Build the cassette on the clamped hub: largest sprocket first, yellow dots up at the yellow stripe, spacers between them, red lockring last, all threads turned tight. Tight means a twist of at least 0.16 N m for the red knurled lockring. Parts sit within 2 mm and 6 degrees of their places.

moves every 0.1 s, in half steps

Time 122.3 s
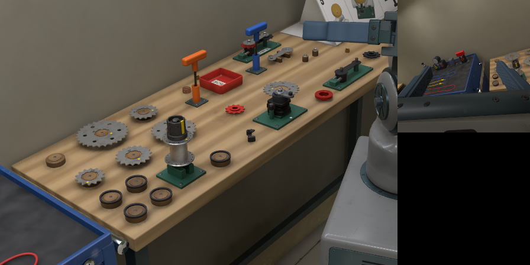C531 R531576429412507547546537581110e585542484

hold
R500504500
R500516500e500516500
R500530500e500534500
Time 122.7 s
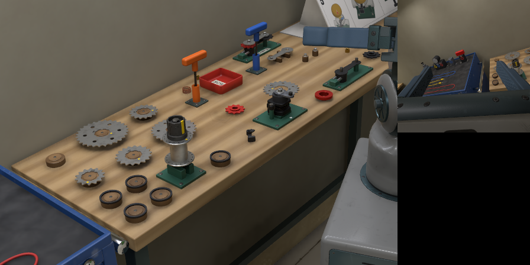C531 R531579429412507547546537581110e585543484

R500542500e500544500
R501552502e500544497
R501552502e500542497
R500544500e500540500
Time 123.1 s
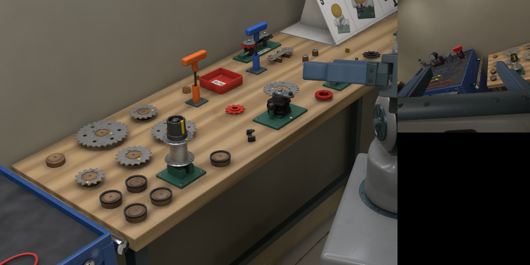C531 R531589429412507547546537581110e585553483

R498538501e500540500
R500540500e500540500
R500540500e500540500
R500540500e500540500
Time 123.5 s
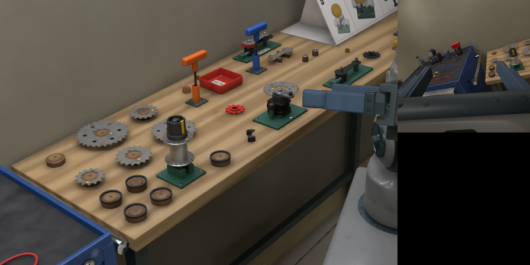C531 R531598429412507547546537581110e585561483

R500538500e500540500
R500532500e500540503
R500518500e500532506
hold
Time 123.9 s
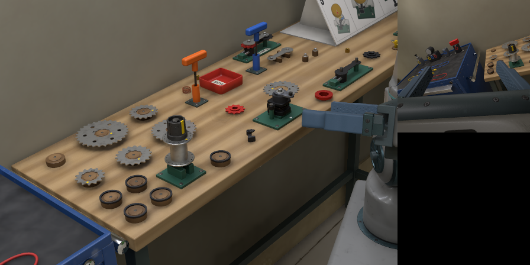C531 R531604429412507547546537581110e585569484

hold
hold
hold
hold
R497500505490502501500
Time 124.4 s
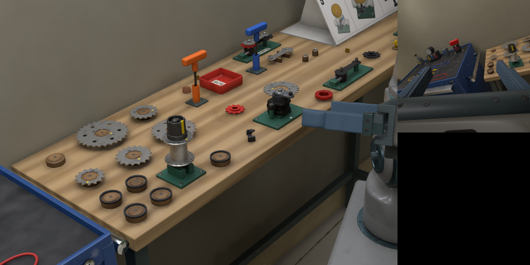C531 R531603429412507547546537581110e585570484

R490500513476502502500
R477504532460504502500
R466510547449506501500
R454520563442512502500
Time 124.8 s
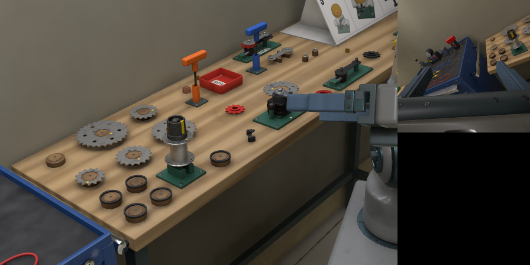C531 R526604435413518546547558566110e584569492

R444528573436514502500
R438534581435518500500
R438536587435522500500e497508584
R436540588438524501500e499512579
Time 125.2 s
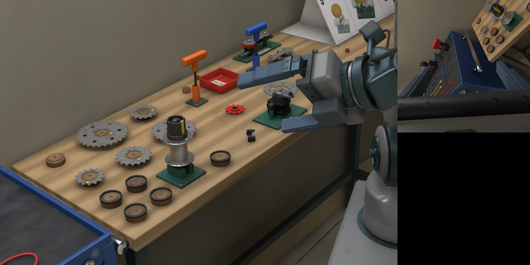C531 R513611452419539544553581525110e584570509

R436542588438526501500e505514574
R434542590439532499500e509516563
R434542590441534498500e510516555
R433546591443536498500e511512543
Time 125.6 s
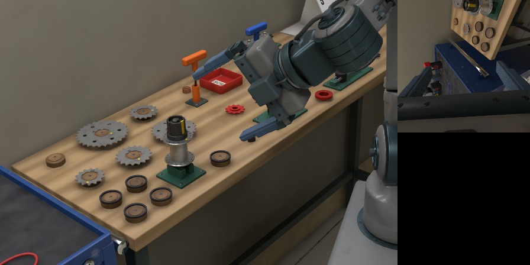C531 R500619469427556539554582481110e585573523

R434546593445538497500e509508532
R433546591446542496500e503506516
R433546591449544496500e497502503
R433546591451546495500e488496486
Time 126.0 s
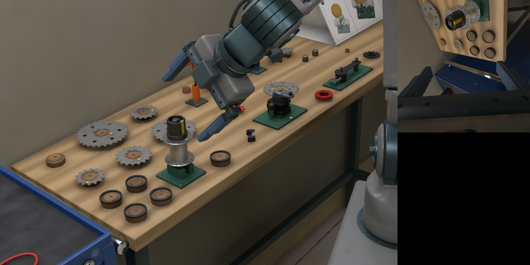C531 R484631491442575531540560431110e586574527

R435546587454546492500e477490473
R444540573464542491500e469490463
R455534559474534494500e470488449
R460530552476530494500
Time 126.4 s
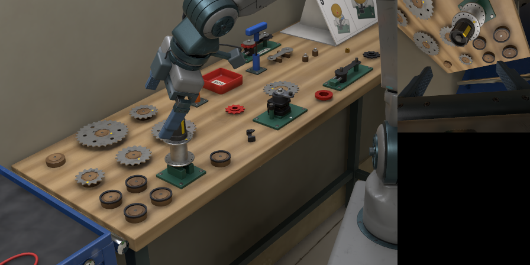C531 R472640508455586524517535408110e580572519

R463524549478530495500
R465520545480528496500e454504502
R469520544483526496500e450518553
R471526546484526493500e448526568
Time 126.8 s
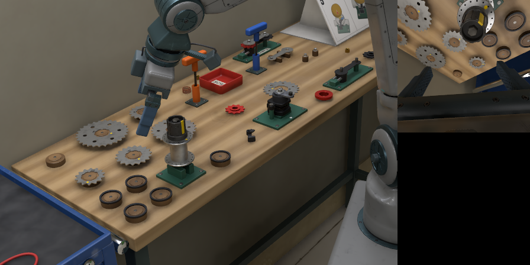C531 R464645517463591519498520402110e571573519

R465532551482532491500e438536576
R451542565477546488500e418552586
R441554582473556484500e403566580
R441558582473560481500e400572564
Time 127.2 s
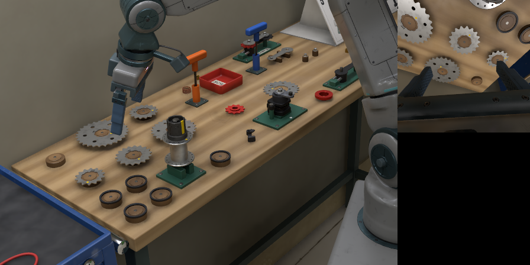C531 R454654531478597512468505405110e553583536

R449556572476558481500e407580558
R455556564480554483500e416584553
R465552551486548483500e431582545
R477542532491536487500e449562530
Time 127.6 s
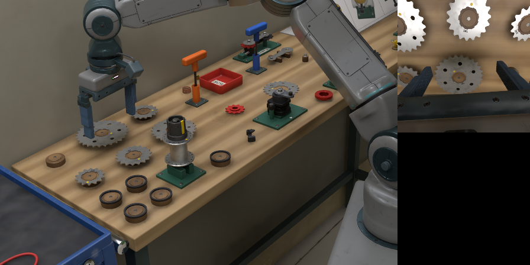C531 R445665544493600504436498423110e535601547

R489532518495524491500
R496520508496514495500
R500512500499506498500
R502504499500502500500
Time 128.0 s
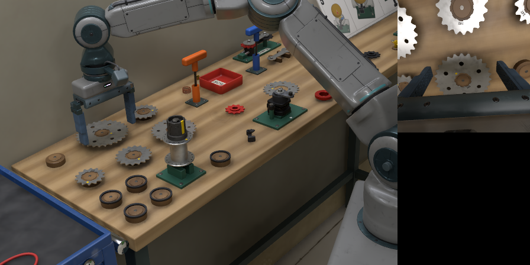C531 R443672547500600500424500435110e531607549

hold
hold
R501514504
R502526506e500514516
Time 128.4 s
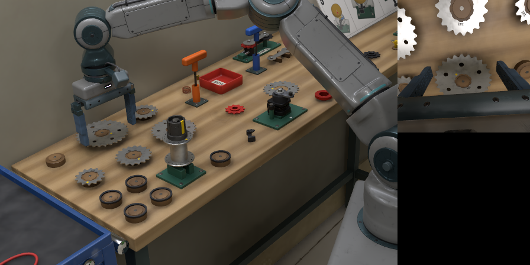C531 R443673548500600500424500435110e531607549

R501526507e500518518
R498518507e497518515
R495510507e496514508
R495504507e495508504
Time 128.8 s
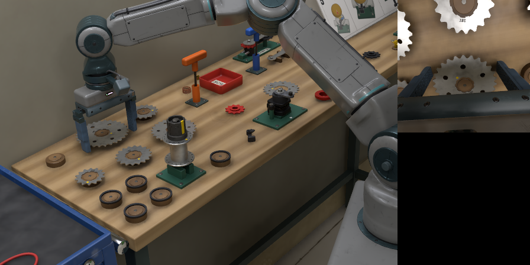C531 R442677549500600500424500435110e530610553

hold
R498498501
R498500501500500500460
R500500500500502500460
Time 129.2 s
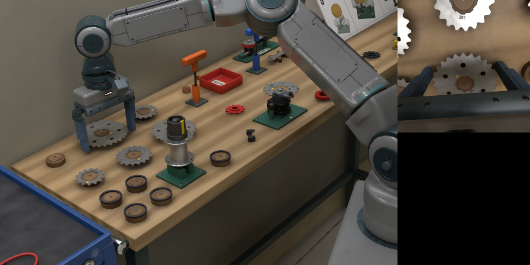C531 R442677550500600500424500435108e530611553

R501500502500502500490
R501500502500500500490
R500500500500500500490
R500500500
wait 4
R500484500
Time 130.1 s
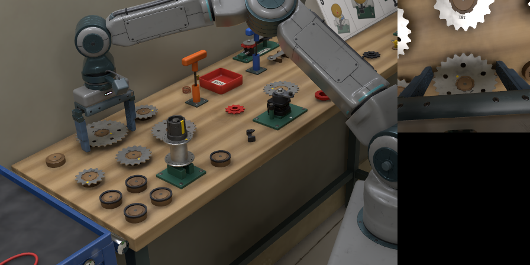C531 R442677550500600500423500436108e530611553

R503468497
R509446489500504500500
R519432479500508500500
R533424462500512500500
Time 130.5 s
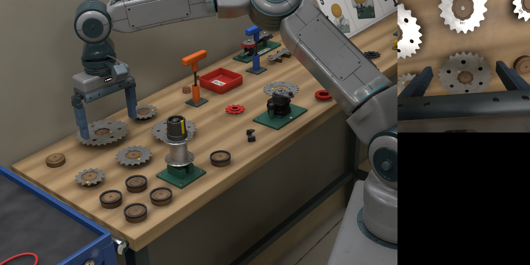C531 R444667548500600500421500438109e532606550

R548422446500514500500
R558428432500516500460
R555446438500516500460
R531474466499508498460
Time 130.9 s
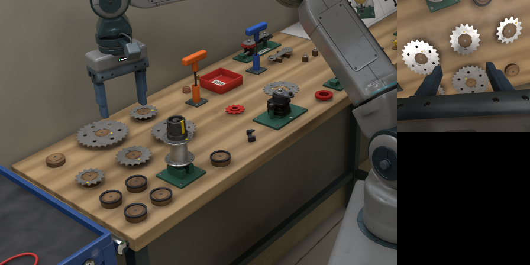C531 R454653536499600500416499446075e543593544

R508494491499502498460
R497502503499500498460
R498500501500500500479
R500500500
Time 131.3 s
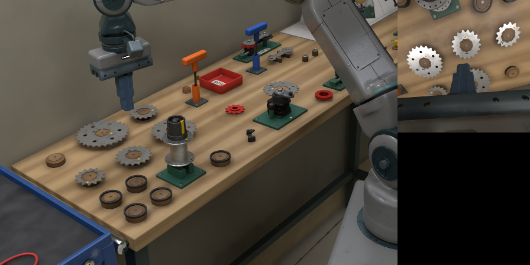C531 R456651534500600500414500448000e544593544

hold
R497502503500500500540
R486508512500504500540
R474518525500510500540
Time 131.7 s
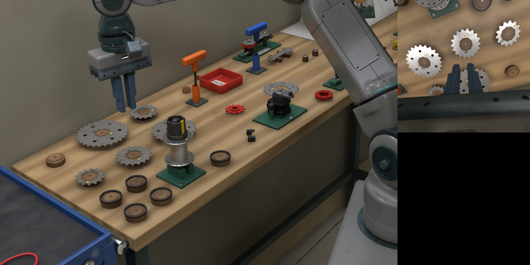C531 R455652535500600500414500449027e543593544

R460532536500516500540
R451544544500518500540
R448556544500518500540
R454560539500516500530
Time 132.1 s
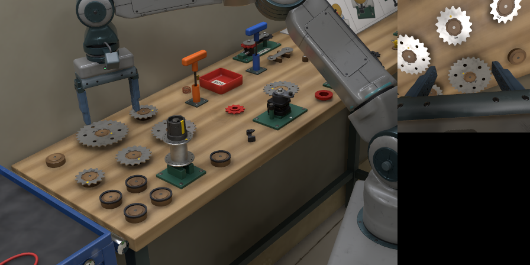C531 R445661543500600500408500460107e533602547

R470552526500510500500
R485542516500506500500
R495528507
R498518501
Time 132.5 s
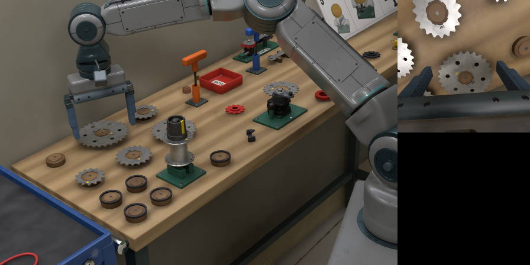C531 R441670547501600499406500466110e529608549

hold
hold
hold
R500500500
R500504500
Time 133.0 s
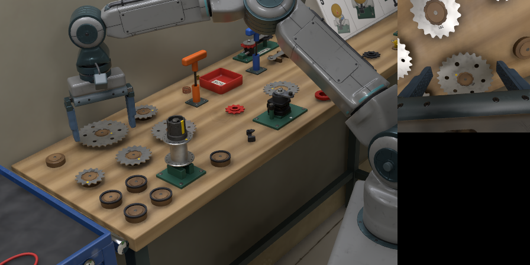C531 R441671547500600500406500465110e529608549

R500516500501500502500e502508509
R502526499e501516517
R501526502e500516516
R498518504500502500500
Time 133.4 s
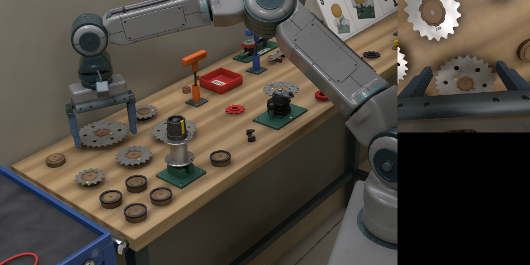C531 R441676547500600500406500465110e529611551

R496508508
R496502508
hold
hold
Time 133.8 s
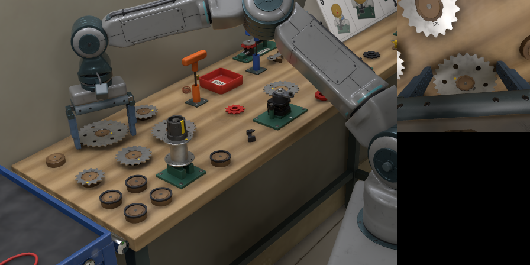C531 R440677549500600500406500466110e528612552

R500500500500500500460
R500500500500500500460
R500500500500500500460
R500500500500500500490
R500500500500500500490
R500500500500500500490
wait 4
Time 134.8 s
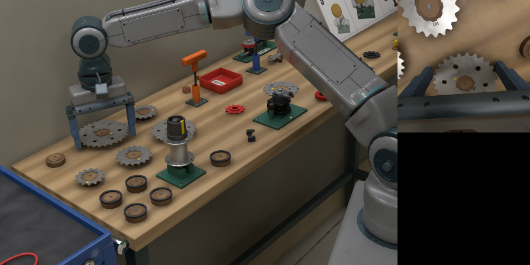C531 R440677549500600500406500466108e528612552

R500486500
R503468497500502500500
R511448485500506500500
R522434473500508500500
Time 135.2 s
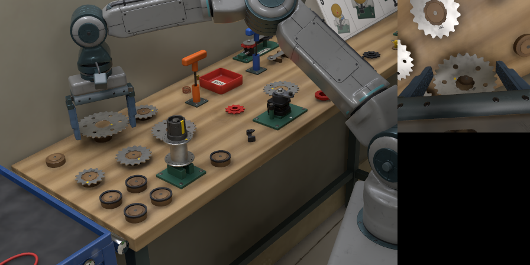C531 R442669547500600500405500469108e529609551

R538424455500512500500
R551422443500516500500
R559426434500518500500
R563432429500518500500
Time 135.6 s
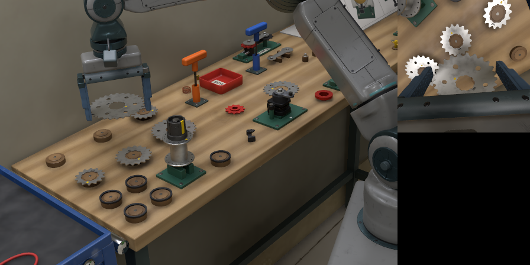C531 R453653534499600500402499480108e539597545

R564438424500518500500
R566444420499518498500
R569452418499518498500
R572460418499520498500
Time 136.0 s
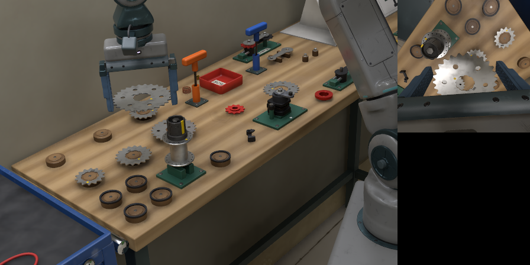C531 R467642517499600500400499494108e552584536

R569474423499520498500
R560492431499518498500
R542512451500514500500
R525526471500510500500
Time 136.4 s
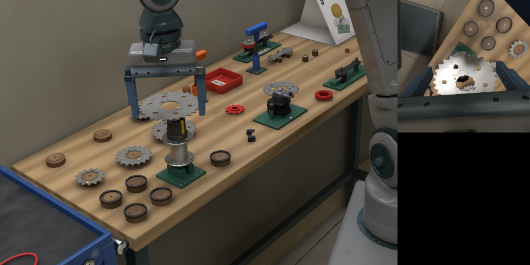C531 R479641504499600500400499506108e564576525

R511526488500506500500
R503518495
R502508499
hold
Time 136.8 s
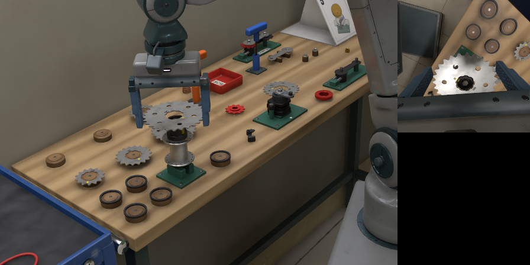C531 R480645503499600500400499508108e565575523

hold
hold
R500500503
R501500507
R501502510500502500500
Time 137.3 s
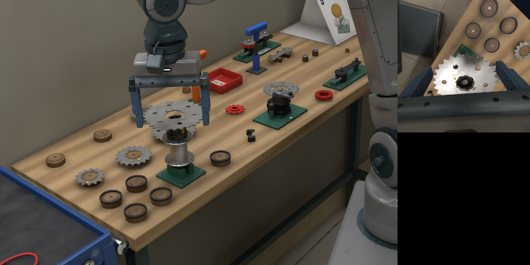C531 R480645504499600500400499508108e565575524

R501504510
R502506509
R502506509
R501506504
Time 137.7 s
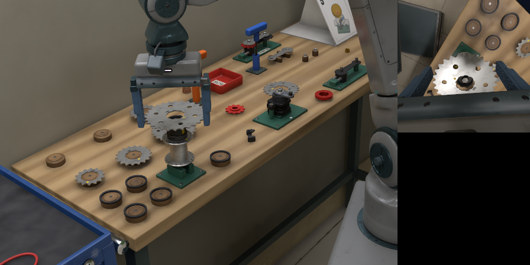C531 R480646506499600500400499509108e565575524

R500508503
R500508500
R500508500
R500506500
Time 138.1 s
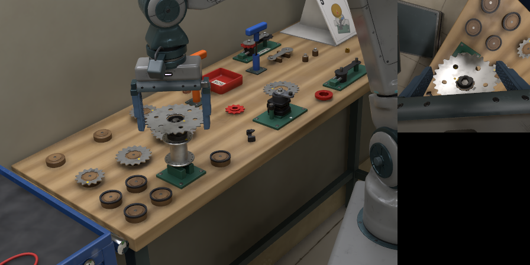C531 R480648506499600500400499509108e565576525

R500506500
R500508500
R500510500
R501510502
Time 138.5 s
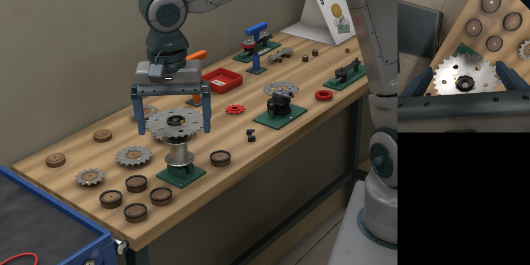C531 R480650506499600500400499509108e565576525

R501508502
R500508500
R500510500
R500510500
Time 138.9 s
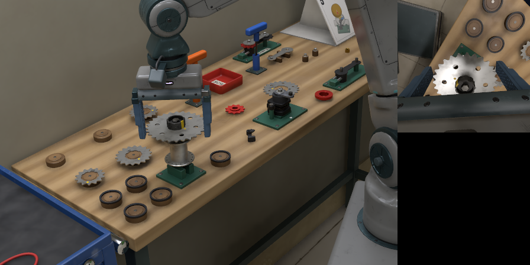C531 R480653506499600500400499509108e564576526

R500510500
R500510500
R501510502
R501508502499500498510
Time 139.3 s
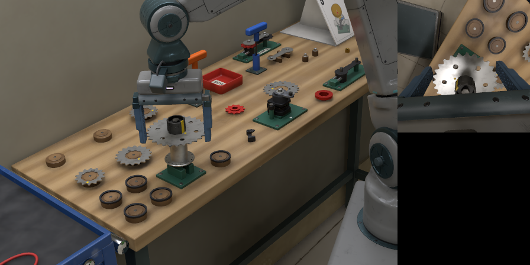C531 R480655506499600500400499508108e564577526

hold
hold
hold
hold
hold
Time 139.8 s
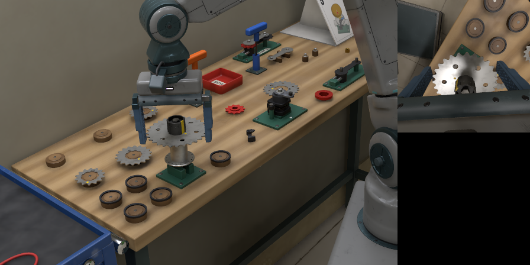C531 R480655506500600500400500509110e563577527

R499488493
R498474488
R499458490
R498452494500500500460
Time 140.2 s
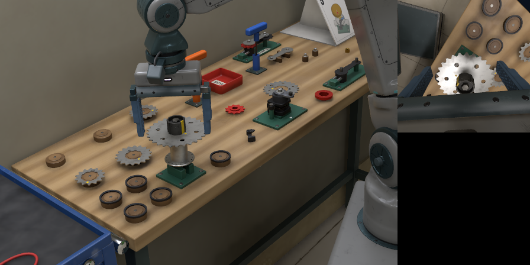C531 R480649504500600500400500509110e564576525

R484462493494498500460
R466480487483494499460
R439500481469490497477
R419518472456488498500
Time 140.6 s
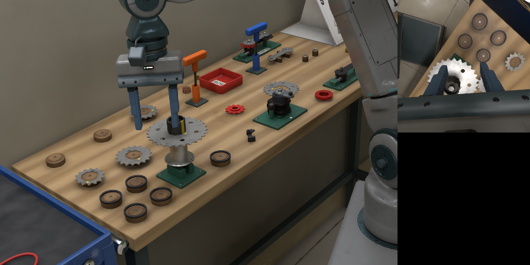C531 R470645501502599483400502503054e556581532

R402538465446486498500
R399550465442484499500
R414562470446486501500
R434572478454490502500
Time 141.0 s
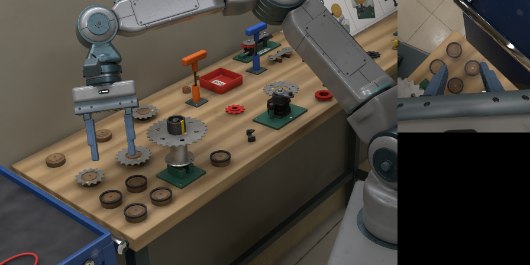C531 R451657494507585447400503491054e534603548

R466566487469494503500
R489554499484498503500
R503534503494500502500
R504522502498500501500
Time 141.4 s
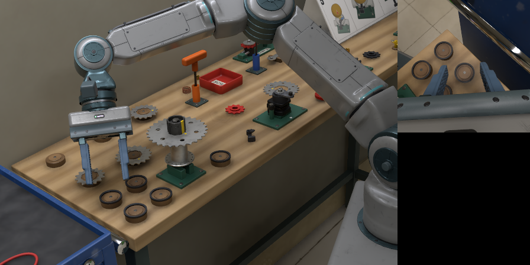C531 R448668493507578438401500489054e528615554

R501510502
hold
hold
hold
R500514494
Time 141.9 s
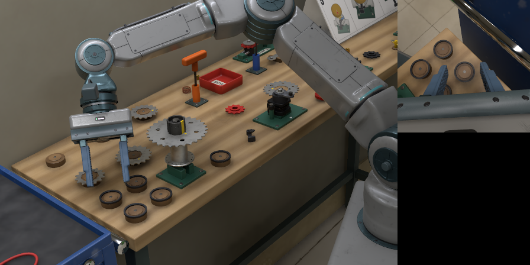C531 R448668493507578438401500489054e528615555

R501528489
R501530492
R500520497
R500510500
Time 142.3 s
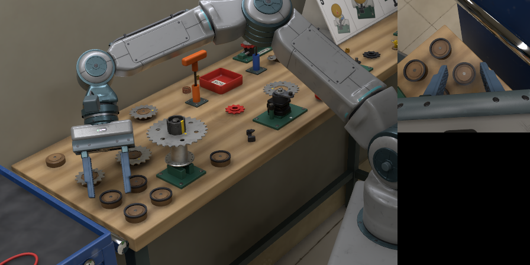C531 R448674492507578438401500489054e527617555

R500502500500500500460
R500500500500500500460
R500500500500500500460
hold
R500498500
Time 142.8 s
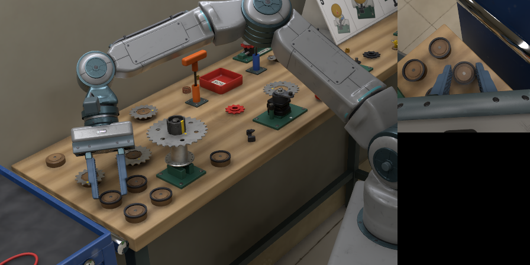C531 R448674492507578438401500489040e527617555

R496490498
R489478496503504500500
R485462495506516498500
R486450496510528497500
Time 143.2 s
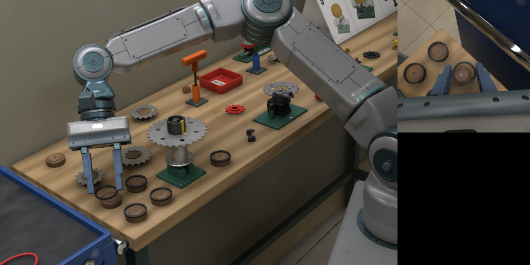C531 R446670491504579439400501494040e527614553

R502438506513542497500
R526430518514550498500
R546426529513556500500
R554432536510558499500
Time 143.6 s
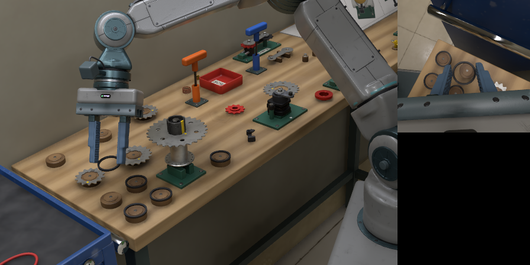C531 R451655494485585449405501530040e544595547

R562438539506558500500
R565444539503556503500
R554460533500546503500e606434421
R539474524497534503500
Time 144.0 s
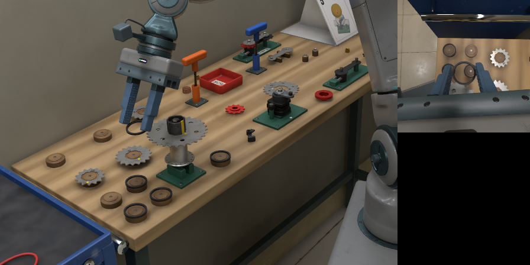C531 R463643502465585461424499565040e570578533

R531480521497528503500
R534480521498526504500e558474438
R534486521498526504500e556480445
R532494523495528504500e555490472
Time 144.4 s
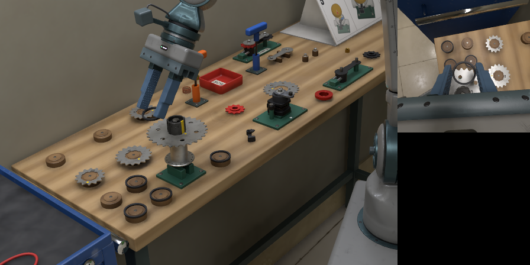C531 R470639506455584468439498579040e583572520

R534496524494528505500
R534496521495528507500
R528506518495526507500
R520520514495524507500
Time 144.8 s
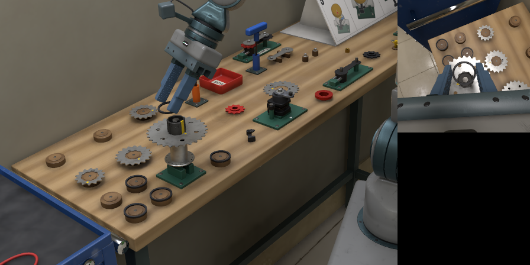C531 R477639511446580475457499590040e595572520

R512524508495516504500
R505518503
R501510502498502501500
hold
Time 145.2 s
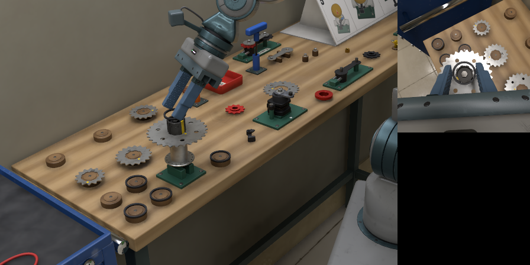C531 R479643512442578477464500593040e597573521

R500500500500500500500
hold
hold
Re497496484
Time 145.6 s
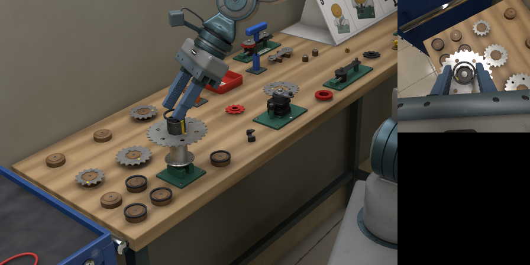C531 R479643512442578477464500593040e597573521

Re494492468
Re493492464
Re493492464
Re493492467
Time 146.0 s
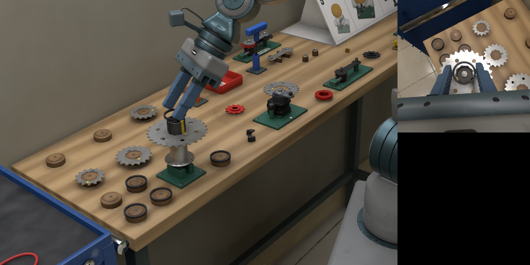C531 R479643512442578477464500593040e596571513

Re493494470
Re494496471
hold
hold
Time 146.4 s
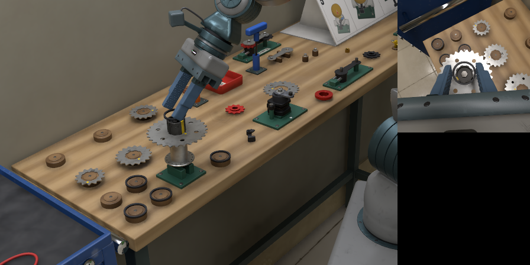C531 R479643512442578477464500593040e594570508

hold
hold
R500504500
R501508502
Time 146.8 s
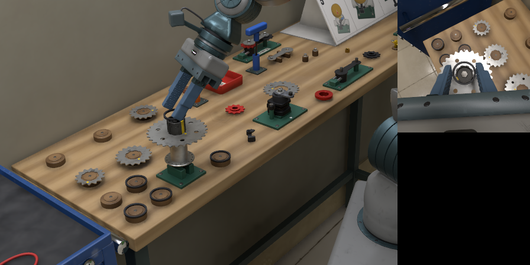C531 R479644512442578477463500593040e594570508

R501508502
R500508500
R500508500
R500508500
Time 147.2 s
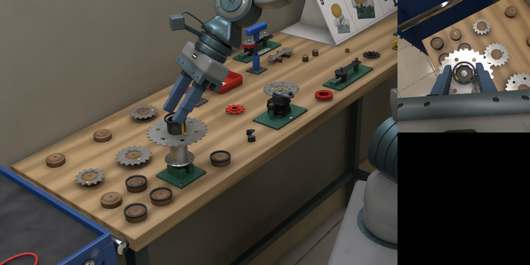C531 R479645512442578477463500593040e594570508

R500508500
R500510500
R500510500
R500510500
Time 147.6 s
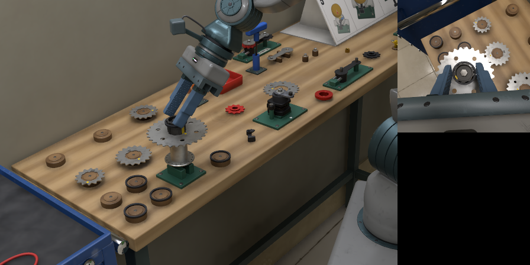C531 R479647512442578477463500593040e593570508

R500510500
R500512500
R500512500
R500510500
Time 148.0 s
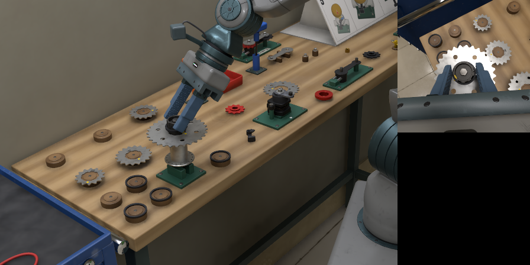C531 R479650512442578477463500593040e592570508

R500510500
R500510500500500500510
R500506500500500500509
hold
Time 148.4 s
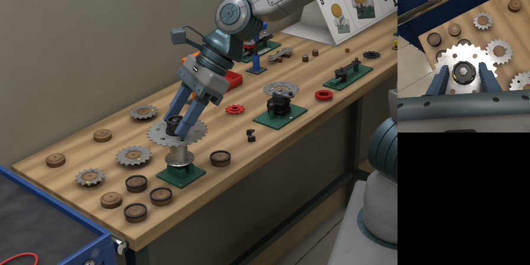C531 R479652512442578477463500593049e591570507

hold
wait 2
R500480500
R500462500500500500540
R500454506500504500540
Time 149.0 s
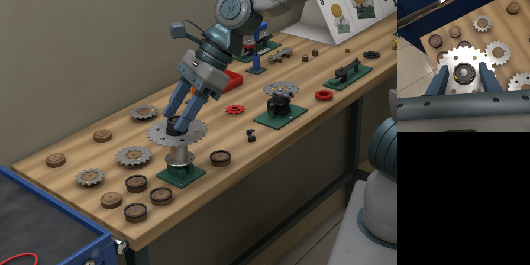C531 R479648512442578477463500593067e593570508

R499458514500508500540
R497468539500514497521
R496480569500522497500
R493496597500528497500
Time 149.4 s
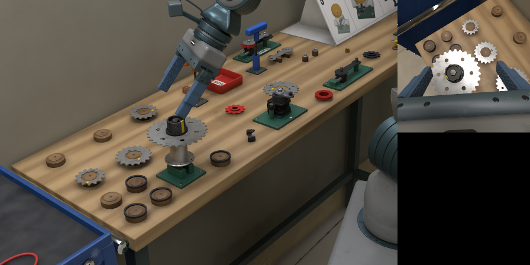C531 R478641520441579483474501596110e594570506

R493512616500532497500
R493536616502534499500
R494558607502532499500
R496580585502526499500
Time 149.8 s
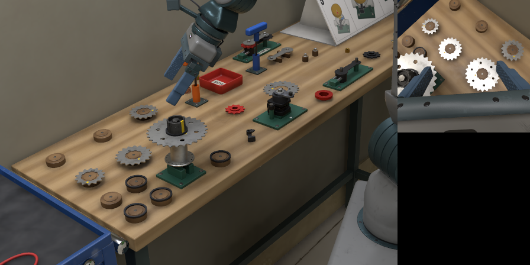C531 R477647544440580497497501600110e582569503

R496592561501520502500
R500586537501514502500
R503570519503508500500
R501546504e459508492
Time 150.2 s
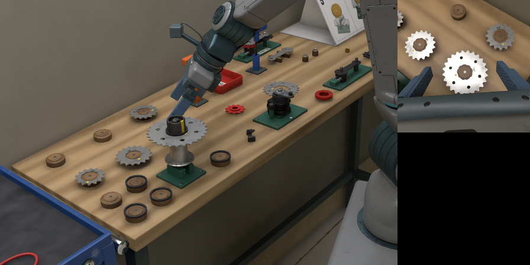C531 R476665553440580504507500600110e566571500

R501526502
R500512500
R500504500
hold
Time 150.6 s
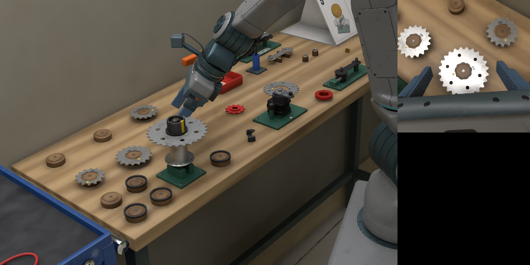C531 R476669553440580505508499600110e562572499

hold
R494512500
R489524499
R490526498
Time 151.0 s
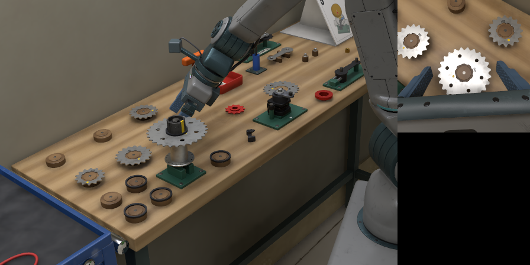C531 R475672553440580505508500600110e559572499

R496518498
R500508500
R500504500498500501460
R500500500498500501460
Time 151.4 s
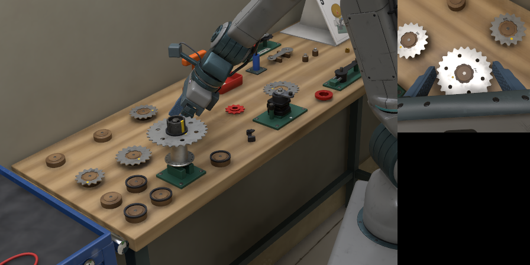C531 R475674553439579504507500600097e557573499

R500500500500500500460
R500500500500500500490
R500498500500500500490
R501486502500500500490
R500468503500498500500
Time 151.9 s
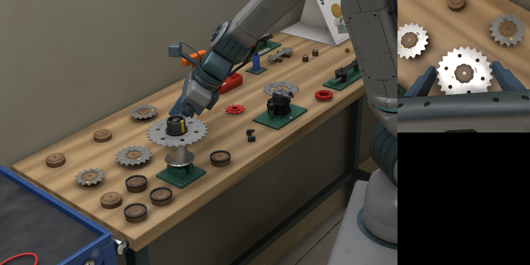C531 R475673553440580505508500600097e558573499

R500446500500492500500
R500428494500486497500
R502412472500478497500
R504404449499472496500
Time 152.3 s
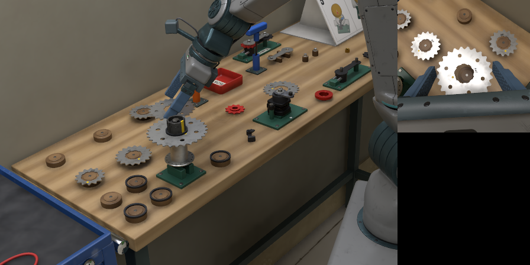C531 R475658551441580499497500600097e568570500

R507410428499466496500
R508422414500462497500
R508434399499458498500
R510448392498456501500
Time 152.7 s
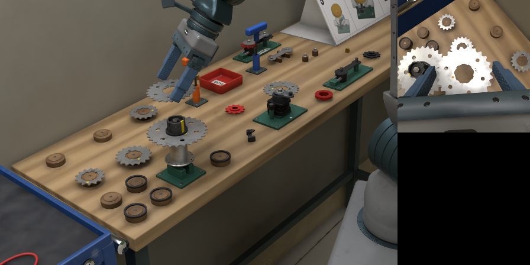C531 R477643536444582486475500597097e584569503

R510472394497458503500
R508494404497462503500
R506518432498470504500
R505532462498480504500
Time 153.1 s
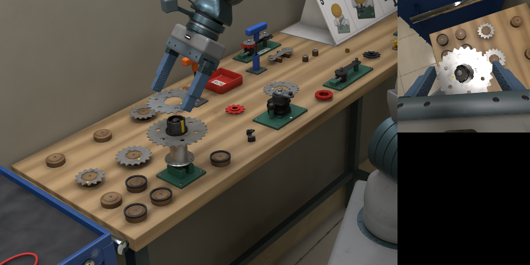C531 R479639513450580468446500584097e589569505

R503528485
R499520496
R500510500500498500500
hold
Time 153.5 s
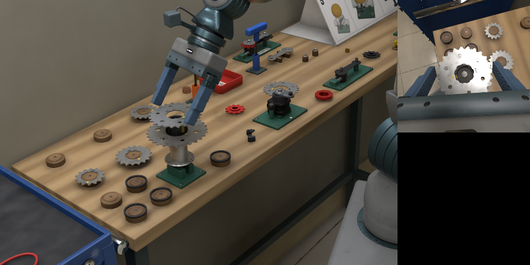C531 R479644511451580465442500581097e587569504

R500498500500500500500
hold
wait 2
R500504500
R500510500
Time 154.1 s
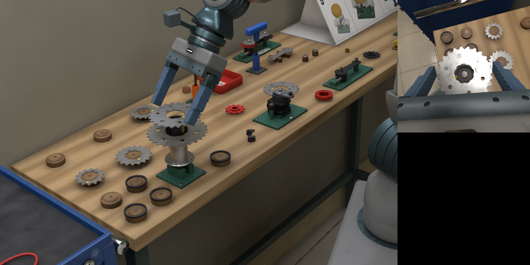C531 R479644511451580465442500581097e586569504

R500510500
R500508500
R500506500
R500508500
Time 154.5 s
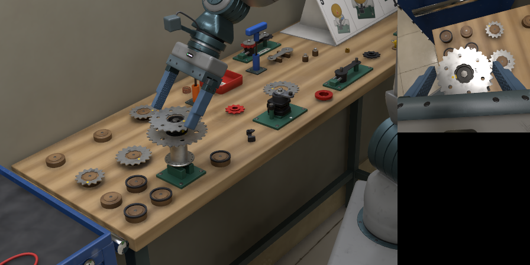C531 R479646511451580465442500581097e586569504

R501510502
R500512500
R500510500
R500510500
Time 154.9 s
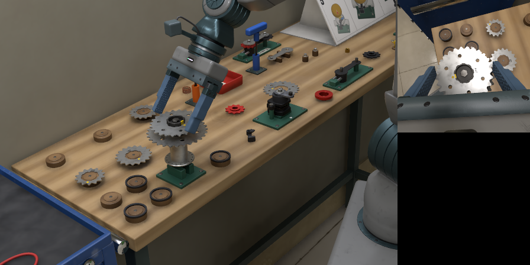C531 R479648511451580465442500581097e584569503

R500510500
R500510500
R500510500
R500510500499500498510
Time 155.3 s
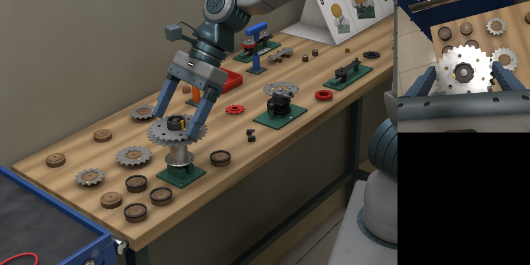C531 R479650511451580465442500581097e583569503

R500506500499500498509
hold
hold
hold
hold
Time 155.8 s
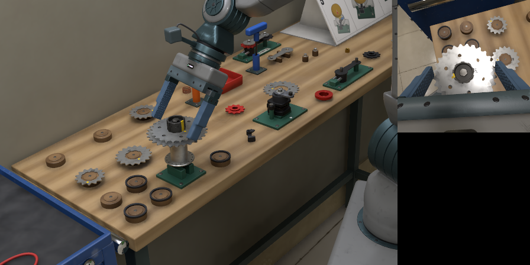C531 R479651511451580464442501581106e582569503

R500482500
R501462502500500500460e524500516
R505456503500500500460
R514464507502500499460
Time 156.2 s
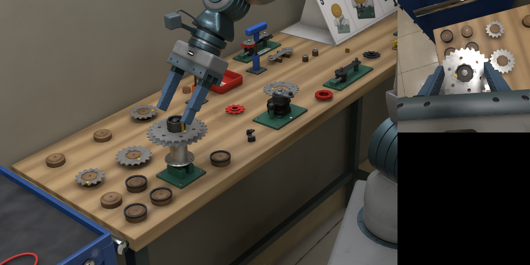C531 R480644512451580465442501581066e586569505

R535480517503500497487
R559498529
R576524537502498499500
R582550538502498496500
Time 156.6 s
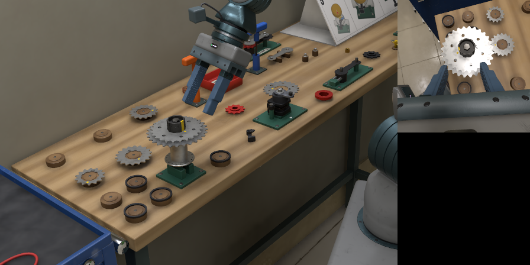C531 R493646518453581466441500581054e598571510

R567576532503498495500
R545590522e494500508
R518584509e470496505
R503566500502500499500e455494496
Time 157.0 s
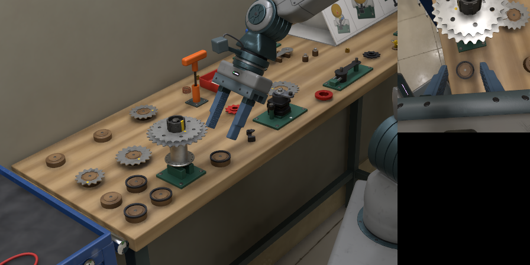C531 R501664522454582466441500581054e598571512

R496544498e461496491
R496526498e474498494
R498512501
hold
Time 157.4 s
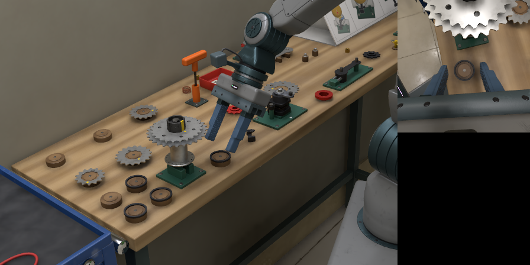C531 R500669522455583467441500581054e592570510

hold
hold
R495512497
R489524493502500499500
R492526494
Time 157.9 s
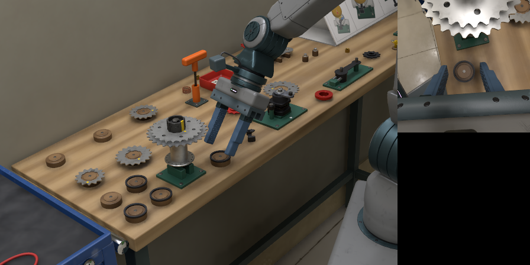C531 R499671521455583467441500581054e588570508

R497520497
hold
hold
hold
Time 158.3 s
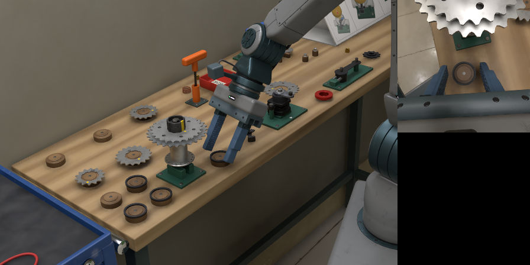C531 R499674521455583467441500580054e584569506

R501500502500500500460
R500500500500500500460
R500500500500500500460
R500500500500500500490
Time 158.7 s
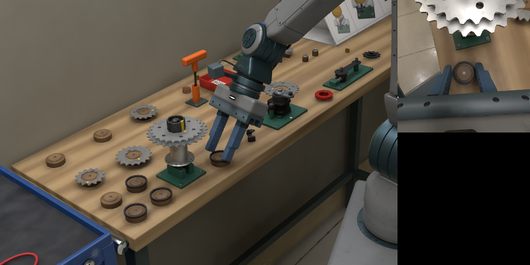C531 R499674521455583467441500580040e584569506

R501492502500500500490
R504478502499500498490
R511458504
R518438509498500501500
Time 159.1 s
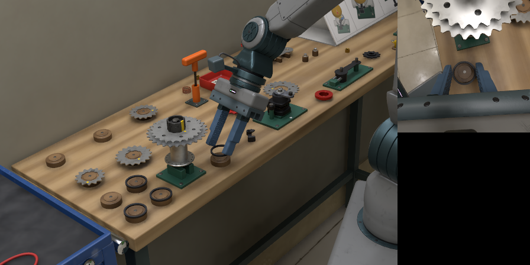C531 R500669521456583467441501581040e591570510

R516416510
R505400503500500500500
R477400488e526504496
R445414473e482494491
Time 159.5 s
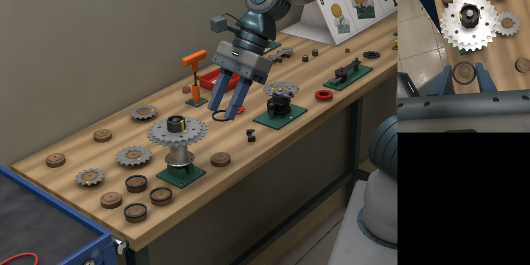C531 R500649522455583467441500581040e604572511

R424438463e446488483
R415466459e427488476
R424490463
R443506473
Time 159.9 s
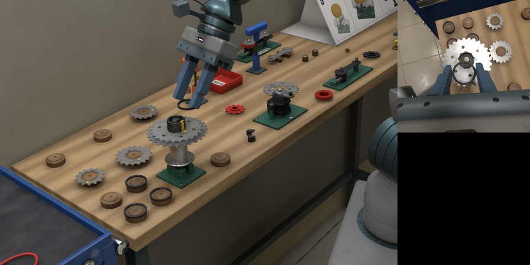C531 R484640514456583467441501581040e591570506

R465512483
R484514493
R494512500
R500506500
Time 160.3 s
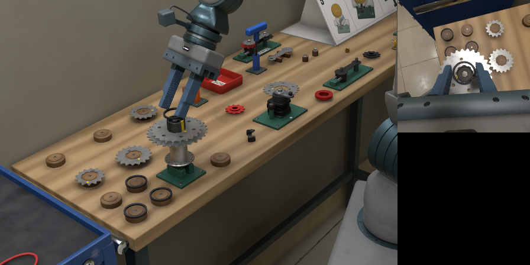C531 R479643511455583467441500581040e585569504

hold
hold
hold
R501502502
R501506502
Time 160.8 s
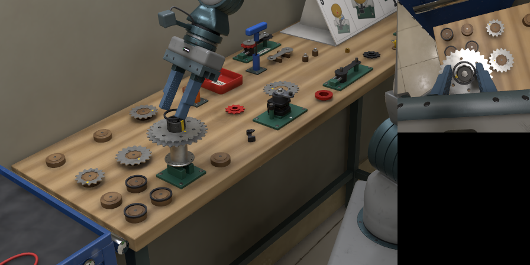C531 R479644511455583467441500581040e585569504

R501510502
R501510502
R501508502
R500506500
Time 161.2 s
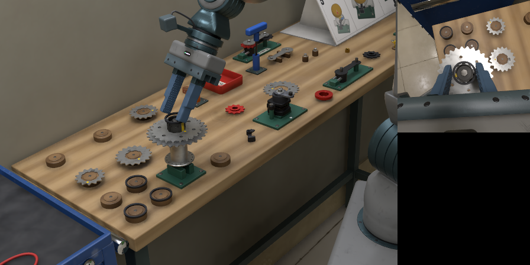C531 R479646512455583467441500581040e584569504

R500508500
R500508500
R500510500
R502510499
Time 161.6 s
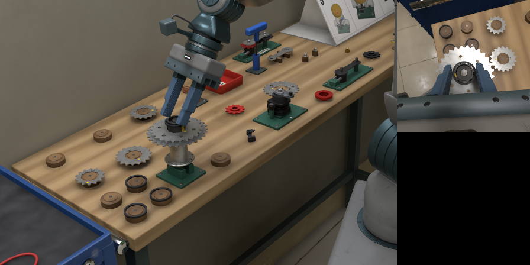C531 R479647511455583467441500581040e584569503

R502512499
R500510500
R500510500
R500510500
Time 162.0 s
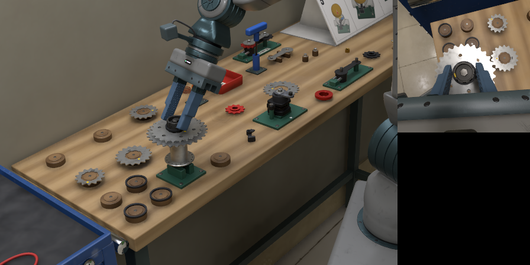C531 R479650511455583467441500581040e583569503

R500508500502500499510
R500504500502500499509
hold
hold
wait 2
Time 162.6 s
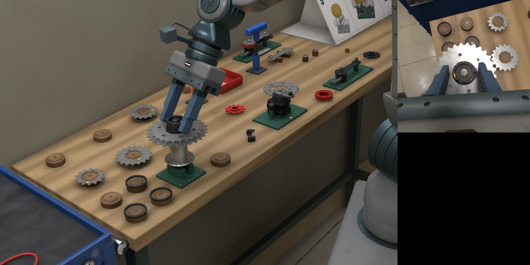C531 R479651511456584467441500581049e582569502

R500480500
R501462502500498500540
R504462505504492499540
R508472509509484498530
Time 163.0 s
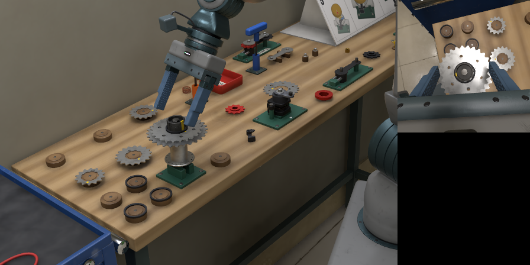C531 R480645512457584467439499579089e584569503

R518476524517472496500
R531476542525460495500
R541478557526450494500
R547478568526442491500
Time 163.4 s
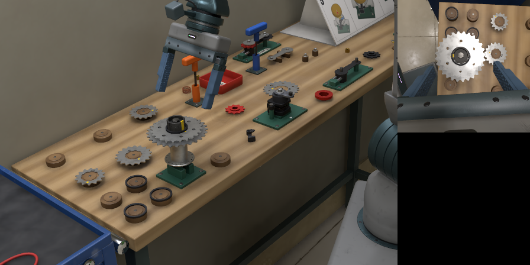C531 R486640520468590471419490558099e583569503

R552480574525440489500
R555482577522440489500
R557484580519438489500
R557486583517436489500
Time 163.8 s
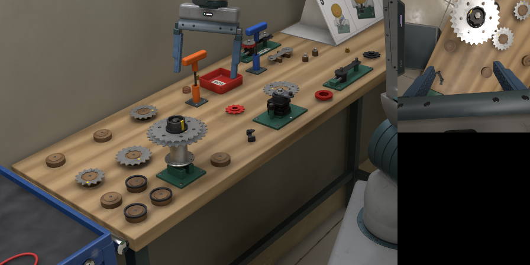C531 R497635537487596477402491515099e577569501

R557488583512436487500
R557492583511436485500e438508489
R557496583507436484500
R559500581504436483500
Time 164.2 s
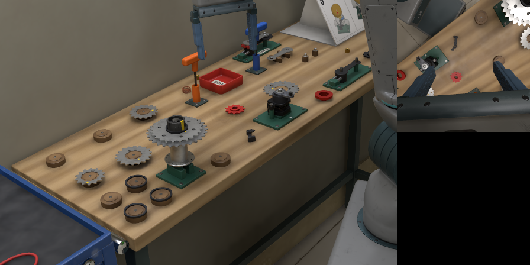C531 R510633554507598483405501468099e565571500

R558506584503438482500
R560510583500436482500
R557516580496436480500
R557522580492438478500
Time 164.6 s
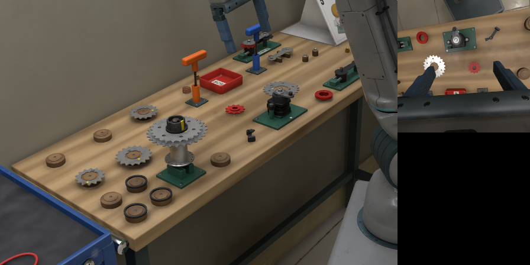C531 R522635572527596491431512428099e554574504

R556532581489440478500
R553544578486440478500
R552560574483440477500
R550576568482444476500e452530536
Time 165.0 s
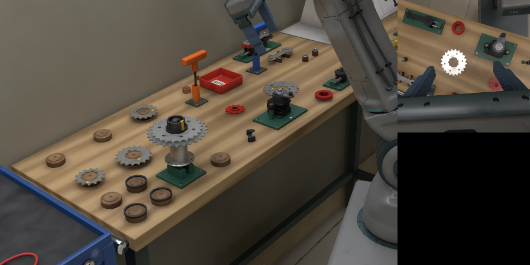C531 R534644589545589497471511405099e545579512

R539592556483452477500e449534536
R528600539484460482500e453534532
R517590523490472488500
R509572511494484492500
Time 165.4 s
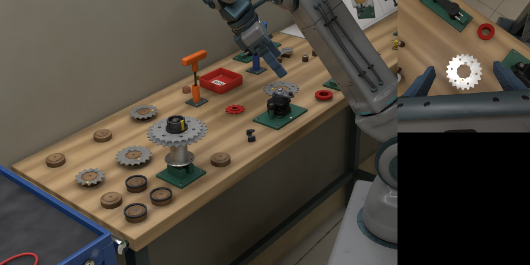C531 R541664598558582502501502400099e535586519

R503548503497492497500
R501530502499496498500
R500514500
hold
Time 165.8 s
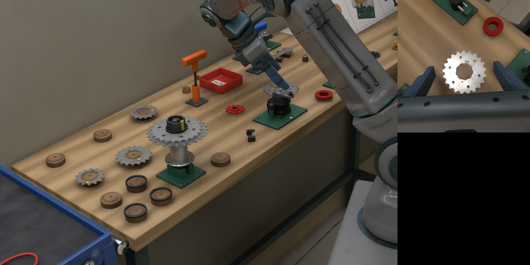C531 R541672599559580503505500400099e532589521

hold
hold
hold
R506514500
R511526501
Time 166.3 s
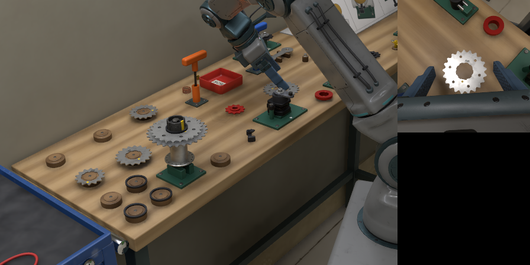C531 R541673599559581503505500400099e532589521

R510526499
R504516499
R500508500501498502500
hold
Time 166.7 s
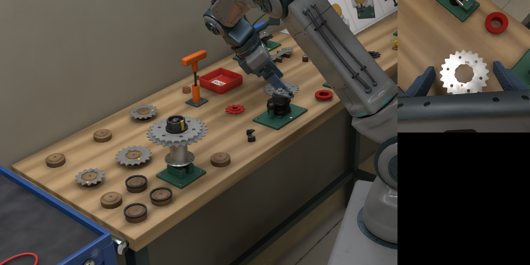C531 R543677599559581504506500400099e531590522

hold
hold
R500500500500500500460
R500500500500500500460
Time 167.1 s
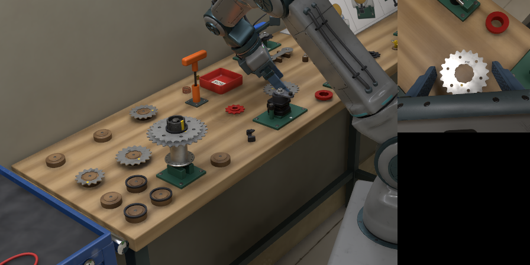C531 R543677599559581504506501400085e531590522

R500500500500500500460
R500500500500502500490
R500500500500500500490
R500500500500500500490
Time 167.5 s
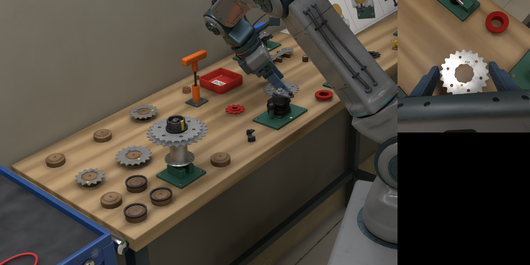C531 R543677599559581504506501400084e531590522

hold
hold
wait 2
R500484500500498500500
R499466498497496503500
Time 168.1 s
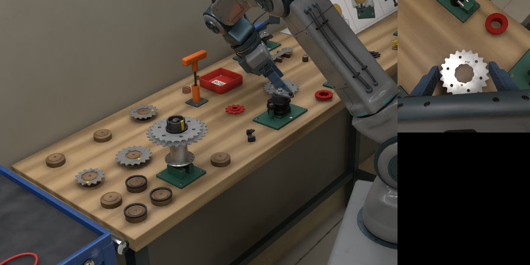C531 R543675599559581504507500400084e532589521

R494442492492488506500
R487424485488476510500
R474414467482464516500
R463414450477454519500
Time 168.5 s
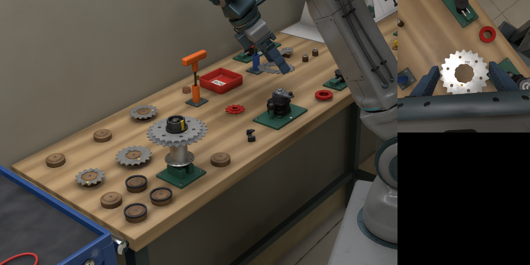C531 R538658594550587506527491404084e543581516

R454424439477448522500
R452438434480444522500
R449452431481444521500
R446460427484442521500
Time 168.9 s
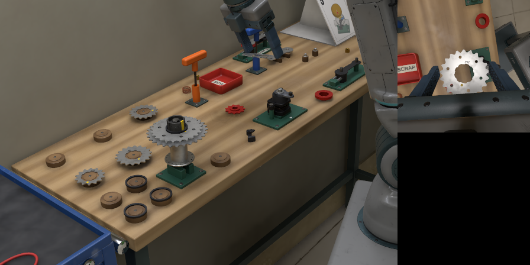C531 R529647581534594510561486422084e562572508

R444468427487442522500
R445472426491442521500
R445478426493440519500
R445482426496440520500
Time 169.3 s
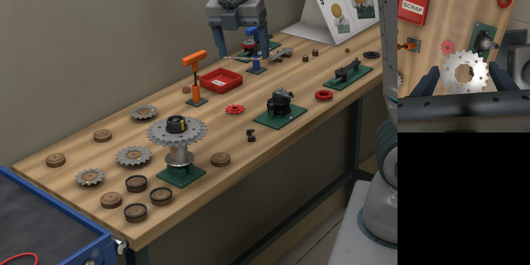C531 R516640563512598514593494463084e576569502

R444484424500440518500
R444486424503440519500
R444490424504438517500
R445494426509438516500
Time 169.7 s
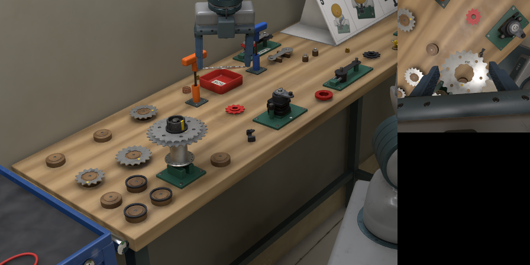C531 R504638547491598517599507509084e587569500

R445496426511440517500
R445498426514442517500e531502508
R446502427517442514500
R448504429520442514500
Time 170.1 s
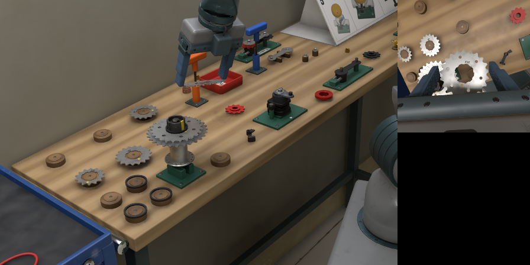C531 R492638531472594521585513552084e593569501

R449506431523442515500
R452508434526444515500
R456512443526450512500
R464514452525456511500
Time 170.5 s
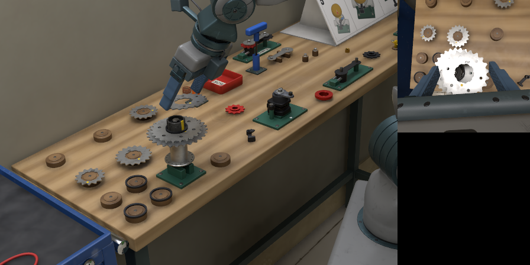C531 R482640517455586524556507582084e594569501

R474516467521464509500
R485516479516474507500
R492514491510486505500
R497510497504494502500
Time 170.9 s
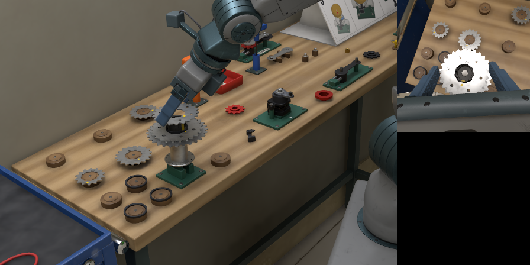C531 R479643513447581524542500591084e594569501

R501506502
R501502502500498500500
hold
hold
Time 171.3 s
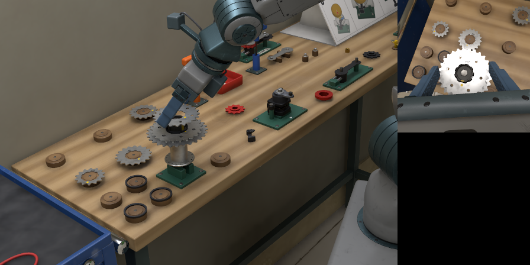C531 R479643513447581524541500591084e594569501

R500500500
R498504501
R498508501
R498508501
R500508500
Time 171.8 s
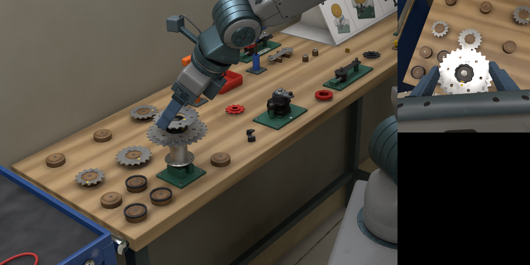C531 R479645513447581524541500591084e593569501

R500508500
R500508500
R500508500
R500510500
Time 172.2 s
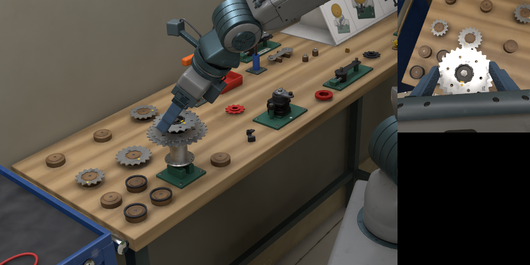C531 R479647513447581524541500591084e593569500

R500510500
R500510500
R500510500
R500510500500500500510
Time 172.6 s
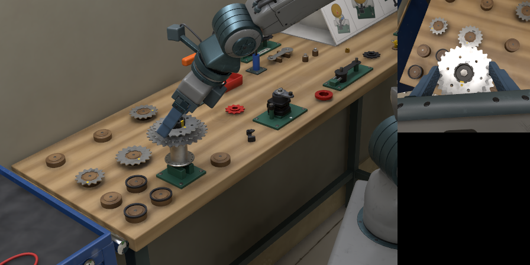C531 R479649513447581524541500591084e592569500

R500506500500500500509
hold
hold
hold
hold
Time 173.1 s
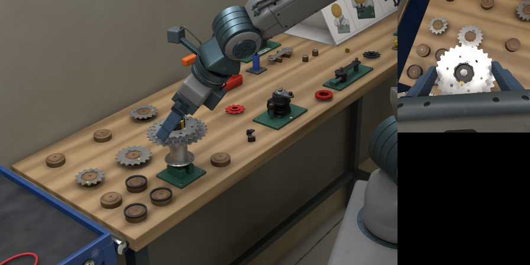C531 R479650513447581524541500591093e591569500

R500482500
R500466500500500500461
R496460493
R490466482
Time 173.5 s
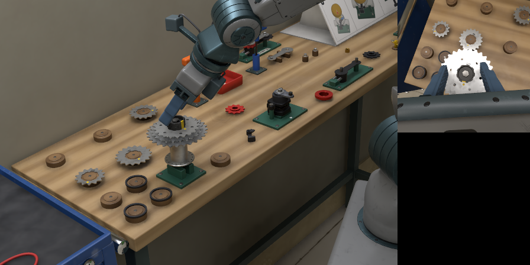C531 R478643512447581524541500591054e593569500

R476474460
R464484439501500502500
R451500421
R446518412500500503500
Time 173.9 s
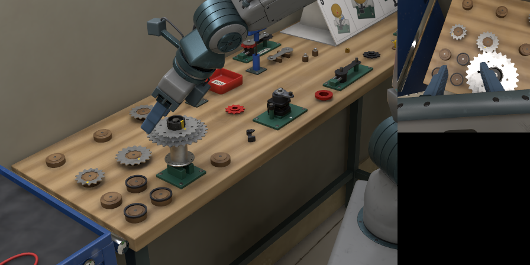C531 R470641498446581524541500591054e586569498

R449544415500500503500
R457566424
R469582445501498502500
R479586463
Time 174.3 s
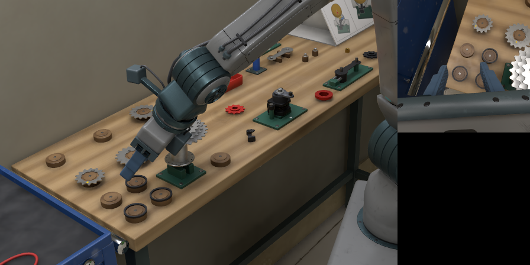C531 R461656483445580525540500592054e571570492

R489576481
R496560493
R500540497
R502524499
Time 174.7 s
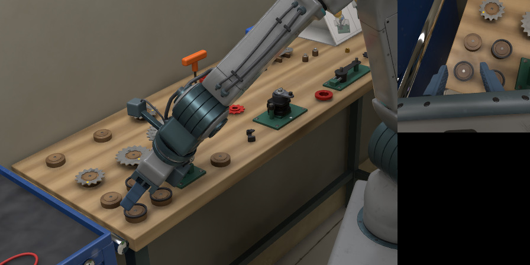C531 R460668481445580524540500592054e563572489

R500512500
hold
hold
hold
R494510502501500502500
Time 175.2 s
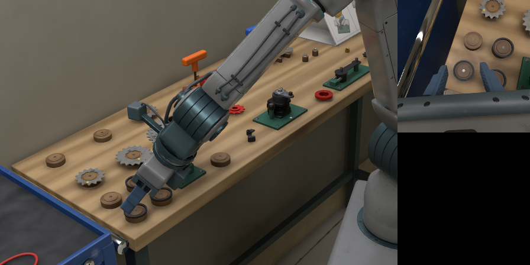C531 R460669482444579524540500592054e562572488

R487522503
R490526503
R497518503
R500508500
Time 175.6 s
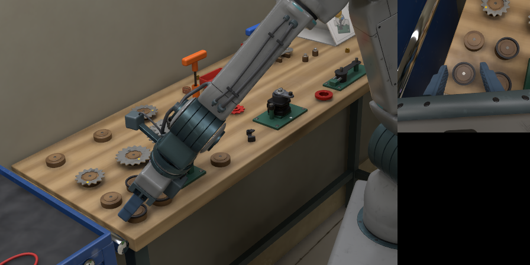C531 R459673482444579525540500592054e558573487

R500504500500500500460
R500500500500500500460
R500500500500500500460
R500500500500500500490
R500498500500500500490
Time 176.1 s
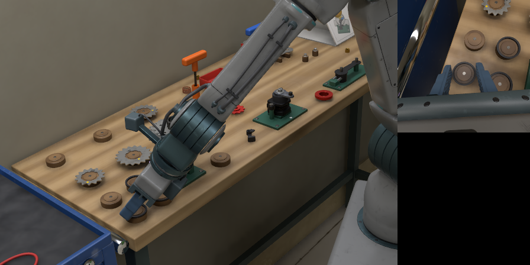C531 R458674482444579525540500592041e558573487

R500482500500502500490
R499464498
R501440502499506498500
R506420508499512498500
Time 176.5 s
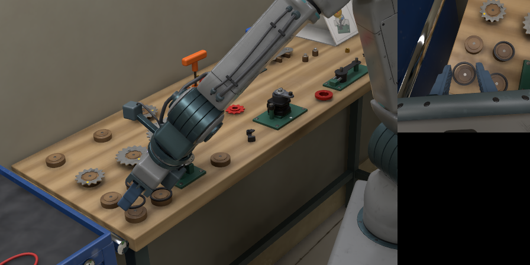C531 R458666482445579526542500591041e562572488

R522408529499522498500
R537406553499528498500
R549414576499532498500
R557430588499536498500
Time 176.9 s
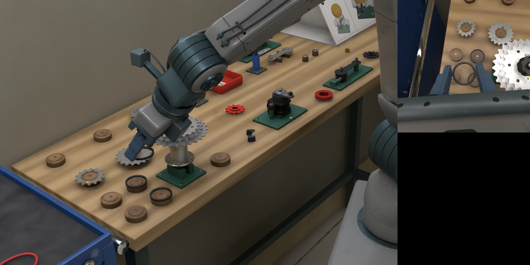C531 R466647492451580535559501581041e574569493

R559452591502536499500
R557470588503534500500
R545494572501530502500
R533512551501522502500
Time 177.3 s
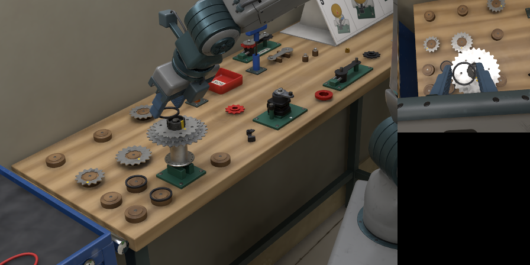C531 R477640510461580545577501564041e584569496

R518518527503514500500
R506516510
hold
R500504500
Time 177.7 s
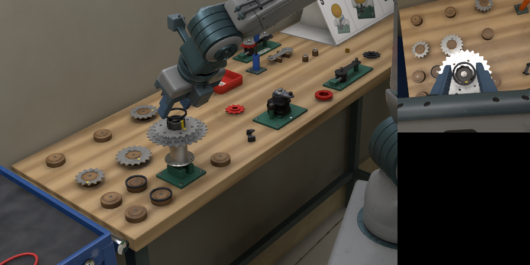C531 R479643514464579549580500559041e584569497

hold
hold
R499502498
R499504498
R499508498
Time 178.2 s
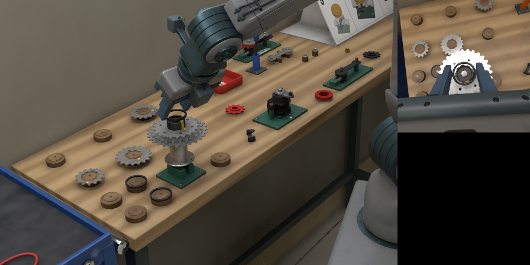C531 R479644514464579549580500559041e583569496

R500510500
R500510500
R500508500
R500506500
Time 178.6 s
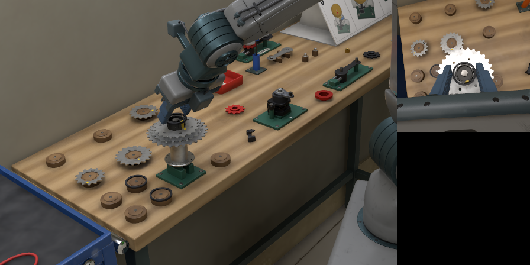C531 R479646514464579549580500560041e582569496

R501508502
R500510500499500498500
R500512500
R500510500
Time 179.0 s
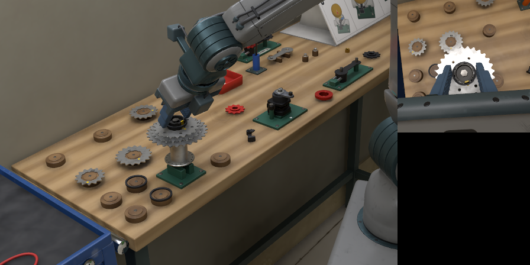C531 R479648514464580549580500559041e582569496

R500510500
R500508500500500500510
R500506500500502500509
hold
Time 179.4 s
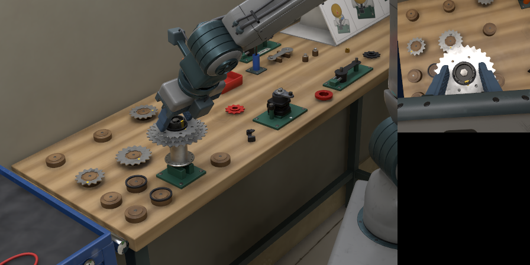C531 R479649514464580549581500559050e581569496

R500502500500500500500
hold
hold
R500482500
R498460501497502500537
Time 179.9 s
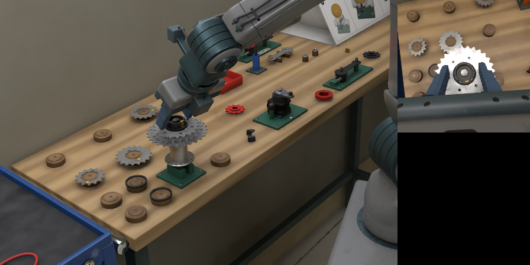C531 R479646514464580549581500559050e581569496

R494442505490514506500
R488438510481530511500
R477452517472542513500
R468470522466550516500
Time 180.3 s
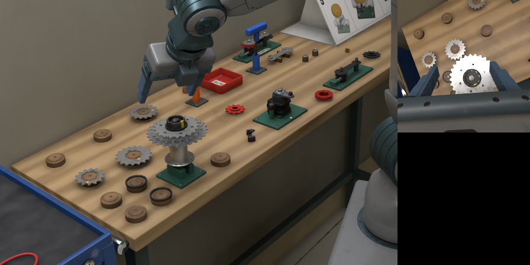C531 R476635516469585543592515537087e581569496

R463486524466556516500
R464496525468556514500
R462508527468558512500
R462514527469558510500
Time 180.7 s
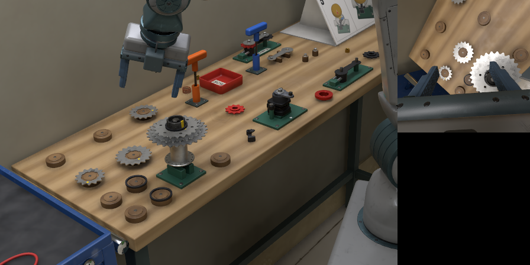C531 R468635522476592533595528490087e570570496

R464520525471558509500
R465524524472560508500
R465530524474562506500e435520498
R465536524474562504500
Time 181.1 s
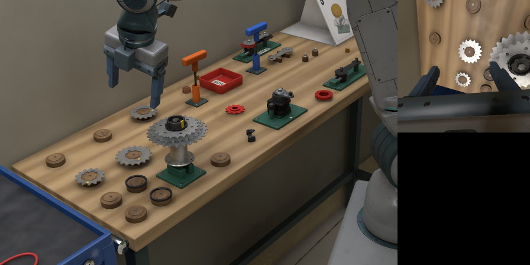C531 R460641527484596522578526444087e557573496

R470540520476560502500
R473544520477562501500
R477550517479562500500
R482556513479562497500
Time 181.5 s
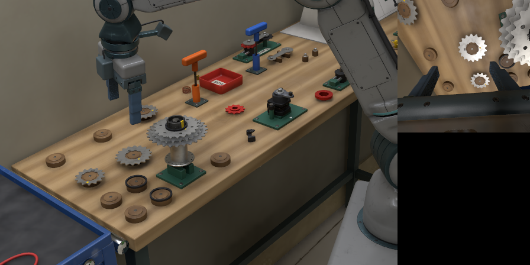C531 R454651531492599511544513411087e543579498

R491564508482562494500
R498572501484558493500
R509570492488546495500
R517560489492534496500
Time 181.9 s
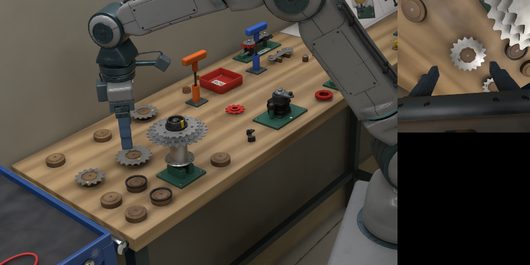C531 R455666531499600501507501400087e535583499

R515540487495518497500
R509524492499508498500
R506510498
hold
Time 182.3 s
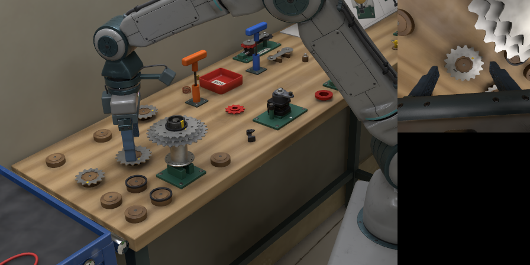C531 R457671529500600500500500400087e534584499

R500500500
hold
R500502500
R500512500
R500524500
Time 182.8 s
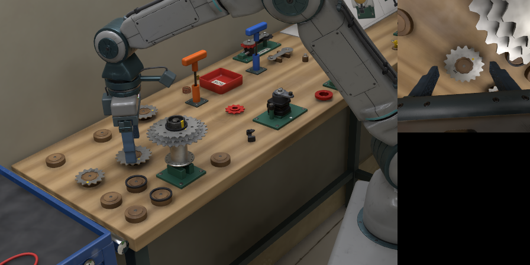C531 R457672529500600500500500400087e534584499

R500526500
R500518500
R500508500
R500502500500500500460
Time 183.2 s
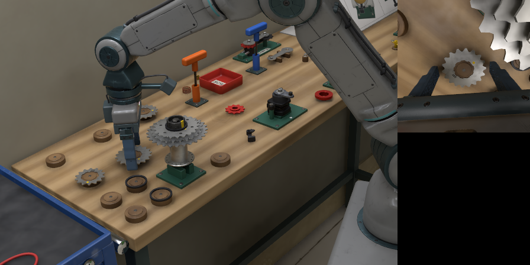C531 R457676529500600500501500400084e533585499

R500500500500500500460
R500500500500500500460
R500500500500500500490
R500498500500500500490
R497484503500500500490
R491464505500498500500
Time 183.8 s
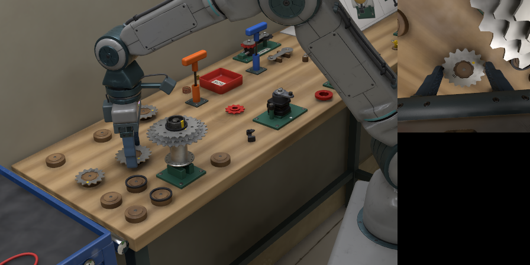C531 R456675529500600500501500400073e533585499

R485440510
R486418512500496500500
R503400500500490500500
R525392484500486500500e543472489
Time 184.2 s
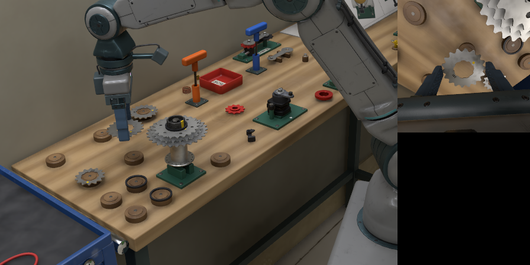C531 R454658531500600500505500400073e535583500

R557408462500482500500
R580432446500482500500
R591460441499482498500
R587482442499482498500
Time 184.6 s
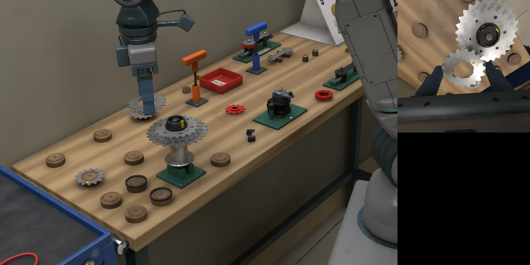C531 R470643521499600500518500402073e554574497

R569502452499486498500
R551510464499490498500
R529514481499494498500
R512514492500496500500
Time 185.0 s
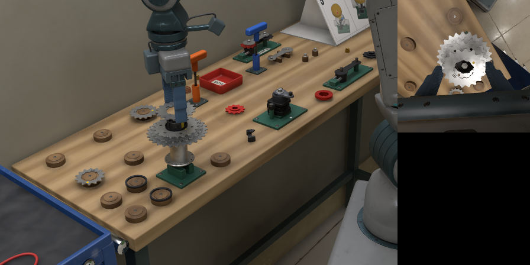C531 R481644513500600500526500403073e566571497

R503510497
hold
hold
hold
R497500500
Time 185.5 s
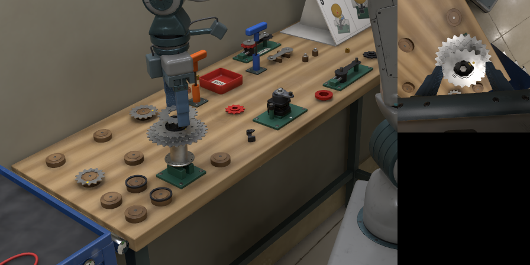C531 R482645513500600500526500404073e567570497

R494504500
R494506500500500497500
R496508501
R498508501
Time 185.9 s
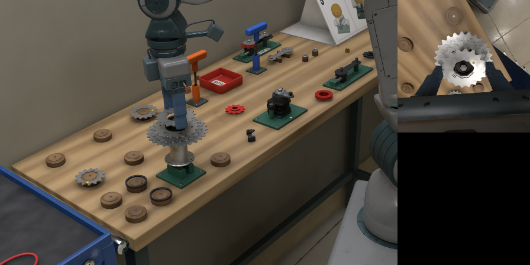C531 R481647513501600500526500404073e565571496

R500508500
R500506500
R500506500
R500506500
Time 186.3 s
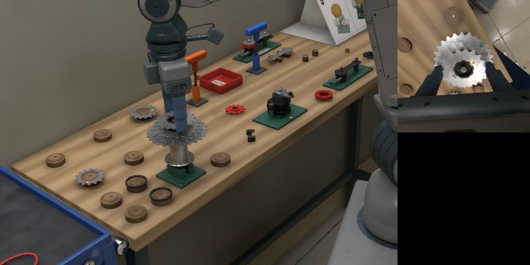C531 R481648512501600500526500404073e564571496

R500508500
R500510500
R501510502
R501508502500500500510
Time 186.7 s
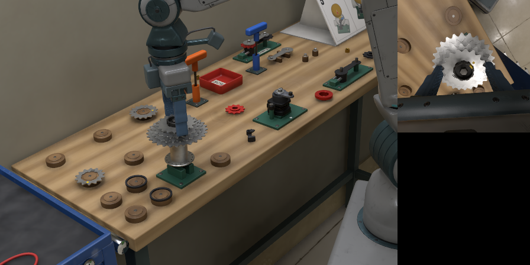C531 R481650513501600500526500404074e564571496

R500504500500500500509
R500500500
hold
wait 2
R500482500
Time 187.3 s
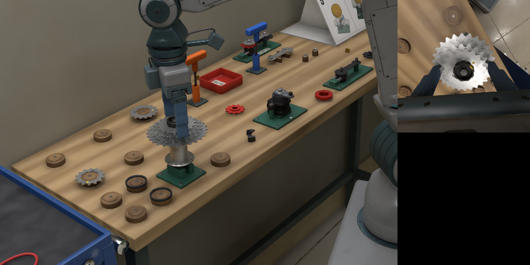C531 R481650513501600500526500404082e564571496

R497466500500500500472
R489468493503496500500
R474480488504490499500
R451498476510480497500
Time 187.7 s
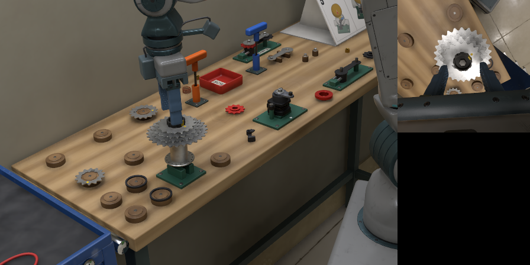C531 R478644511501600502530501405054e563571496

R433516468517470496500
R422532461523458493500
R423542465527448488500
R438546474528444484500
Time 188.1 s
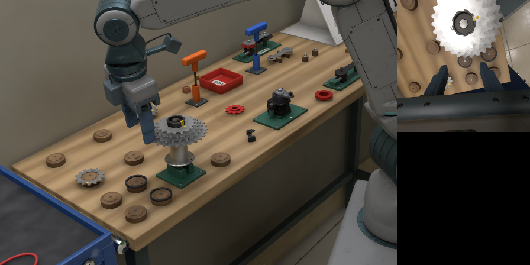C531 R463650504504598518557513419054e547577490

R456546482530444483500
R475544492529444478500e456528464
R487544500529446475500
R501542507528448474500
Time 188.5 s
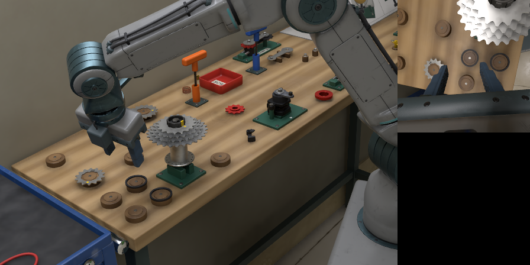C531 R456660501507591542587515452054e536583483

R512536514525454471500
R516530515521464475500
R516524513516472479500
R512516508510482487500
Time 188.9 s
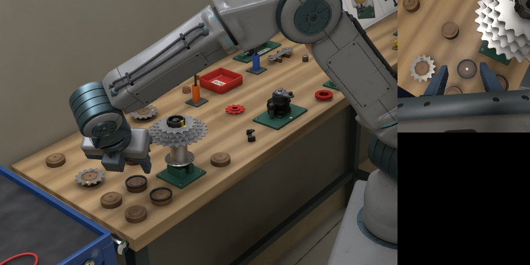C531 R459667504509581558598503481054e534585480

R507512505505490493500
R504506502
R503502500
hold
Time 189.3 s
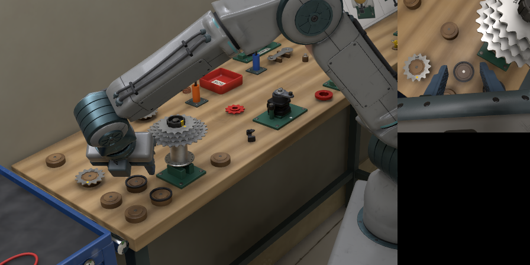C531 R460668505509579560599500485054e534585479

hold
R500512506
R501524510
R499526508
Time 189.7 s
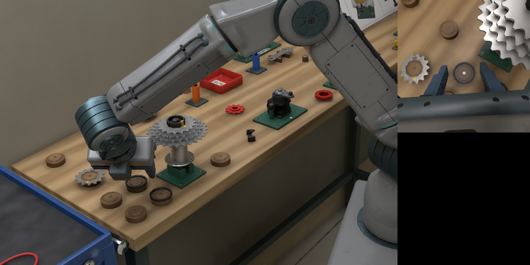C531 R459672506509579560599500485054e533586480

R500518503
hold
R500502500502500499460
R500500500500500500460
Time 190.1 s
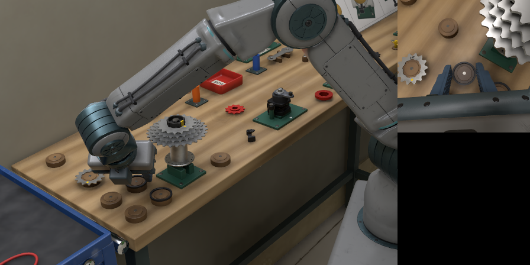C531 R459673506509579561599500485040e532587479

R500500500500500500460
hold
R500498500
R496490498
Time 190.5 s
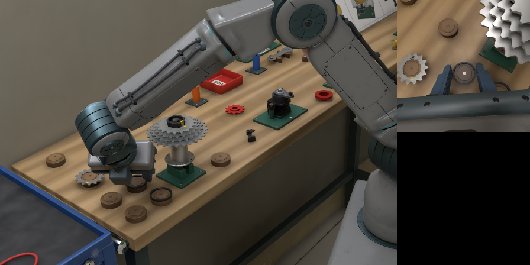C531 R459673506509579560599500485040e532587479

R488476495
R474460488497496500500
R463448481497490500500
R467428483497480500500
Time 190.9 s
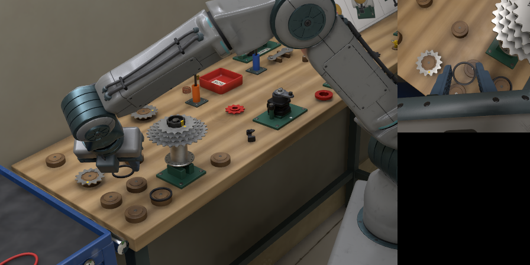C531 R453664503506580560600499490040e531587480

R481414490494470500500
R514408504493460501500
R545416519496452501500
R573432530498450501500
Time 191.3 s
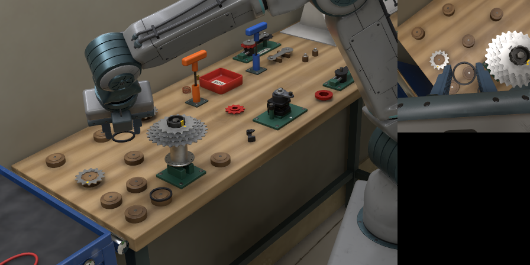C531 R458645505488582556598500522040e546578485

R585450535501450502500
R586470537501454502500
R578486533504460502500
R558502525504470502500
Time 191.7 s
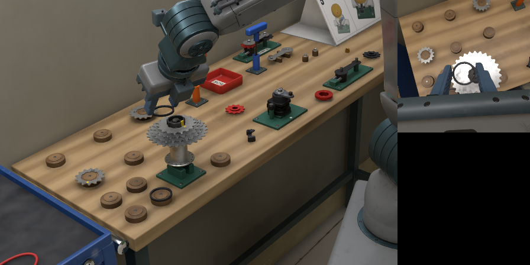C531 R476640512469580551585500552040e575569495

R540514516503478500500
R521518509503486500500
R505514503
R500508500
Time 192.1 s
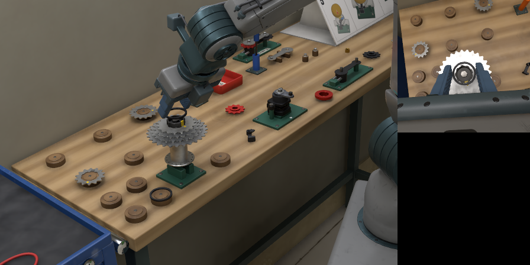C531 R479643514464579549581500559040e583569497

R500504500
hold
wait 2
R498504501
R497508500
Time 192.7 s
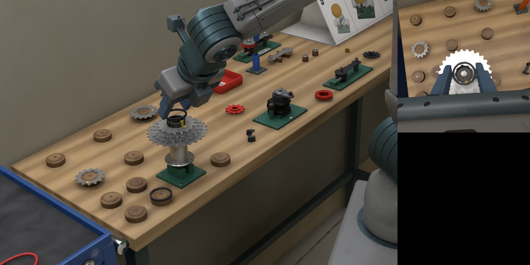C531 R479643514464579549581500559040e583569497

R500510500
R500508500
R500506500
R500506500
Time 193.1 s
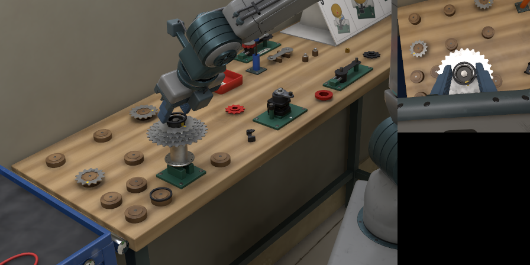C531 R479645514465579549581500559040e582569496

R500506500
R500508500
R500510500
R500510500500500500510
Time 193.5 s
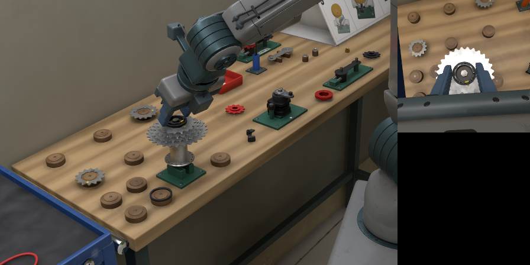C531 R479647514464579549581500559040e581569496

R500506500500500500509
hold
hold
hold
hold
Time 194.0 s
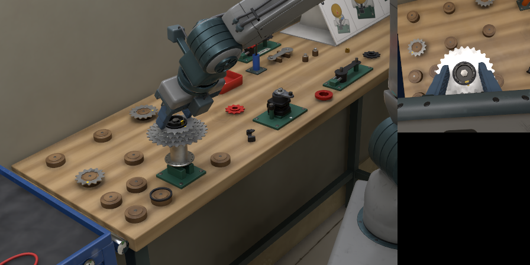C531 R479648514464579549581500559049e581569496

R500484500
R500470503500500500530
R496474517
R489488536500502500500
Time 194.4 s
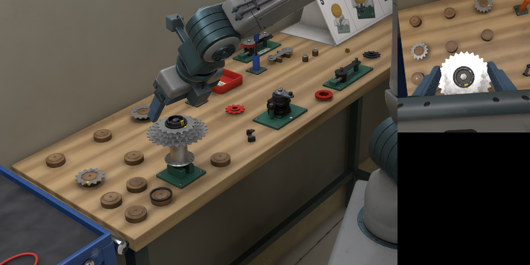C531 R479643516464579549581500559079e582569497

R480504559500504500500
R474516580
R469524597501504502500
R466530608501506502500
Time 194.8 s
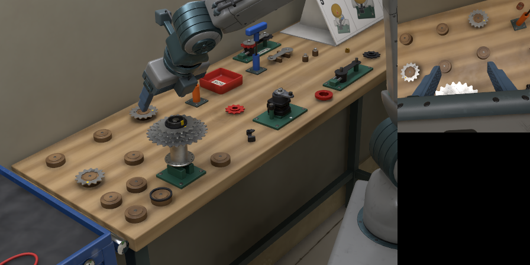C531 R473647534466579551583500556079e576569497

R464536612
R465540614501504502500
R467542612501504502500
R467544607501504502500
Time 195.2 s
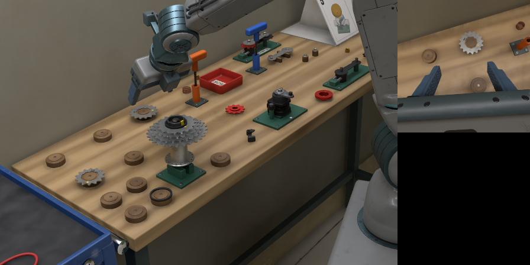C531 R465656558467579552584500554079e561572499

R468548598501504502500
R473548586503504503500e427528520
R481544564
R487538540501502502500
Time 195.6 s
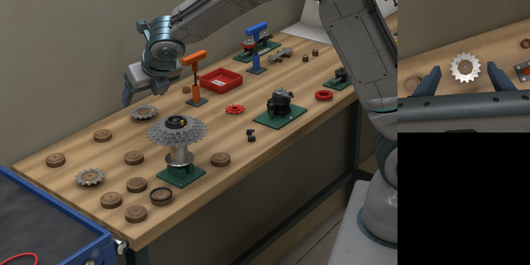C531 R460666575468578554586500551079e546577504

R494528521
R495520507
R500508500
hold
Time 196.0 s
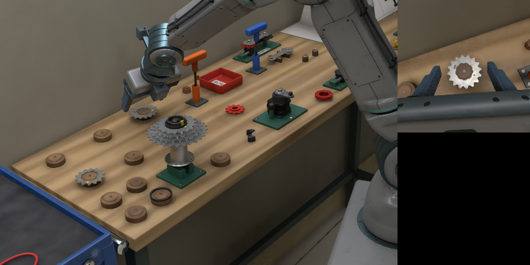C531 R459669577468578554586500551079e542579505

hold
R497514505
R494526508503500500500
R495526507
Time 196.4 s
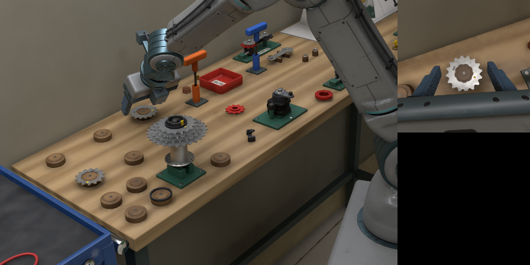C531 R458673578468577555586500551079e540580505

R498518501
hold
R498504501500500500460
R499500498500500500460
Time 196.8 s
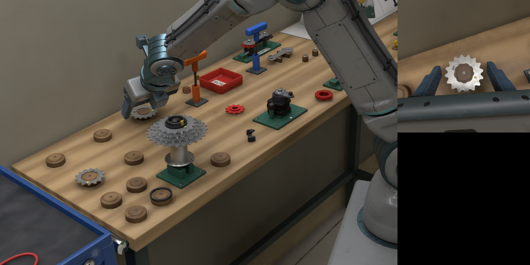C531 R458674578468577555586500551065e538581505

R500500500500500500460
R500500500500500500490
R500496500500502500490
R502484499500502500490
R502468496499504498500
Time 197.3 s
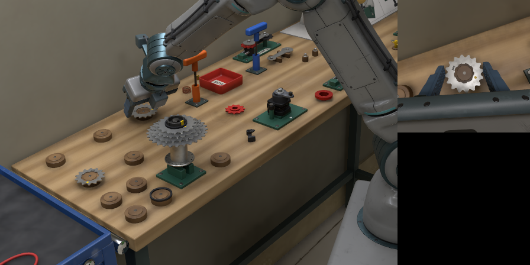C531 R458673578468577555586500550065e539581504

R507452481496510498500
R513440460496518498500
R522432434496524498500
R529432417496528498500
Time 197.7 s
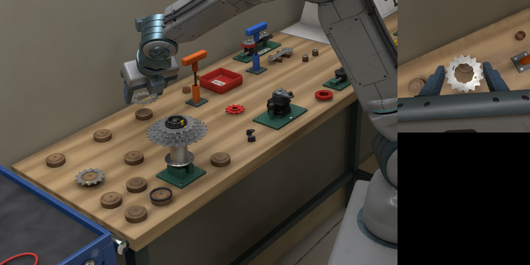C531 R461661570476579556592500540065e546577501

R533438406496532498500
R534446401496534498500
R535452396497534497500
R537454395500534497500
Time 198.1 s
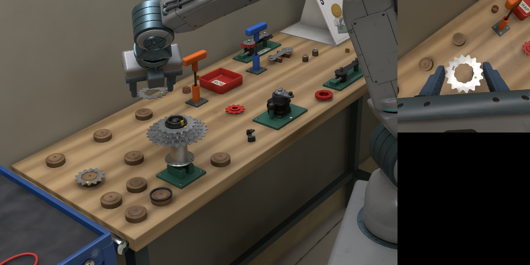C531 R468649549490581558599500517065e555573495

R537460392502534499500
R537466392503536497500
R537476398503536497500
R532486408504532499500
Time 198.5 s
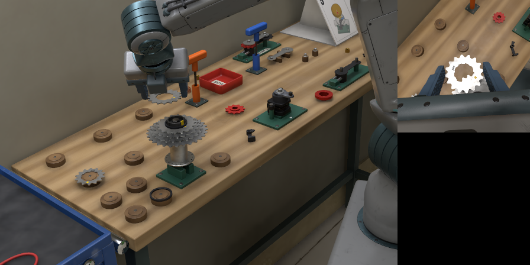C531 R477641526506580560600500491065e558573490

R526498428504526499500
R517510449504522499500
R509516474504514499500
R504516489502506499500
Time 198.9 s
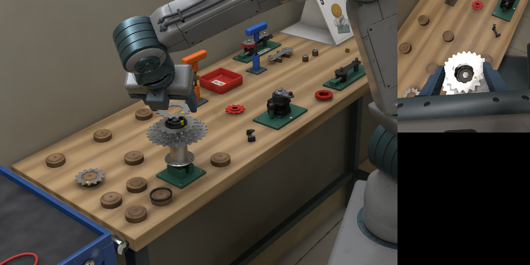C531 R481642514515578561597500476065e556574486

hold
hold
hold
R501502502
R501504502
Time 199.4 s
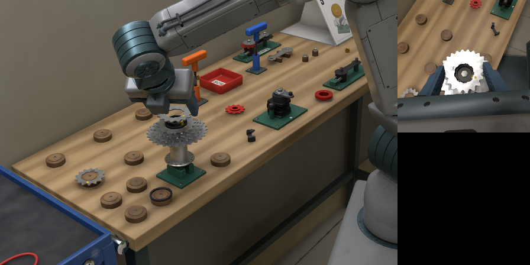C531 R481644514516578561597500475065e556574486

R500508500
R498508501
R498508501
R500508500
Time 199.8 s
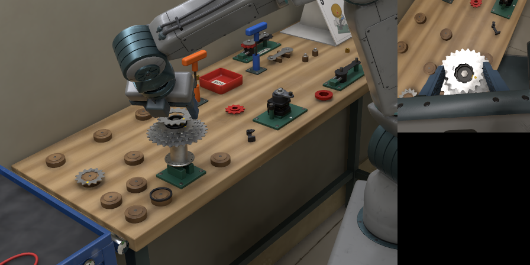C531 R481645514516578561597500475065e555574486

R500508500
R500506500
R500506500
R500508500
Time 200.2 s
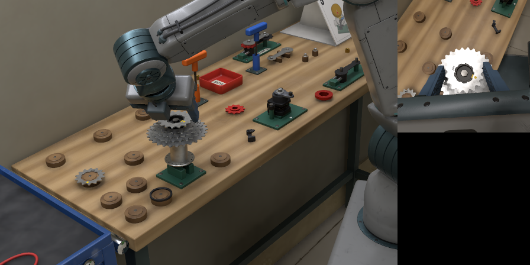C531 R481647514516578561597500475065e555574486

R500508500500500500510
R500504500500500500509
hold
hold
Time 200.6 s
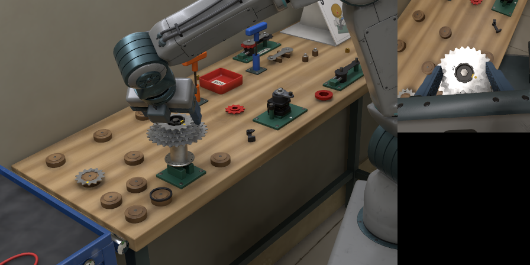C531 R481648514516578561597500475074e554574486

hold
hold
R500482500
R499466498500498500481
R494468484497488500500
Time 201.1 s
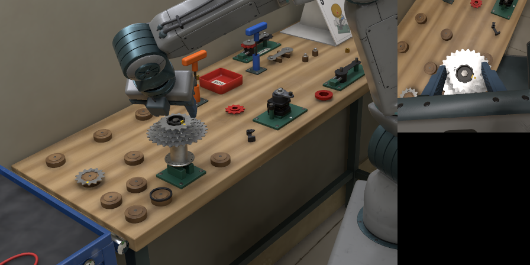C531 R481643514515578561597500477055e555574486

R486480465493476501500
R478500440492466499500
R474520423489456499500
R469538411492450499500
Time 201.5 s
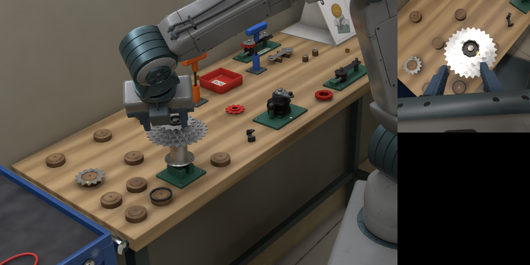C531 R476645500499582557600498505055e558573486

R469548414494448502500
R472560424497446503500e504502480
R476566441500446503500
R487566472501452502500
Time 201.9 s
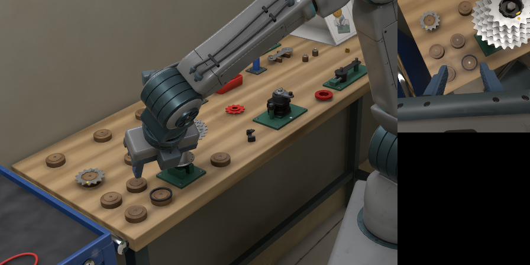C531 R470658485476582552590500543055e559573482

R497560505503460503500
R506546532503472503500
R511534543501482502500
R509522535
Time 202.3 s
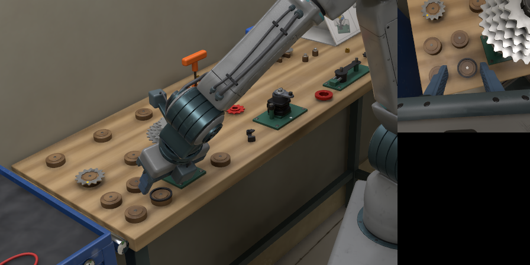C531 R471667492466581548581500559055e562572485

R506512519
R502506506501500502500
hold
hold
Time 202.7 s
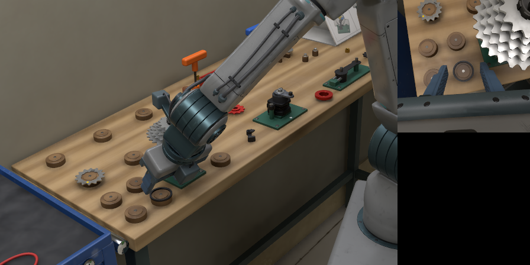C531 R471669493465580548581500559055e562572485

hold
R494512505
R491524508
R492526506499500498500
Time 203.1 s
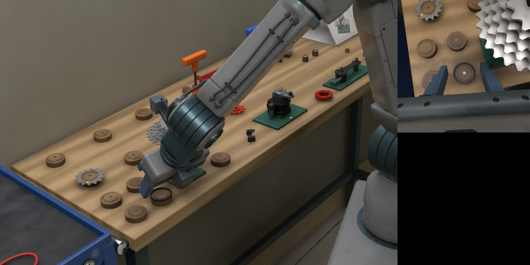C531 R470672494465580548581500559055e560573484

R498518504
hold
R500502500500500500460
R500500500500500500460
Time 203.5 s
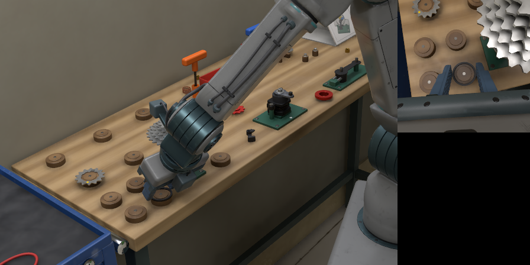C531 R470674494465581548581500559040e558573484

R500500500500500500460
hold
R499498498
R498486494
R496472485
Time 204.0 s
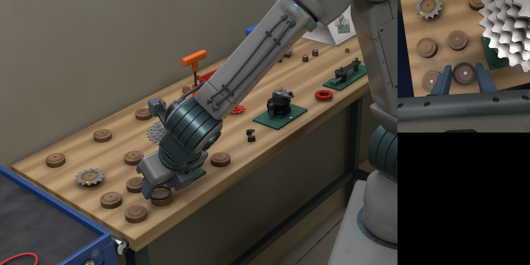C531 R470672493465581548581500559040e559573484

R490452469
R485434458
R491412471
R503398497
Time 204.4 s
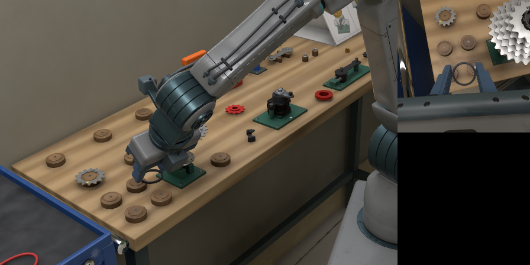C531 R468656487465581548581500559040e562572485

R521404540
R533420577
R539444598
R540466600500500500500
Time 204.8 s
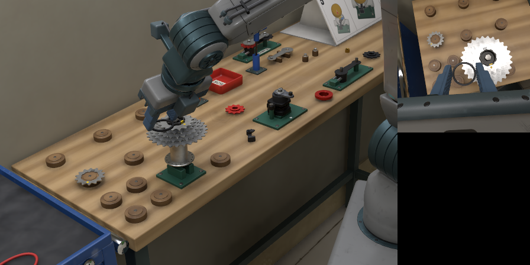C531 R475640503465581547581500559040e576569494

R533494582
R525510557500500500500
R512518529
R503516510
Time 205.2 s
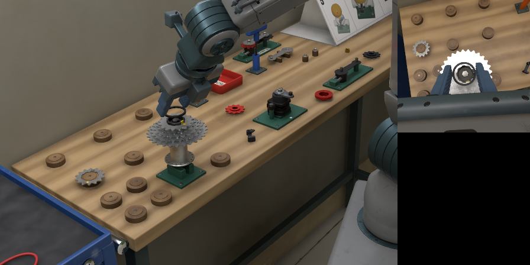C531 R479642514465581547581500559040e583569498

R500512503
hold
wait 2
R500502500
R501506502
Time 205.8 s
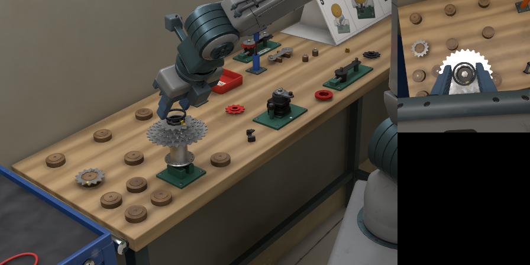C531 R479643514465581547581500559040e582569498

R501508502
R501508502
R500508500
R500508500
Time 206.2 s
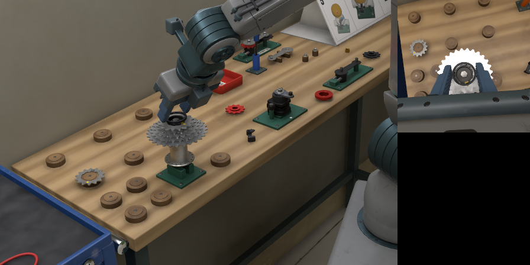C531 R479645514465581547581500559040e582569497

R500506500
R500506500
R500506500500500500510
R500502500500500500509
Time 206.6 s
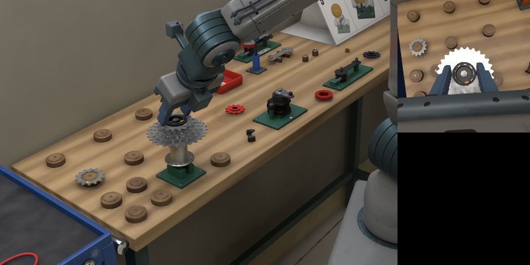C531 R479647514465581547581500559050e581569497

R500500500
hold
hold
hold
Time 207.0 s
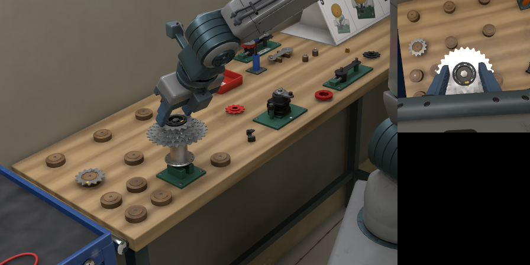C531 R479647514465581547581500559049e581569497

R500484500499502498522
R494468500499504498500
R472466501500510500500
R446476498500518500500
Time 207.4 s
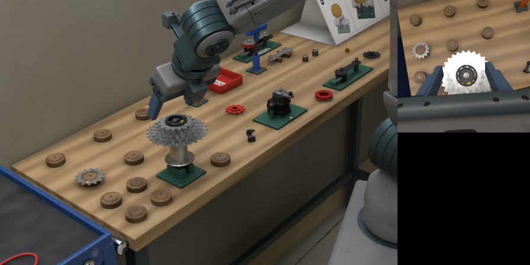C531 R477641514467581548583500556071e580569496

R419496498502524499500
R404514498503526500500
R397532496504528502500e374536447
R400542496504528502500
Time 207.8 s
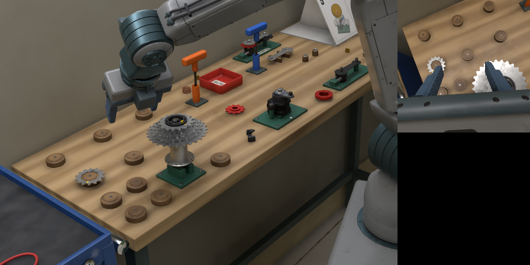C531 R458644514478581555592499539071e556574487

R407556495504524502500
R416568500505522503500
R436574499505518503500
R456572498504514502500
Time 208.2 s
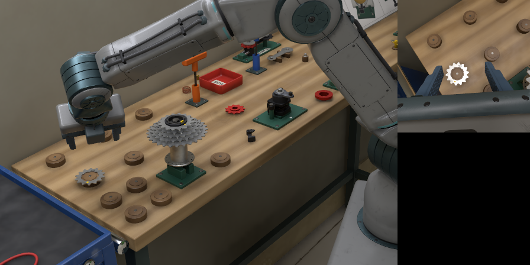C531 R440657513487579560597499523071e532587479

R476560499501508502500
R490546501501504502500
R499530498
R500518500
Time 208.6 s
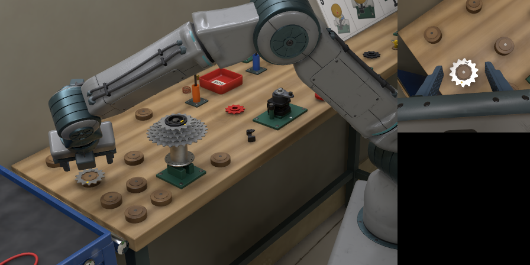C531 R436668512489578562598500518071e526592477

R500508500
hold
hold
R500512506
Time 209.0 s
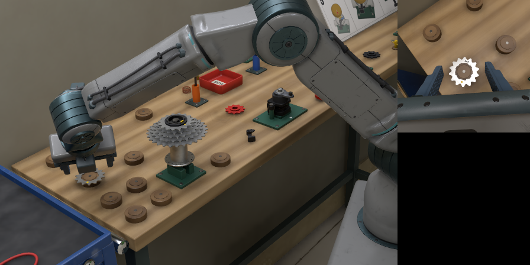C531 R436669512489578562598500518071e525592477

R498524510
R496526508
R498518504500502503500
hold
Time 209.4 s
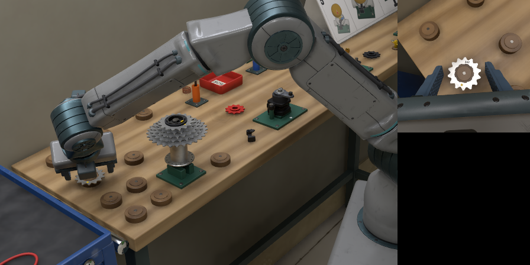C531 R436674514488578562598500518071e524594477

R500502500500500500460
R500500500500498500460
R500500500500500500460
R500500500500500500490
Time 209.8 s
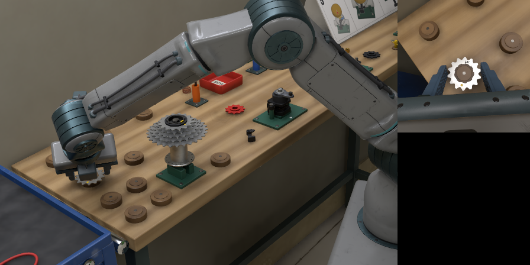C531 R436674514488578562598501518057e524594477

R500498500500500500490
R497488500500498500490
R497474500499494498500
R504456499496484498500
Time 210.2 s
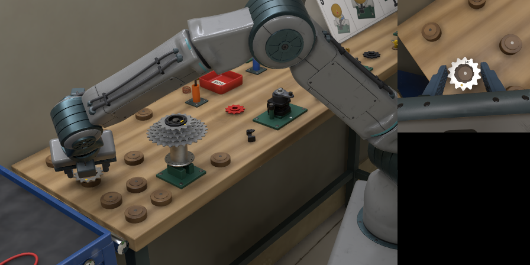C531 R435671514487578562598500520057e524593478

R520438499493474498500
R546426498492464496500
R567420498492456496500
R581420500493452498500
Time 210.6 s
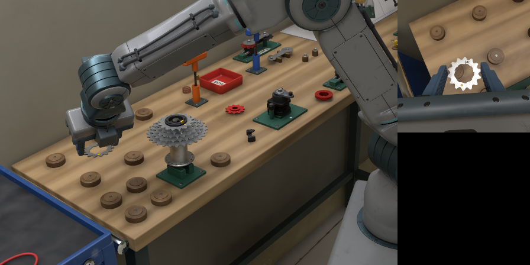C531 R444657513474581552590500544057e542580485

R589424500496452498500
R597434499498450501500
R599442500500448503500
R595456501503450503500
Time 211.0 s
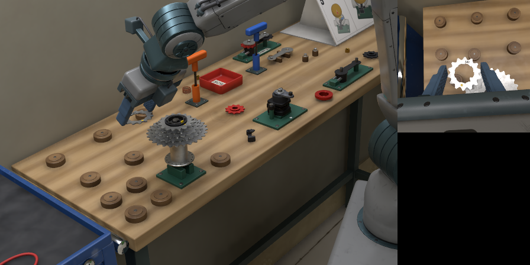C531 R464642513456581538567501574057e574569495

R584476500504456505500
R560502499505466506500
R538520499504474505500e555506524
R516526500501486502500
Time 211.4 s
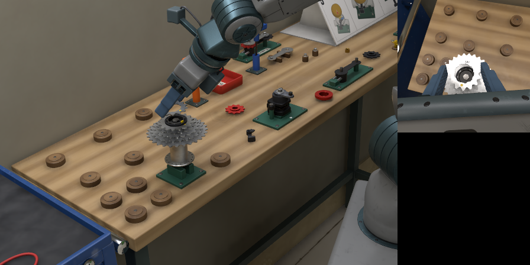C531 R478641513444578527544500590057e595569502

R504520499500494500500
hold
R500502500
hold
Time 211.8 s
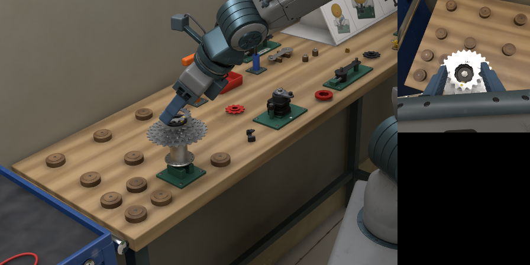C531 R479644513443578526542500591057e595570502

hold
hold
R500504500
R500508500
R500508500501500502500
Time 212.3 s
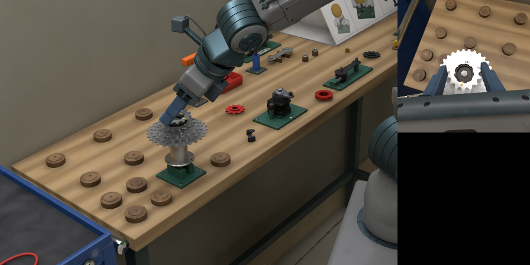C531 R479645513443578526542500591057e595569502

R500508500
R500508500
R500506500500502500510
R501504502500502500509
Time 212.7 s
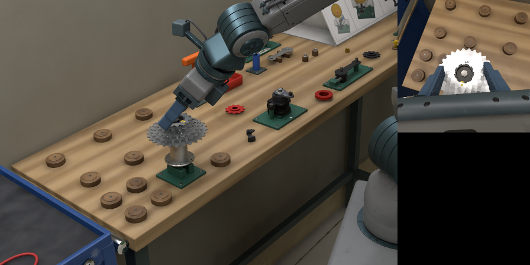C531 R479646513443577527542500591067e595569502

hold
hold
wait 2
R501484502497500500500
R508470506494504500487
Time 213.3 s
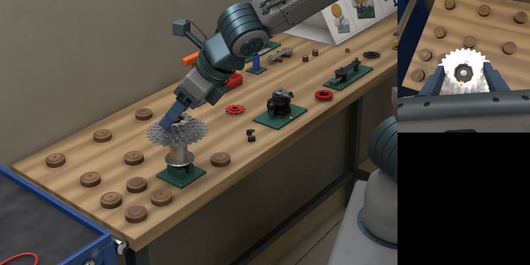C531 R479645513443578526543501591066e595569502

R528470524489514499500
R549480540480524498500
R570490558471534496500
R585498569465542493500
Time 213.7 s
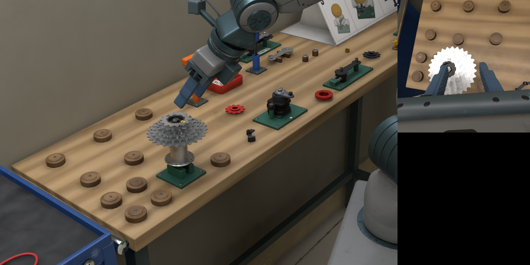C531 R489640522448582524557513581053e605571505

R592504577464548491500
R594508577465552493500
R596514579467554492500
R596516579470554489500
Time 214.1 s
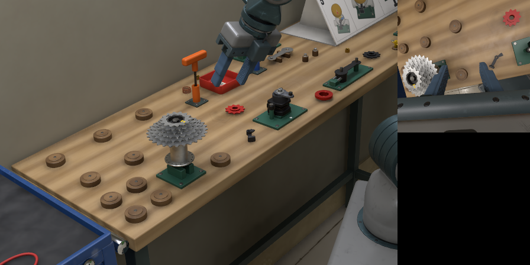C531 R509642538461590518583527549053e616575506

R594520577471554488500
R594522577473554486500
R594524577476554487500
R592526577477556485500
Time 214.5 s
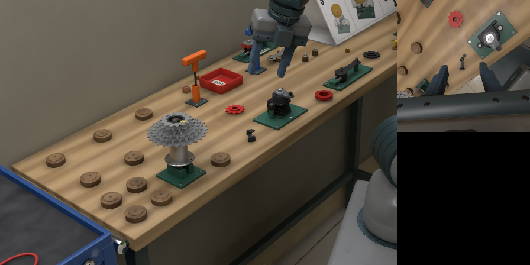C531 R529647555475596511597525507053e618575504

R592532577481556484500
R592538577483556483500
R589542574486554483500
R586548571487552482500
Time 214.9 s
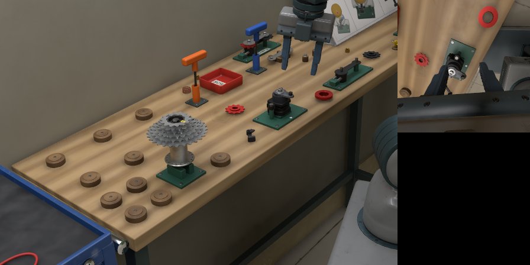C531 R549655571489599504593512464053e608572502

R574556563490546485500
R560560552494538487500
R541554536497526490500
R522546520499514493500
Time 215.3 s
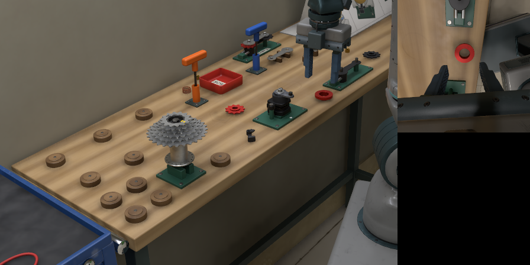C531 R562667582498600500579501439053e582569505

R511534509
R505520503
R500510500
hold
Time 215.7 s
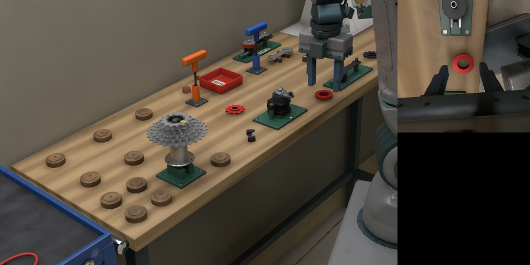C531 R564672583500600500578500438053e573570507

hold
hold
R501512502
R501526502
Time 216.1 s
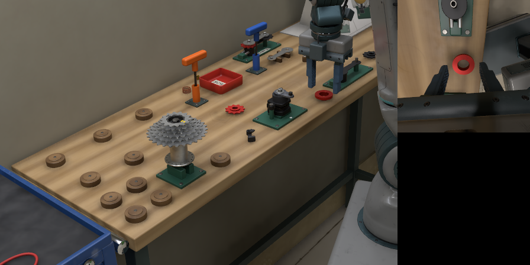C531 R564674583500600500578500438053e572570507

R500526503
R500518500
R502510499
R500504500500500500460
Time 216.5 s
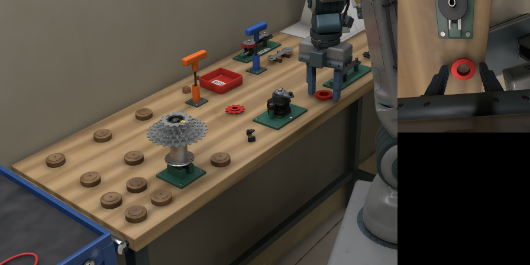C531 R564677583500600500578500438050e567571509

R500500500500500500460
R500498500500500500460
hold
R500498500
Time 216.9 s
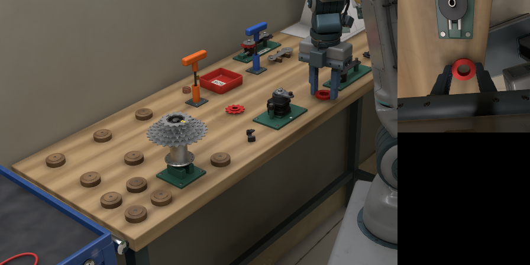C531 R564677584500600500578500438040e568571509

R499484498
R496464498500496500500
R488442489500490500500
R474428475500482500500
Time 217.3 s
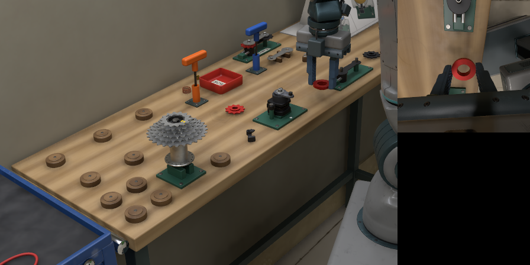C531 R562668582500600500581500442040e577570506

R455422459500474500500
R439424444498468501500
R425432433499466498500
R418442425499464498500
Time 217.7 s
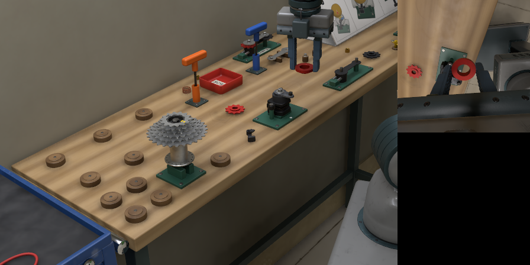C531 R548652569501600501593500462040e601571504

R413452422498464501500
R411460420498464501500
R410468419497462500500
R409472420497462500500
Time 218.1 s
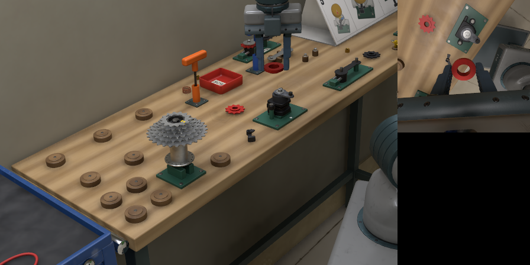C531 R529644552501600500599499489040e602571505

R410476419498462501500
R409480417498464501500
R408484416500464500500
R406488417500462500500
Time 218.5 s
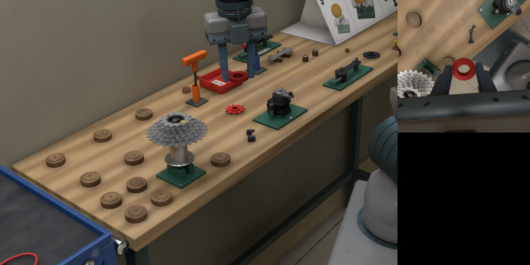C531 R509639534501600501599499517040e592569504

R409492417498460501500
R409496420498460501500
R414502423498462501500
R422508430498464501500
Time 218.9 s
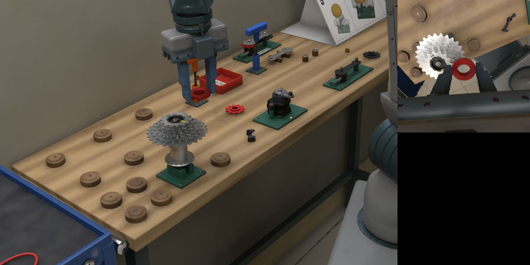C531 R490639517501600500589499545040e577569499

R442514447500470500500
R459516464500476500500
R478516480498484501500
R491516492498492501500
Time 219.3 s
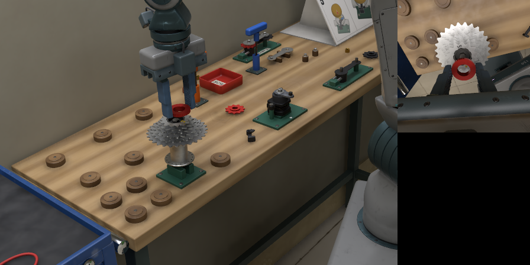C531 R482642510501600500581500559040e568570495

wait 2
R501500502
hold
R500500503
R495502510
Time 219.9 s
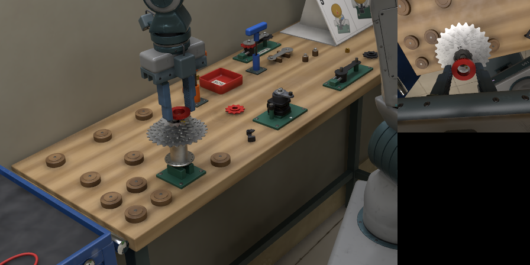C531 R482643510500600500581500559040e568570495

R490506516
R489510515501500502500
R494512508
R498510504
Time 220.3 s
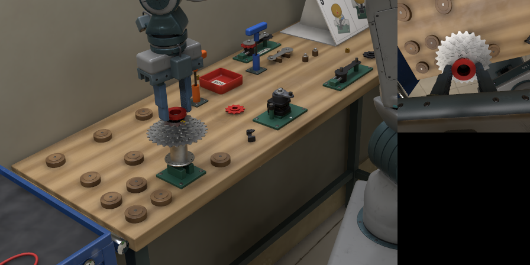C531 R481645513500600500581500559040e565571494

R498508501500502500500
R500504500500512500500
R500500500500528500500
R500500500500548500500
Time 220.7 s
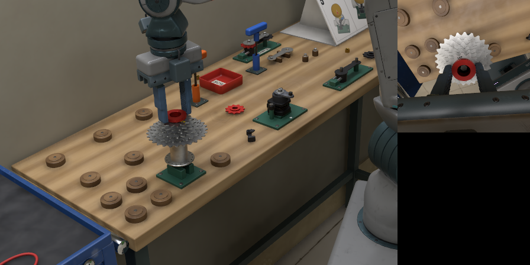C531 R480646513500600500586500551040e565571494

R500500500500564500500
R500500500500582500500e498500491
R500500500500598500500
R500500500500606500500
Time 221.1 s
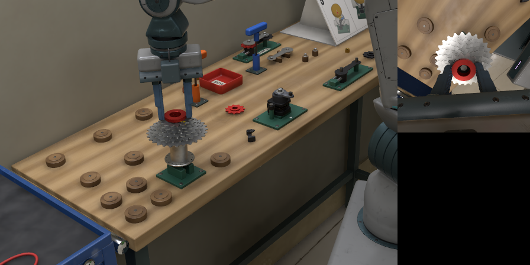C531 R481646513500600500600500494040e565571493

R500500500500608500500
R500500500500608500500
R500500500500606500500
R498500501500606500500
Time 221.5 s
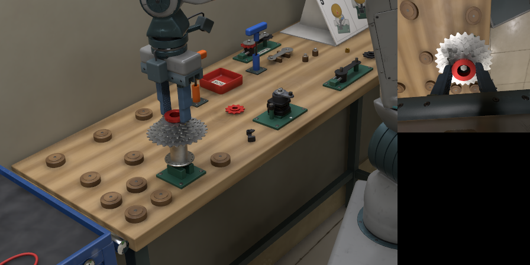C531 R481646513500600500565500424039e565571493

R498500501500608500500
R498500501500608500500e494502487
R498500501500608500500
R498500501500608500500
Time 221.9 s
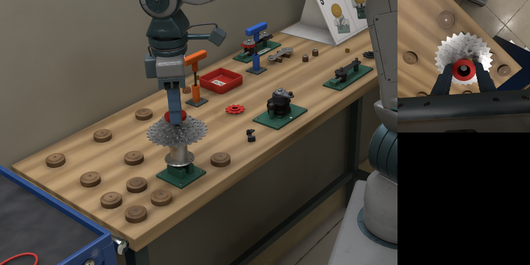C531 R481646513500600500501500400040e565571491

R497500503500602500500
R497500503500578500500
R497500503500552500500
R498500501500498500500
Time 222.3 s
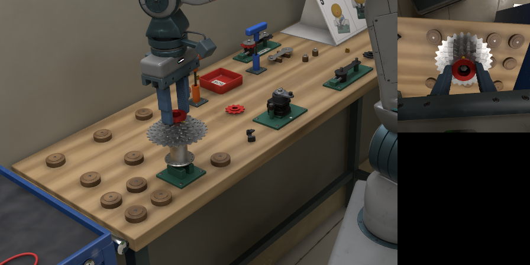C531 R481646512500600500438500422040e564571490

hold
hold
hold
hold
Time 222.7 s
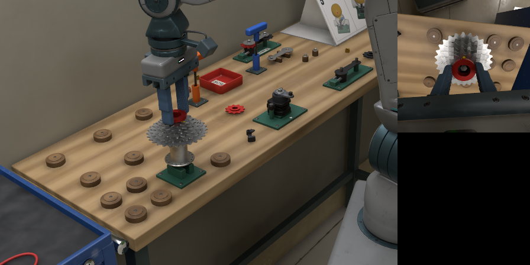C531 R481646512500600500444500417040e564571490

R498500501500512500500
R498500501500528500500
R498500501500546500500
R498500501500564500500
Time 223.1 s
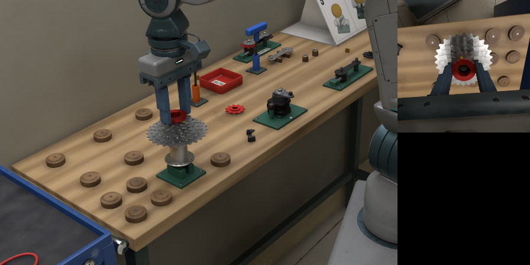C531 R481646512500600499425500434040e564571490

R498500501502584499500
R498500501502600499500
R498500501502606499500e494502484
R498500501502608499500
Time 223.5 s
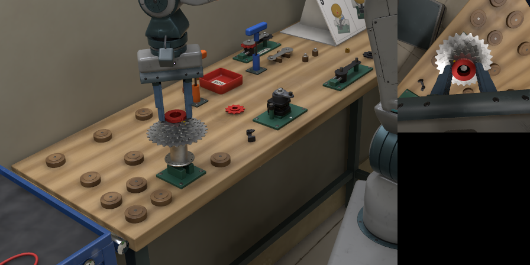C531 R481646512500600500400500501039e564571488

R498500501502610499500
R498500501502610499500
R498500501500608500500
R498500501500608500500e489506475
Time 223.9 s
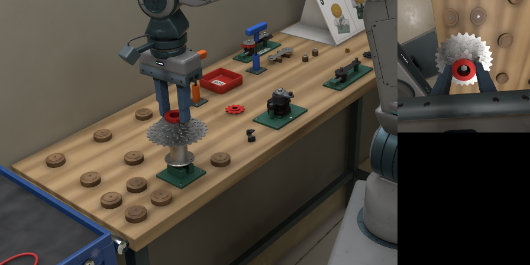C531 R480646512500600500432500573039e563572486

R500500503500610500500
R500500503502602499500
R500500503500564500500
R498500501500524500500
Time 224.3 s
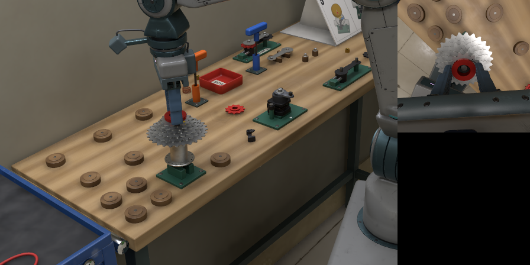C531 R480646512500600500484500599039e561573480

hold
hold
R498500501500498500511
hold
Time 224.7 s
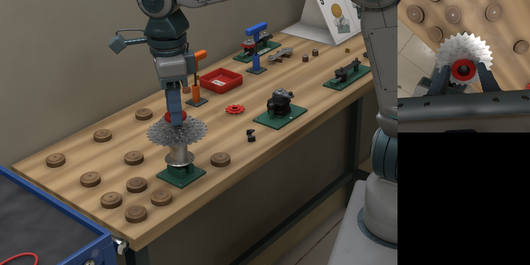C531 R480646513500600500485500599050e561573480

hold
R502500499500500500500
R503500500500492500500
R501500502500456500500
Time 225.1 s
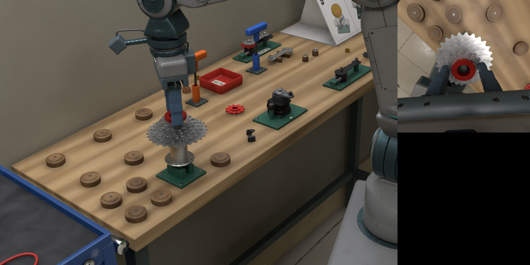C531 R480646513500600500479500598050e561573480

R501500502500416500500
R501500502498396501500
R503500500498392501500
R500500500500392500500
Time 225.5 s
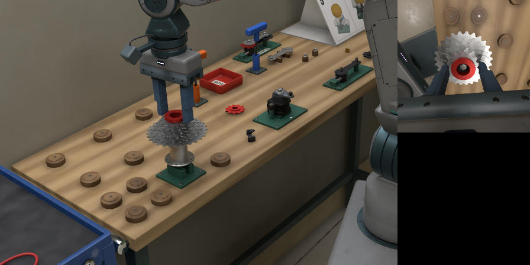C531 R481646513500600500417500556050e563572486

R499500498500392500500
R500498500500392500500e501500507
R501498502498392501500
R500500500498392501500
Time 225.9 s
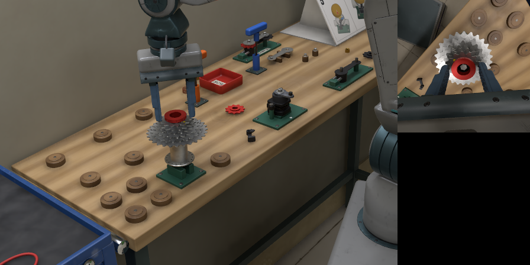C531 R480646513500600500402500479050e563572488

R500500500500392500500
R500500500500392500500
R500500500500392500500
R500500500500392500500
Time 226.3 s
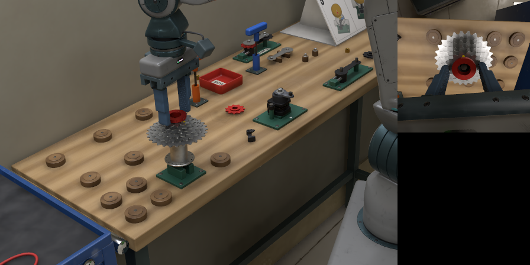C531 R480646513500600500447500415050e564571491

R502500499500390500500
R500500500498390501500
R501500502498392501500
R500500500500392500500
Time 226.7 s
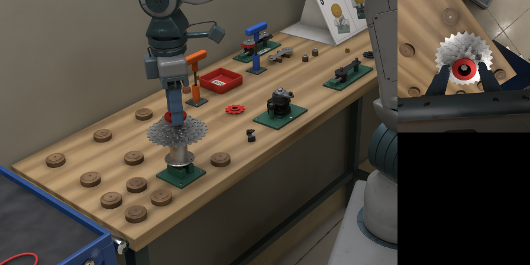C531 R481646513500600500525500403050e565571492

R500500500500392500500
R500498500500392500500e497500497
R500498500498392501500
R500500497498392501500
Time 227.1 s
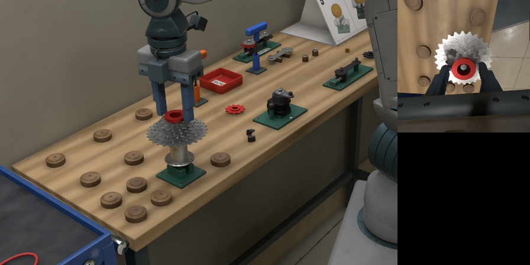C531 R480646512500600499587500451050e564571493

R501500502500392500500
R501500502500392500500
R500500500498392501500
R498500501498392501500
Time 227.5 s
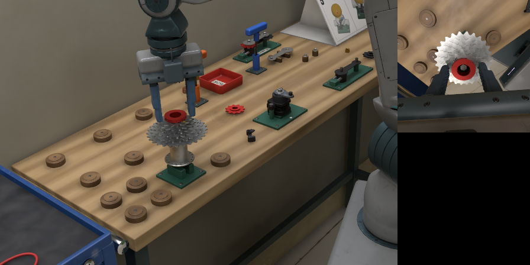C531 R481646513500600499596500529050e565571494

R500498500501400502500
R500500500501436502500
hold
hold
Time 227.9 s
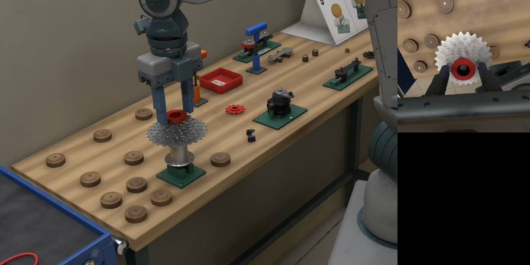C531 R481646513500600500578500563050e565571494

R500500500500500500483
hold
hold
hold
R500500500500508500493
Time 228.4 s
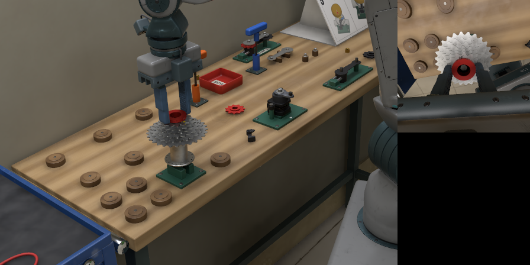C531 R480646513500600500578500563040e565571494

R500500500500546500500
R500500500500586500500
R500500500500604500500
R500500500499606498500
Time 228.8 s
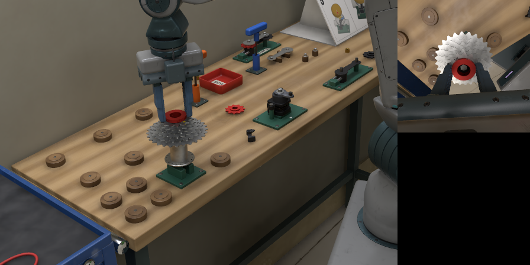C531 R481646513500600500599500515040e565571494

R500500500499608498500e495502488
R500500500502608499500
R500500500502608499500
R500500500500608500500
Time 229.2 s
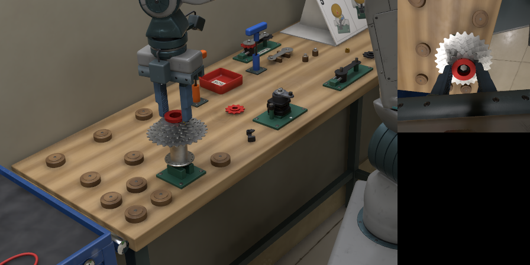C531 R481646513500600500580500440039e565571493

R500500500500610500500
R498500501499610498500
R498500501499608498500
R498500501502608499500
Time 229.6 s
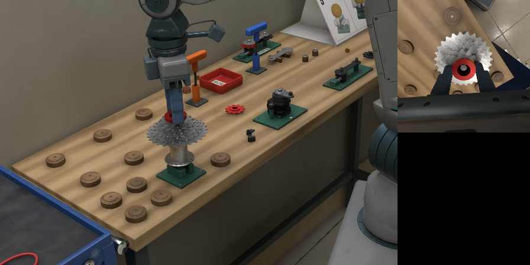C531 R481646513500600500512500401039e564571492

R498500501502608499500
R498500501500608500500e498500488
R498500501500608500500
R498500501502608499500
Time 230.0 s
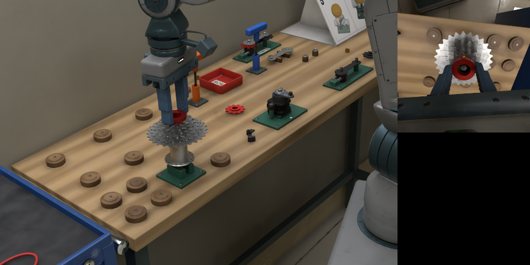C531 R481646512500600499437500423039e564571490

R500500503502610499500
R500500500502610499500
R500500500502608499500
R500500500502608499500e498502486
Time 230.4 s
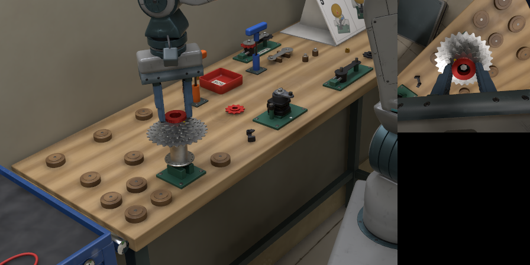C531 R481646513500600500400500493039e563571489

R500500500500608500500
R500500500500608500500
R498500501500608500500e494504481
R498500501502608499500
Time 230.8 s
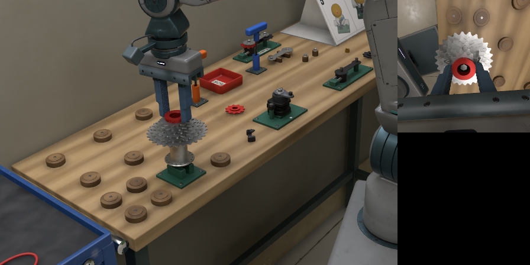C531 R481646513500600499425500567039e563572485

R498500501502608499500
R498500501500602500500
R498500501501564502500
R498500501501524502500
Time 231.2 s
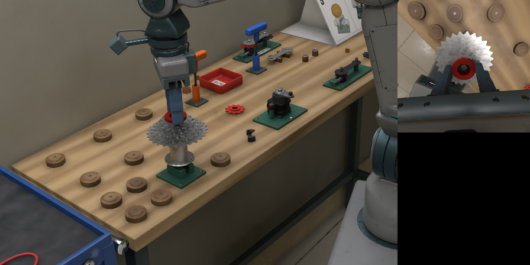C531 R481646512500600499483501599039e561573481

hold
hold
R498500501500500500511
hold
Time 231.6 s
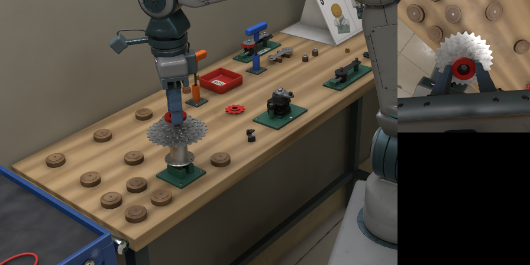C531 R481646513500600499485501599041e561573481

hold
hold
R500500500500492500500
R500500500500454500500
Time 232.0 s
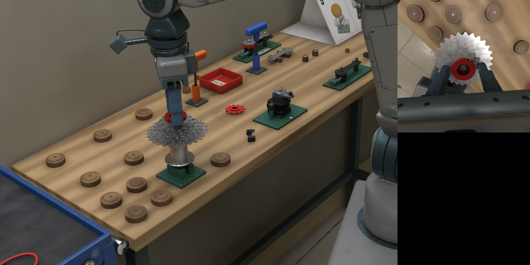C531 R480646513500600499483500599050e561573481

R501500502500414500500
R501500502500396500500
R500500500500392500500e504496515
R500498500500392500500
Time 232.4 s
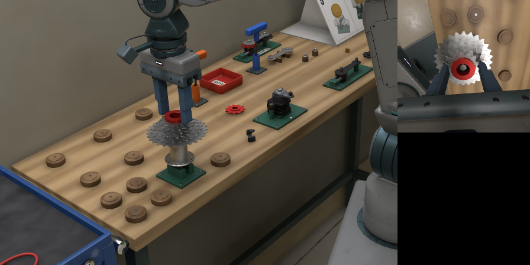C531 R480646513500600500423500564050e562572486

R502500499498392501500
R501500502498392501500
R501500502500392500500
R499500498500392500500
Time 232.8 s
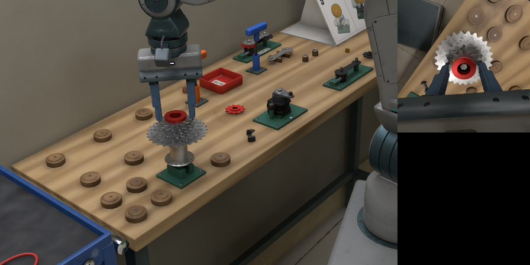C531 R481646513500600500401500489050e564571489

R500500500500392500500
R501498502498392501500
R500498500498392501500
R500500500500392500500
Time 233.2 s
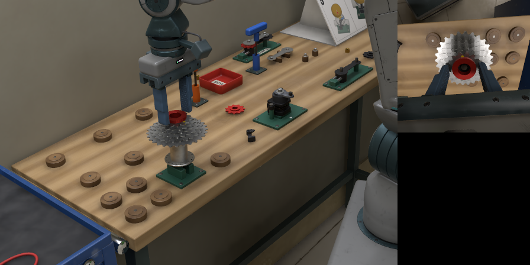C531 R481646513500600500439500421050e564571491

R500500500500392500500e499502498
R500500500500392500500
R500500500500392500500
R501500502500392500500
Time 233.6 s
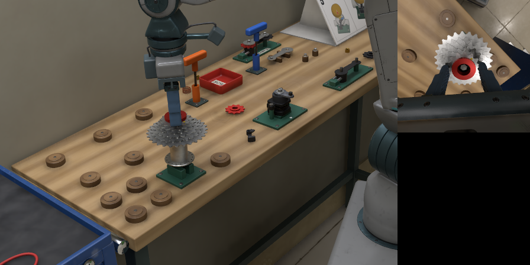C531 R481646513500600500515500401050e564571492

R500500500498392501500
R499500498498392501500
R500500500500392500500
R500498500500392500500
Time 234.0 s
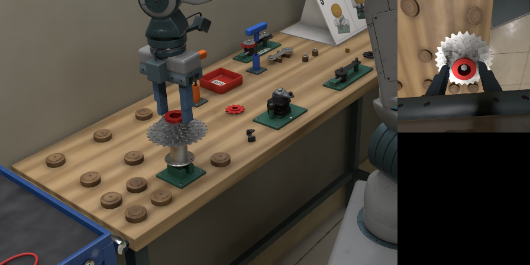C531 R480646513500600500582500442050e564571493

R500498500498392501500
R500500500498392501500
R501500502500392500500
R501500502500392500500
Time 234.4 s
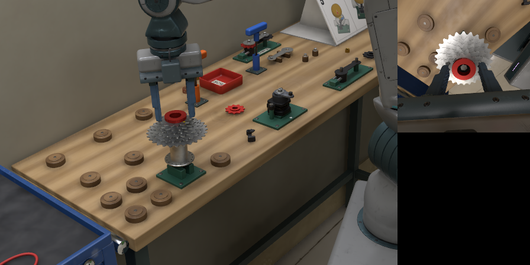C531 R481646513501600500598500519050e565571494

R500500500498398501500
R500500500498436501500
R500500500500476500500
hold
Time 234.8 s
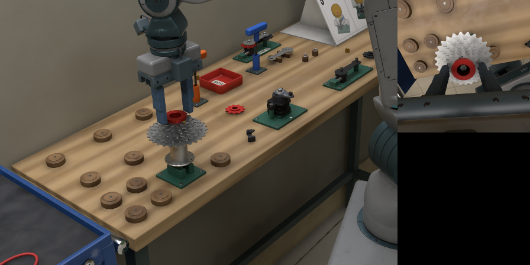C531 R481646513501600500578500563050e565571495

R500500500500500500483
hold
hold
hold
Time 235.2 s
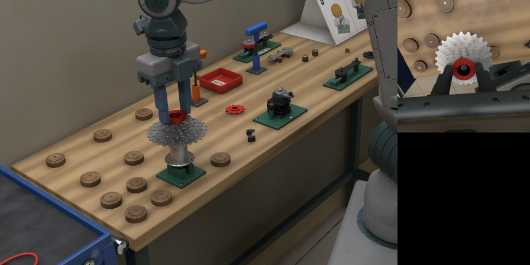C531 R480646513500600500578500563039e565571495

R500500500500508500500
R500500500500546500493e501500492
R500500500500586500504
R500500500502604499500
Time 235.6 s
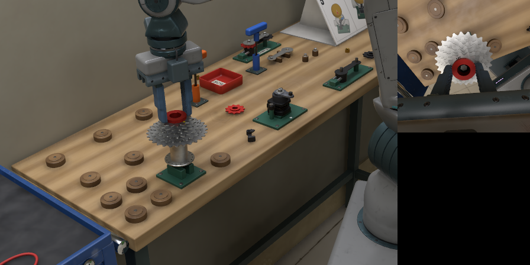C531 R480646513500600499594500535039e565571494

R500500500502608499500
R500500500502608499500
R500500500502608499500
R500500500500608500500
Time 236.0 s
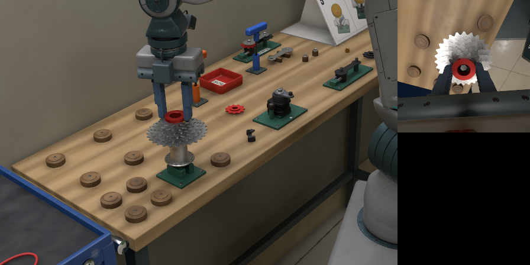C531 R481646513500600500590500457039e565571493

R500500500500608500500
R500500500500610500500
R498500501500610500500e495500488
R498500501500608500500
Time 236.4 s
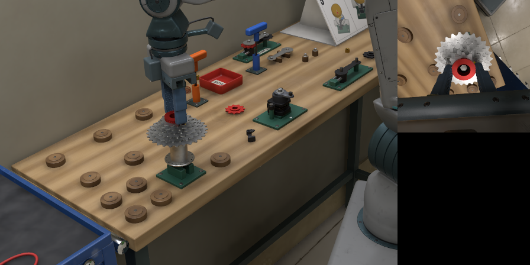C531 R481646513500600500531500405039e565571492

R498500501502608499500
R498500501502608499500
R498500501500608500500
R498500501500608500500
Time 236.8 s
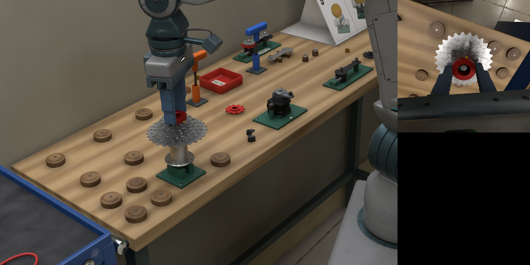C531 R481646512500600500453500412039e564571491

R498500501502610499500
R498500501502610499500
R500500503502608499500e496502485
R500500503502608499500
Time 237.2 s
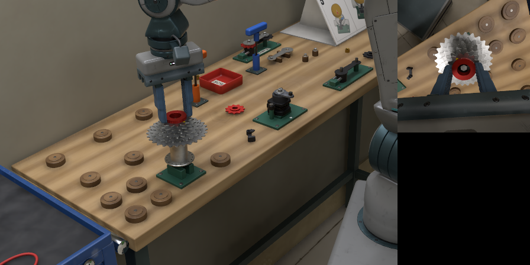C531 R481646512500600499404500473039e564571489

R500500503502608499500
R500500503502608499500
R500500503502610499500
R500500503502610499500e494504481
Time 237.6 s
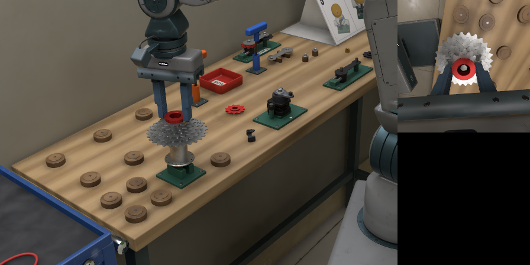C531 R480646512500600500414500550039e563572487

R500500503500608500500
R500500503500608500500
R501500502502602499500e491506474
R501500502502564499500
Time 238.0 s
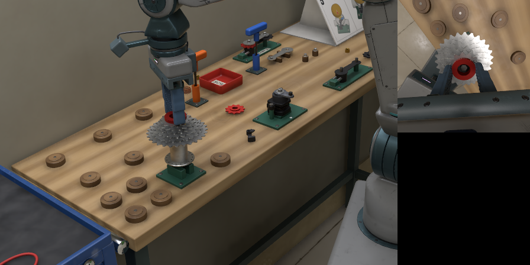C531 R480646512500600499475500597039e562573482

hold
R501500502500504500500
hold
R501500502500500500511
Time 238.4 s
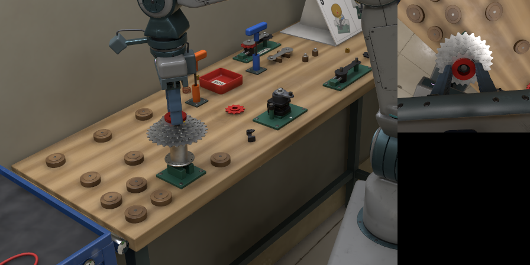C531 R480646512500600500485500599039e561573481

hold
hold
hold
R500500500500492500500
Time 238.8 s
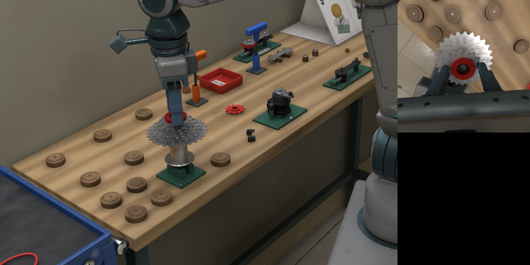C531 R481646513500600500485500599050e561573481

R500500500500456500500
R500500500500416500500
R500500500500398500500
R500500500498394501500
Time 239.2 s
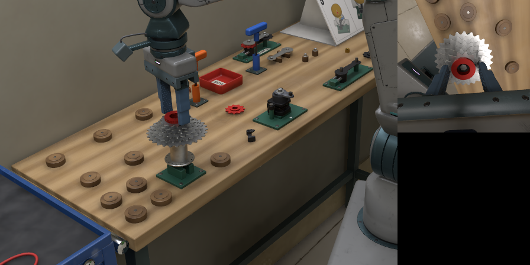C531 R481646513500600500439500579050e562572485

R500500500498394501500
R500500500500394500500
R500498500500396500500
R500498500498396501500
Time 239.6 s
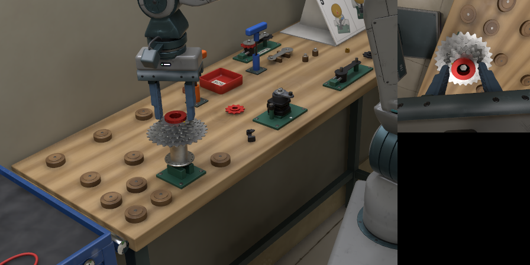C531 R480646513500600500401500512050e563572489

R501500502498394501500e501500504
R500502500500394500500
R500500500500394500500
R501500502500394500500
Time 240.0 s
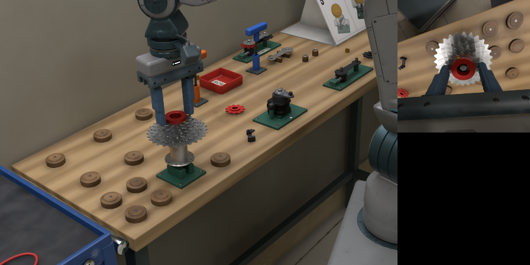C531 R480646513500600500421500438050e564571490

R500500500498396501500
R499500498498396501500
R500500500500394500500
R501500502500394500500
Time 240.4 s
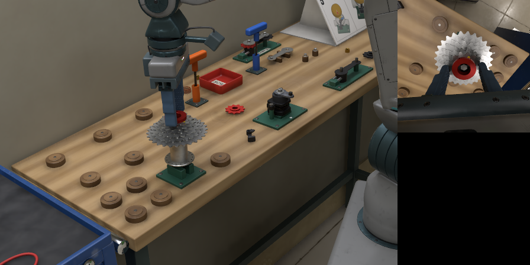C531 R481646513500600500488500401050e564571492

R500500500500394500500
R500500500498394501500
R500500500498394501500
R500500500500396500500
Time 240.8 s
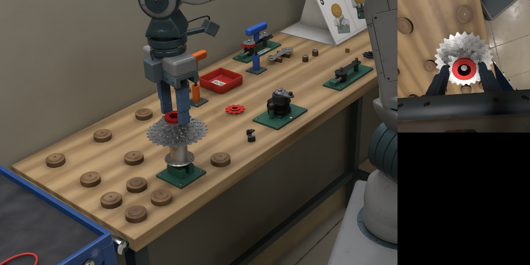C531 R481646513500600499562499421050e564571493

R500500500501396502500
R500500500498394501500e500500497
R501498502498394501500
R499500498500402500500
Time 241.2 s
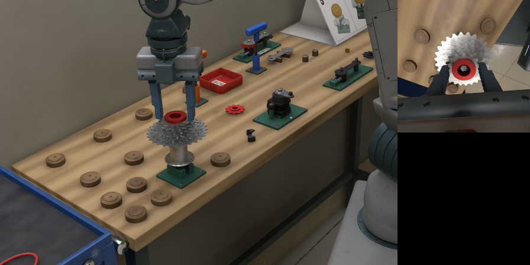C531 R481646513500600499598500478050e565571493

R500500500500438500500
hold
hold
R501500502500500500483
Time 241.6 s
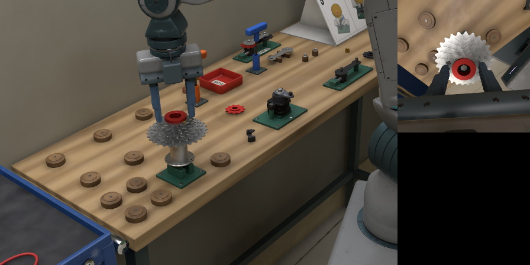C531 R480646513500600500599500515050e564571494

hold
R500500500
hold
R500500500500508500492
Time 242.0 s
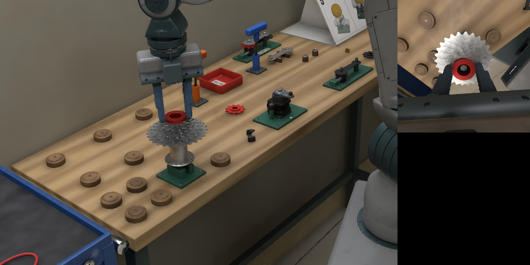C531 R481646513500600500599500515039e564571494

R500500500500544500500
R500500500500582500500
R500500500502600499500
R500500500502604499500
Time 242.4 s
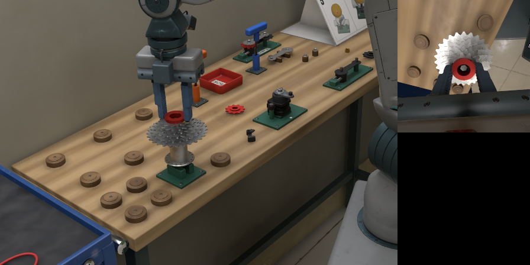C531 R481646513500600500590500457039e565571493

R500500500502604499500
R500500500500604500500
R498500501500604500500
R498500501500604500500e497500490
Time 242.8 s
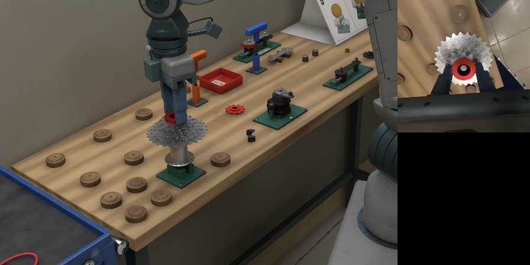C531 R481646513500600500534500406039e565571493

R498500501502604499500
R498500501502604499500
R498500501502604499500
R498500501500602500500
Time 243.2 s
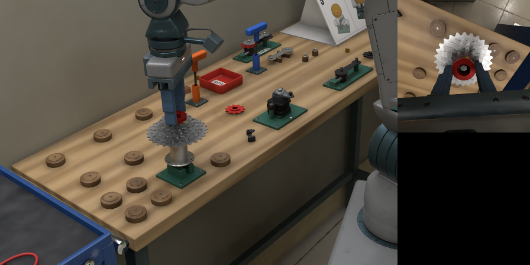C531 R481646512501600499459500409039e564571491

R498500501503584500500
R498500501503564500500
R498500501500554500500
R500500503500554500500
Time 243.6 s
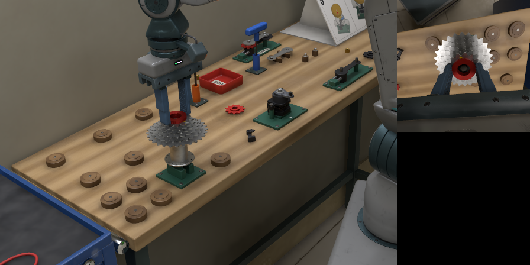C531 R481647512500600499421500438039e564571491

R500500503500554500500
R500500503500554500500e497502490
R500500503502552499500
R500500503502552499500
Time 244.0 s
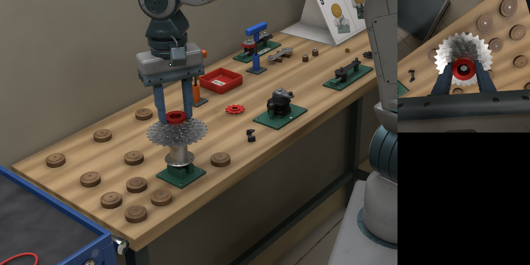C531 R481647512500600499404500474039e564571489

R500500503502554499500
R500500503502554499500
R500500503502552499500
R500500503502552499500
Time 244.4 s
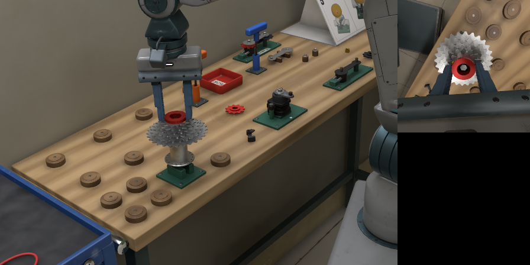C531 R481647513500600500401500512040e563572488

R500500500500496500500
hold
hold
hold
hold
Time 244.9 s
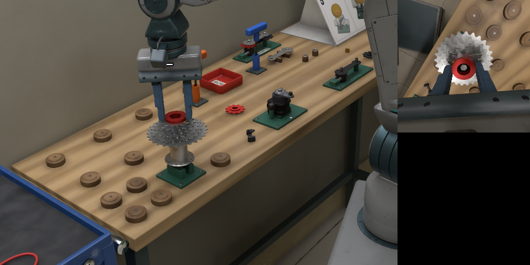C531 R481647513500600500400500506039e563572489

R500500500500510500500
R500500500500522500500
R500500500500526500500
R500500500500522500500
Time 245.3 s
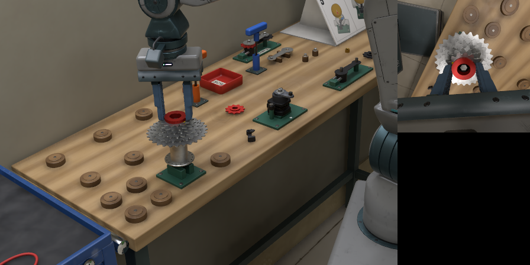C531 R481647513500600500401500516040e563572488

R500500500500514500500
hold
hold
R500500500500502500520
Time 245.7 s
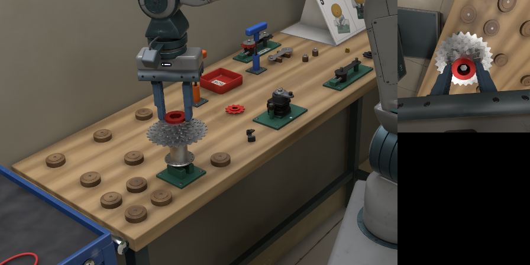C531 R481647513500600500402500521040e563572488

hold
hold
hold
R500498500
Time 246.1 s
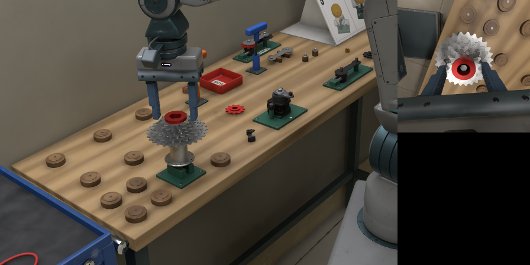C531 R481647513500600500402500522060e563572488

R500486500
R500470500500500503500
R500448500501500510500
R501432502504500520505
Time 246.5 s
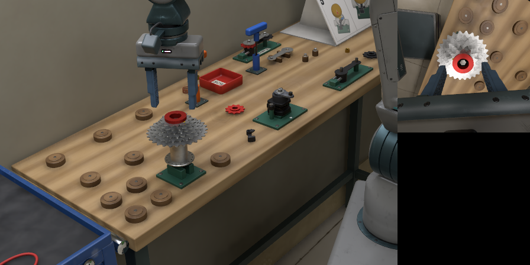C531 R480638512495600500403495522063e567571491

R501426502507500536500
R501428502509500548503
R503436500507500552500
R500446500507500549500
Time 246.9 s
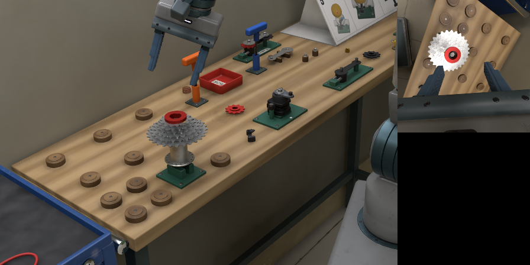C531 R481624513462592506410461521068e589570510

R499460498507500539500e570516558
R500474497505500530500
R500486497503500519500
R503492500502500512500
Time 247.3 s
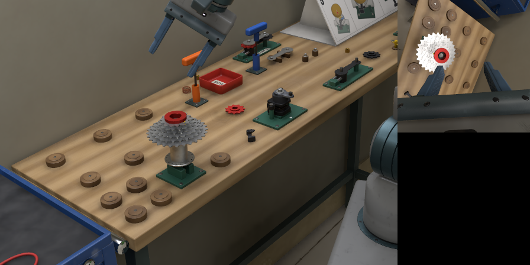C531 R481618512444582509420444520068e600573519

R500496500
hold
hold
hold
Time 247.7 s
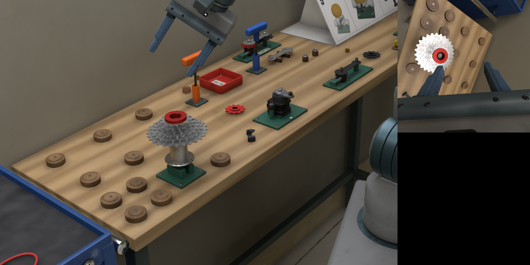C531 R481618512443582509421442520068e602573519

hold
hold
hold
hold
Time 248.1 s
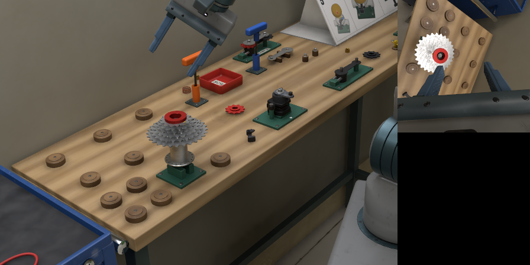C531 R481618512443582509421443520068e602573519

hold
hold
hold
hold
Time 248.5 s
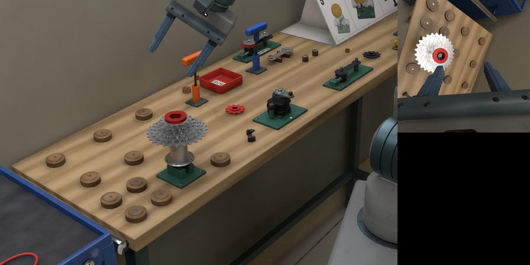C531 R481618512443582509421443520068e602573519

done
